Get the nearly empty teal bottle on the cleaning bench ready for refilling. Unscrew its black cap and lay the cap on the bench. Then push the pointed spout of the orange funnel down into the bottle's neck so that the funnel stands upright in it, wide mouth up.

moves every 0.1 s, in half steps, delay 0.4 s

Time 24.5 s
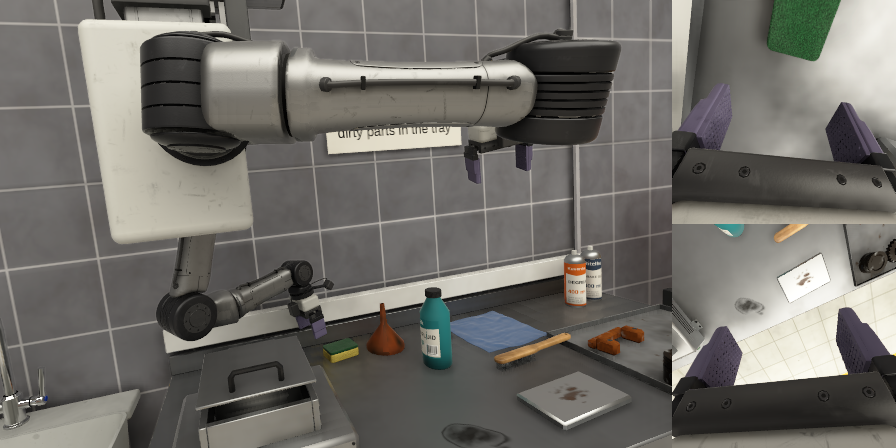C506 R585503437514595528599484505094e560481348 L473605505516599506551497414094e412563441

hold
R500496500 L500496500
R500484500e500484500 L500484500e500484500
R500468500e500466500 L500468500e500466500
R500452500e500454500 L500454500e500456500
R500448500e500452502 L500448500e500458500
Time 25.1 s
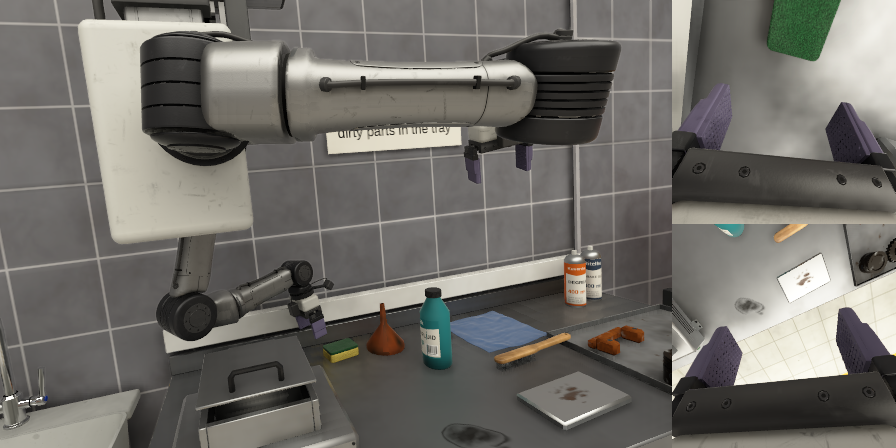C506 R585503437514595528599484505094e560481348 L473605505516599506551497414094e412563441

R500448500e500454502 L500448500e502458500
R500456500e500456500 L502456500e502458500
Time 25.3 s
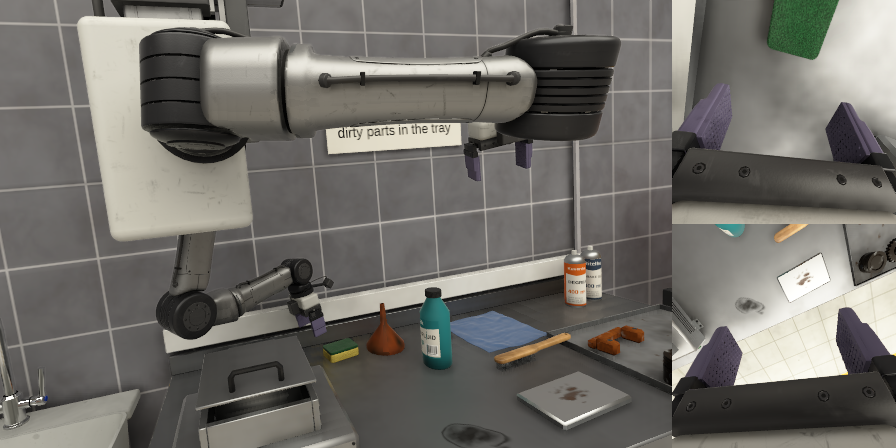C506 R585499437514595528599484505094e560477348 L473602505516599506551497414094e412560441

R500460500e500458500 L500460500e500458500
R500460500e500460500 L500460500e500458500
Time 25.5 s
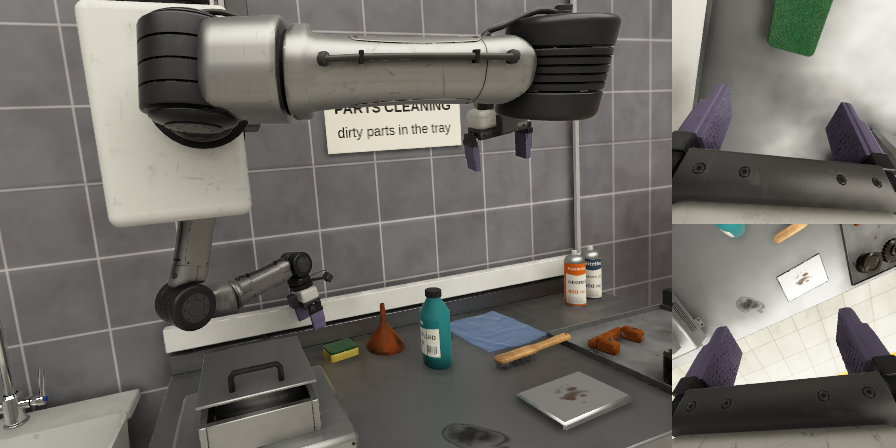C506 R585494437514595528599484505094e560472348 L473596505516599506551497414094e412555441

R500458500e500458500 L500458500e500456500
R500458500e500458500 L500458500e500456500
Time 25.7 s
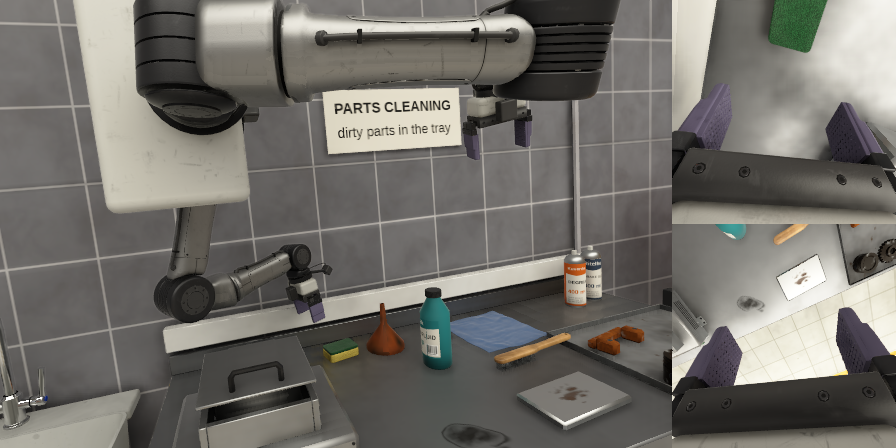C506 R585489437514595528599484505094e560468348 L473591505516599506551497414094e412551441

R500462500e500460500 L500462500e500456500
R500474500e500468498 L500474500e498460500
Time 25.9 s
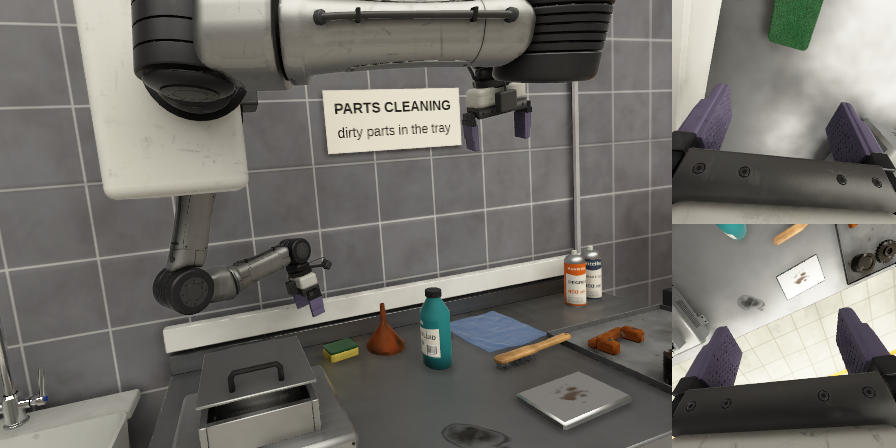C506 R585484437514595528599484505094e560463348 L473587505516599506551497414094e412546441

L500488500
hold
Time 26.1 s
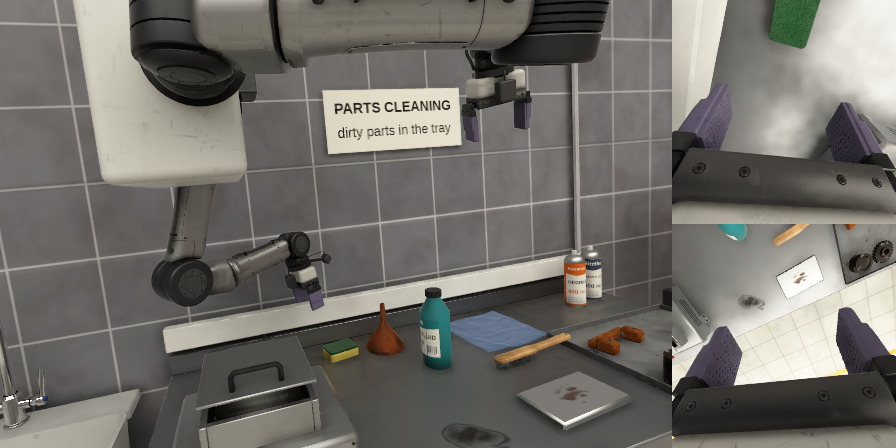C506 R585480437514595528599484505094e560459348 L473583505516599506551497414094e412542441

hold
hold
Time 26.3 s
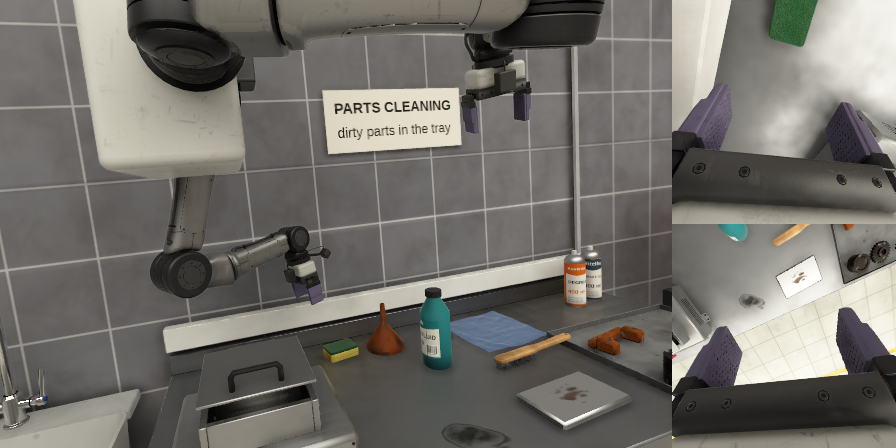C506 R585476437514595528599484506094e560455348 L474579505516599506551497414094e412537441

hold
R500498500 B502500502
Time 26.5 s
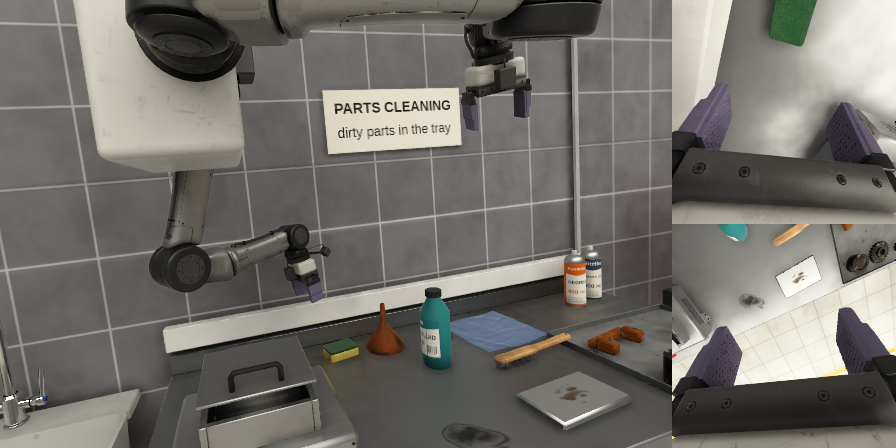C506 R585477437514595528599484505094e559455348 L473579505516599506551497414094e412536441

B511500511
B526500527
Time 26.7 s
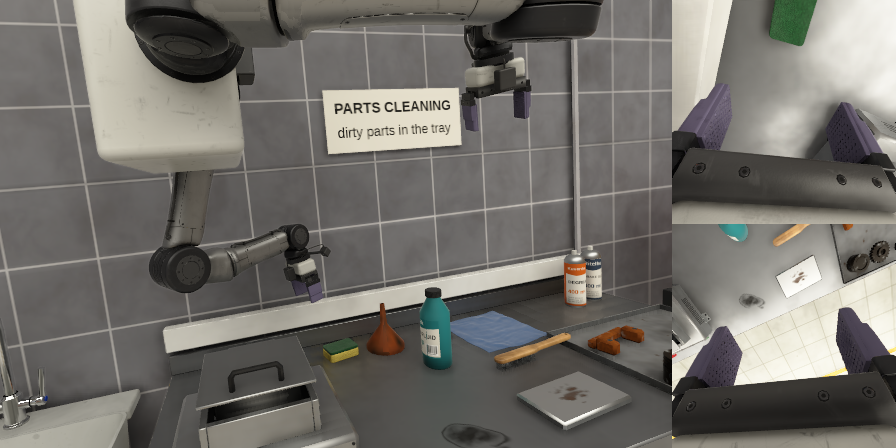C506 R585477437514595528599484505094e559455348 L473579505516599506551497414094e412537441

B541499542
B549498549
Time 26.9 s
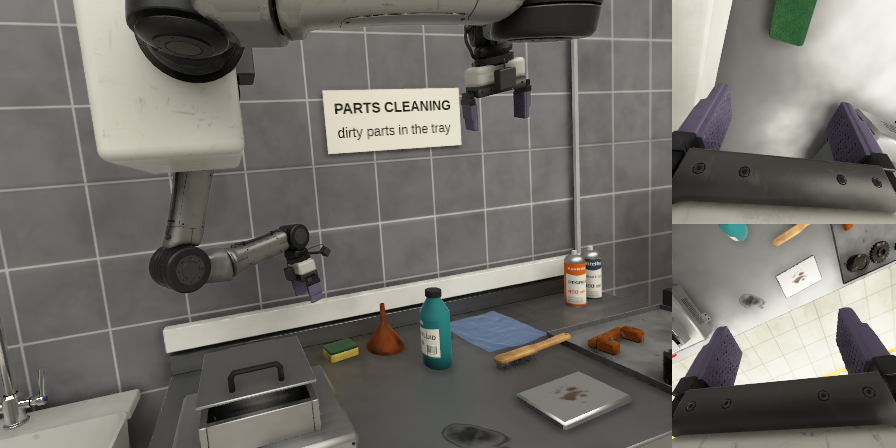C506 R585477437514595528599484506094e560455348 L473579505516599506551497414094e412537441

B546497546
B535496535
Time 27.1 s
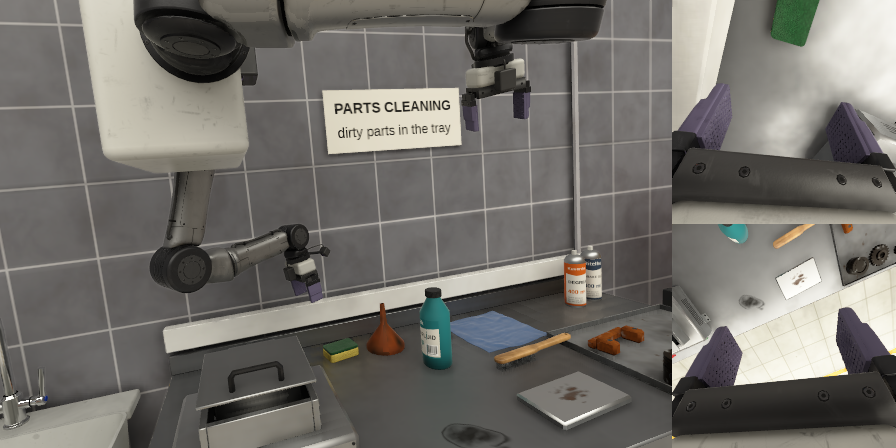C506 R588477443513595529598484509094e566455353 L474579507515599506554497416094e415537442

B517497518
hold
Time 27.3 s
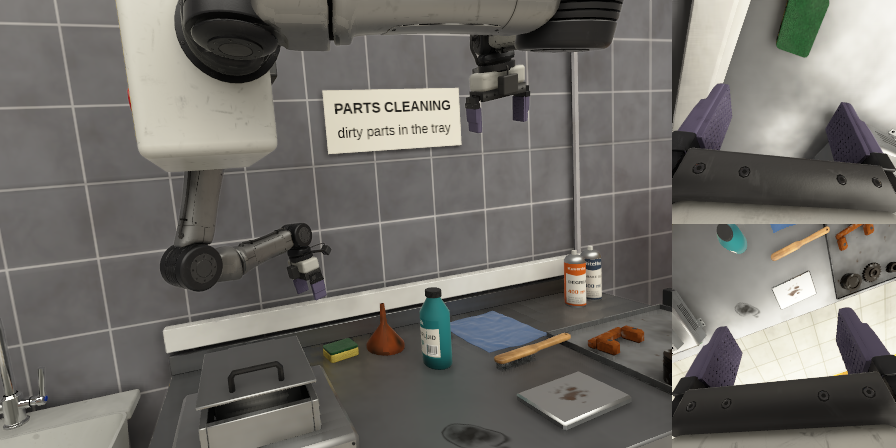C506 R595476456511595529597484516094e579455365 L477579512515599508560497420094e422537442

hold
hold
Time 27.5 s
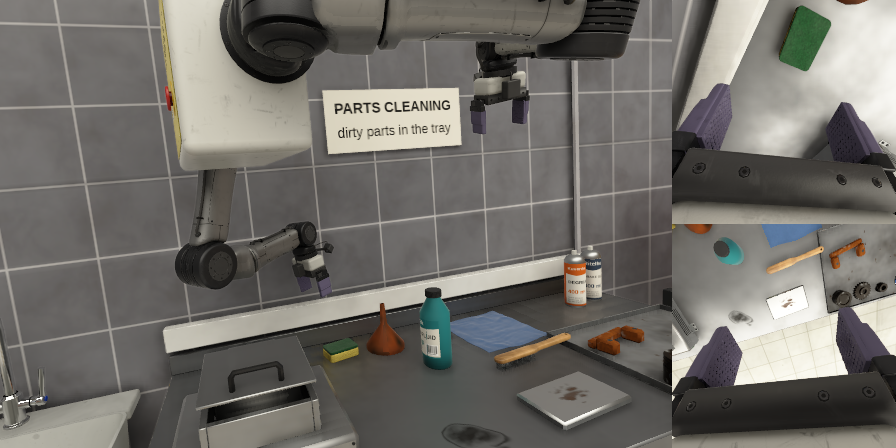C506 R600476467509595530596484521094e589455374 L479579516515599509564497423094e428537443

hold
hold
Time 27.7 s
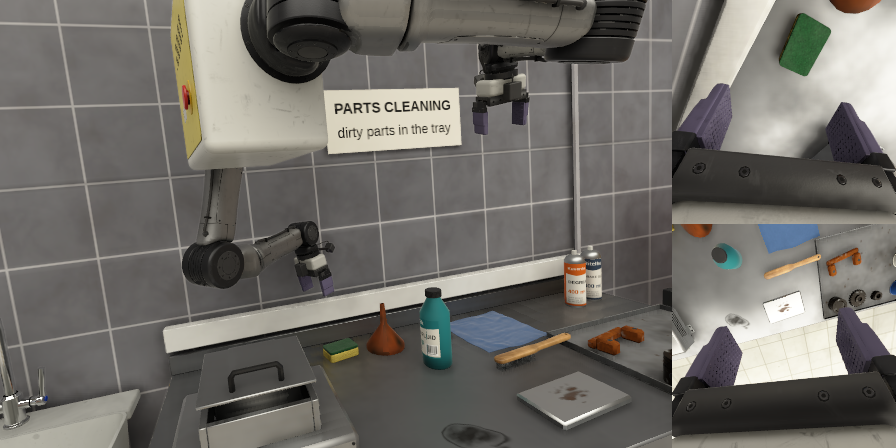C506 R600476468509595530596484522094e590455376 L479579516515599509565497424094e429537443

R494516503500512504466 L511504495501504494500
R485534508499526508500 L527508491502508486500
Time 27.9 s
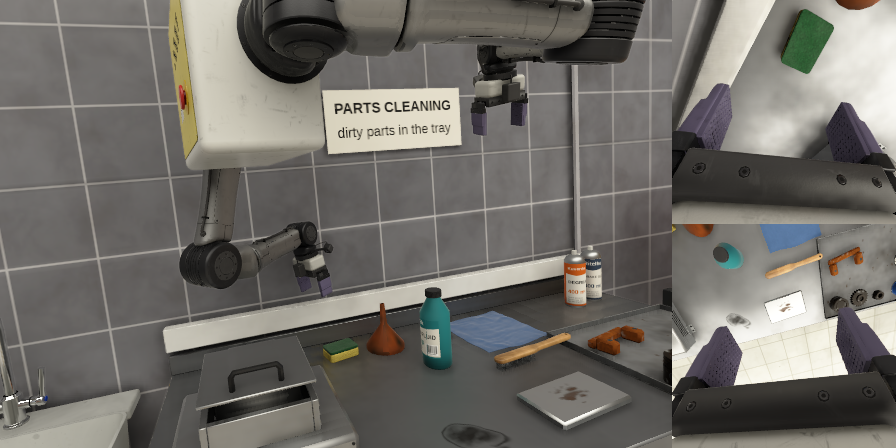C506 R600476468509595530596484522094e590455375 L478579516515599509565497424094e429537443

R470562515498546516500 L546514481501514476500
R462582520498562520500 L565518473502520468500
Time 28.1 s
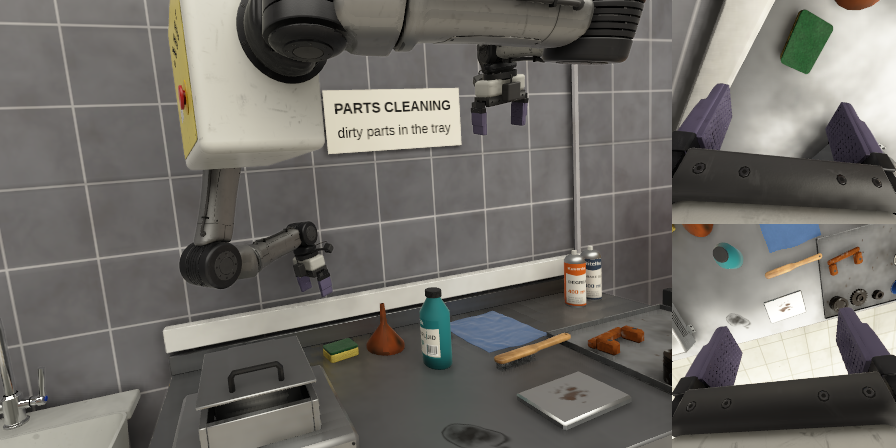C506 R600476467509595530596484522094e590455375 L478579516515599509565497424094e429537443

R455600525498574522500 L578522468504524464500
R451604527498580522500 L584524467504524460500e499498494
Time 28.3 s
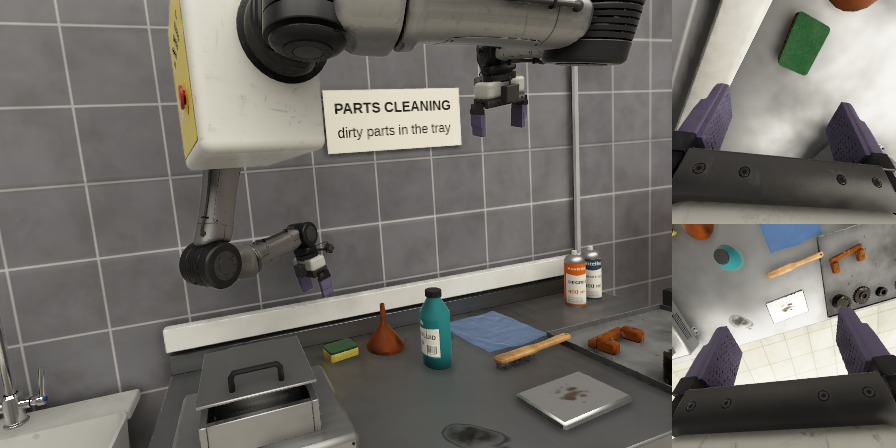C506 R598480468509595529598487514094e589456376 L481580515519598509562494422094e429536442

R449606529496582522500 L586524465507524458500e498498498
R447608526496582522500 L587524463509522459500e498500500
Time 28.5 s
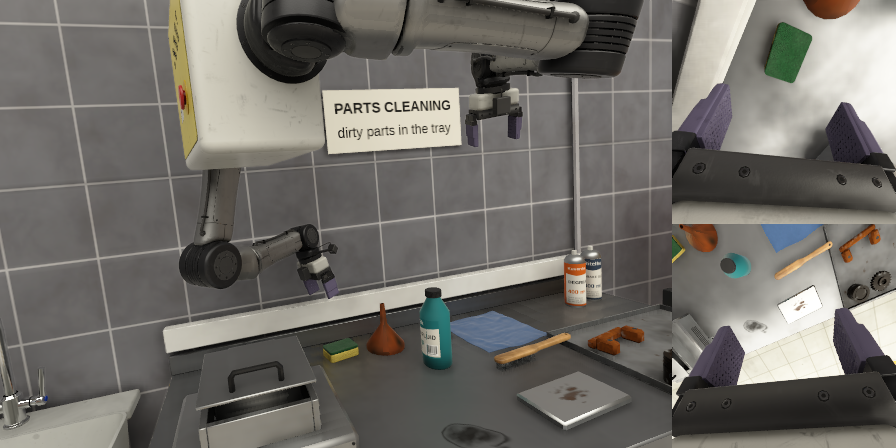C506 R594488470508596526600494492080e588461378 L487582512531595507556488418094e429536440

R447608526496582520500 L587522463511522459500
R449606527496582518500 L585522463511522457500
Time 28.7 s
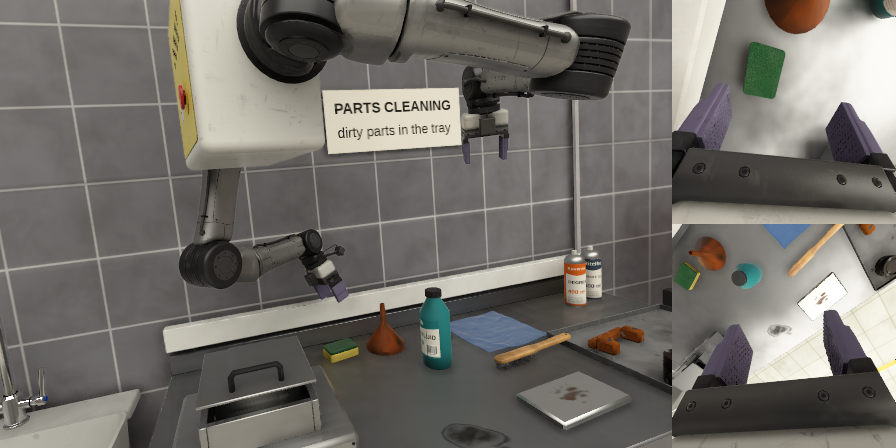C506 R589499473507597523593502464062e586468382 L496584509544590505546482413094e430536440

R449606529494584515500 L584520465513520455500
R451608527494586515500 L584520465513520455500
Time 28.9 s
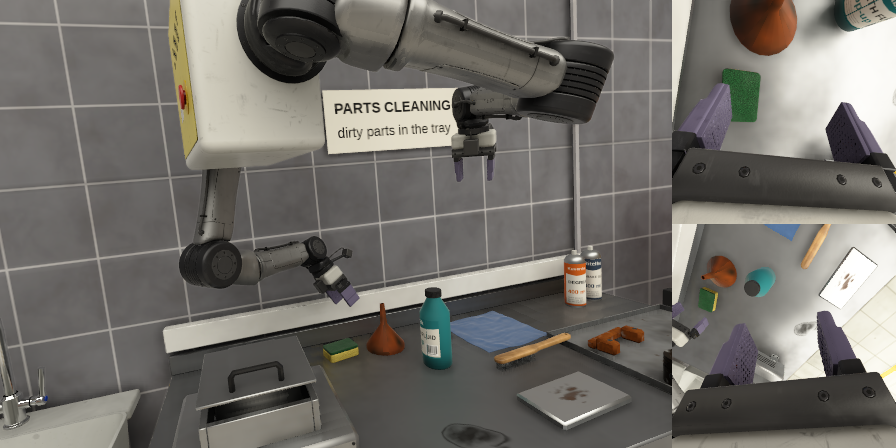C506 R584510476506598520578508438060e583475386 L505587505557582504536479409094e430536440

R453608525493586513500 L582518467515518455500
R455606525493586511500 L576518470517518456500
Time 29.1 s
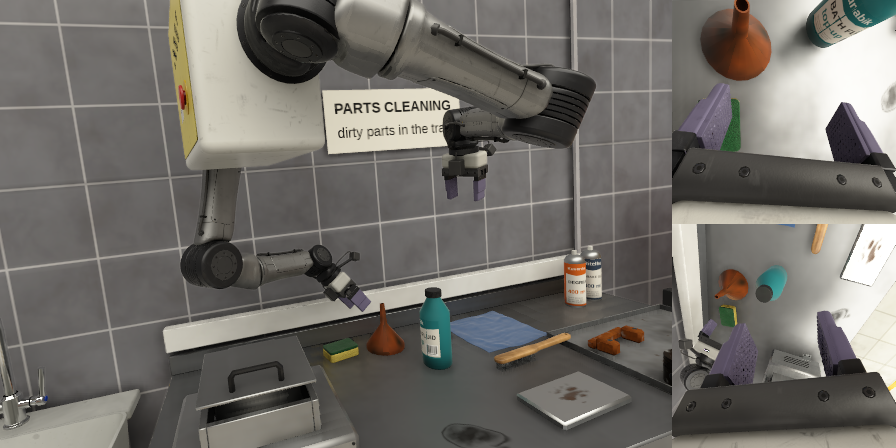C506 R579522479505599516556511418060e579483390 L514589501569573501525478406094e430536441

R457602523493588509500 L569518473517516456500
R462600520493588507500 L565516479517514456500
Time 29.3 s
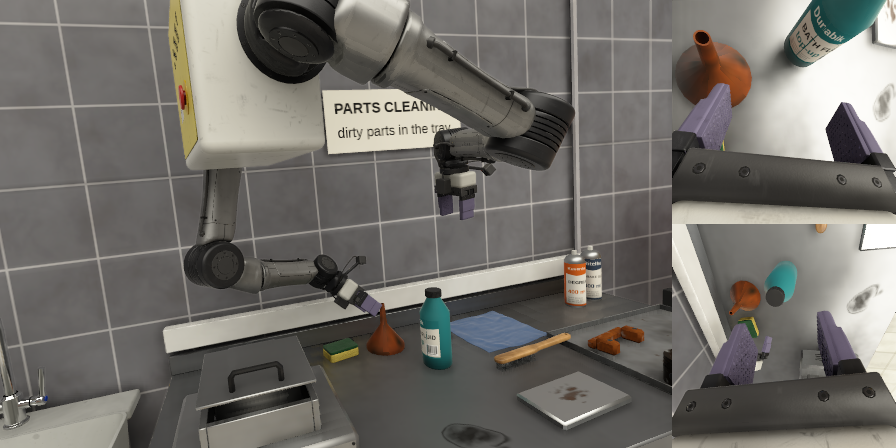C506 R573533482504599513528511405060e574490394 L523591497580561499515479403094e431537444

R468592515493584507500 L556514484517510456500
R475582511493578505500 L548510487517508458500
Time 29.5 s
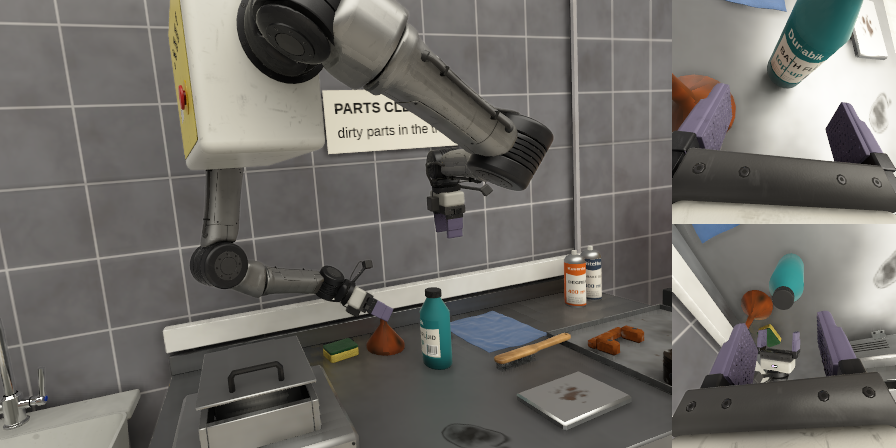C506 R568544484503600509497509400060e567496399 L531593494588547497506483402094e433538448

R483560508494560503500 L533506492513506469500
R489538507496538502500 L521502496510504479500
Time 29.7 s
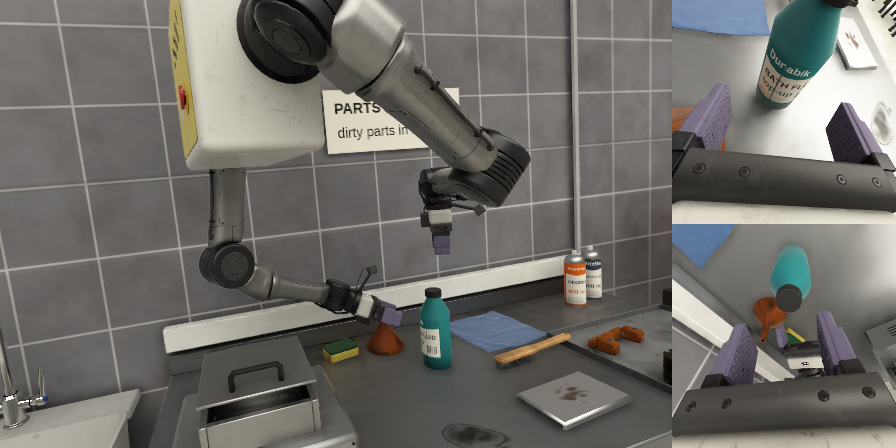C506 R564555487502600505465506406060e561502403 L538595492594533495498488401094e438540451

R496518504498518500500 L508500499
hold
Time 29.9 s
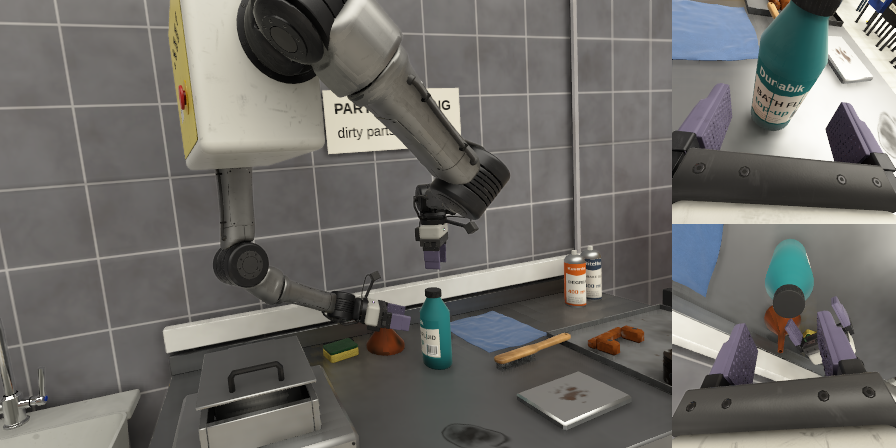C506 R561564488501600502440502420060e554506406 L543597490598518493494495400094e446540452

hold
R500500500500500500500
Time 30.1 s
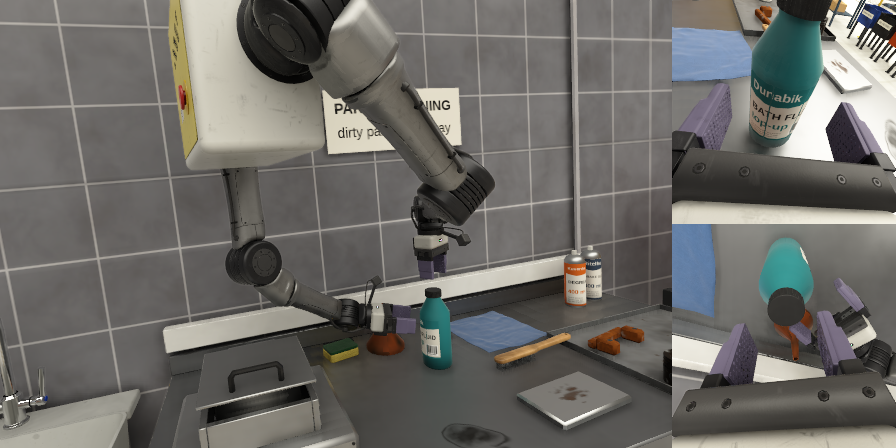C506 R560568489500600500428500430060e551507409 L545597490599511492492499400094e451540453

L502500500
R500506500 L510502499
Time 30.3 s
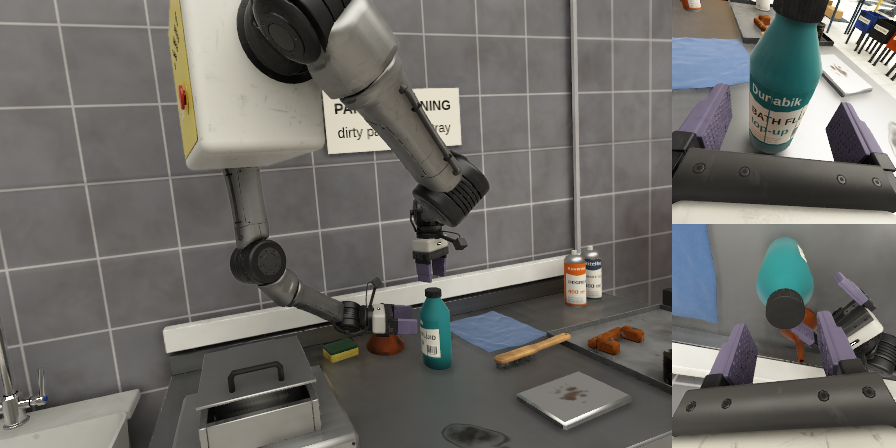C506 R560569489500600500426500432060e550507409 L546597490599509492492500400094e452540453

R500514500 L520502498
R500526500 L538502498
R498536502 L551504498
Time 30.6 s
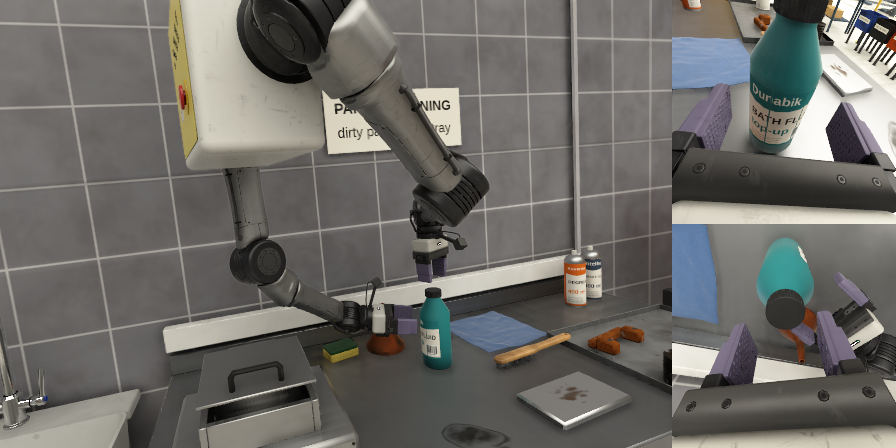C506 R560569489500600500426500432060e550507409 L546597490599509492492500400094e451540454

R498540502 L559506498
R498536502 L555506498
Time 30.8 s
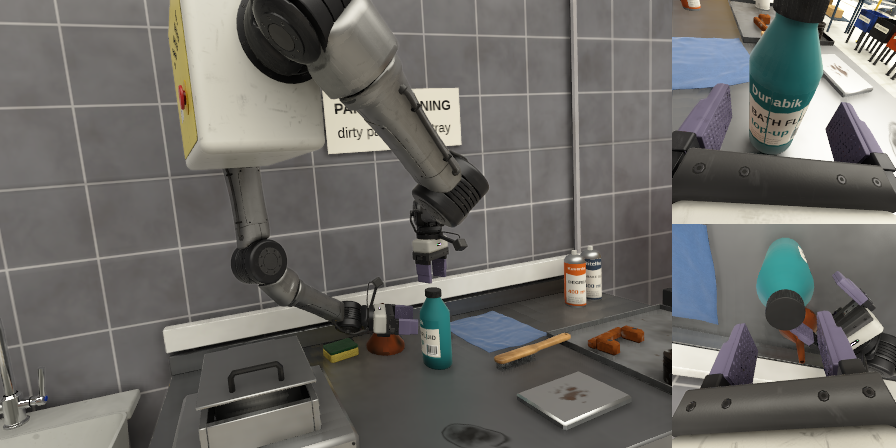C506 R560571489500600500426500432060e550507409 L548597490599509492492500400094e453540454

R500526500 L545504497
R500516500 L528502497
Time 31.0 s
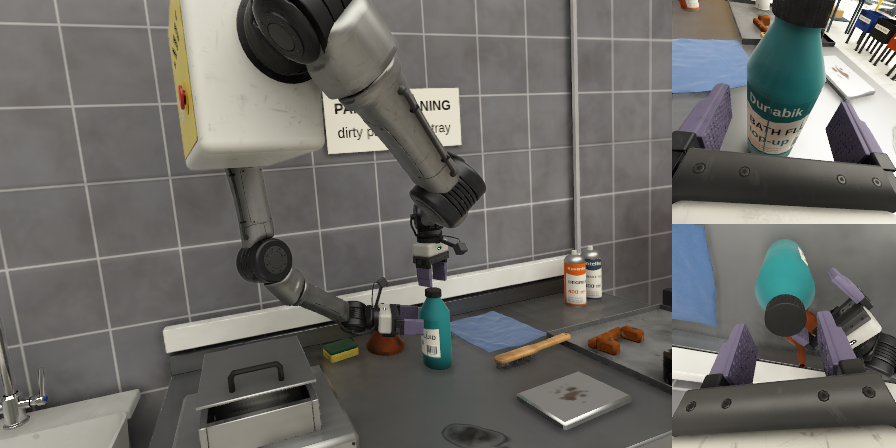C506 R560574489500600500426500432060e548508411 L553597489599509492492500400094e458540456

R500508500 L514502498
hold
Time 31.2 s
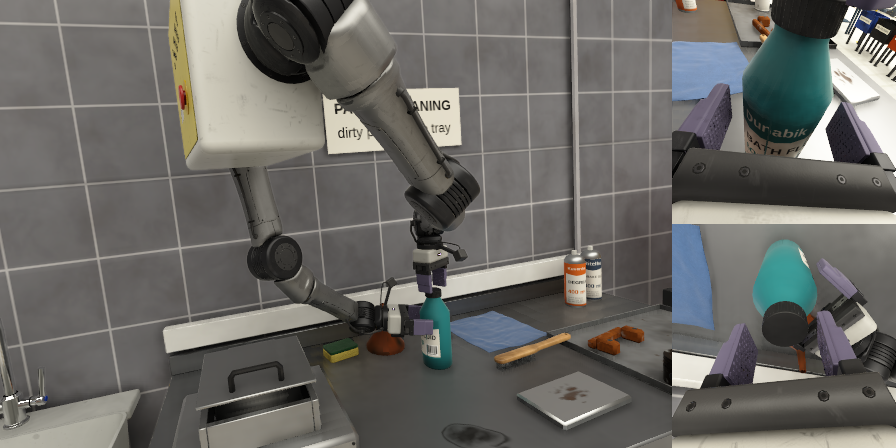C506 R560578489500600500426500432060e546508412 L559598489599509492492500400094e464539458

R500500500 L500500500
R502500498500500500478 L498500500500500500479
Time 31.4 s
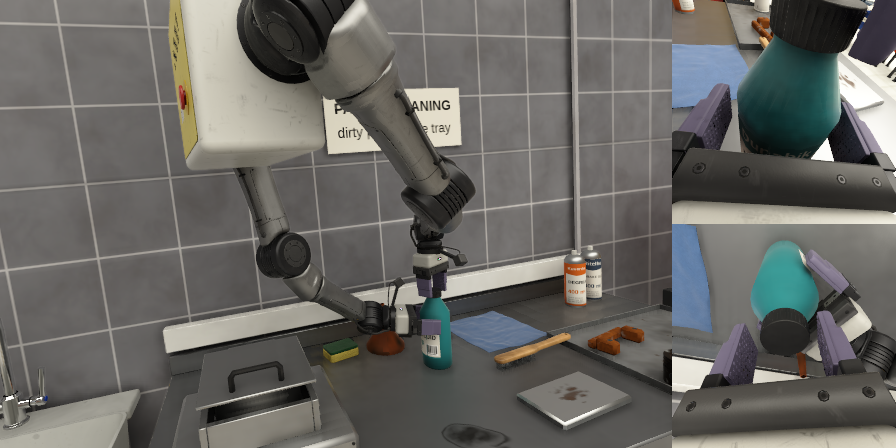C506 R560580489500600500426500432060e545508413 L562598489599509492492500400094e467538459

hold
R500500500 L500500500
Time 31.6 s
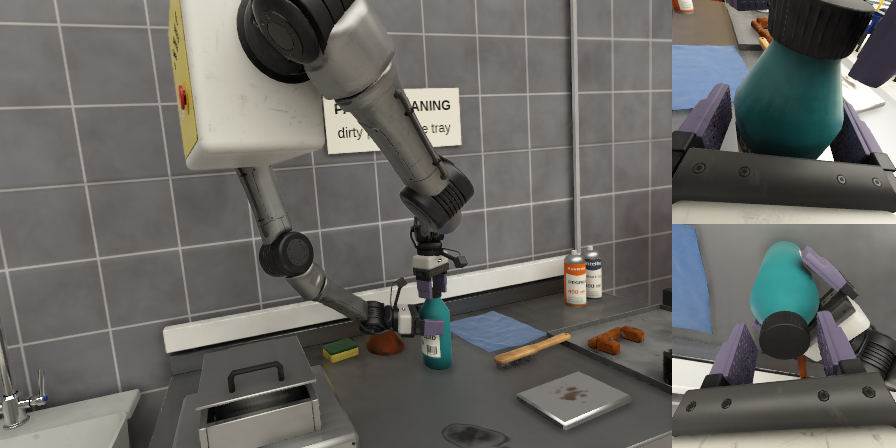C506 R560581489500600500426500432060e545508413 L563599489599509492492500400094e468538459

hold
hold
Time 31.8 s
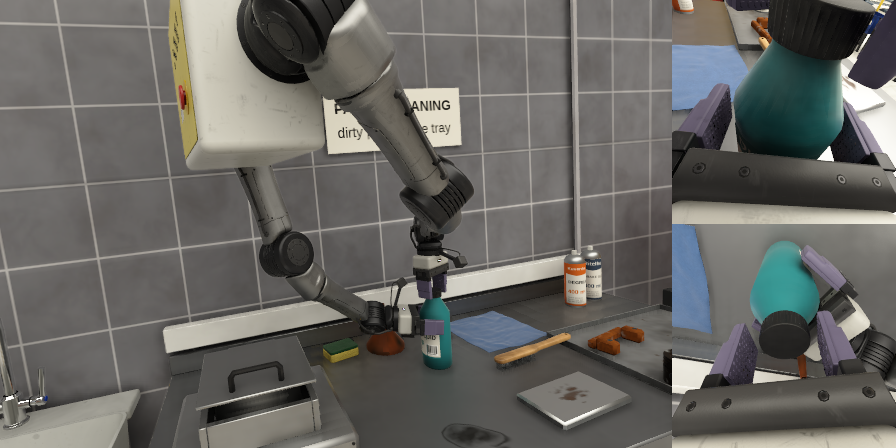C506 R560581489500600500426500432060e545508413 L563598489599509492492500400094e467538459

hold
hold
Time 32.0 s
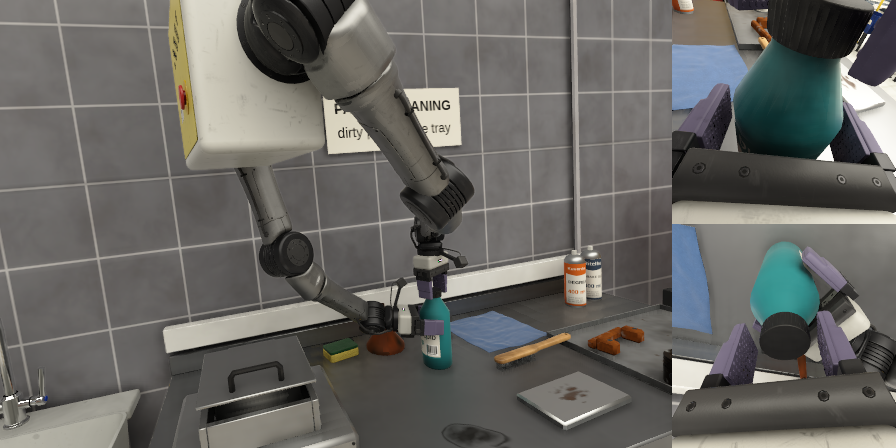C506 R560581489500600500426500432051e545508413 L563599489599509492492500400094e467538459

hold
R500500500500498500500
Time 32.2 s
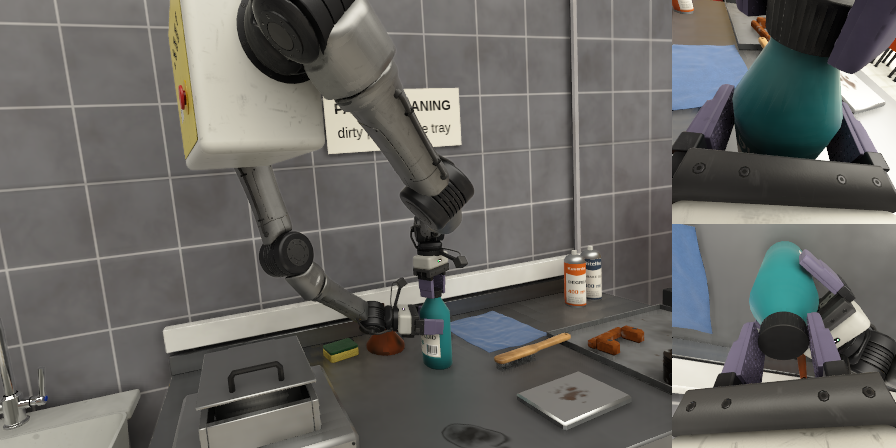C506 R560581489500600500426500432043e545508413 L563599489599509492492500400078e467538459

R500500500500480500500
R500500500500460500500
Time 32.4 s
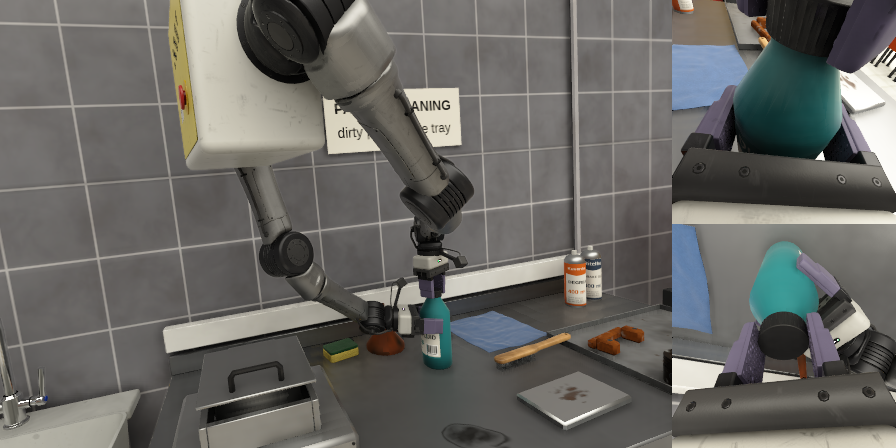C506 R560581489500600500426500432043e545508413 L563599489599509492492500400077e467538459

R500500500500436500500
R500500500500416500500
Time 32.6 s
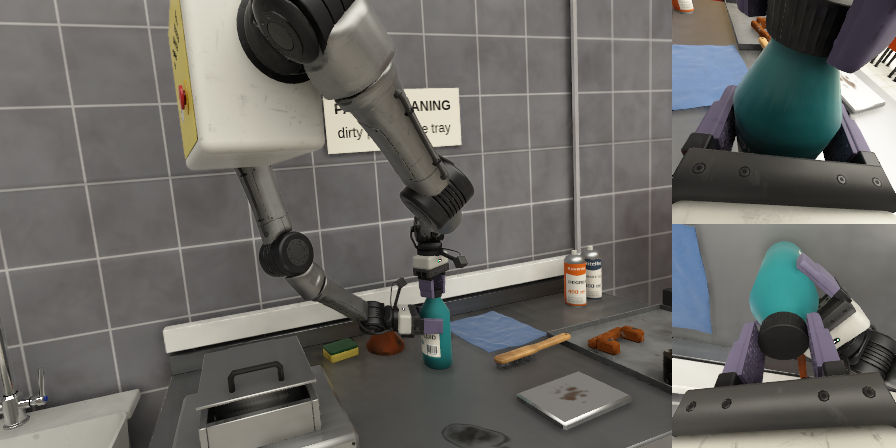C506 R560581489500600500427500432043e545508413 L563599489599509492492500400077e467538459

R500500500500402500500
R500500500500394500500
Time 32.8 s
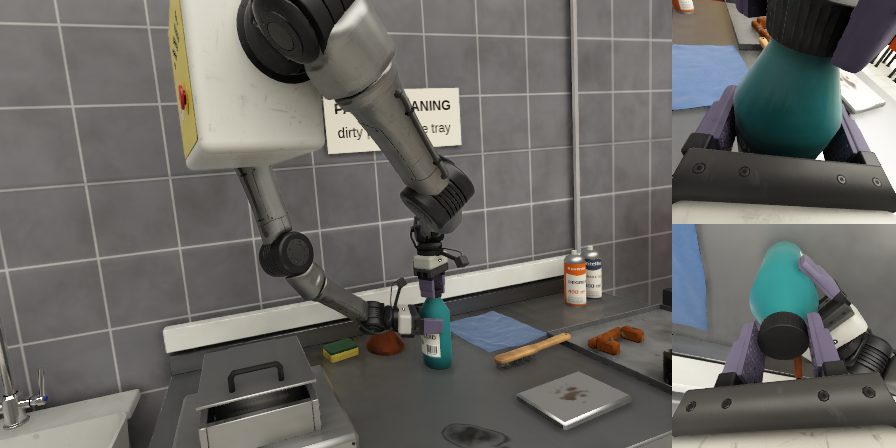C506 R560581489500600500436500423043e546508413 L563599489599509492492500400077e467538459

R500500502500390500500
R500500502500390500500
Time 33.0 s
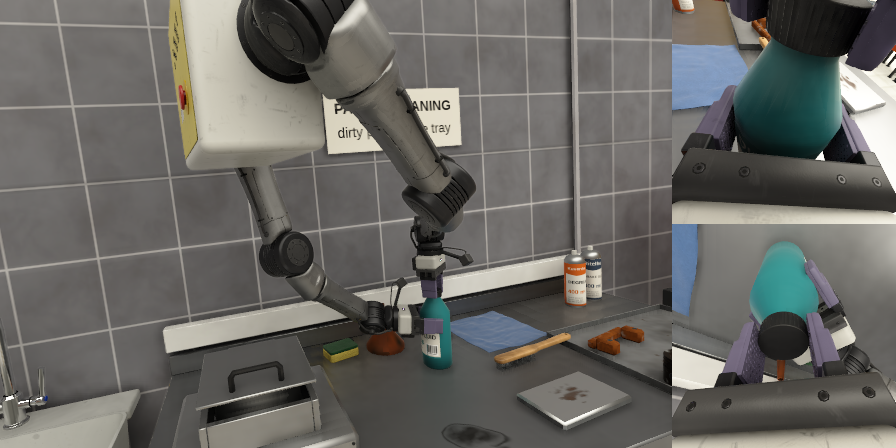C506 R560580489500600500461500408043e547507413 L563598489599510492492500400077e467538459

R500500502500388498500
R500500500502388498500
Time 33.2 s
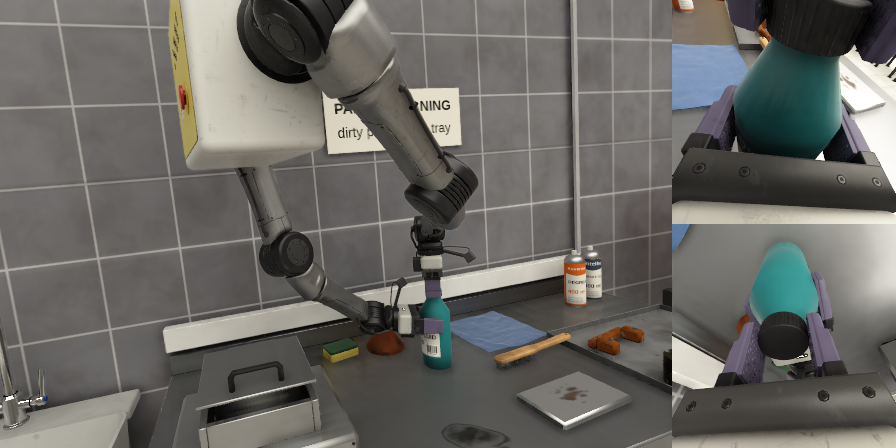C506 R560580489500600500498500400043e548505413 L563598489599510492492499400077e467538459

R500500502502388500500
R502500502502390500500
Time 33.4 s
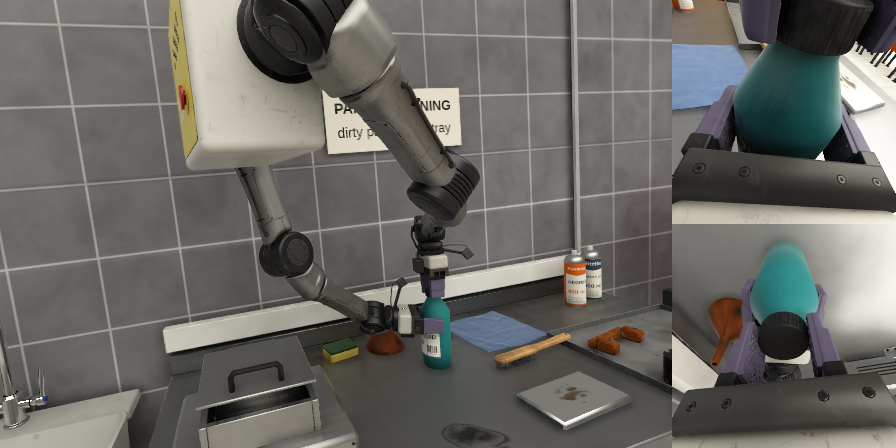C506 R560580489499600500537500407043e549504414 L563598489599510492492499400077e467538459

R500498504502390498500
R498498502502388498500e504498502
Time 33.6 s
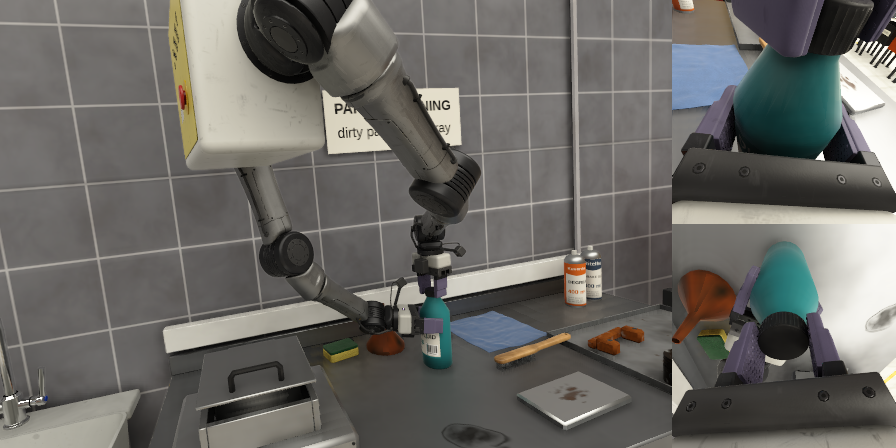C506 R560580489500600500571500429043e550503414 L563598489599509492492499400077e467538459

R500498504502388498500
R500498504502388500500
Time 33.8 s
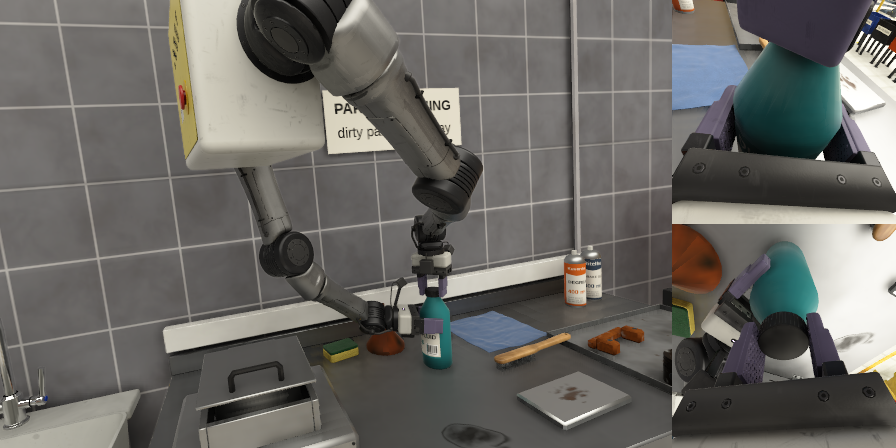C506 R560580489499600500593501462043e551502414 L563598489599509492492499400077e467538459

R500498504502388500500
R498498504502388498500
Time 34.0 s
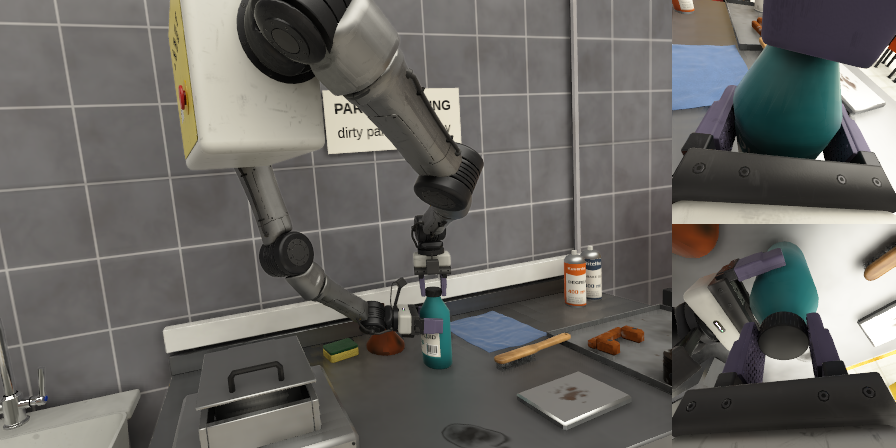C506 R560580488500600499600500502043e552501414 L563598489599509492492500400077e468538459

R498498504502388500500
R498498504502390500500
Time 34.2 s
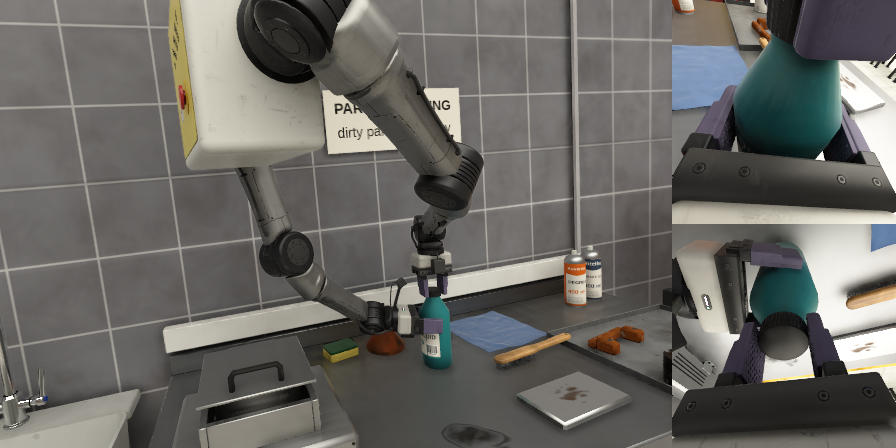C506 R560580489499600499591501541043e552500415 L563598489599509492492500400077e468538459

R498498504502390500500
R498498504502388500500
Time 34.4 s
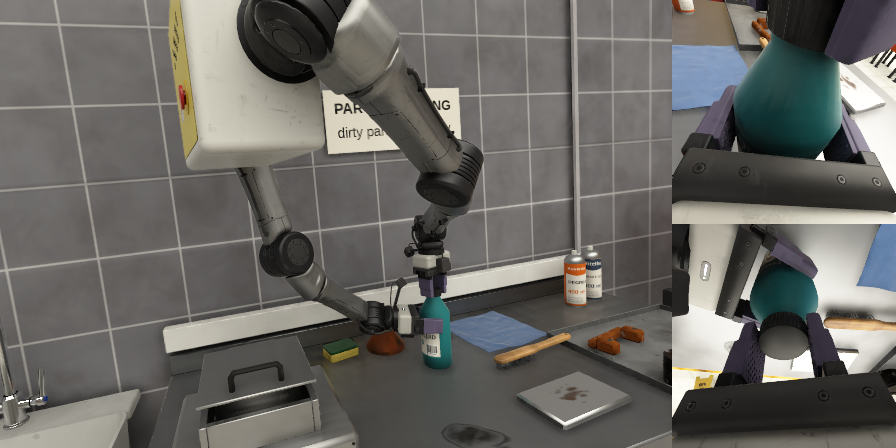C506 R560580489500600499568501573043e553499415 L563598489599509492492500400077e467538459

R498498504502388500500
R498498502502390500500
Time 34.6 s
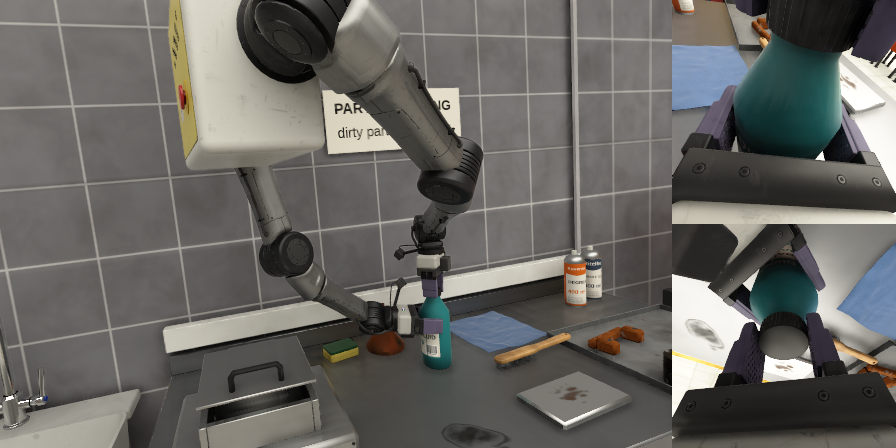C506 R560580489500600499534501594043e553498416 L563598489599509492492500400077e467538459

R498498502502388500500
R498498502500392500500
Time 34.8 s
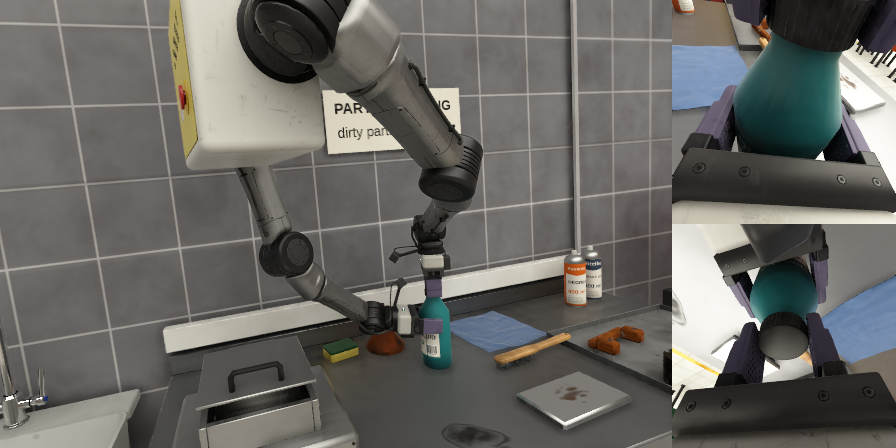C506 R560580489500600499495501600043e554497416 L563599489599509492492500400077e467538459

R498498502500414500500
R498498502500438502500
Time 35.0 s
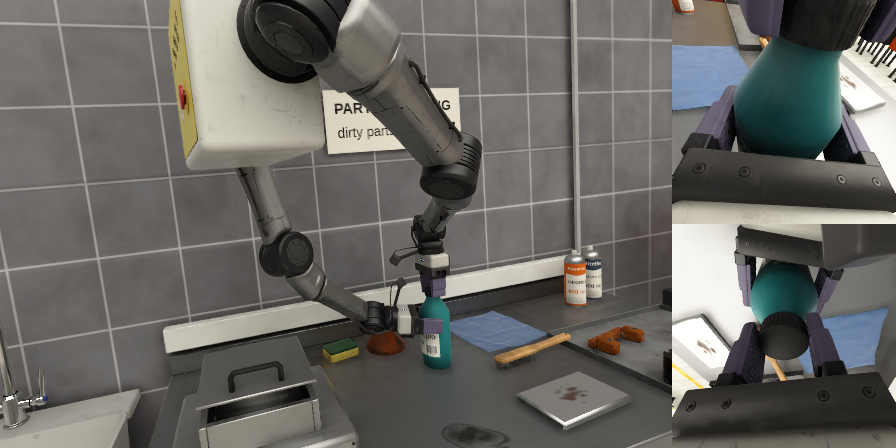C506 R560580489500600500456501590043e554496417 L563598489599509492492500400077e467538459

R500496500500452502500
R500492500500462500500
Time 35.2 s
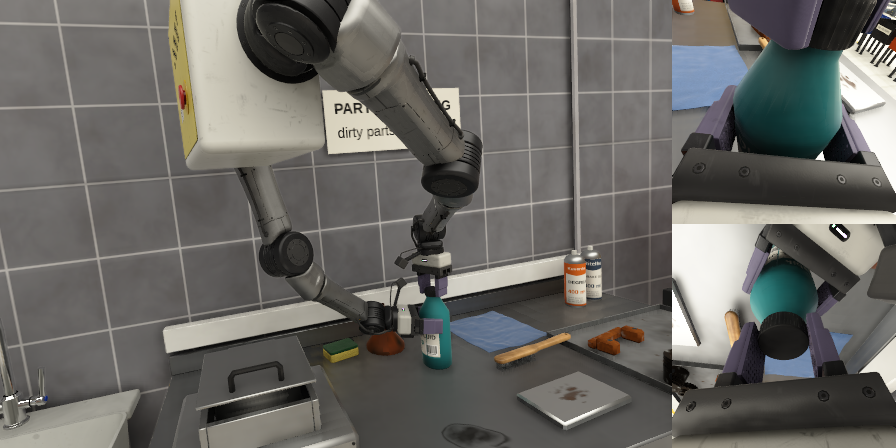C506 R560580489501600500425501566043e554495417 L563598489599509492492500400077e467538459

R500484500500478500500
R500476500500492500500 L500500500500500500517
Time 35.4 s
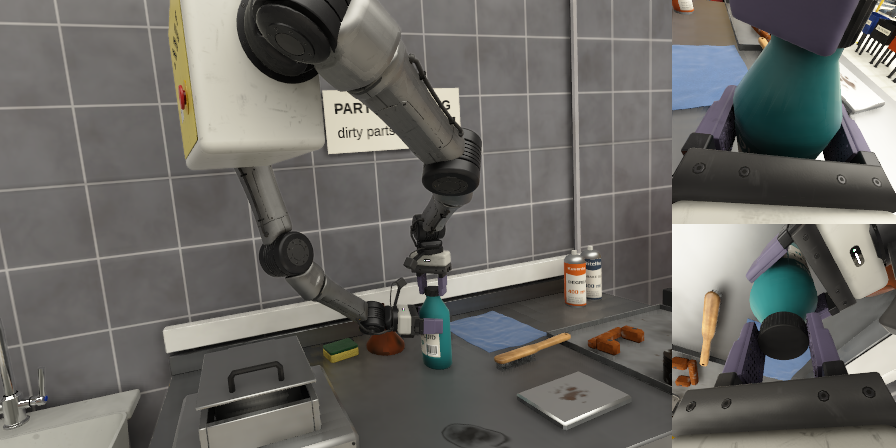C506 R560580489500600500412500547043e555494417 L563598489599509492492500400077e467538459

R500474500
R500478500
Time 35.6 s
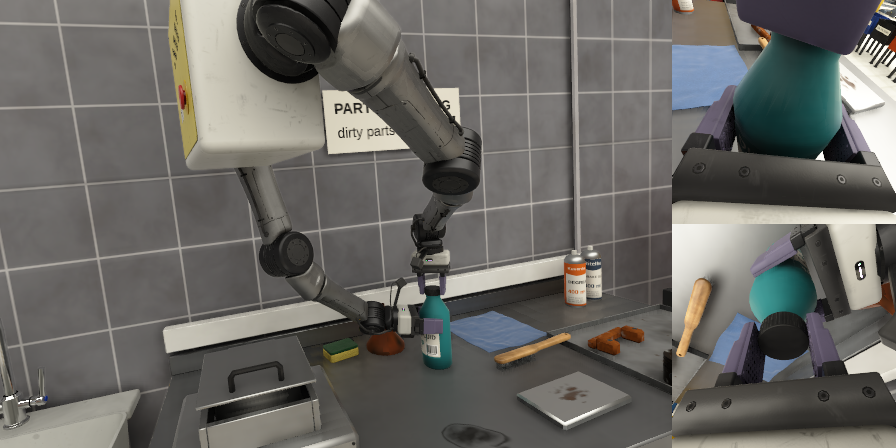C506 R560579489500600500406500533043e555494417 L563598489599509492492500400077e467538459

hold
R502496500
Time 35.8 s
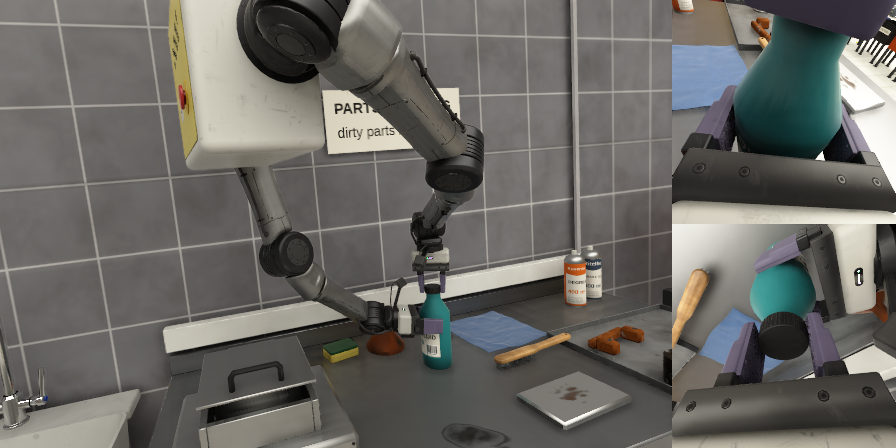C506 R560576489500600500405500530044e557492417 L563598489599509492492500400077e467538459

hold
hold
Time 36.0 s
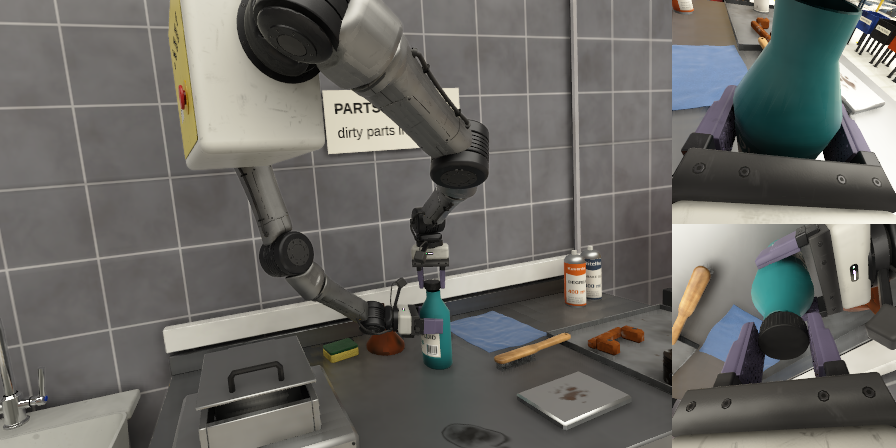C506 R559574489500600500404500530044e558491416 L563599489599509492492500400078e467538459

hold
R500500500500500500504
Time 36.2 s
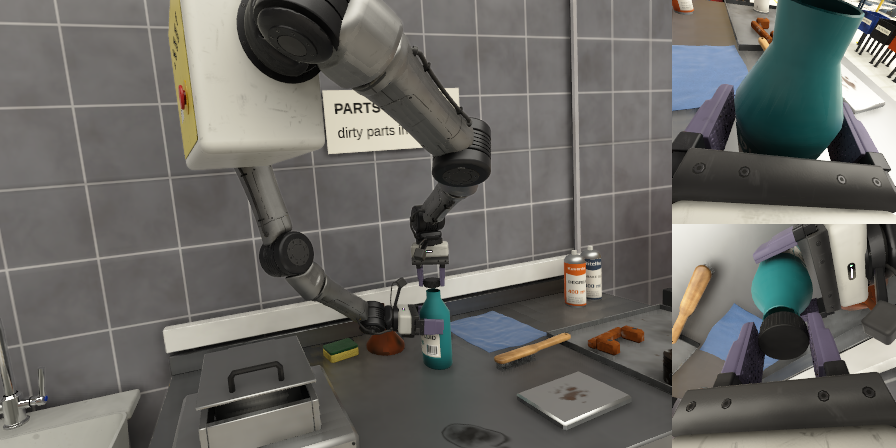C506 R560574489500600500405500530044e559491416 L563598489599509492492500400094e467538459

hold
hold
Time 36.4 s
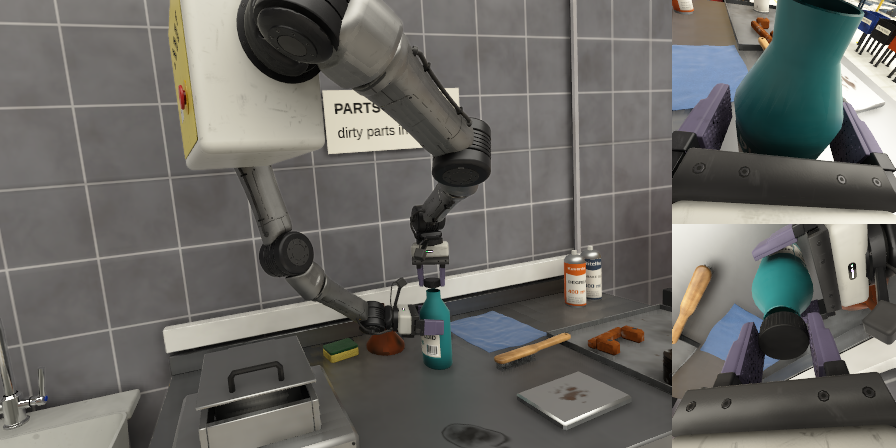C506 R560574489500600500405500530044e559491416 L563598489599509492492500400094e467538459

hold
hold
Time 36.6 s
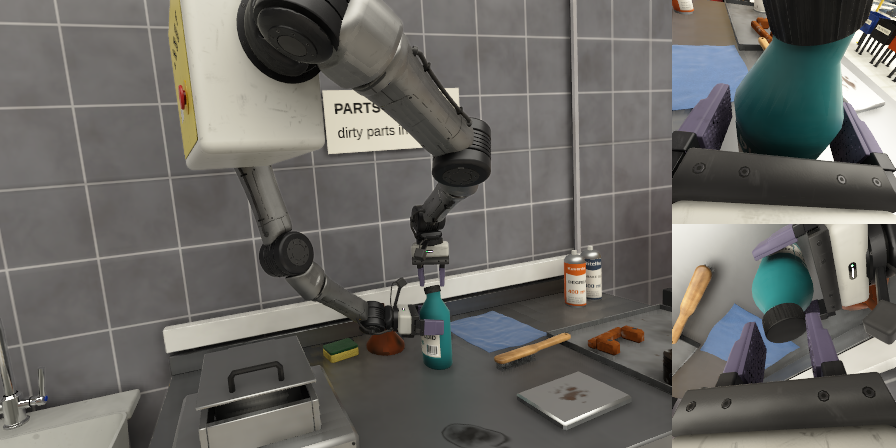C506 R560574489500600500405500530038e559491416 L563598489599509492492500400094e467538459

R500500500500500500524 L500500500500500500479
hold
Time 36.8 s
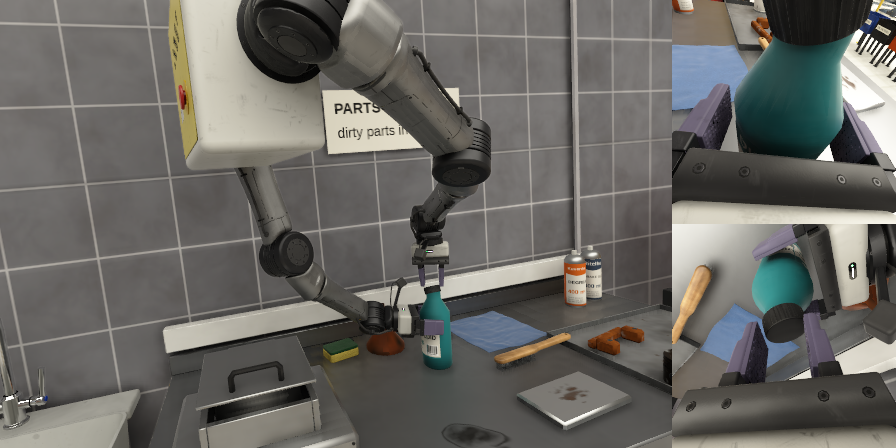C506 R560574489500600500405500530038e559491416 L563598489599509492492500400094e467538459

hold
hold
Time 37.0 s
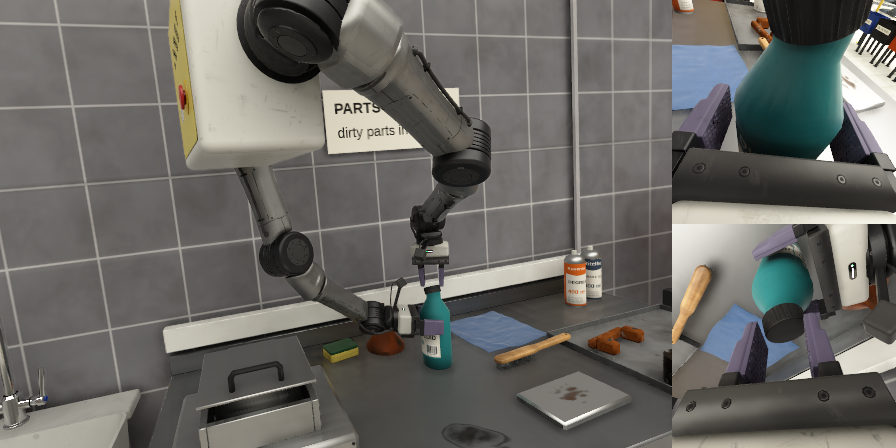C506 R560574489500600500405500530038e559491416 L563598489599509492492500400094e467538459

hold
hold
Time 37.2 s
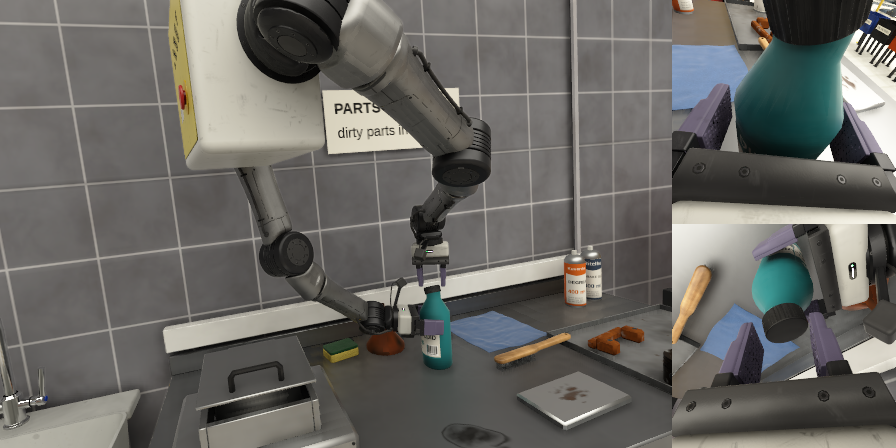C506 R560574489500600500405500530056e559491416 L563599489599509492492500400094e467538459

hold
R500504500494500495500
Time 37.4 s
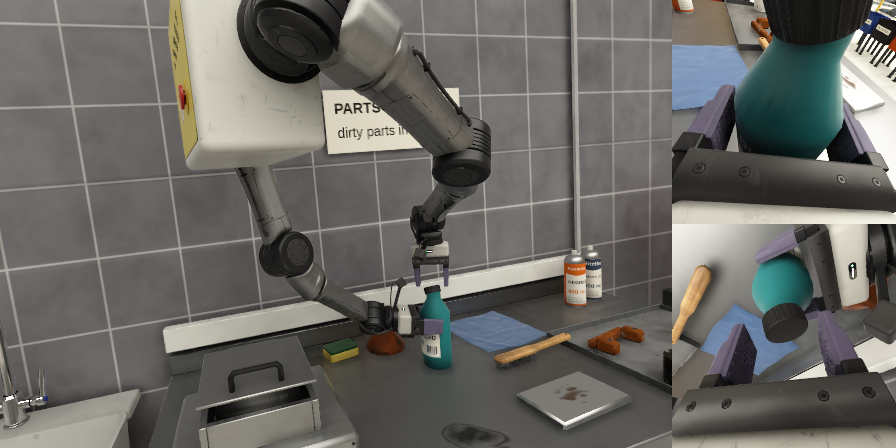C506 R560574489500600500405500530062e559491416 L563598489599509492492500400077e467538459

R500508500489498491500
R498512502482498484500 L500500500
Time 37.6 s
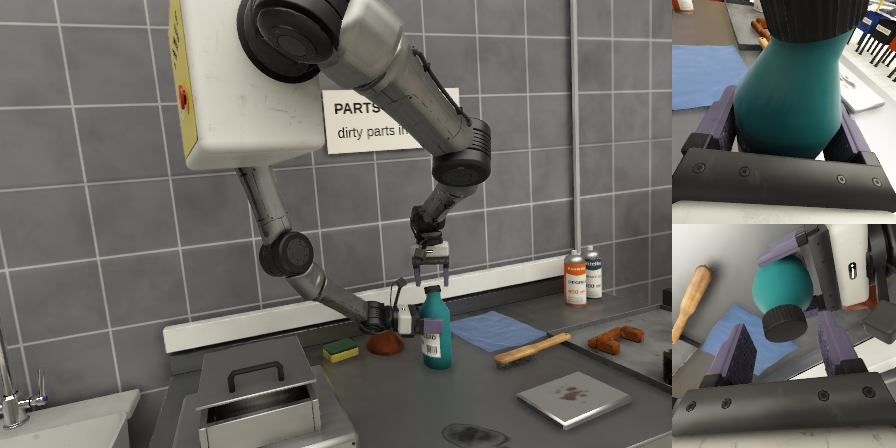C506 R560574489500600500405500530062e559491416 L563598489599509492492500400077e467538459

R498514502476498479500
R498514504482498482500
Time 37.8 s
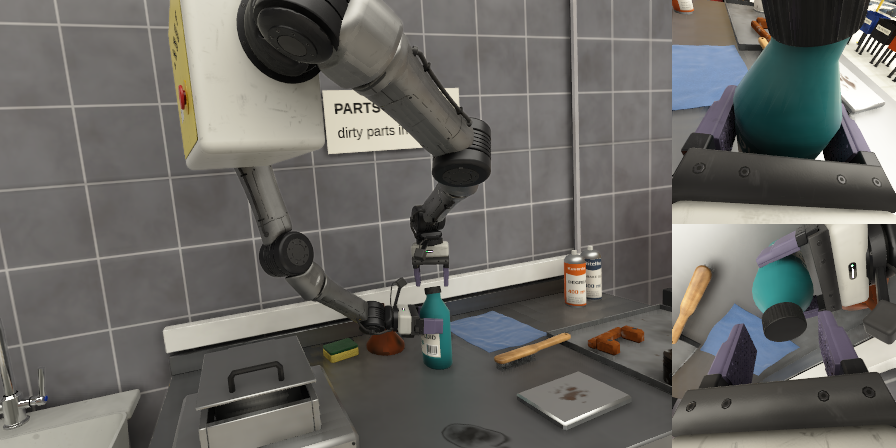C506 R560574489501600498405502530062e558491417 L563598489599509492492500400077e467538459

R500514500489498489500
R502510498
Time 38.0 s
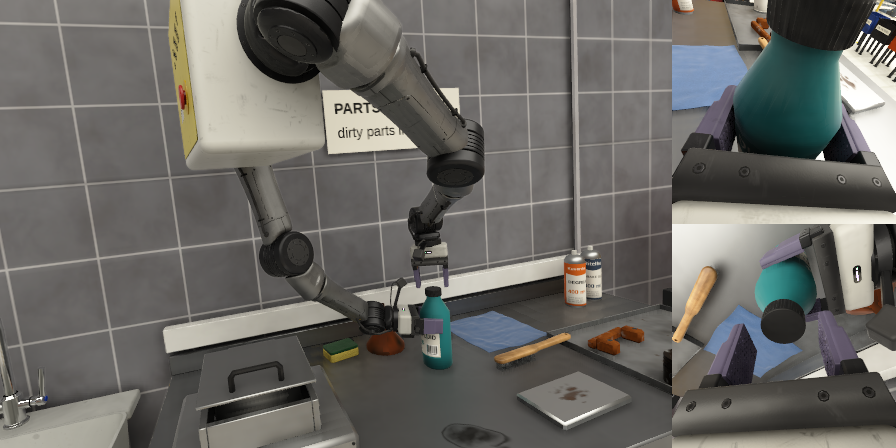C506 R560575489506599492405508529062e554491420 L563598489599509492492500400077e467538459

hold
hold
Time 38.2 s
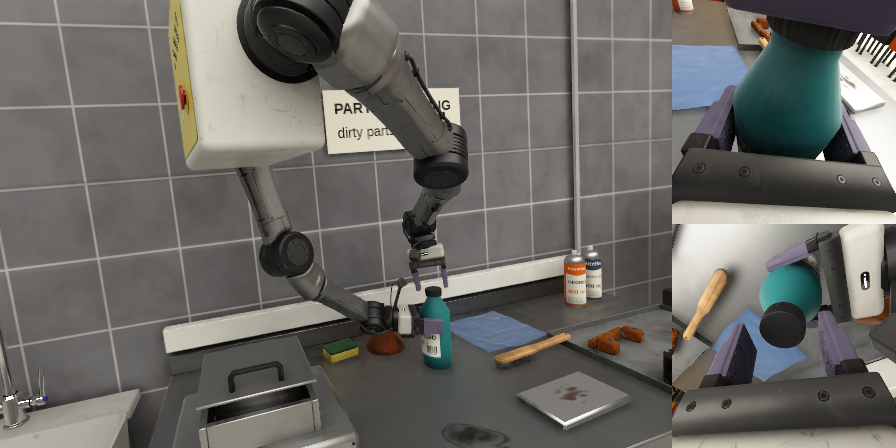C506 R559577490513598485405517527062e548492425 L563598489599509492492500400077e467538459

R500500500500500500477
hold
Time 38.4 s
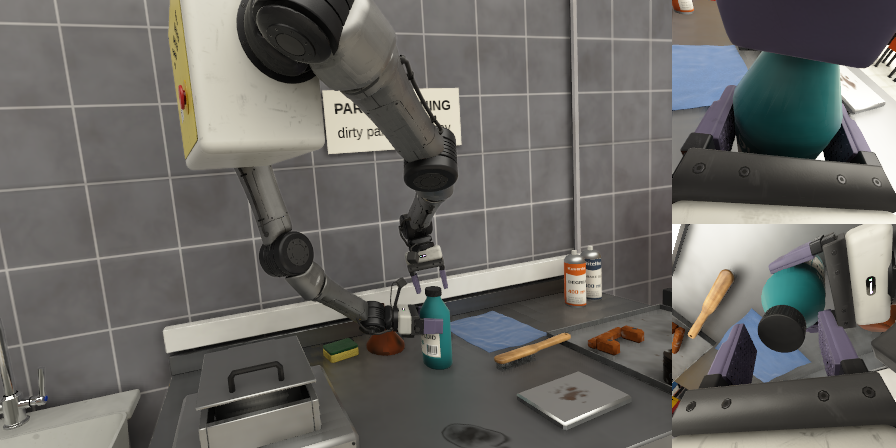C506 R560578489515597483405519526062e546492426 L563599489599509492492500400077e467538459

hold
hold
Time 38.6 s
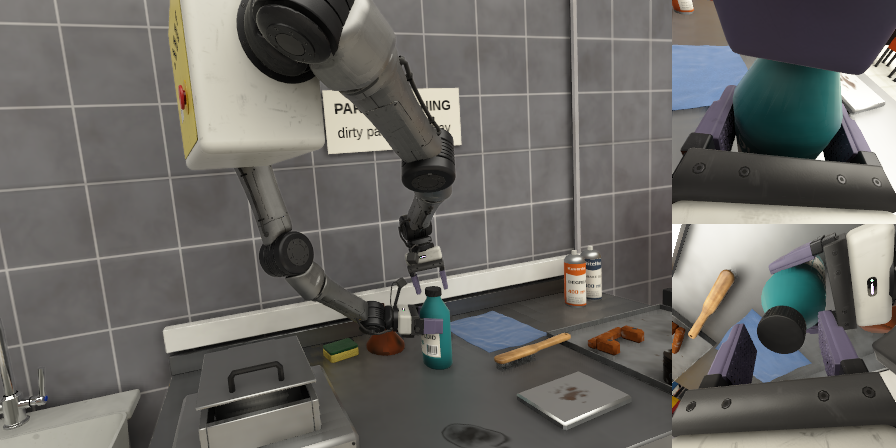C506 R560578489515597483405519526062e546492426 L563598489599509492492500400077e467538459

hold
hold
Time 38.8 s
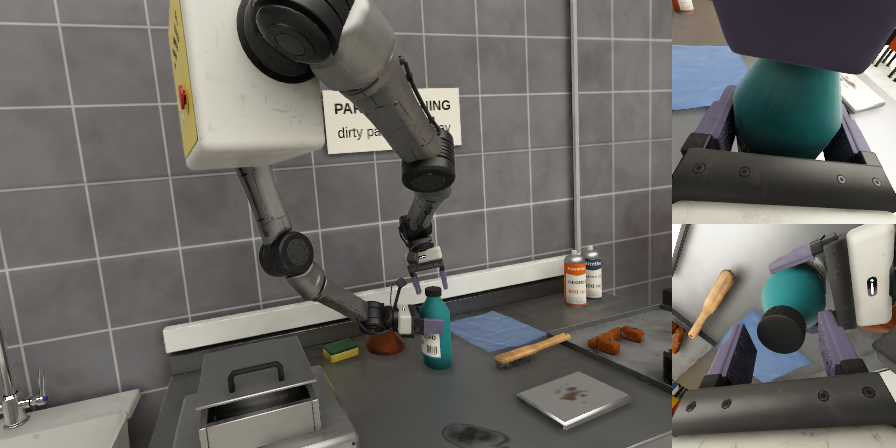C506 R560578489515597483406519526057e546492426 L563598489599509492492500400077e467538459

hold
R496496502502500502500
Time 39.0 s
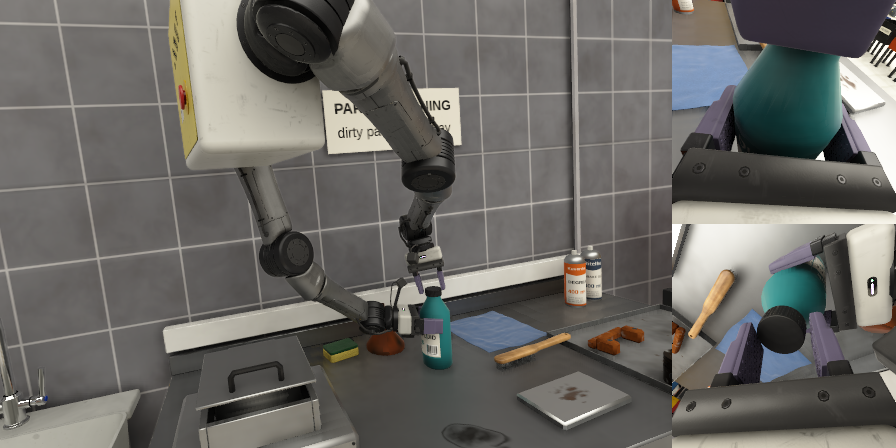C506 R560578489516597483406520526043e546492426 L563598489599509492492500400077e467538459

R498492502504500502500
R498488504515500506500
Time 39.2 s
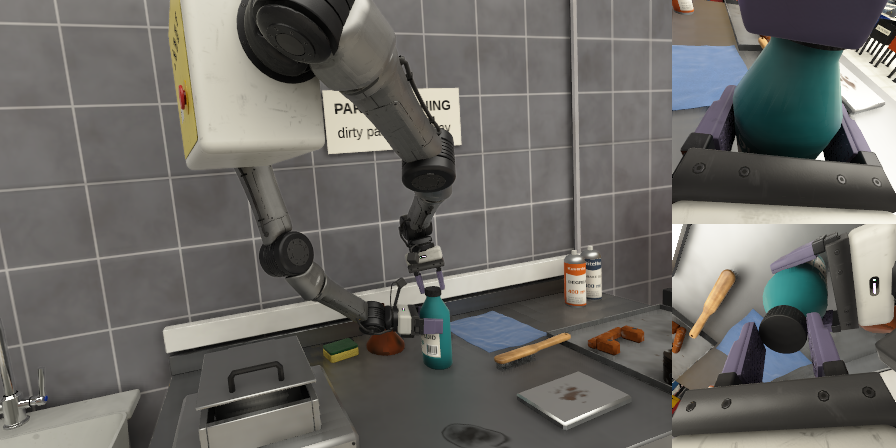C506 R560578489516597483406520526043e546492426 L563598489599509492492500400077e467538459

R498482504529500511500
R498476504537500514500
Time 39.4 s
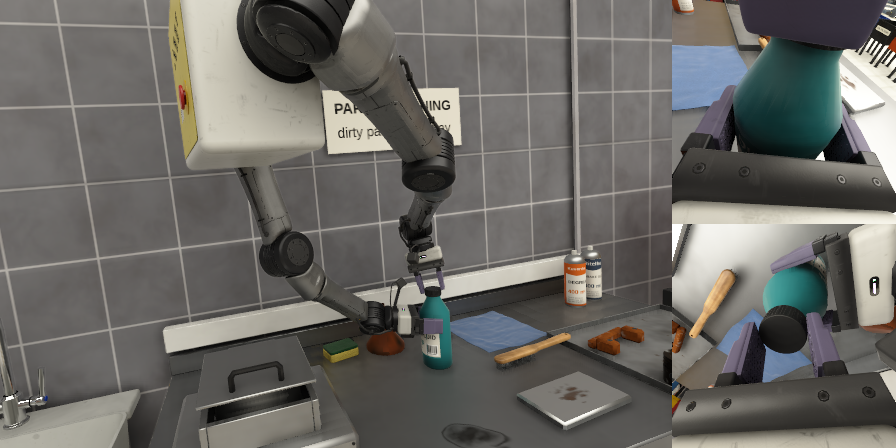C506 R560578489516597483406520526043e546492426 L563598489599509492492500400077e467538459

R500478502537500512500
R498482504531500509500
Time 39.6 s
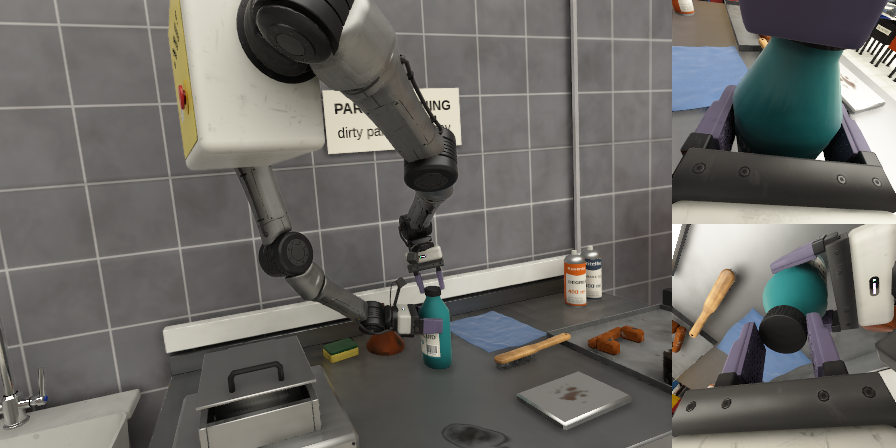C506 R560577489515598487406519527043e549492424 L563598489599509492492501400077e467538459

R496486504523500509500
hold
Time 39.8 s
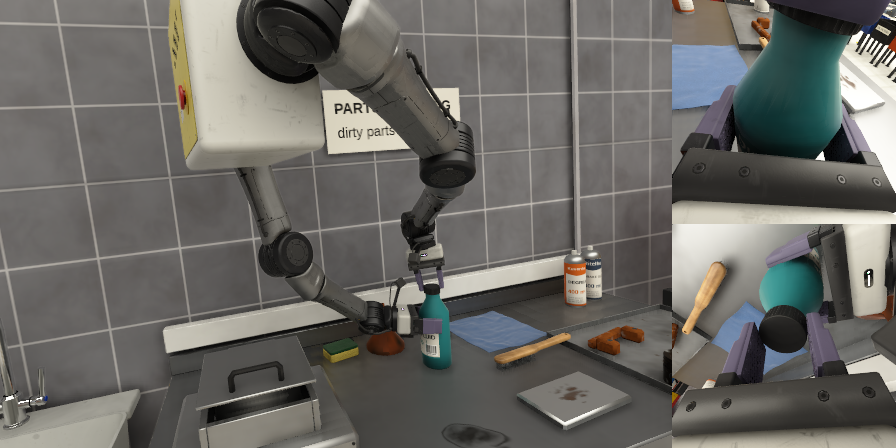C506 R560575489511599500405510529043e558490418 L563598489599509492492500400077e467538459

hold
R502500500
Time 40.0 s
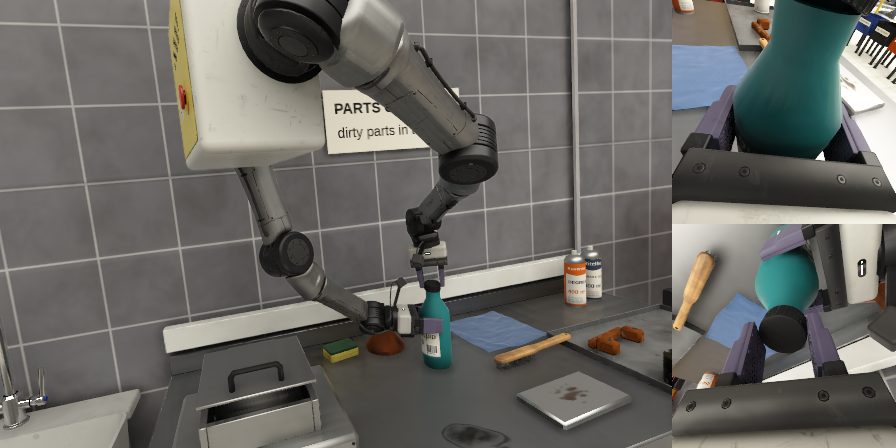C506 R560573490507599511405504530043e563490412 L563598489599509492492499400077e467538459

R502500500500500500500
hold
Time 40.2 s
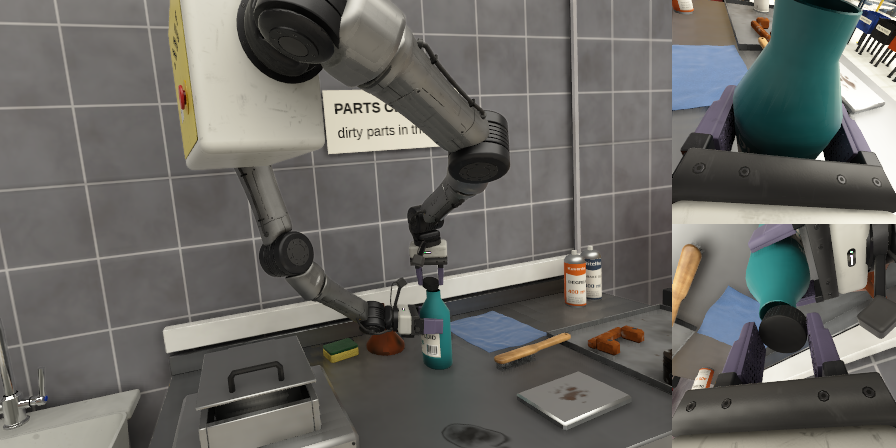C506 R559572490505599516405500530043e565490410 L563599489599509492492500400077e467538459

hold
hold
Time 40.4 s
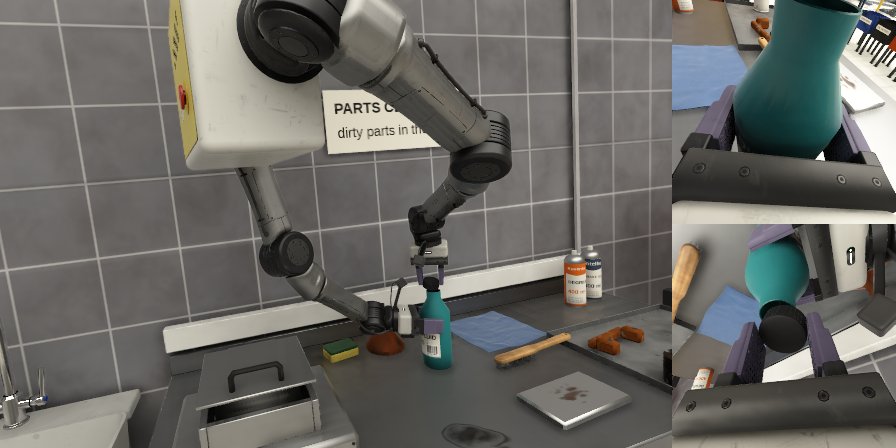C506 R559572490505599516405500530043e565490410 L563598489599509492492500400077e467538459

L500500502
hold
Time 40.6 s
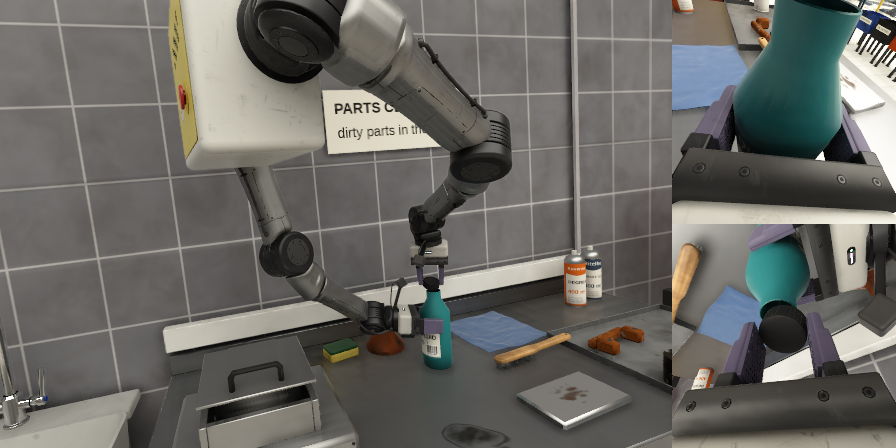C506 R559572490505599516405500530043e565490410 L563598489599509492492500400077e467538459

hold
hold
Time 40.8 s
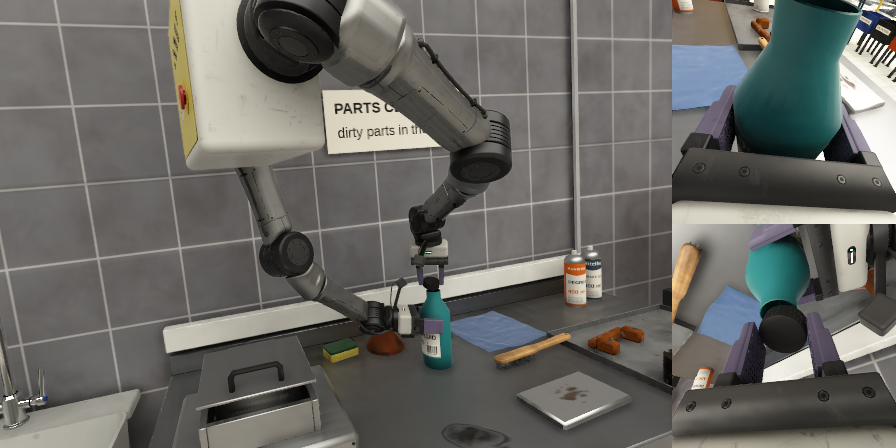C506 R559572490505599516405500530043e565490410 L563598489599509492492500400077e467538459

L500500500500500500517
hold
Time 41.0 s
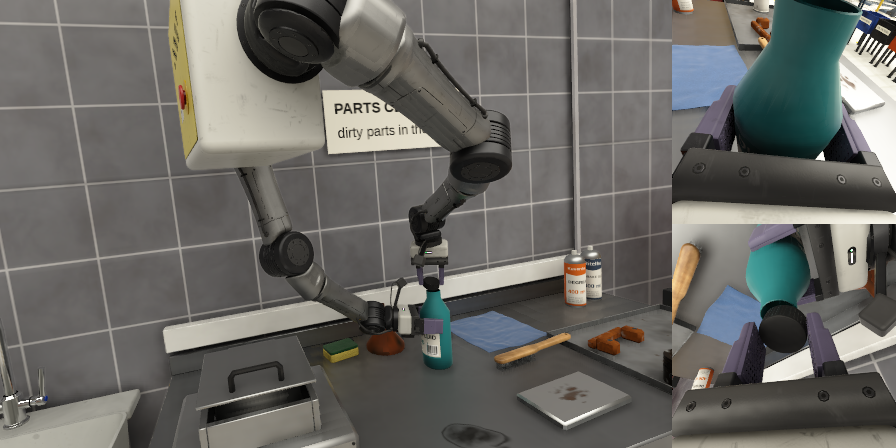C506 R559572490505599516405500530043e565490410 L563598489599509492492500400077e467538459

hold
hold
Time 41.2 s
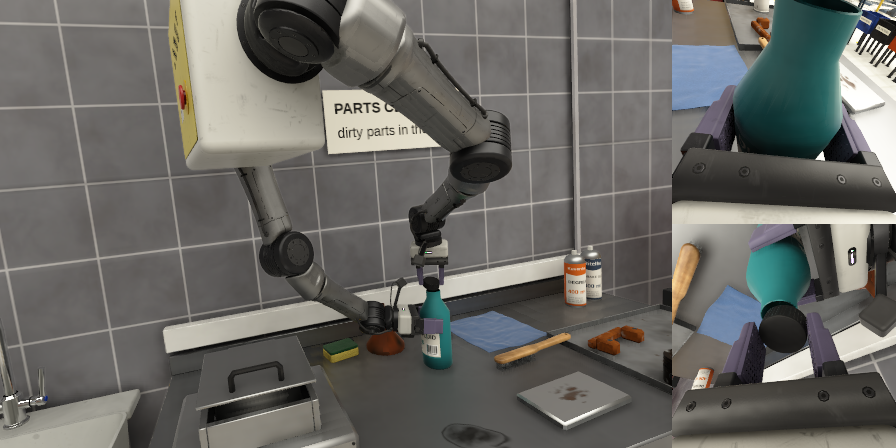C506 R559572490505599516405500530043e565490410 L563598489599509492492500400077e467538459

hold
hold
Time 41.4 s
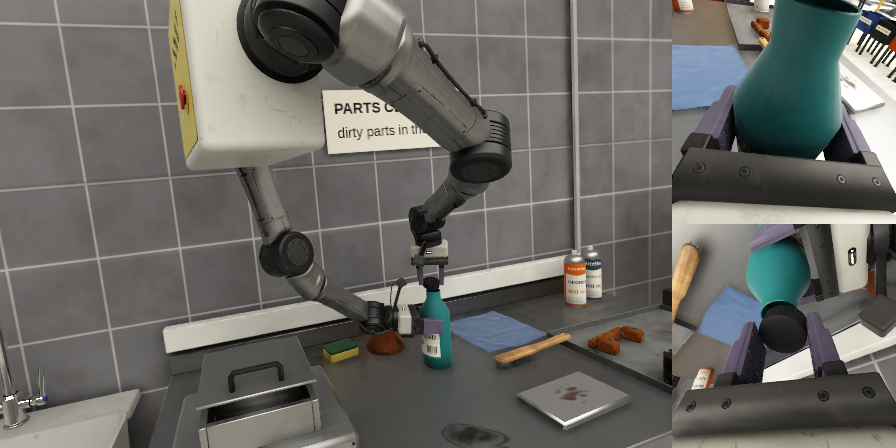C506 R559572490505599516405500530043e565490410 L563598489599509492492500400077e467538459

L496500500
R500498498 L486498500
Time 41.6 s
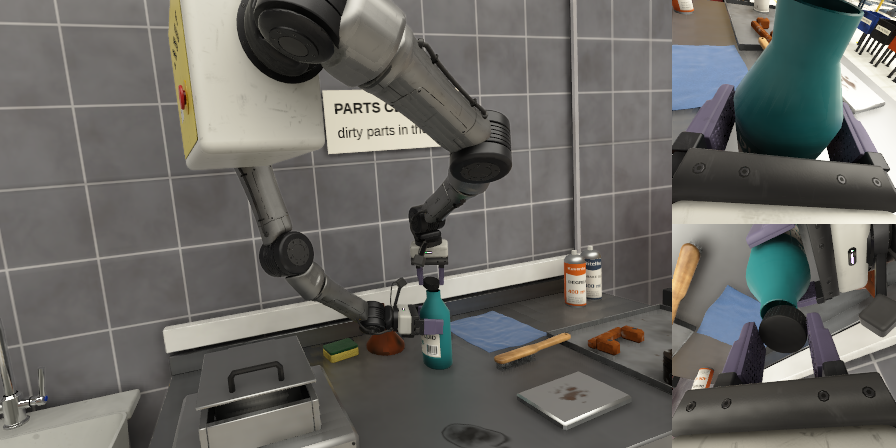C506 R559572490505599516405500530043e565490410 L563598489599509492492500400094e467538459

R498494498 L472498501
R498490498 L455496503
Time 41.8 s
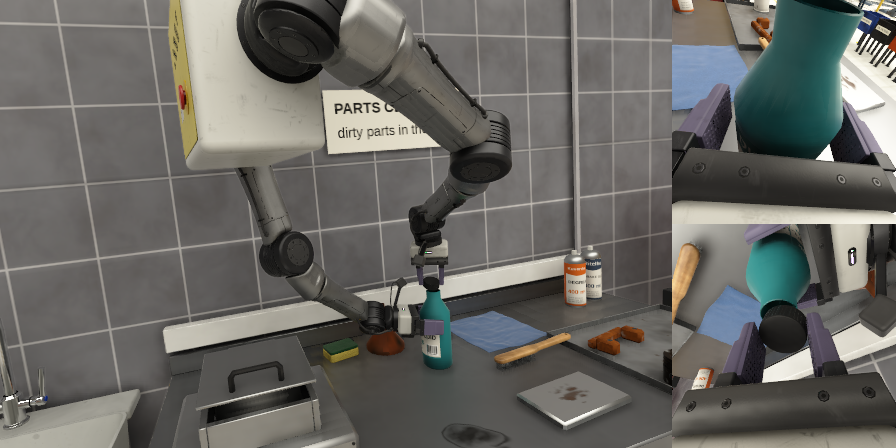C506 R559572490505599516405500530043e565490410 L563598489599509492492500400094e467538459

R496488496500504500500 L443492508500498502500
R493486487502514502500 L432488511499496506500
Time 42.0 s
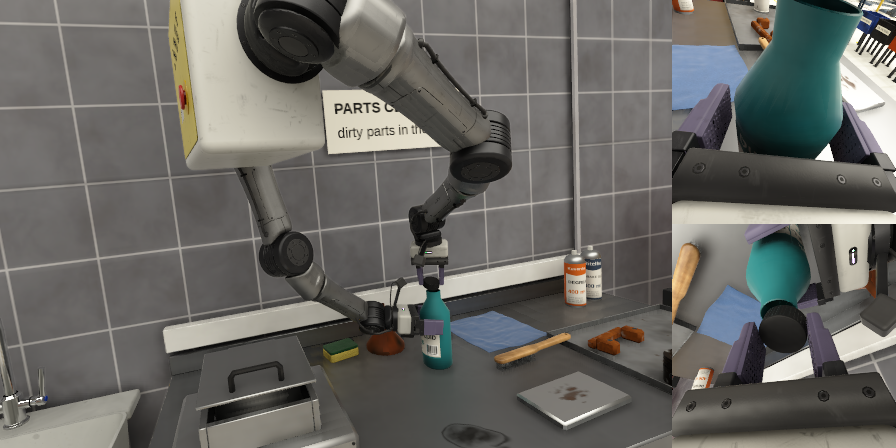C506 R559572490505599516405500530043e565490410 L562598489599509492492500400094e466538459

R485490474501530506500 L424482518499492512500
R472502459503550508500 L414474529498488518500
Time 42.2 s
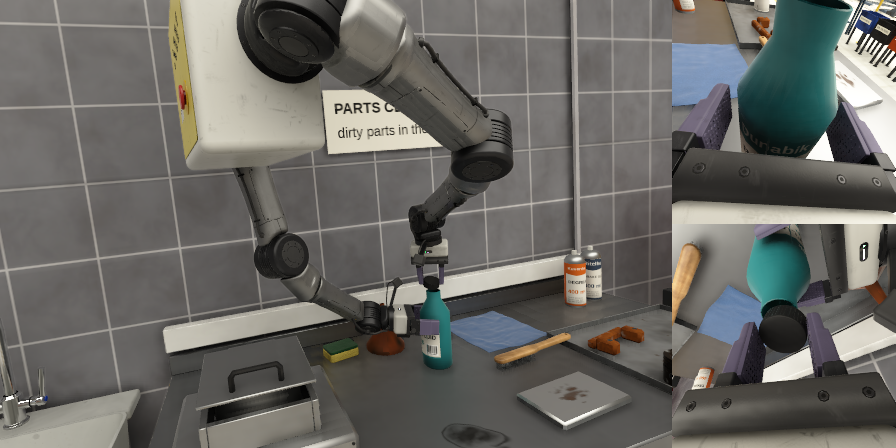C506 R559571490505599516405500530043e565489409 L557598489599509492492500400094e462539457

R462524447503568512500 L413468541495482524500
R454552439504580515500 L418470549495478528500
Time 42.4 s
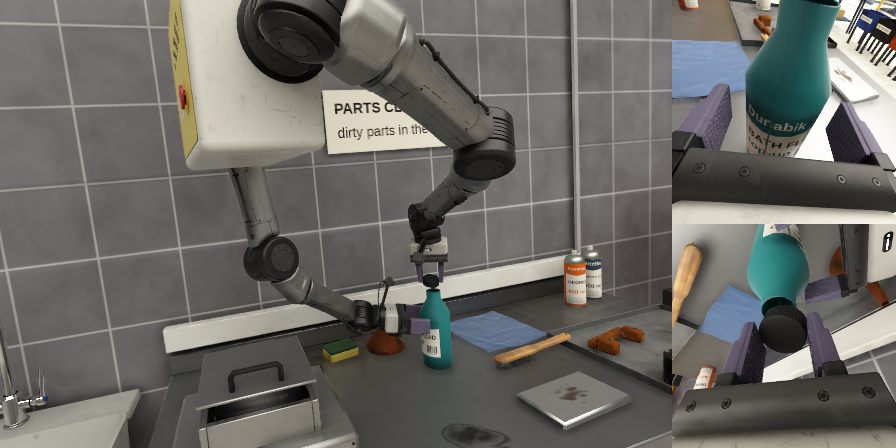C506 R559569489505598517406499534043e567488408 L551597490599511493493499400094e455540454

R457576437504580515500 L430478553495478528460
R458596439505574513500 L442486554497478526460
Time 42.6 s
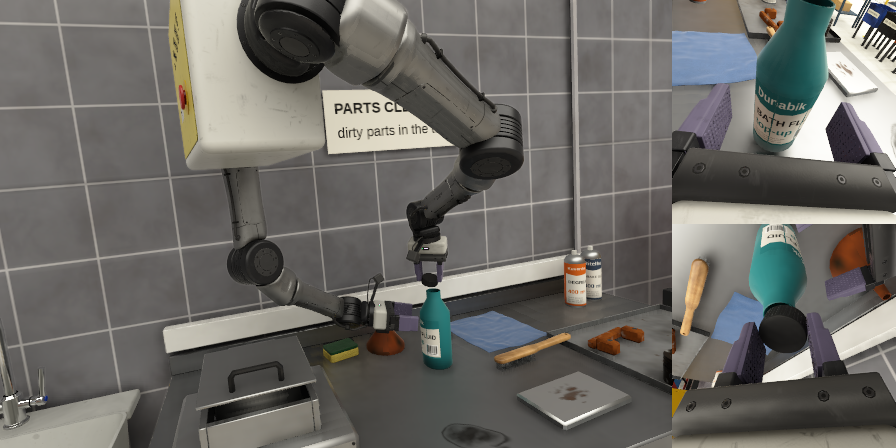C506 R556569485505598517413496549043e569489404 L542594493598518497497498400094e445540451

R464606448503564510500e452582457 L454494553497480526460
R469612454501552508500 L466502551495480524500
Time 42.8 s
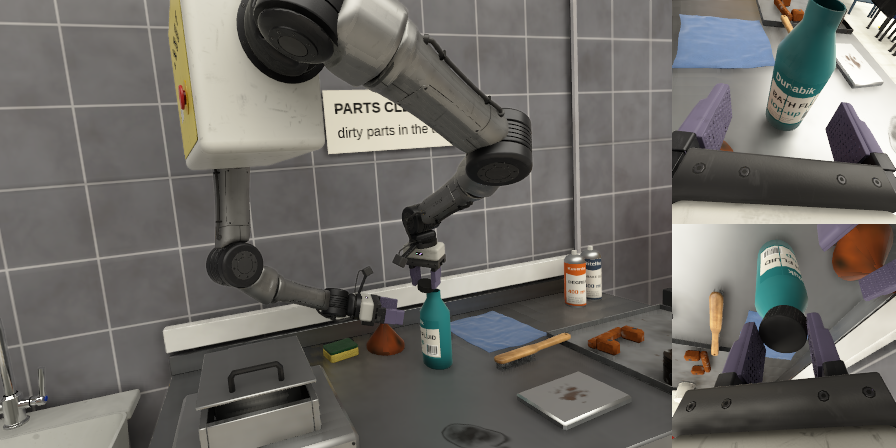C506 R552574478505598517430492571043e569494399 L533591498596528504505497400094e434539449

R474616461501538506500 L474510549495480524460
R479618468502524502500 L485518543498480522500
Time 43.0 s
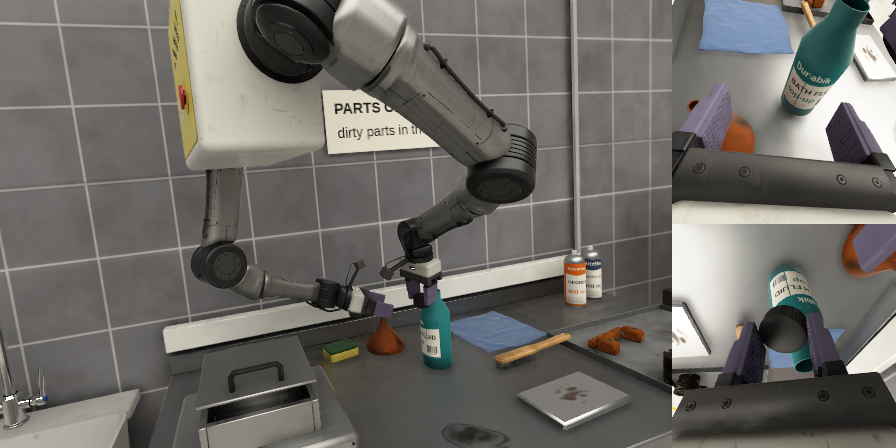C506 R547584472505598517453487587043e566502394 L527589504592537511513497401094e427538450

R485614474502514502500 L492520539498482522500
R488598485 L499520530498484518500
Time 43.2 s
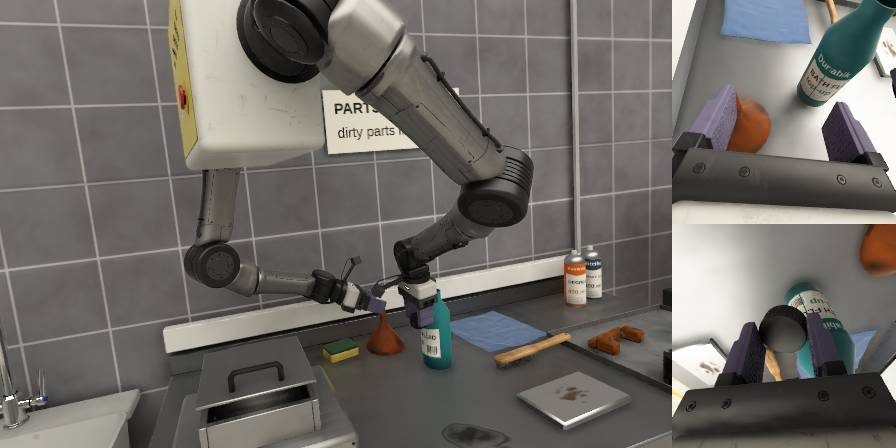C506 R544595467505599516471486595043e560510390 L523589509588545517521497402076e426538450

R495578491 L502516520498488514500
R498552496 L501512510499492508500
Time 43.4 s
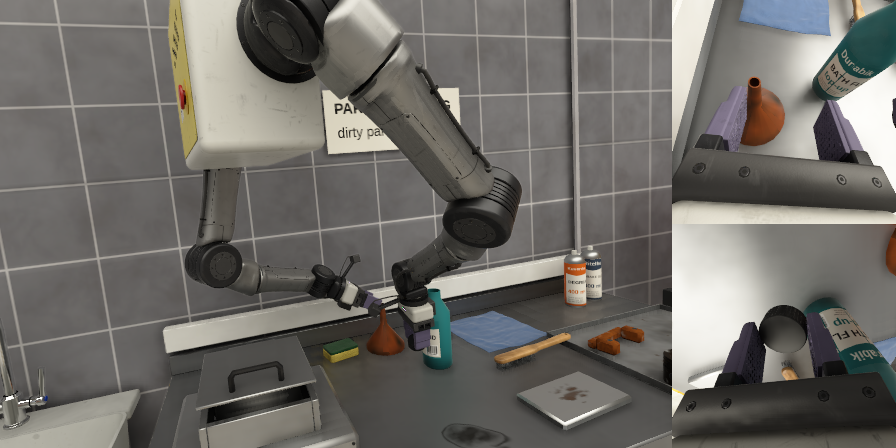C506 R541608463505599516481485597043e553517390 L521591514582552523528498404058e430538448

R498530498 L499506506
R500516500
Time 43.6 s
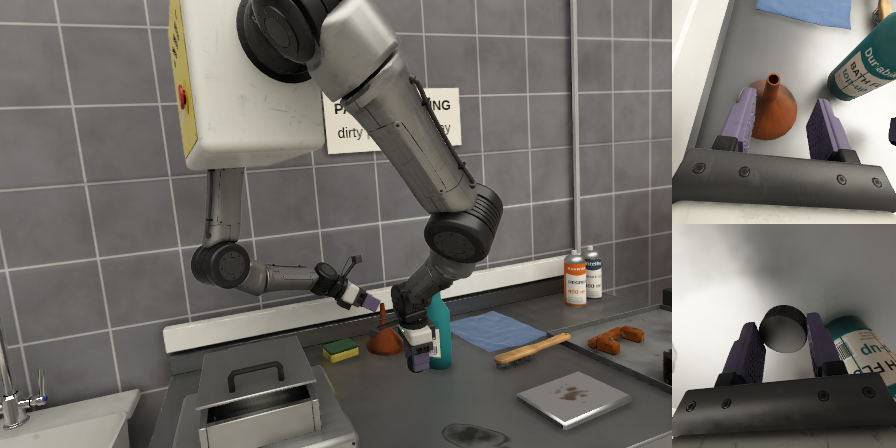C506 R540619462505599516484484597043e546521392 L520593517577558527533499406045e435538447

R500516500502500498515
R500516500502500498500
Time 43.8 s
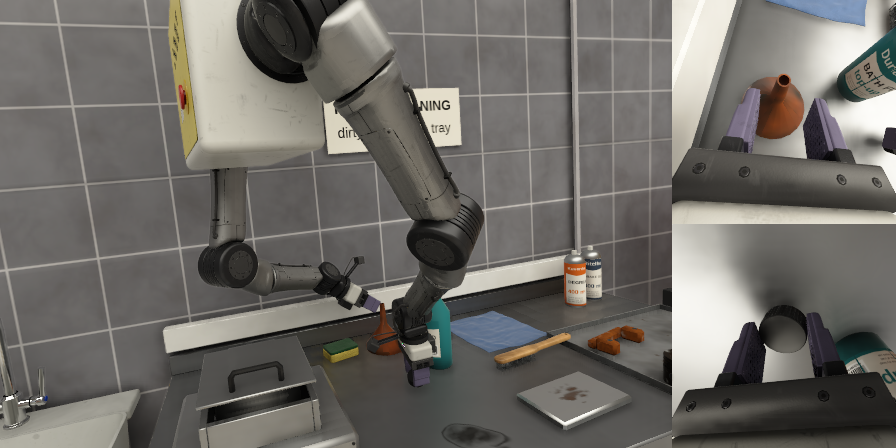C506 R540625461505599517484484597043e541523395 L521594519574560529536500407045e438538446

hold
hold
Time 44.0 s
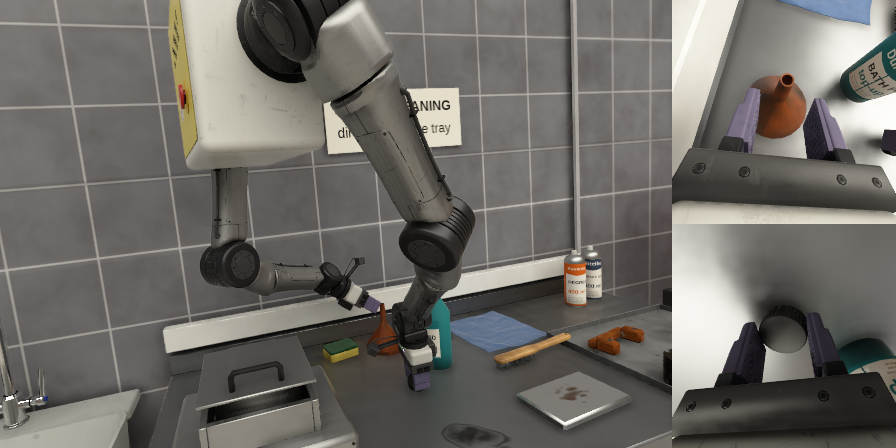C506 R540626461505599516483485598043e540523396 L521595519574561529537500407045e438538446

hold
hold
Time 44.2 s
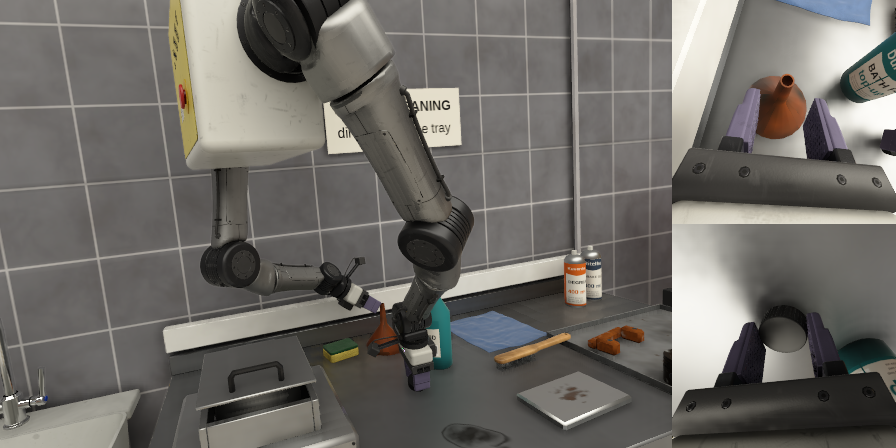C506 R540626461505599516483485598043e539523396 L521595519574561529537500407045e438538446

hold
L500500500
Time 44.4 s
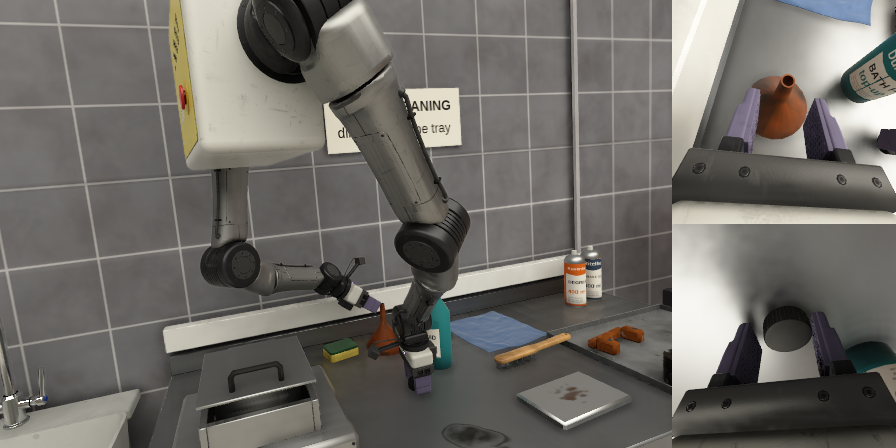C506 R539628461505599516483485597058e537524397 L520595519574561529537500407045e438539446

hold
hold
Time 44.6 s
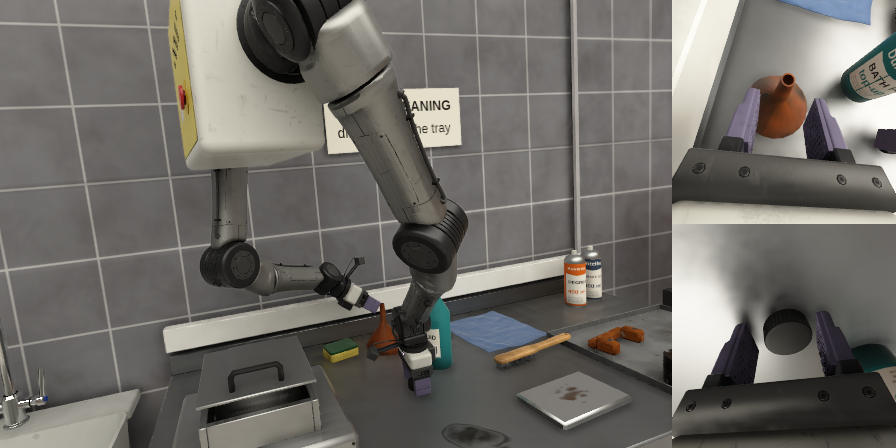C506 R540628461505599516483485597058e538524397 L521594519574561529537500407045e438539446

L506506503500500502491
L513516506
L525526509
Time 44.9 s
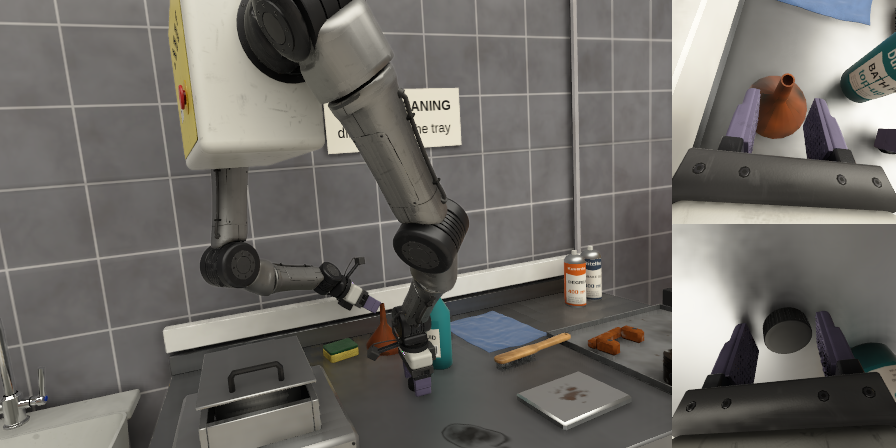C506 R540628461505598517483485597058e538523396 L521594519574561529537500407045e438538446

L531534511
L537538514
L536538516
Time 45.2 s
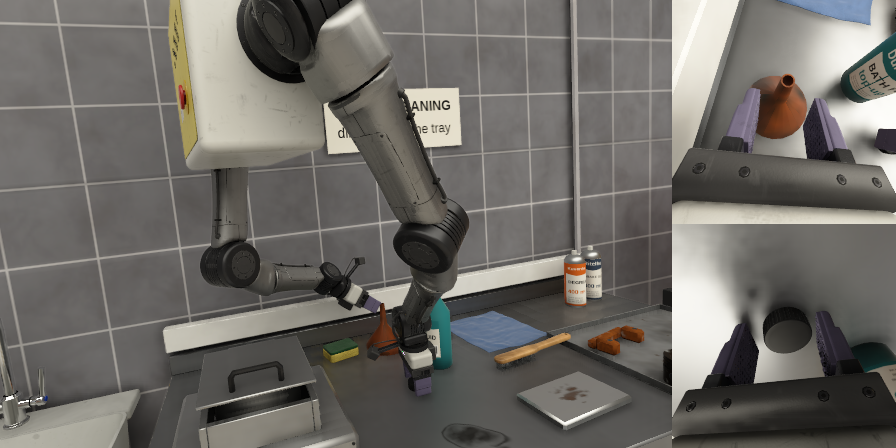C506 R540628461505598517483484597058e538523396 L521595519574561529537500407045e439539447

L529528511
L519518508500500500482
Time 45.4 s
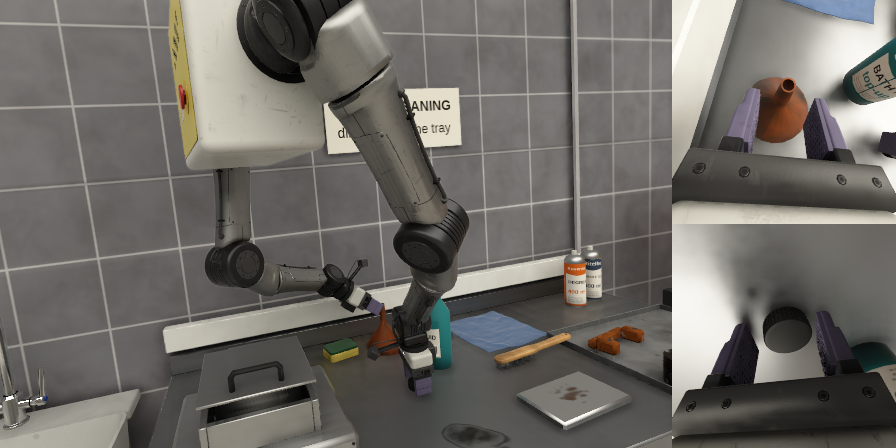C506 R540628461505598517483484597058e538523396 L524598520574561529537500407038e442539449

L510510503
hold
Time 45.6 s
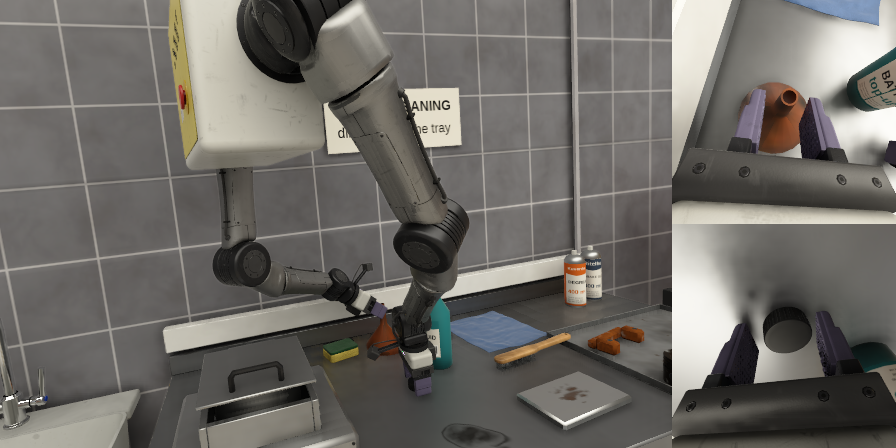C506 R540628461505598517483484597058e538523396 L528603522574561529537500407036e446540454

hold
R500498500 L500498500
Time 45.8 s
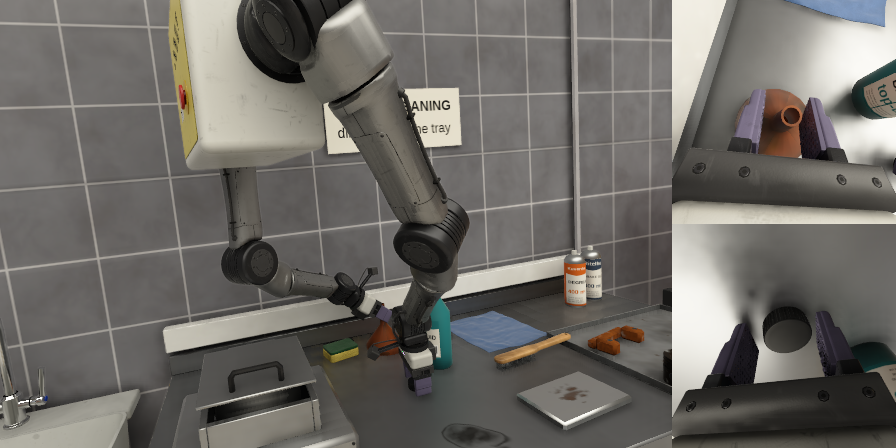C506 R540627461505598517483484597058e538523396 L531605523574561529537500407031e448540456

R498490498 L500490500
R500478496500502502500 L500478500
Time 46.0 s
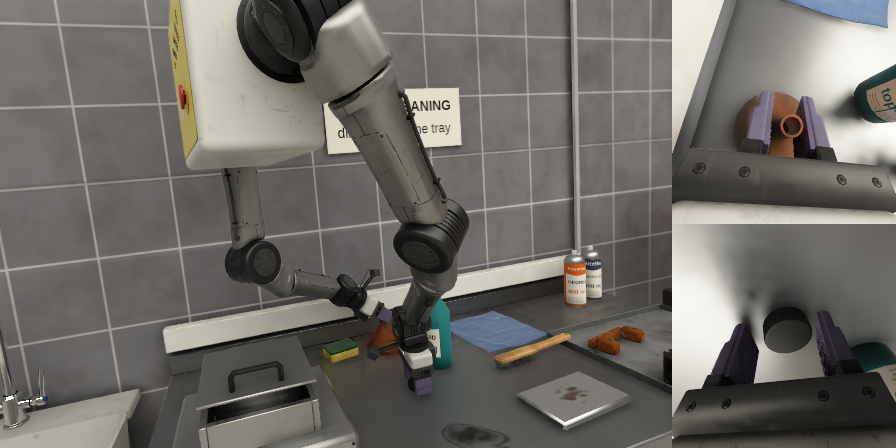C506 R540627461505598517483484597058e538523396 L532606523574561529537500407021e448540456

R503460494501512506500 L500462496500502500500
R502442498505524513500 L501450494504504500500
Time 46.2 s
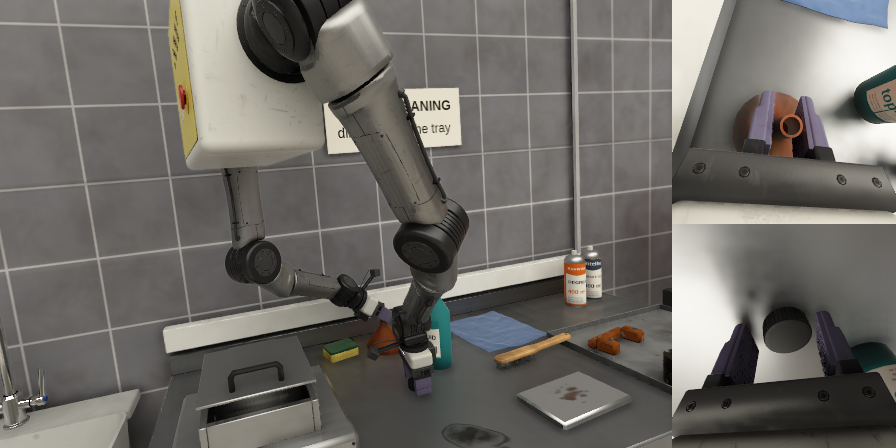C506 R540627461505598517483484597058e538523396 L532606523574561529537500407021e448540456

R506428505506544523500 L499446488510508501500
R511422513506560533500 L498450482518514502500e472498479
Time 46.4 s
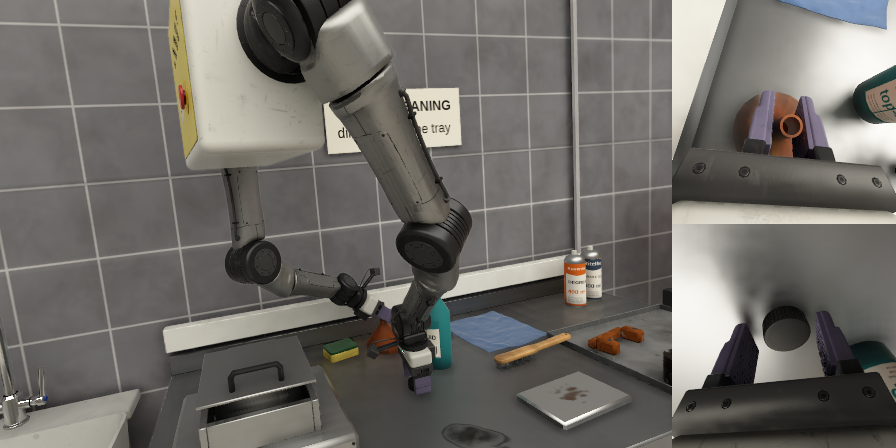C506 R540625461505599516484485597058e540523394 L532604523574561529537500407021e448540455

R517416524506570539500 L499452474530524503500e455498491
R521412528504572541500 L499452470544534507500
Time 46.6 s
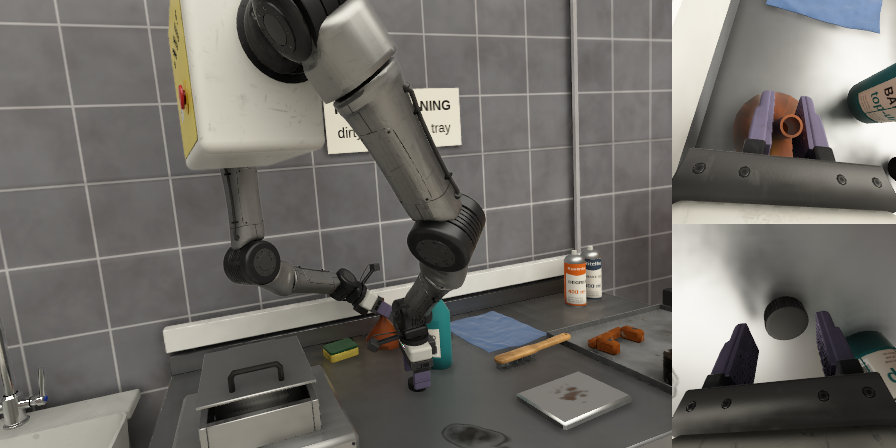C506 R540619461502598518492483598058e546522390 L532599523574561529535501407021e448540452

R523408531499572542500 L500454466555544508500
R527408533495568542474 L500456464564550507500
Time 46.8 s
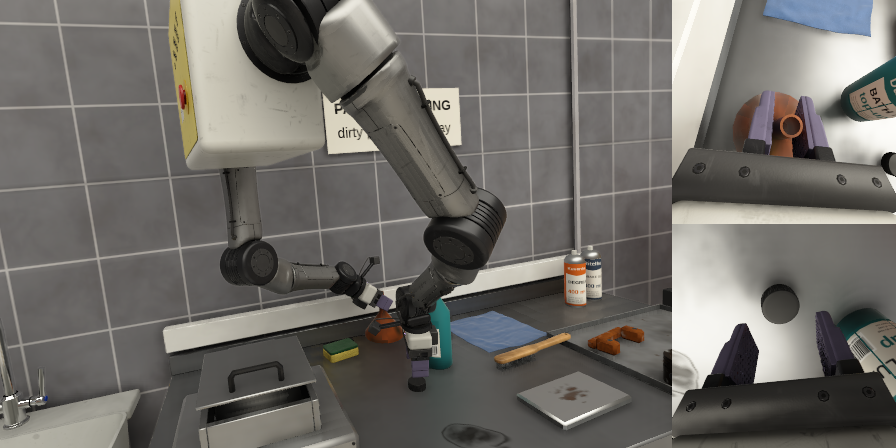C506 R541611462495598520515481597058e551520385 L532593521575560529531507405021e446540449

R526410535493564542500 L498460464570550508500
R526414535492558539500 L498462466574550508500
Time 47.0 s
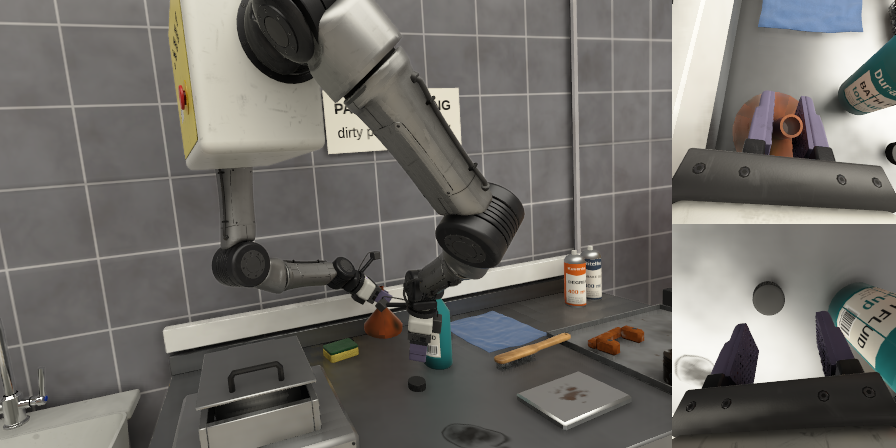C506 R543602465487596524542484589058e554519382 L531588517577557529520522404021e440539449

R525422531490554537500 L500466466576550506500
R525426531490550537500 L500468468578548507500
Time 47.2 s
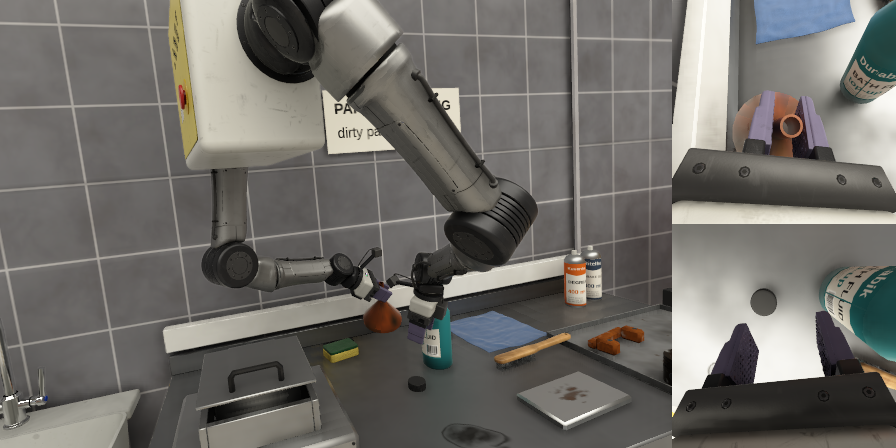C506 R546592468479594527565493576058e556517380 L531584514580553527502544410021e432539452

R525430531488548537500 L500472468578544507500
R525432529486546535500 L500472468580542505500
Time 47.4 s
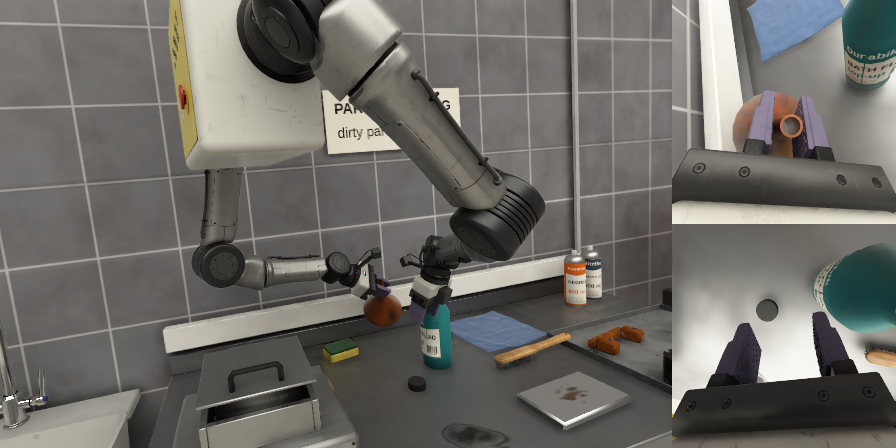C506 R548583471472591529580505560044e558516380 L531580510583549526485565426021e425538456

R521436528484544534500 L499474472582540505500
R519438528484542534500 L499474474582538503500
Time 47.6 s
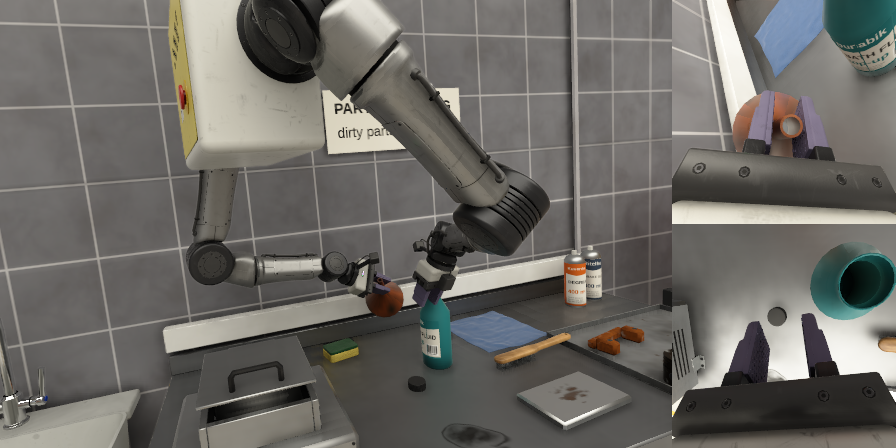C506 R551575475465588532588519544032e560514381 L531576506587543524472583451021e419537462

R519442524482540536500e502490522 L501476472582534503500
R519446524480540536500 L501476474584532501500
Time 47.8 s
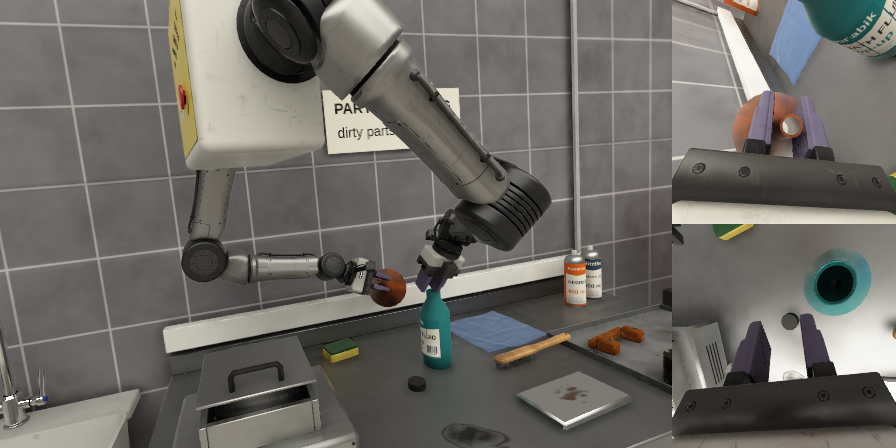C506 R554568477460585534591532527032e561513383 L531573503590538523465592481021e415536467

R516450522478540538500 L499480476584530501500
R516452522476540540500 L498480480584528501500
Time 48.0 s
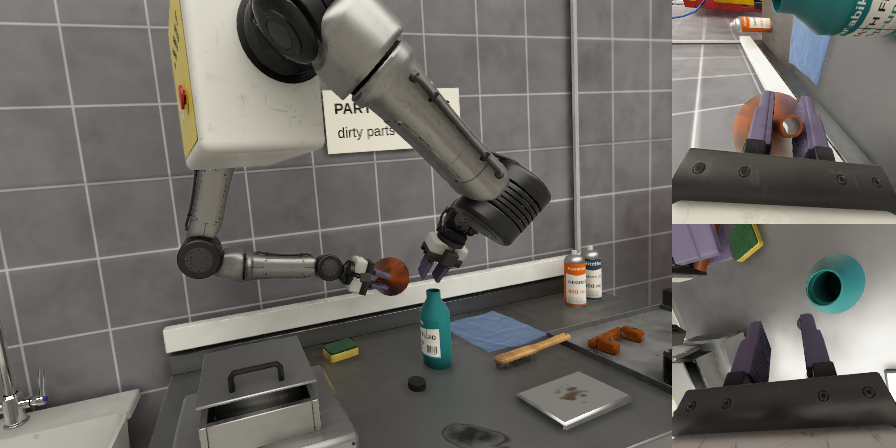C506 R556561480455582536589545511032e562511385 L531571500592533521464592514021e412534470

R512456517476540540500 L500482482582524501500
R508464515476536538500 L500484482576520500500
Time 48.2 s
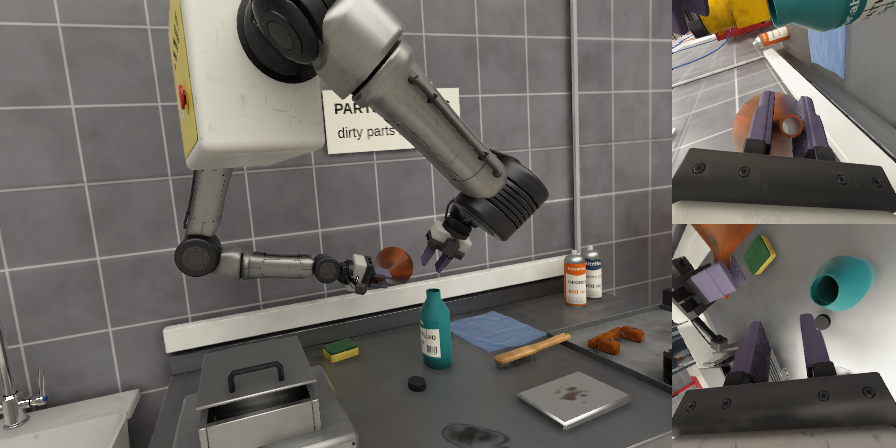C506 R558556483449578537582557495032e562510387 L531568497594527519467582546021e410534472

R507474511479528530500 L499488488559514498500
R505484509486518521500 L501492494538510498500
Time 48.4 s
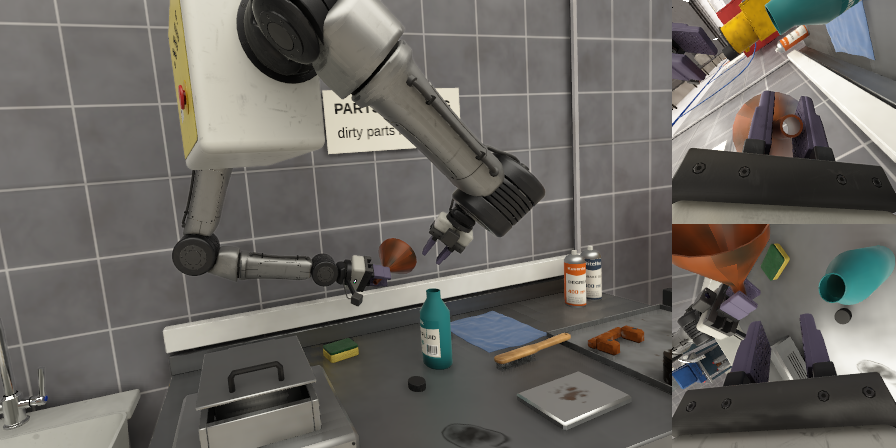C506 R560550485444573538571566478032e562508390 L531566495596522517473564572021e409533473

R502492504493510509500 L500498498518504500500
R500498500 L500500498506502501500
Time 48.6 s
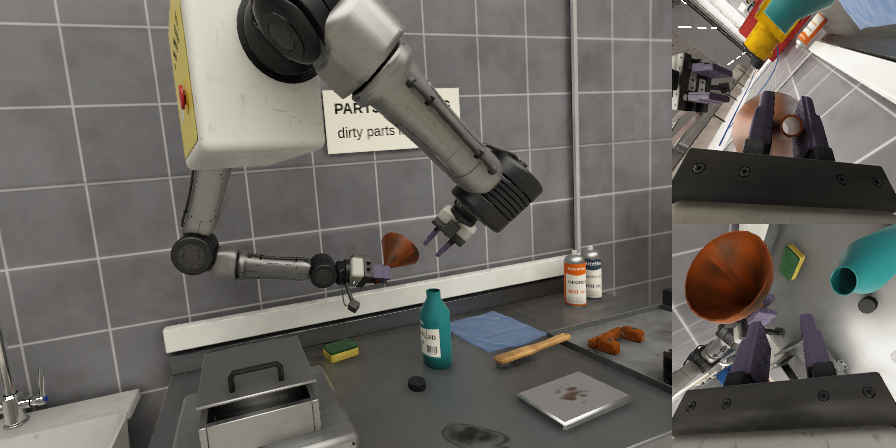C506 R560546487439568540557573463032e562508391 L531564493597517515479541589021e409533472

R500500498500500500500
hold
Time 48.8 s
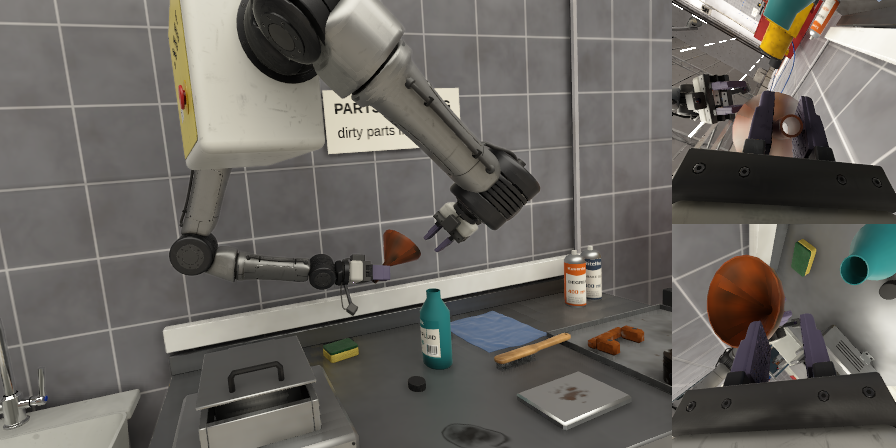C506 R561544488437566541548575454032e562507393 L531563492598514514482527595021e409533471

R500502502500500500496
R496506504
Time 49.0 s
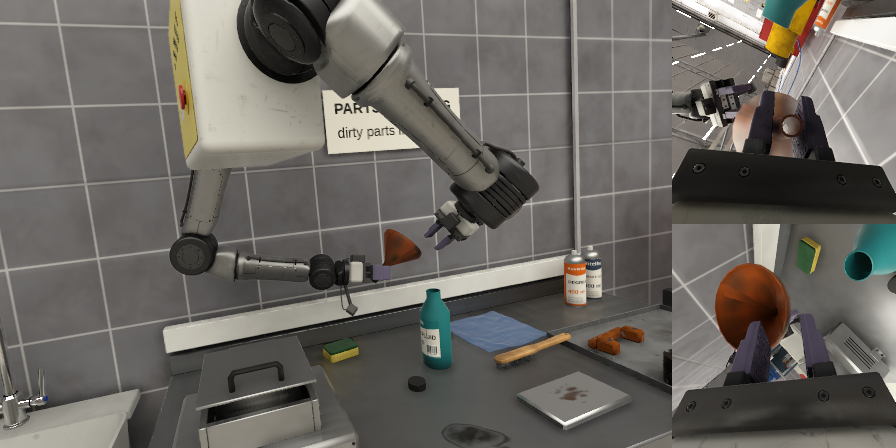C506 R561544488437565541547575453032e562507392 L531563492598514514483524596021e409533471

R489510507
R481518510
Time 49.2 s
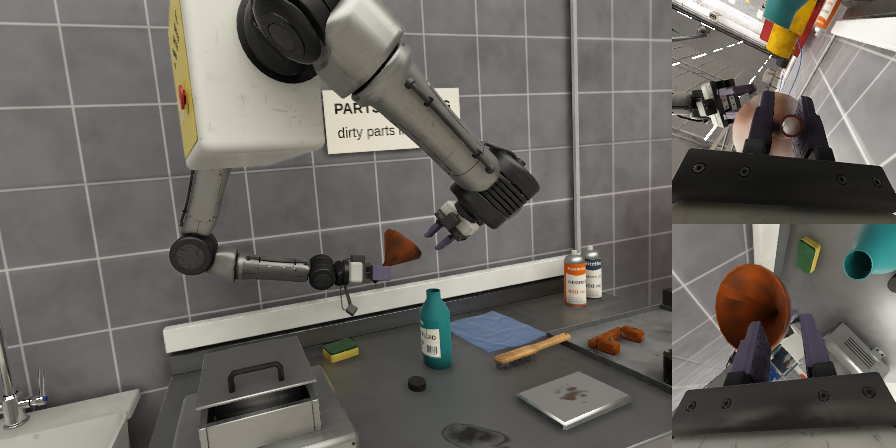C506 R561544488436565541547575453032e562507392 L531563492598514514483524596021e409533472

R474526513502500500497
R470534517
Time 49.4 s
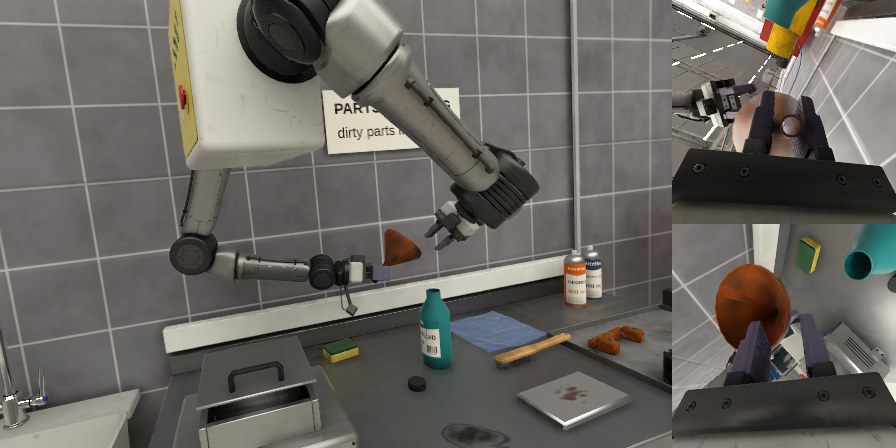C506 R561545488436565541546575453032e562507393 L531563492598514514483524596021e409533472

R468536519
R468532521
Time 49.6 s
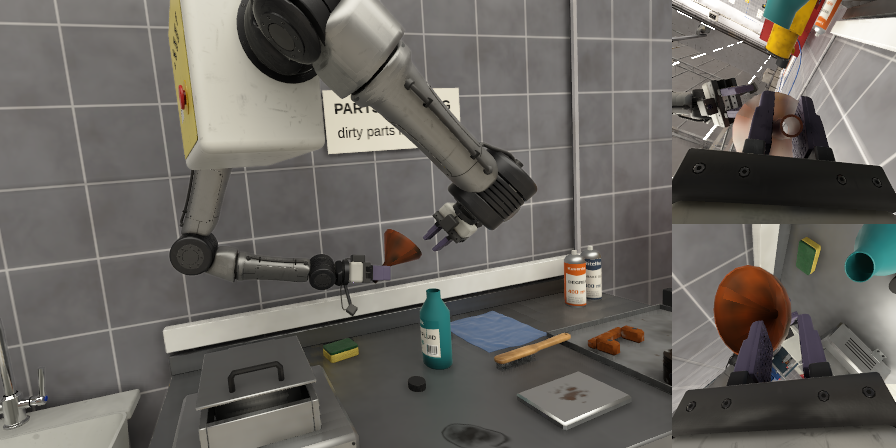C506 R559546489436565541547575453028e561508394 L531563492598514514483524596021e409533472

R472530519
R478522514
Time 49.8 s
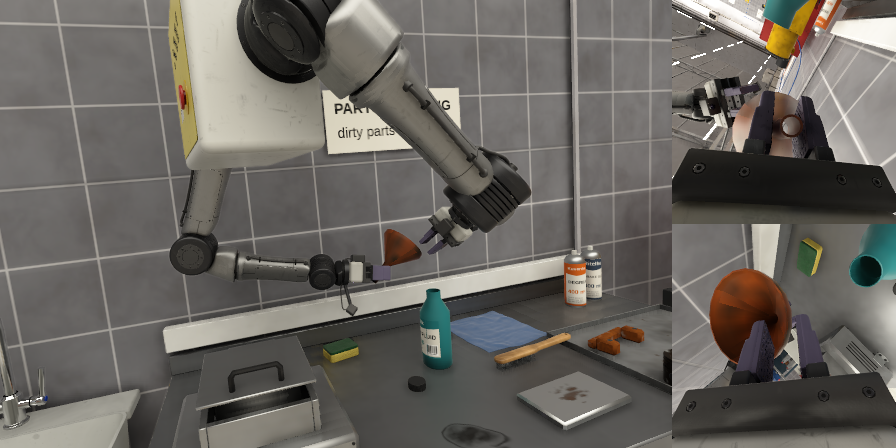C506 R556550491436565542546575453025e559509395 L531563492598514514483524596021e409533472

R487514509502500500496
R494506503
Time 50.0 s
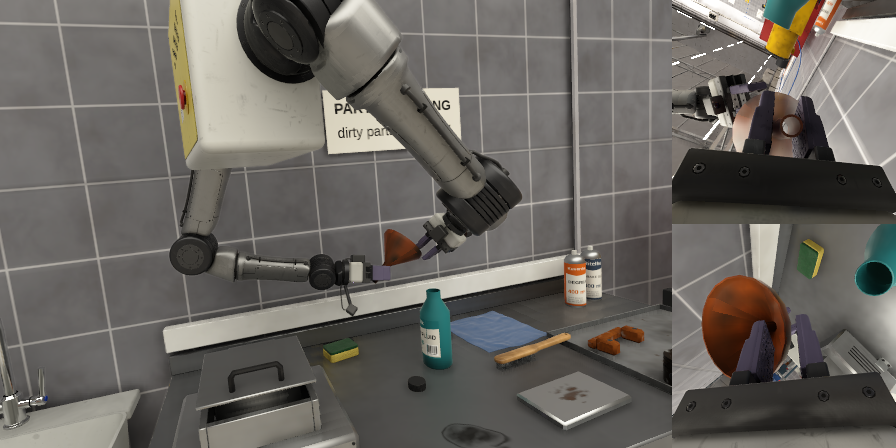C506 R553553493436565542546575453025e556510397 L531563492598514514483524596021e409533472

hold
hold
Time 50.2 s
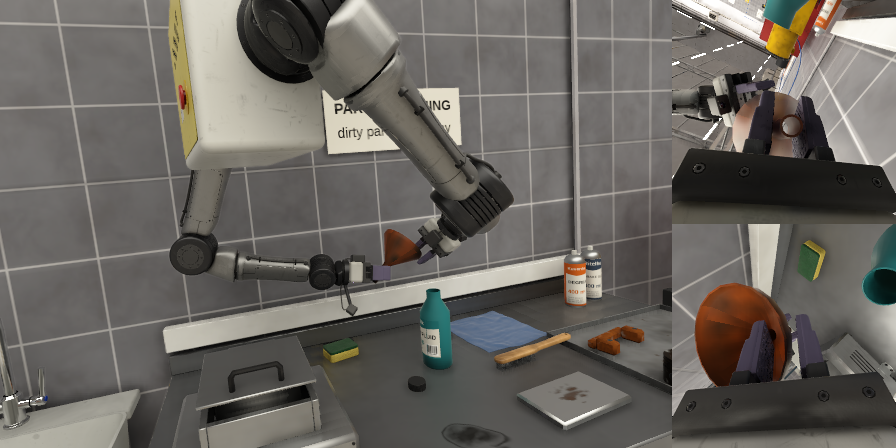C506 R550556494436565542546575453025e554511399 L531563492598514514483524596021e409533472

R502500500500502500496
hold
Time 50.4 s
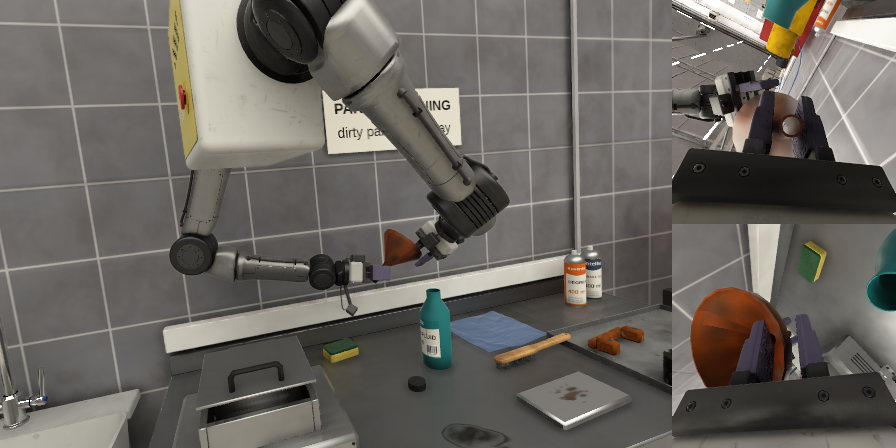C506 R549557495436564542546576454025e554511399 L531563492598514514483524596021e409533472

R500500500500500500496
hold
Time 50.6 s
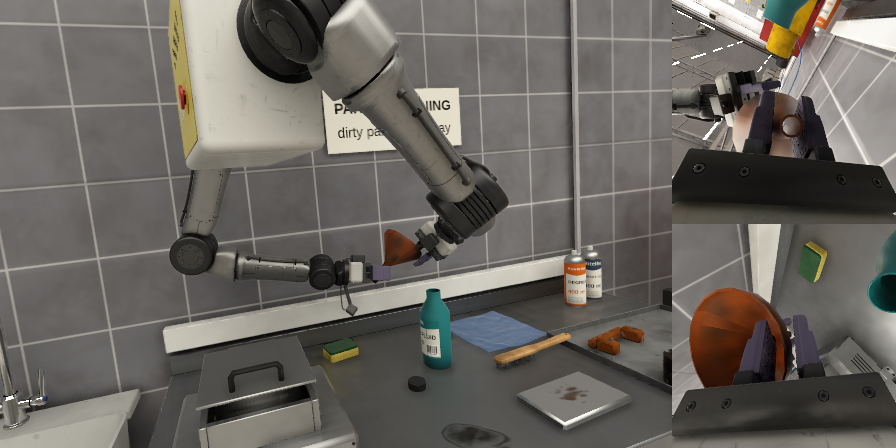C506 R549557495436564542546576454021e554511399 L531563492598515514483524596021e409533472

R500498500500498500496
hold
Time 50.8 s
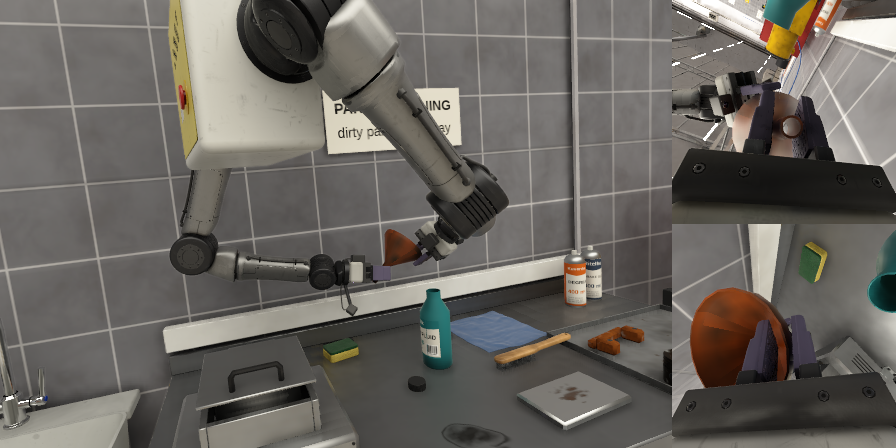C506 R549557495436564543546576454017e554511399 L531563492598515513483524596021e409533472

L500500500500500498521
hold
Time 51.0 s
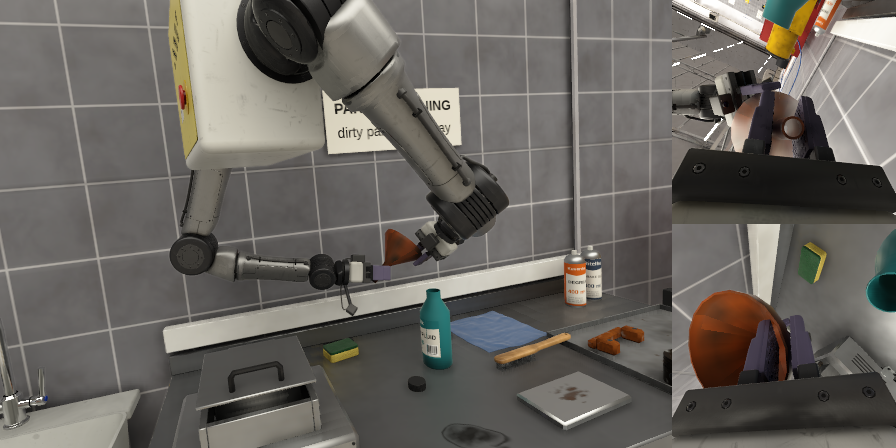C506 R549557495437565542546575453015e554511399 L531563492598515514483524596021e409533472

hold
hold
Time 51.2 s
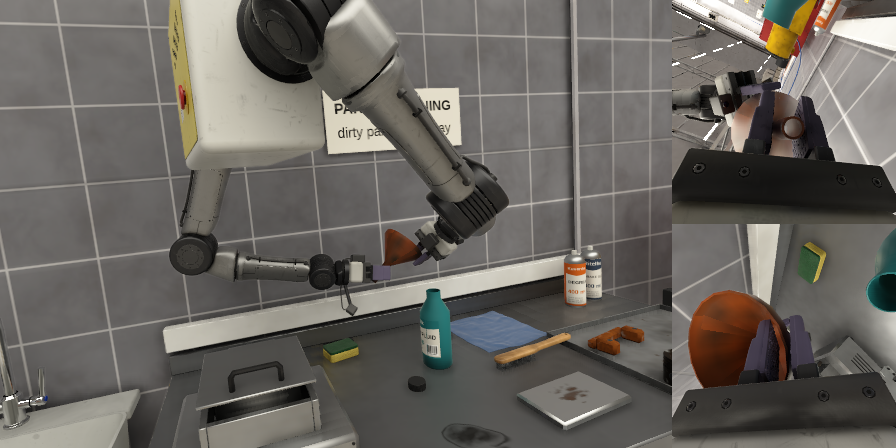C506 R549557495437565542546575453015e554511399 L531563492598514514483524596021e409533471

hold
L500500500
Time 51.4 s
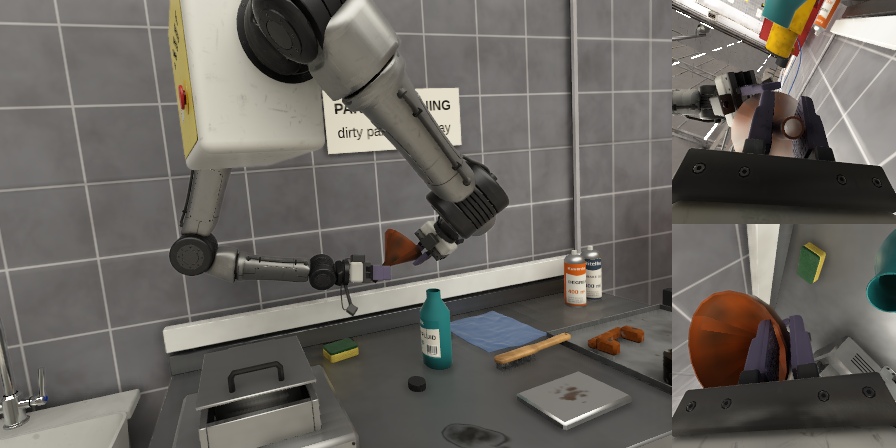C506 R549557495437565542547575453014e554511399 L531563492598514514483523596022e409533471

L498500500
L490498499
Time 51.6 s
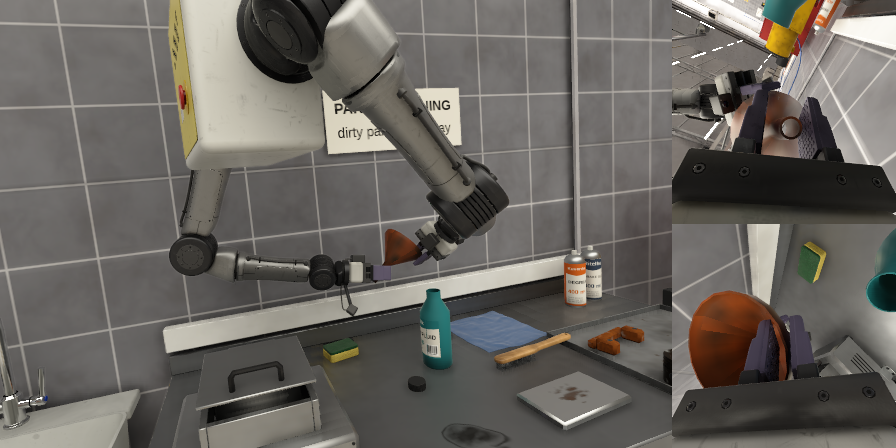C506 R549557495436565542546576454014e554511399 L531563492598514514483524596040e409533471

L476496497
R504498500502500498500 L458494493
R510492499507496493500 L445492492
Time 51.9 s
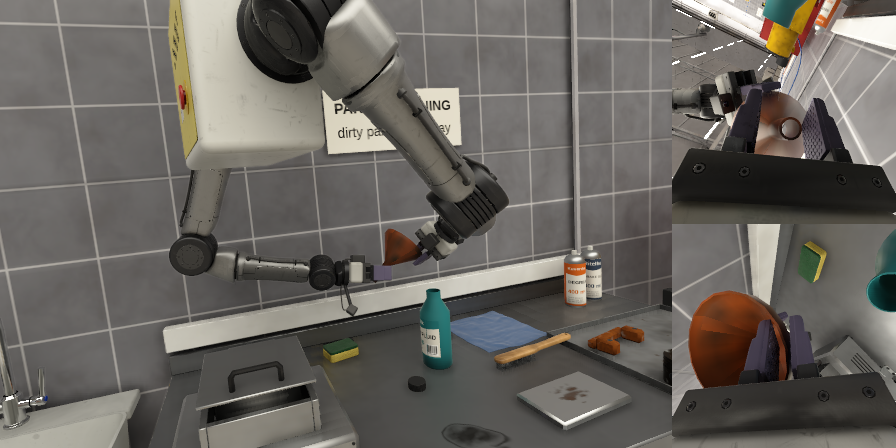C506 R549557495436565542546576454014e554511399 L531563492598514514483524596042e409533471

R528478497519490478500 L443492492
R547462497530482465500 L452492495500500500500
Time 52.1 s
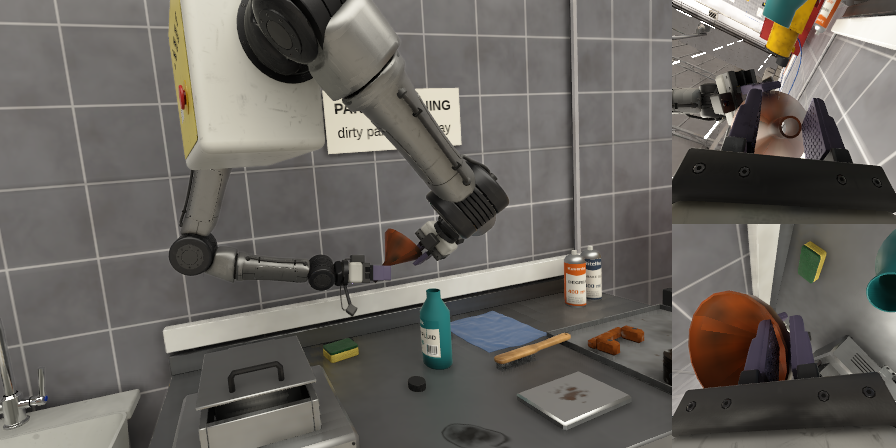C506 R549557495436565542546576454014e554511399 L529563492598514514483524596042e407532471

R563448495537476452500 L470496495
R571444496540470444500e538480466 L482498498
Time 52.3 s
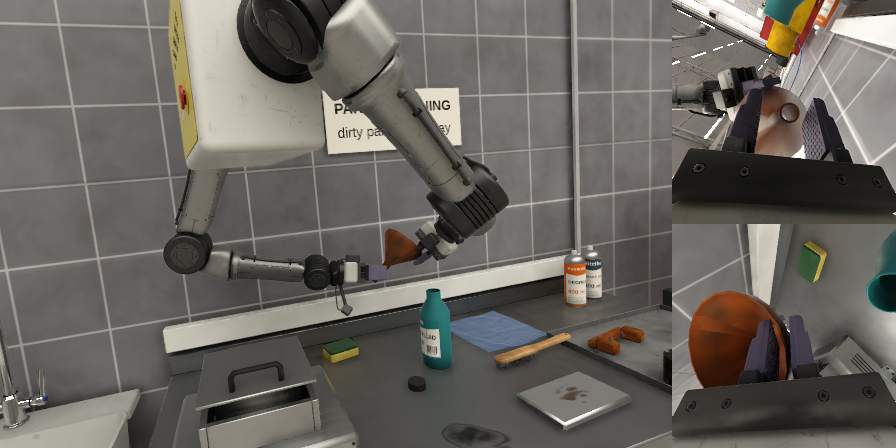C506 R550556495437565542547576455014e554511399 L525562491598514514483524596042e402530469

R567456495537468440500e531482471
R559472498532470443500 L496500500
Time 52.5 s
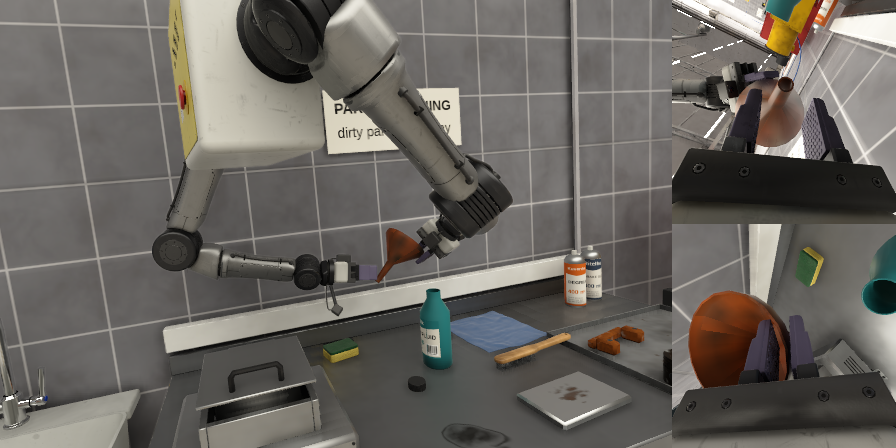C506 R553554495441567545557574463014e558510396 L518562490598514514483524596042e397527468

R540490498525478456500 L498500500
R524500499515486471500 L498500500
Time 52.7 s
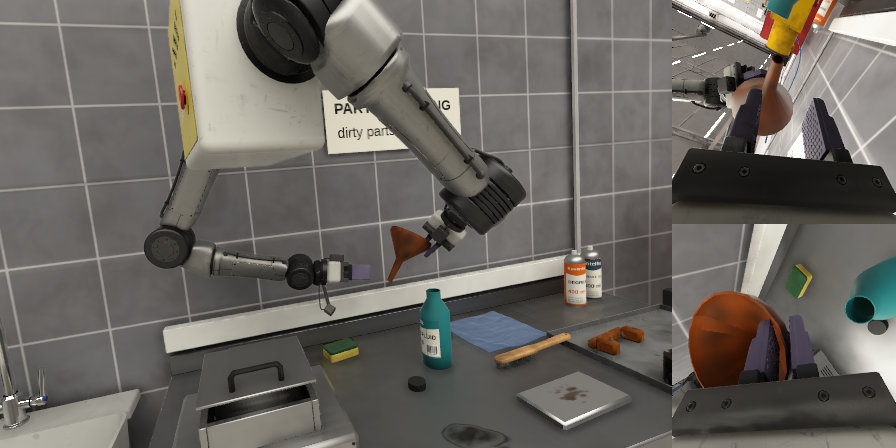C506 R560548494450571549573566479014e562507392 L516561490598514514483524596042e395526467

R510504499507492487500
hold
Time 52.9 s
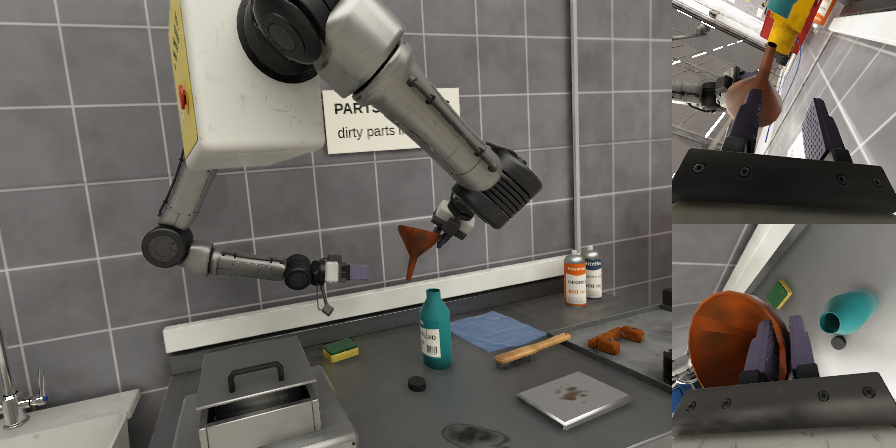C506 R567544494460574553587550496014e564506390 L515561490598514514483524596042e395526467

R500500500500500500500
hold
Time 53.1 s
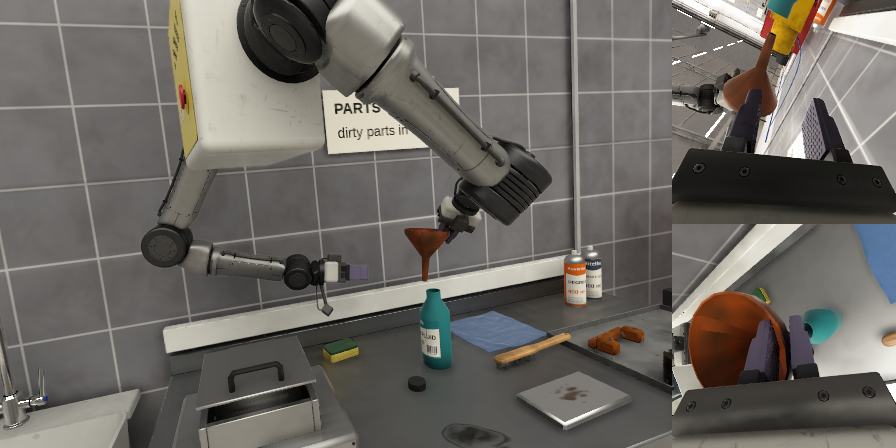C506 R571543493467575557593536506014e565505388 L515561490598514514483524596042e395526467

R498502500
R500508500498500498500
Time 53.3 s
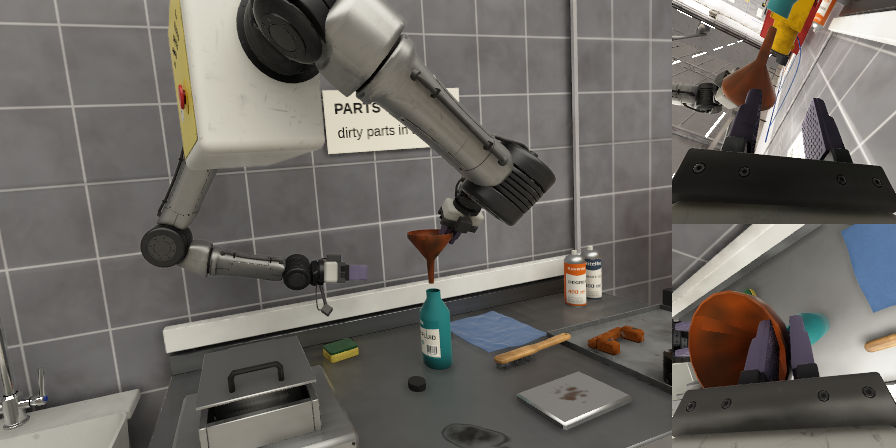C506 R572543493468575557594533509014e566505388 L515561490598514514483524596042e395526467

R500516500
R500526500498500498500
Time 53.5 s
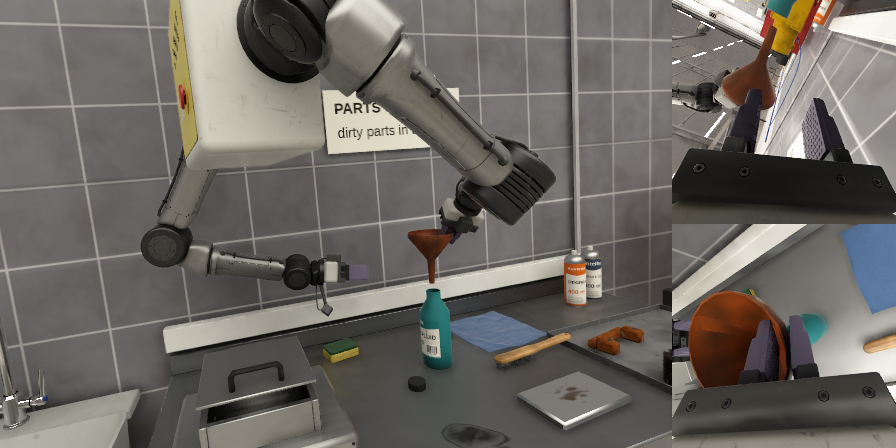C506 R572543493468575557594533509014e566505388 L515561490598514514483524596042e395526467

R498536500498500498500
R498542500498500498500
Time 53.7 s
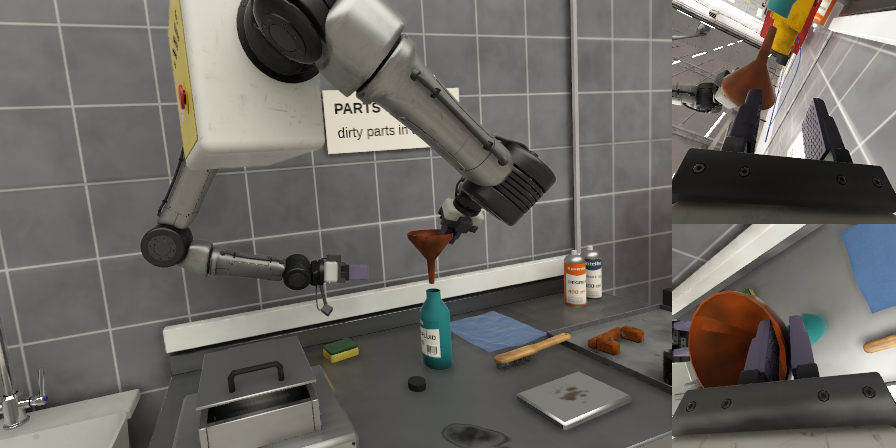C506 R572544493468576557594533509014e565505388 L515561490598514514483524596042e395526467

R500544500
R500544498
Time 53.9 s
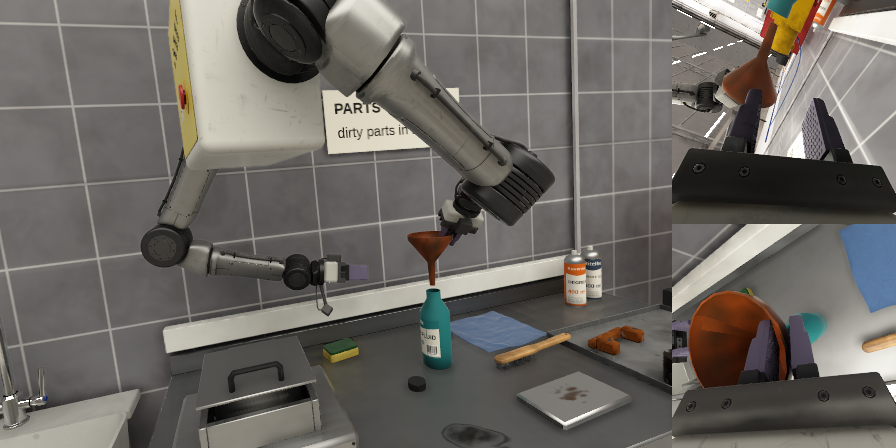C506 R572546494469576557594532509014e565506389 L515561490598514514483524596042e395526467

R500542500
R500542500
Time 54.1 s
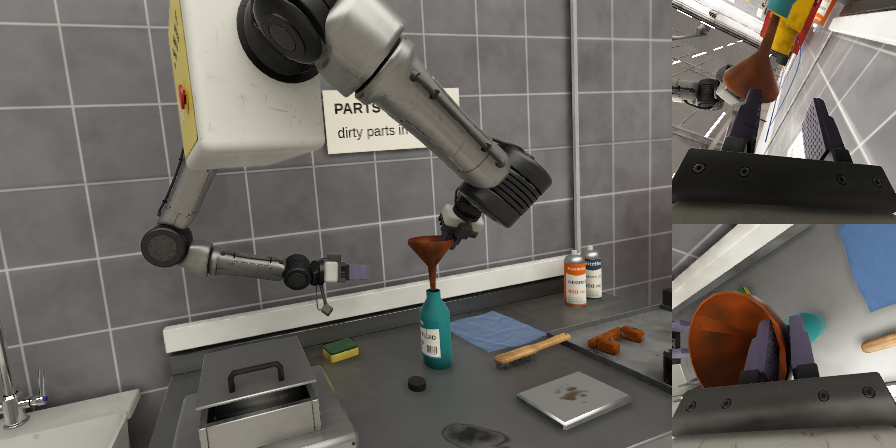C506 R571550494470577556595531509014e563507389 L515561490598514514483524596042e395526467

R500542500
R500534500
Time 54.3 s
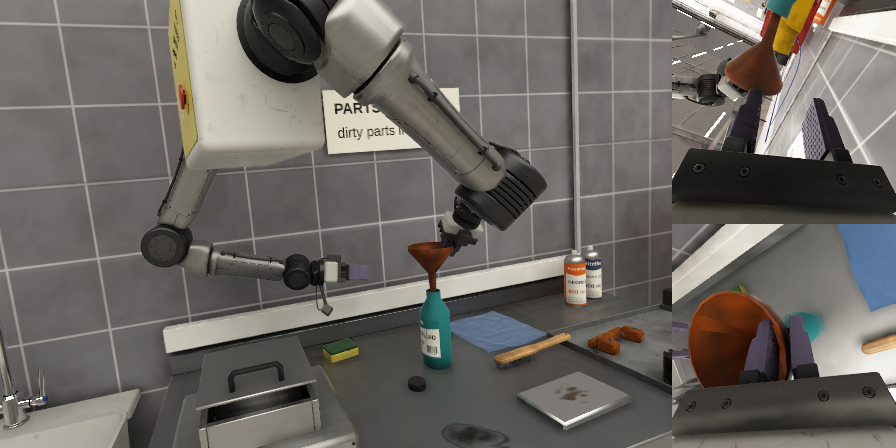C506 R572554493470577556595531509014e562508390 L515561490598514514483524596042e395526467

R500522500
R502514500
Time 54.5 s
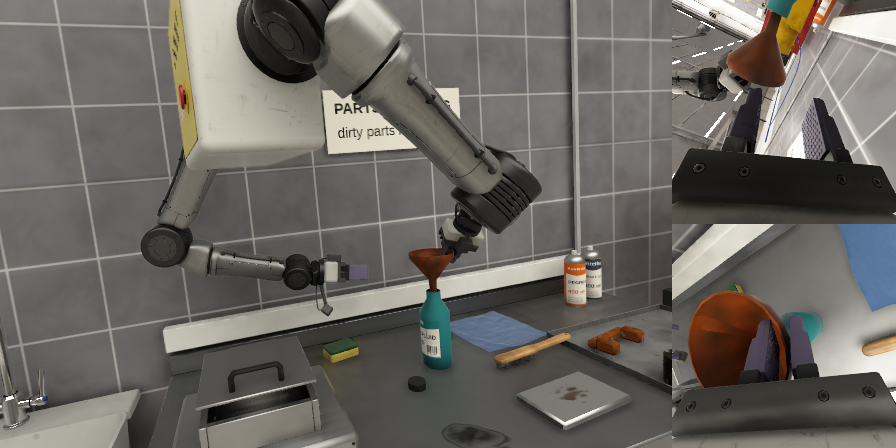C506 R571559493470577556595531509014e560509391 L515561490598514514483524596042e395526467

R502512498500500498500
R502508500
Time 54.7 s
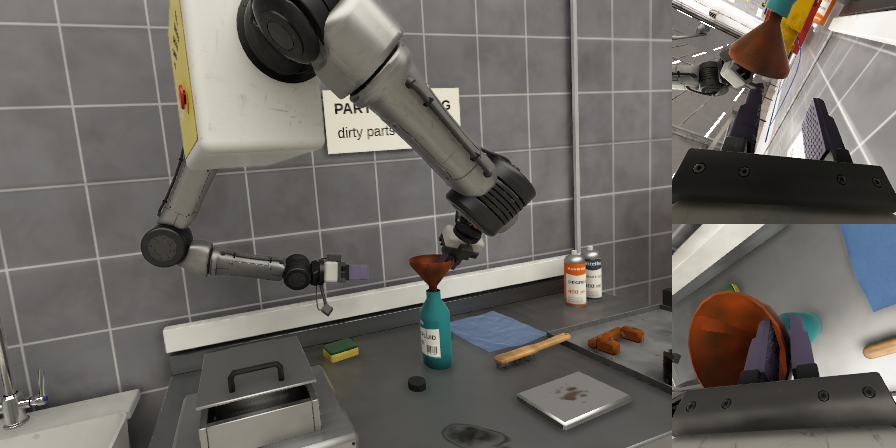C506 R571563493470577556595531509014e559510392 L515561490598514514483524596042e395526467

R502510500500500496500
hold
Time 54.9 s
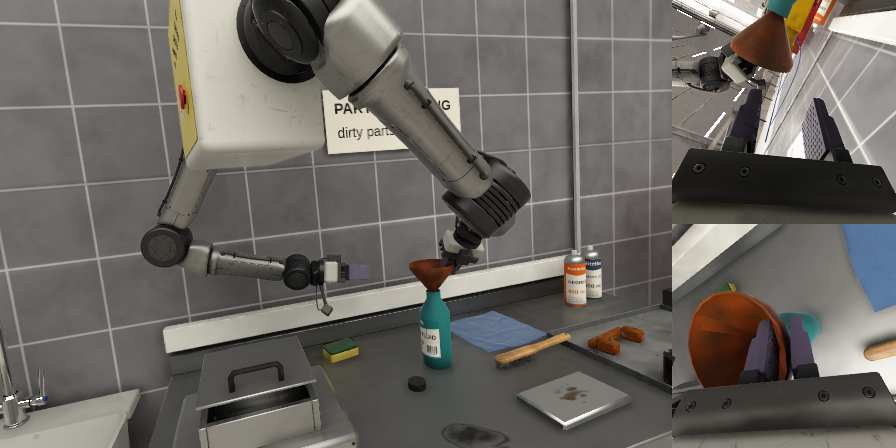C506 R571565493470577556595530509014e558510393 L515561490598514514483524596042e395526467

R500508500500502496506
hold
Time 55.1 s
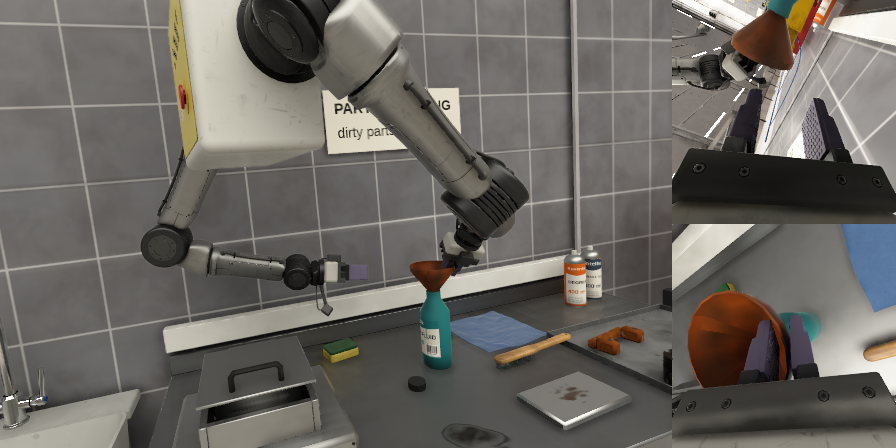C506 R572566493470577556595530509014e558510393 L515561490598514514483524596042e395526467

hold
hold
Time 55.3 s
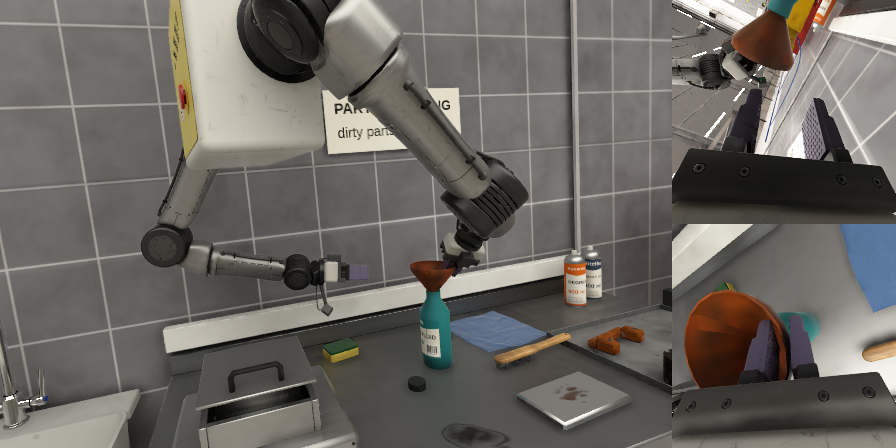C506 R572566494470577556595530509014e558510393 L515561490598514514483524596042e395526467

hold
hold
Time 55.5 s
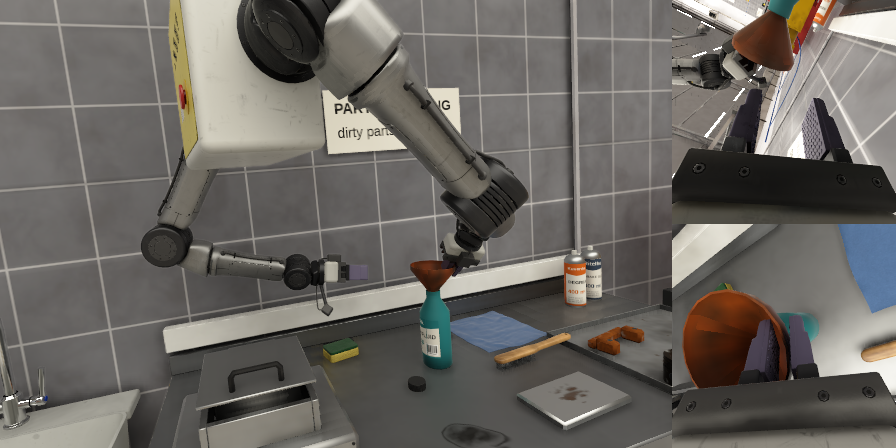C506 R572566494471577557595529509014e558510393 L515561490598514514483524596042e395526467

hold
R496504498500500500500
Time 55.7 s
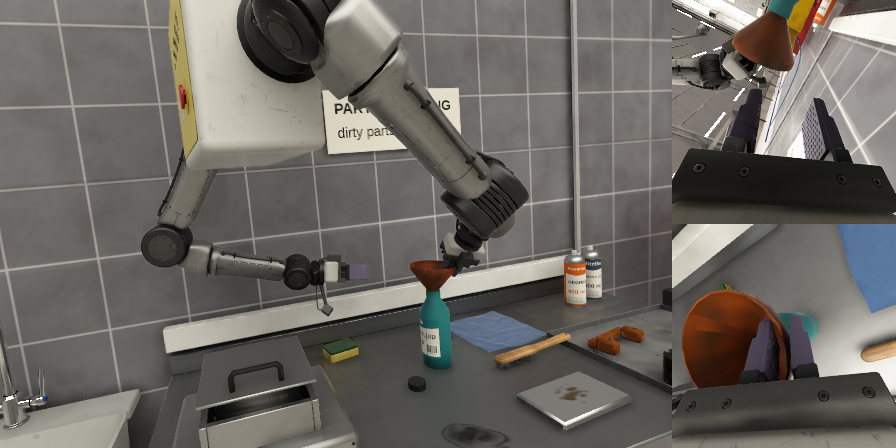C506 R572566494471577557595529509014e558510393 L515561490598514514483524596042e395526467

R496502498500500502518
R496500500
hold
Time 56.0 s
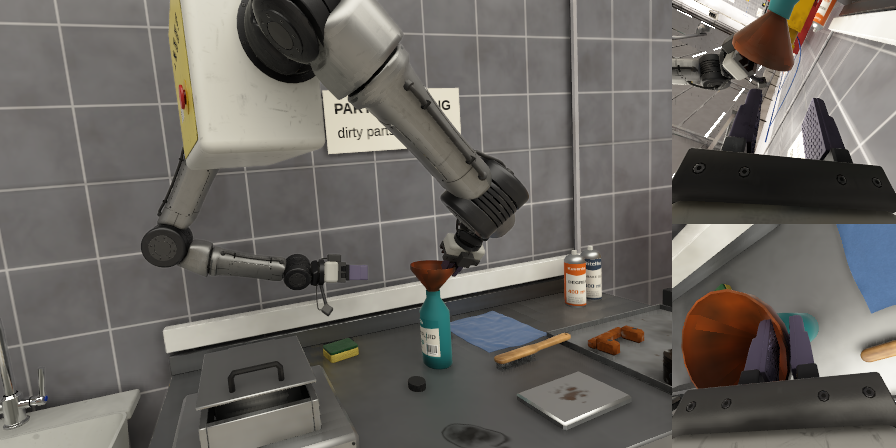C506 R572566494471577557595529509014e558510393 L515561490598514514483524596042e395526467

hold
hold
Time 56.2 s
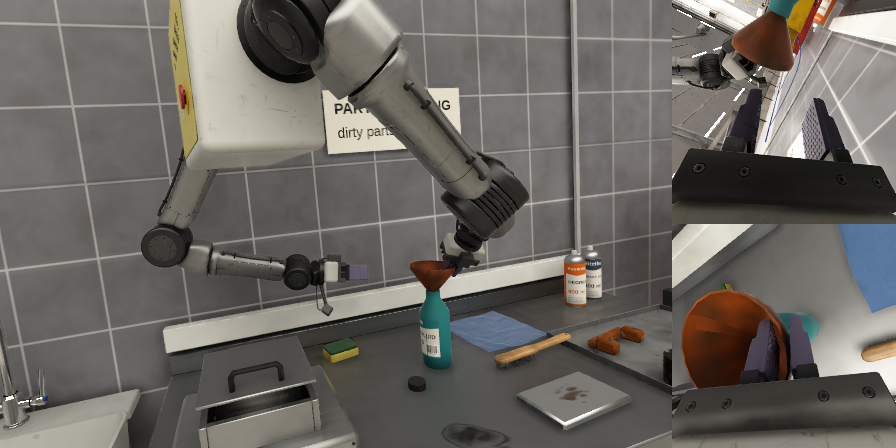C506 R572566493470577556595530509014e558510393 L515561490598514514483524596042e395526467

hold
R502498498
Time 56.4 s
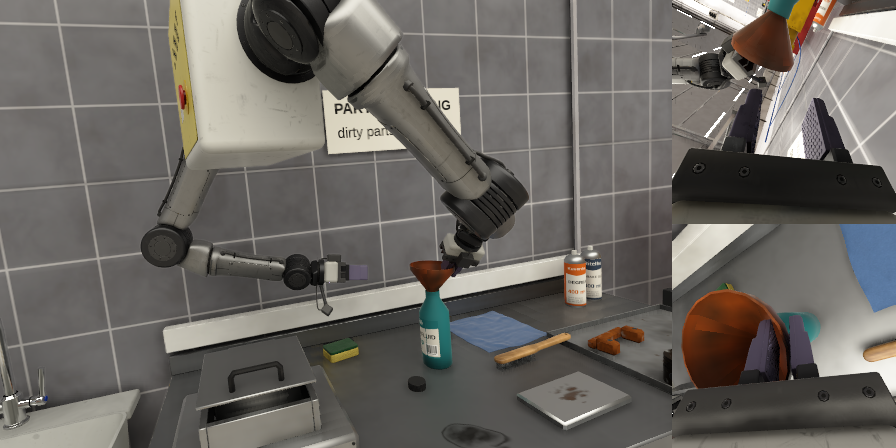C506 R572566494470577556595530509023e558511393 L515561490598514514483524596042e395526467

R507486489
R513470477
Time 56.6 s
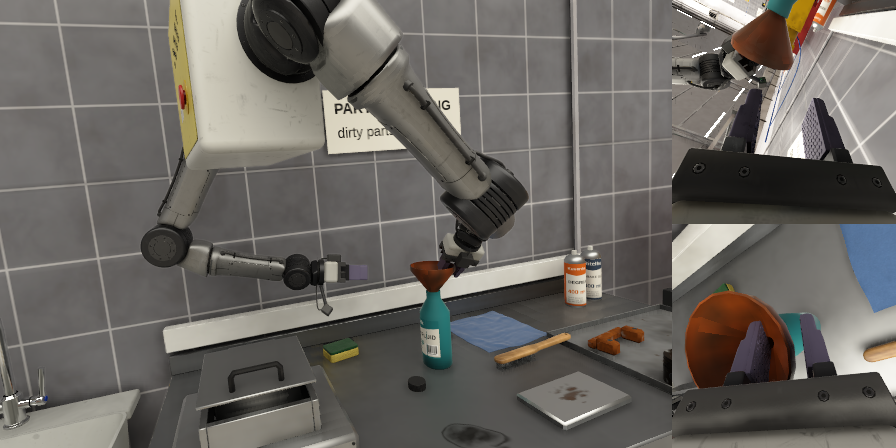C506 R572566494470577557595530509032e558511393 L515561490598514514483524596042e395526467

R522446460 L500500498
R528426447
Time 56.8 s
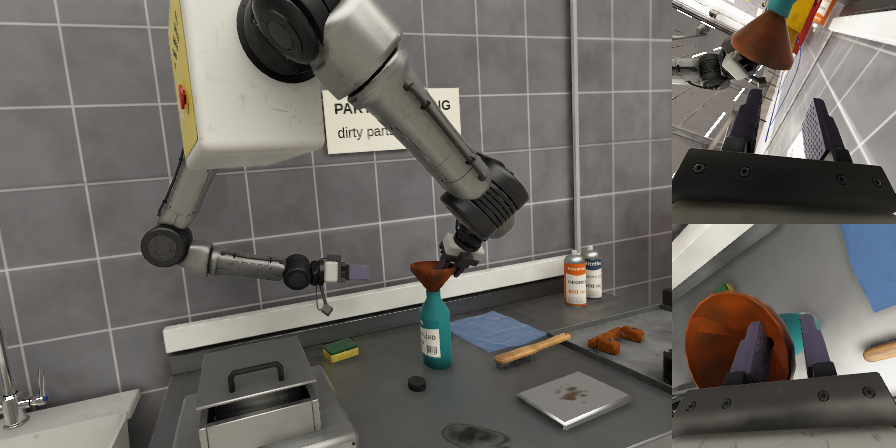C506 R572566493471577557595530509032e558511393 L515561490598514514483524596042e395526467

R535414439
R533418439498500500528
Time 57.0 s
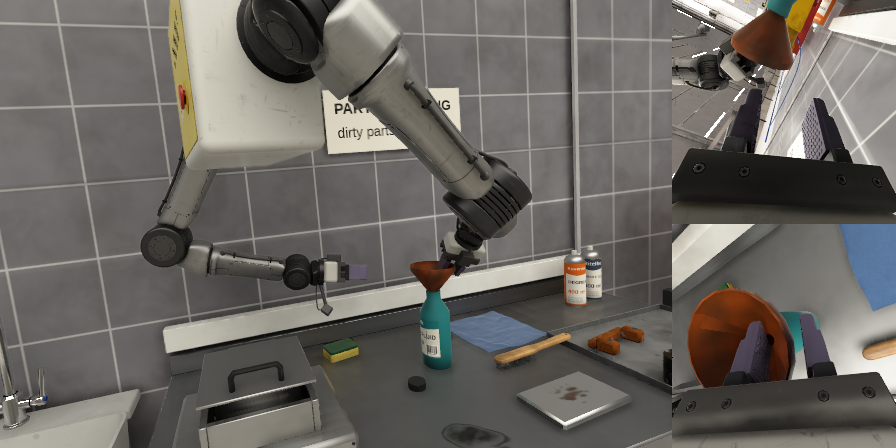C506 R573563491471577557595530509032e560510390 L515561490598514514483524596042e395526467

R523436454
R515456470
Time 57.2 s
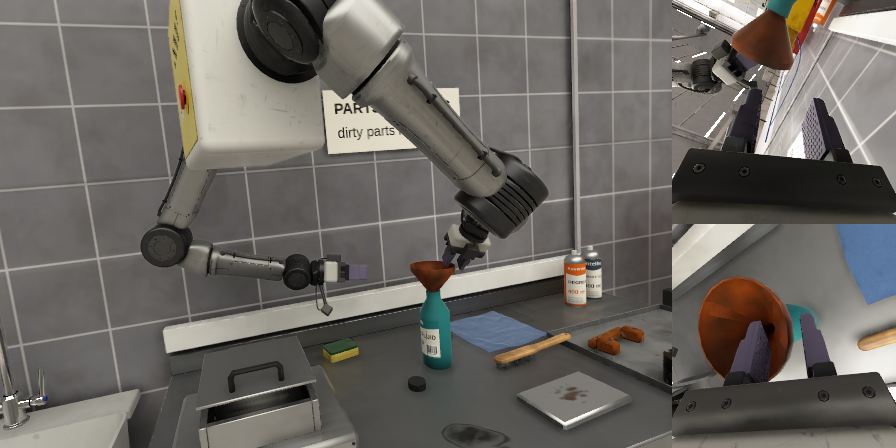C506 R576556486471577557595530508032e564509383 L515561490598514514483524596042e395526467

R507478487
R503494494
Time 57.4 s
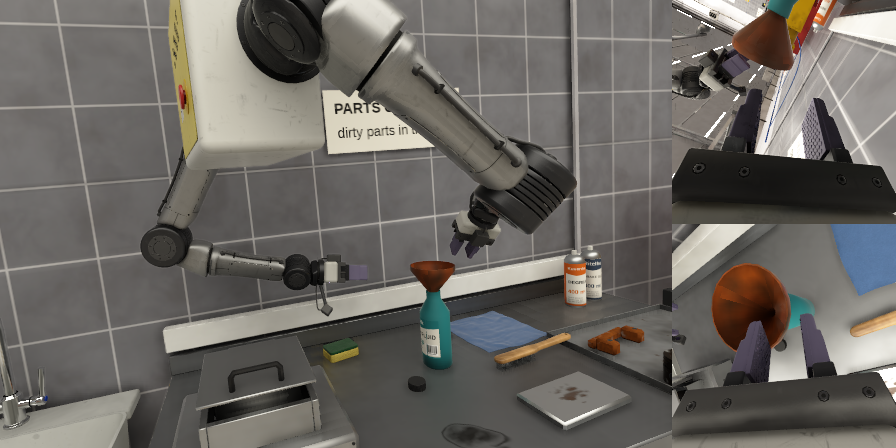C506 R579547479471577556595529508032e569506375 L515561490598514514483524596042e395526467

hold
hold
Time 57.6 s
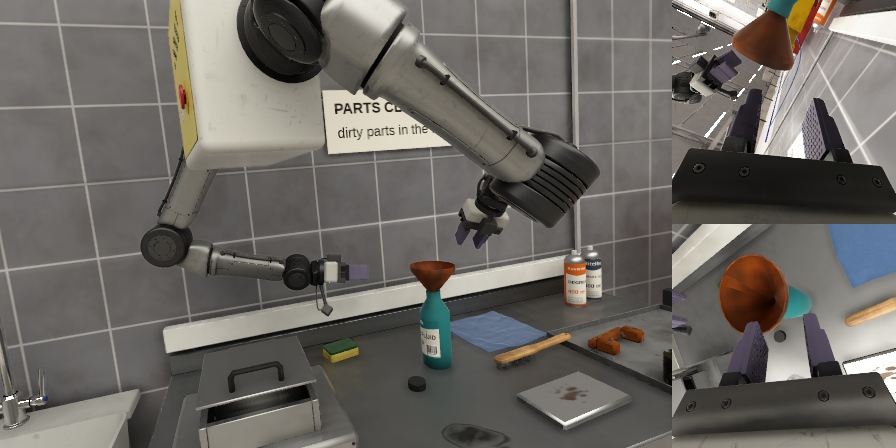C506 R581542476471578556595530508046e571504372 L515561490598514514483524596042e395526467

hold
hold
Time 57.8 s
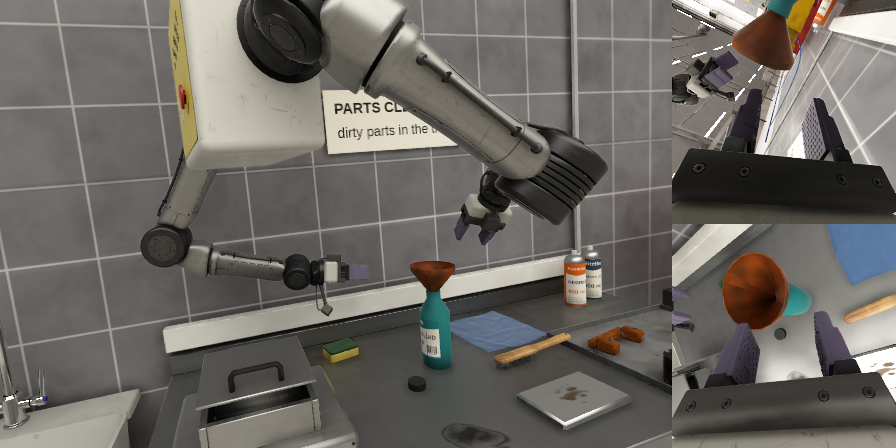C506 R581541475471578556595530508060e571504371 L515561490598514514483524596042e395526467

hold
hold
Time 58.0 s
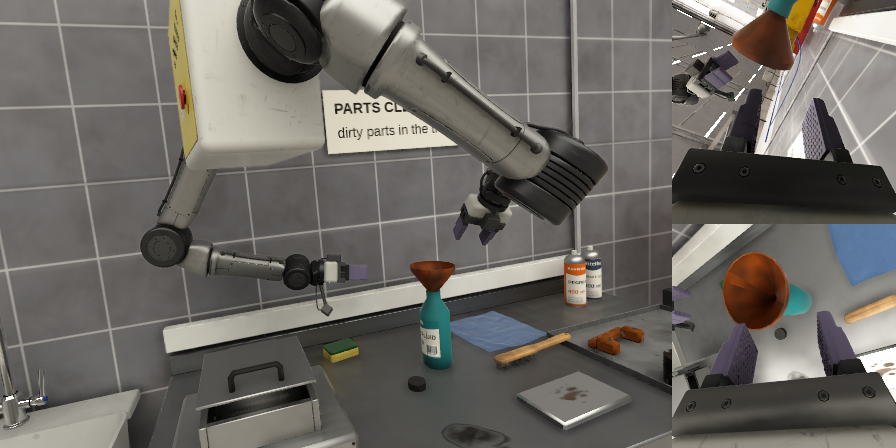C506 R581541475471578556595530508060e571504371 L515561490598514514483524596042e395526467

hold
hold
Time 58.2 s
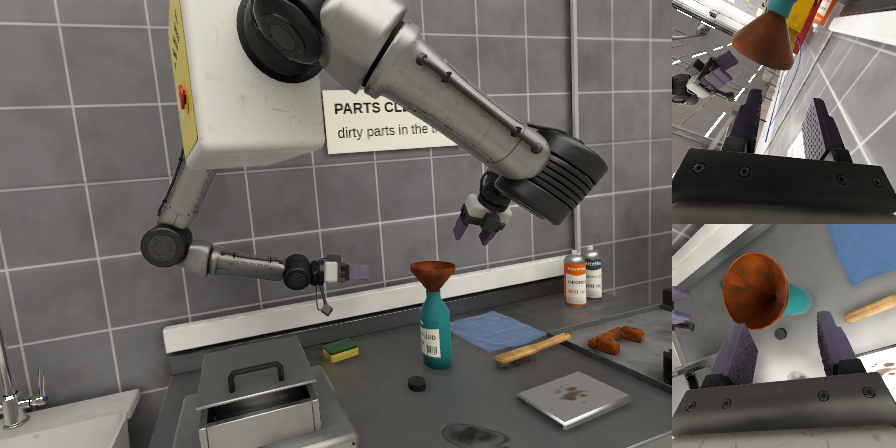C506 R581541475471578556595530508060e571504371 L515561490598514514483524596042e395526467

hold
hold
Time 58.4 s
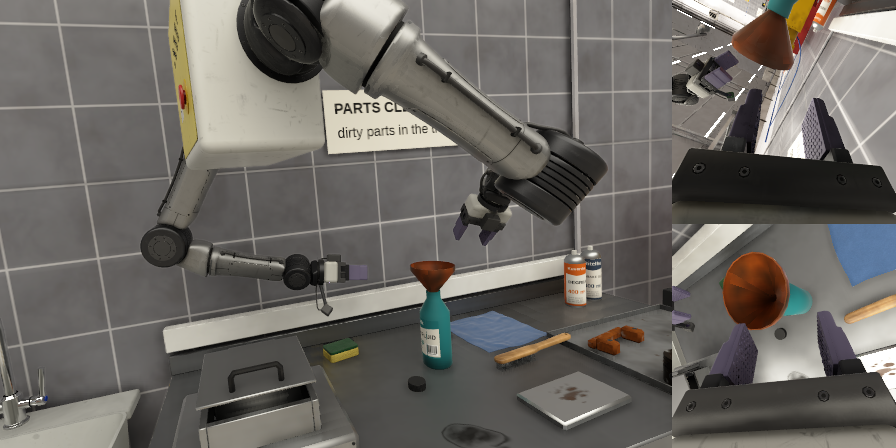C506 R581541475471578556595530508060e571504371 L515561490598514514483524596042e395526467

hold
hold
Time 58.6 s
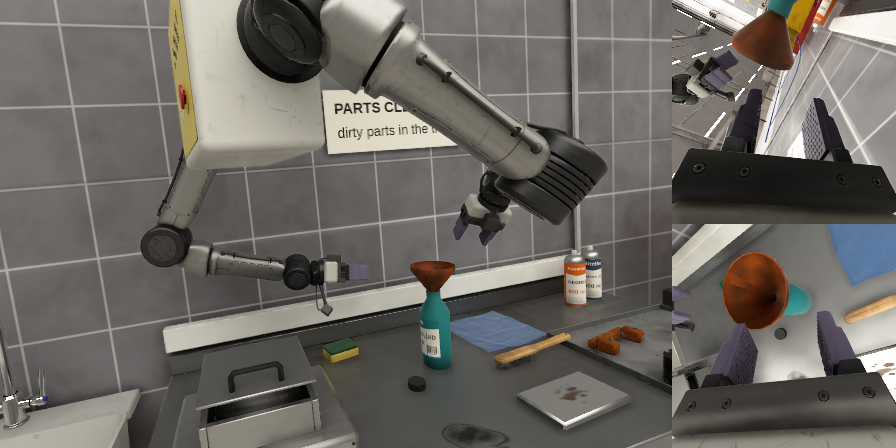C506 R581541475471578556595530508060e571504371 L515561490598514514483524596042e395526467

done
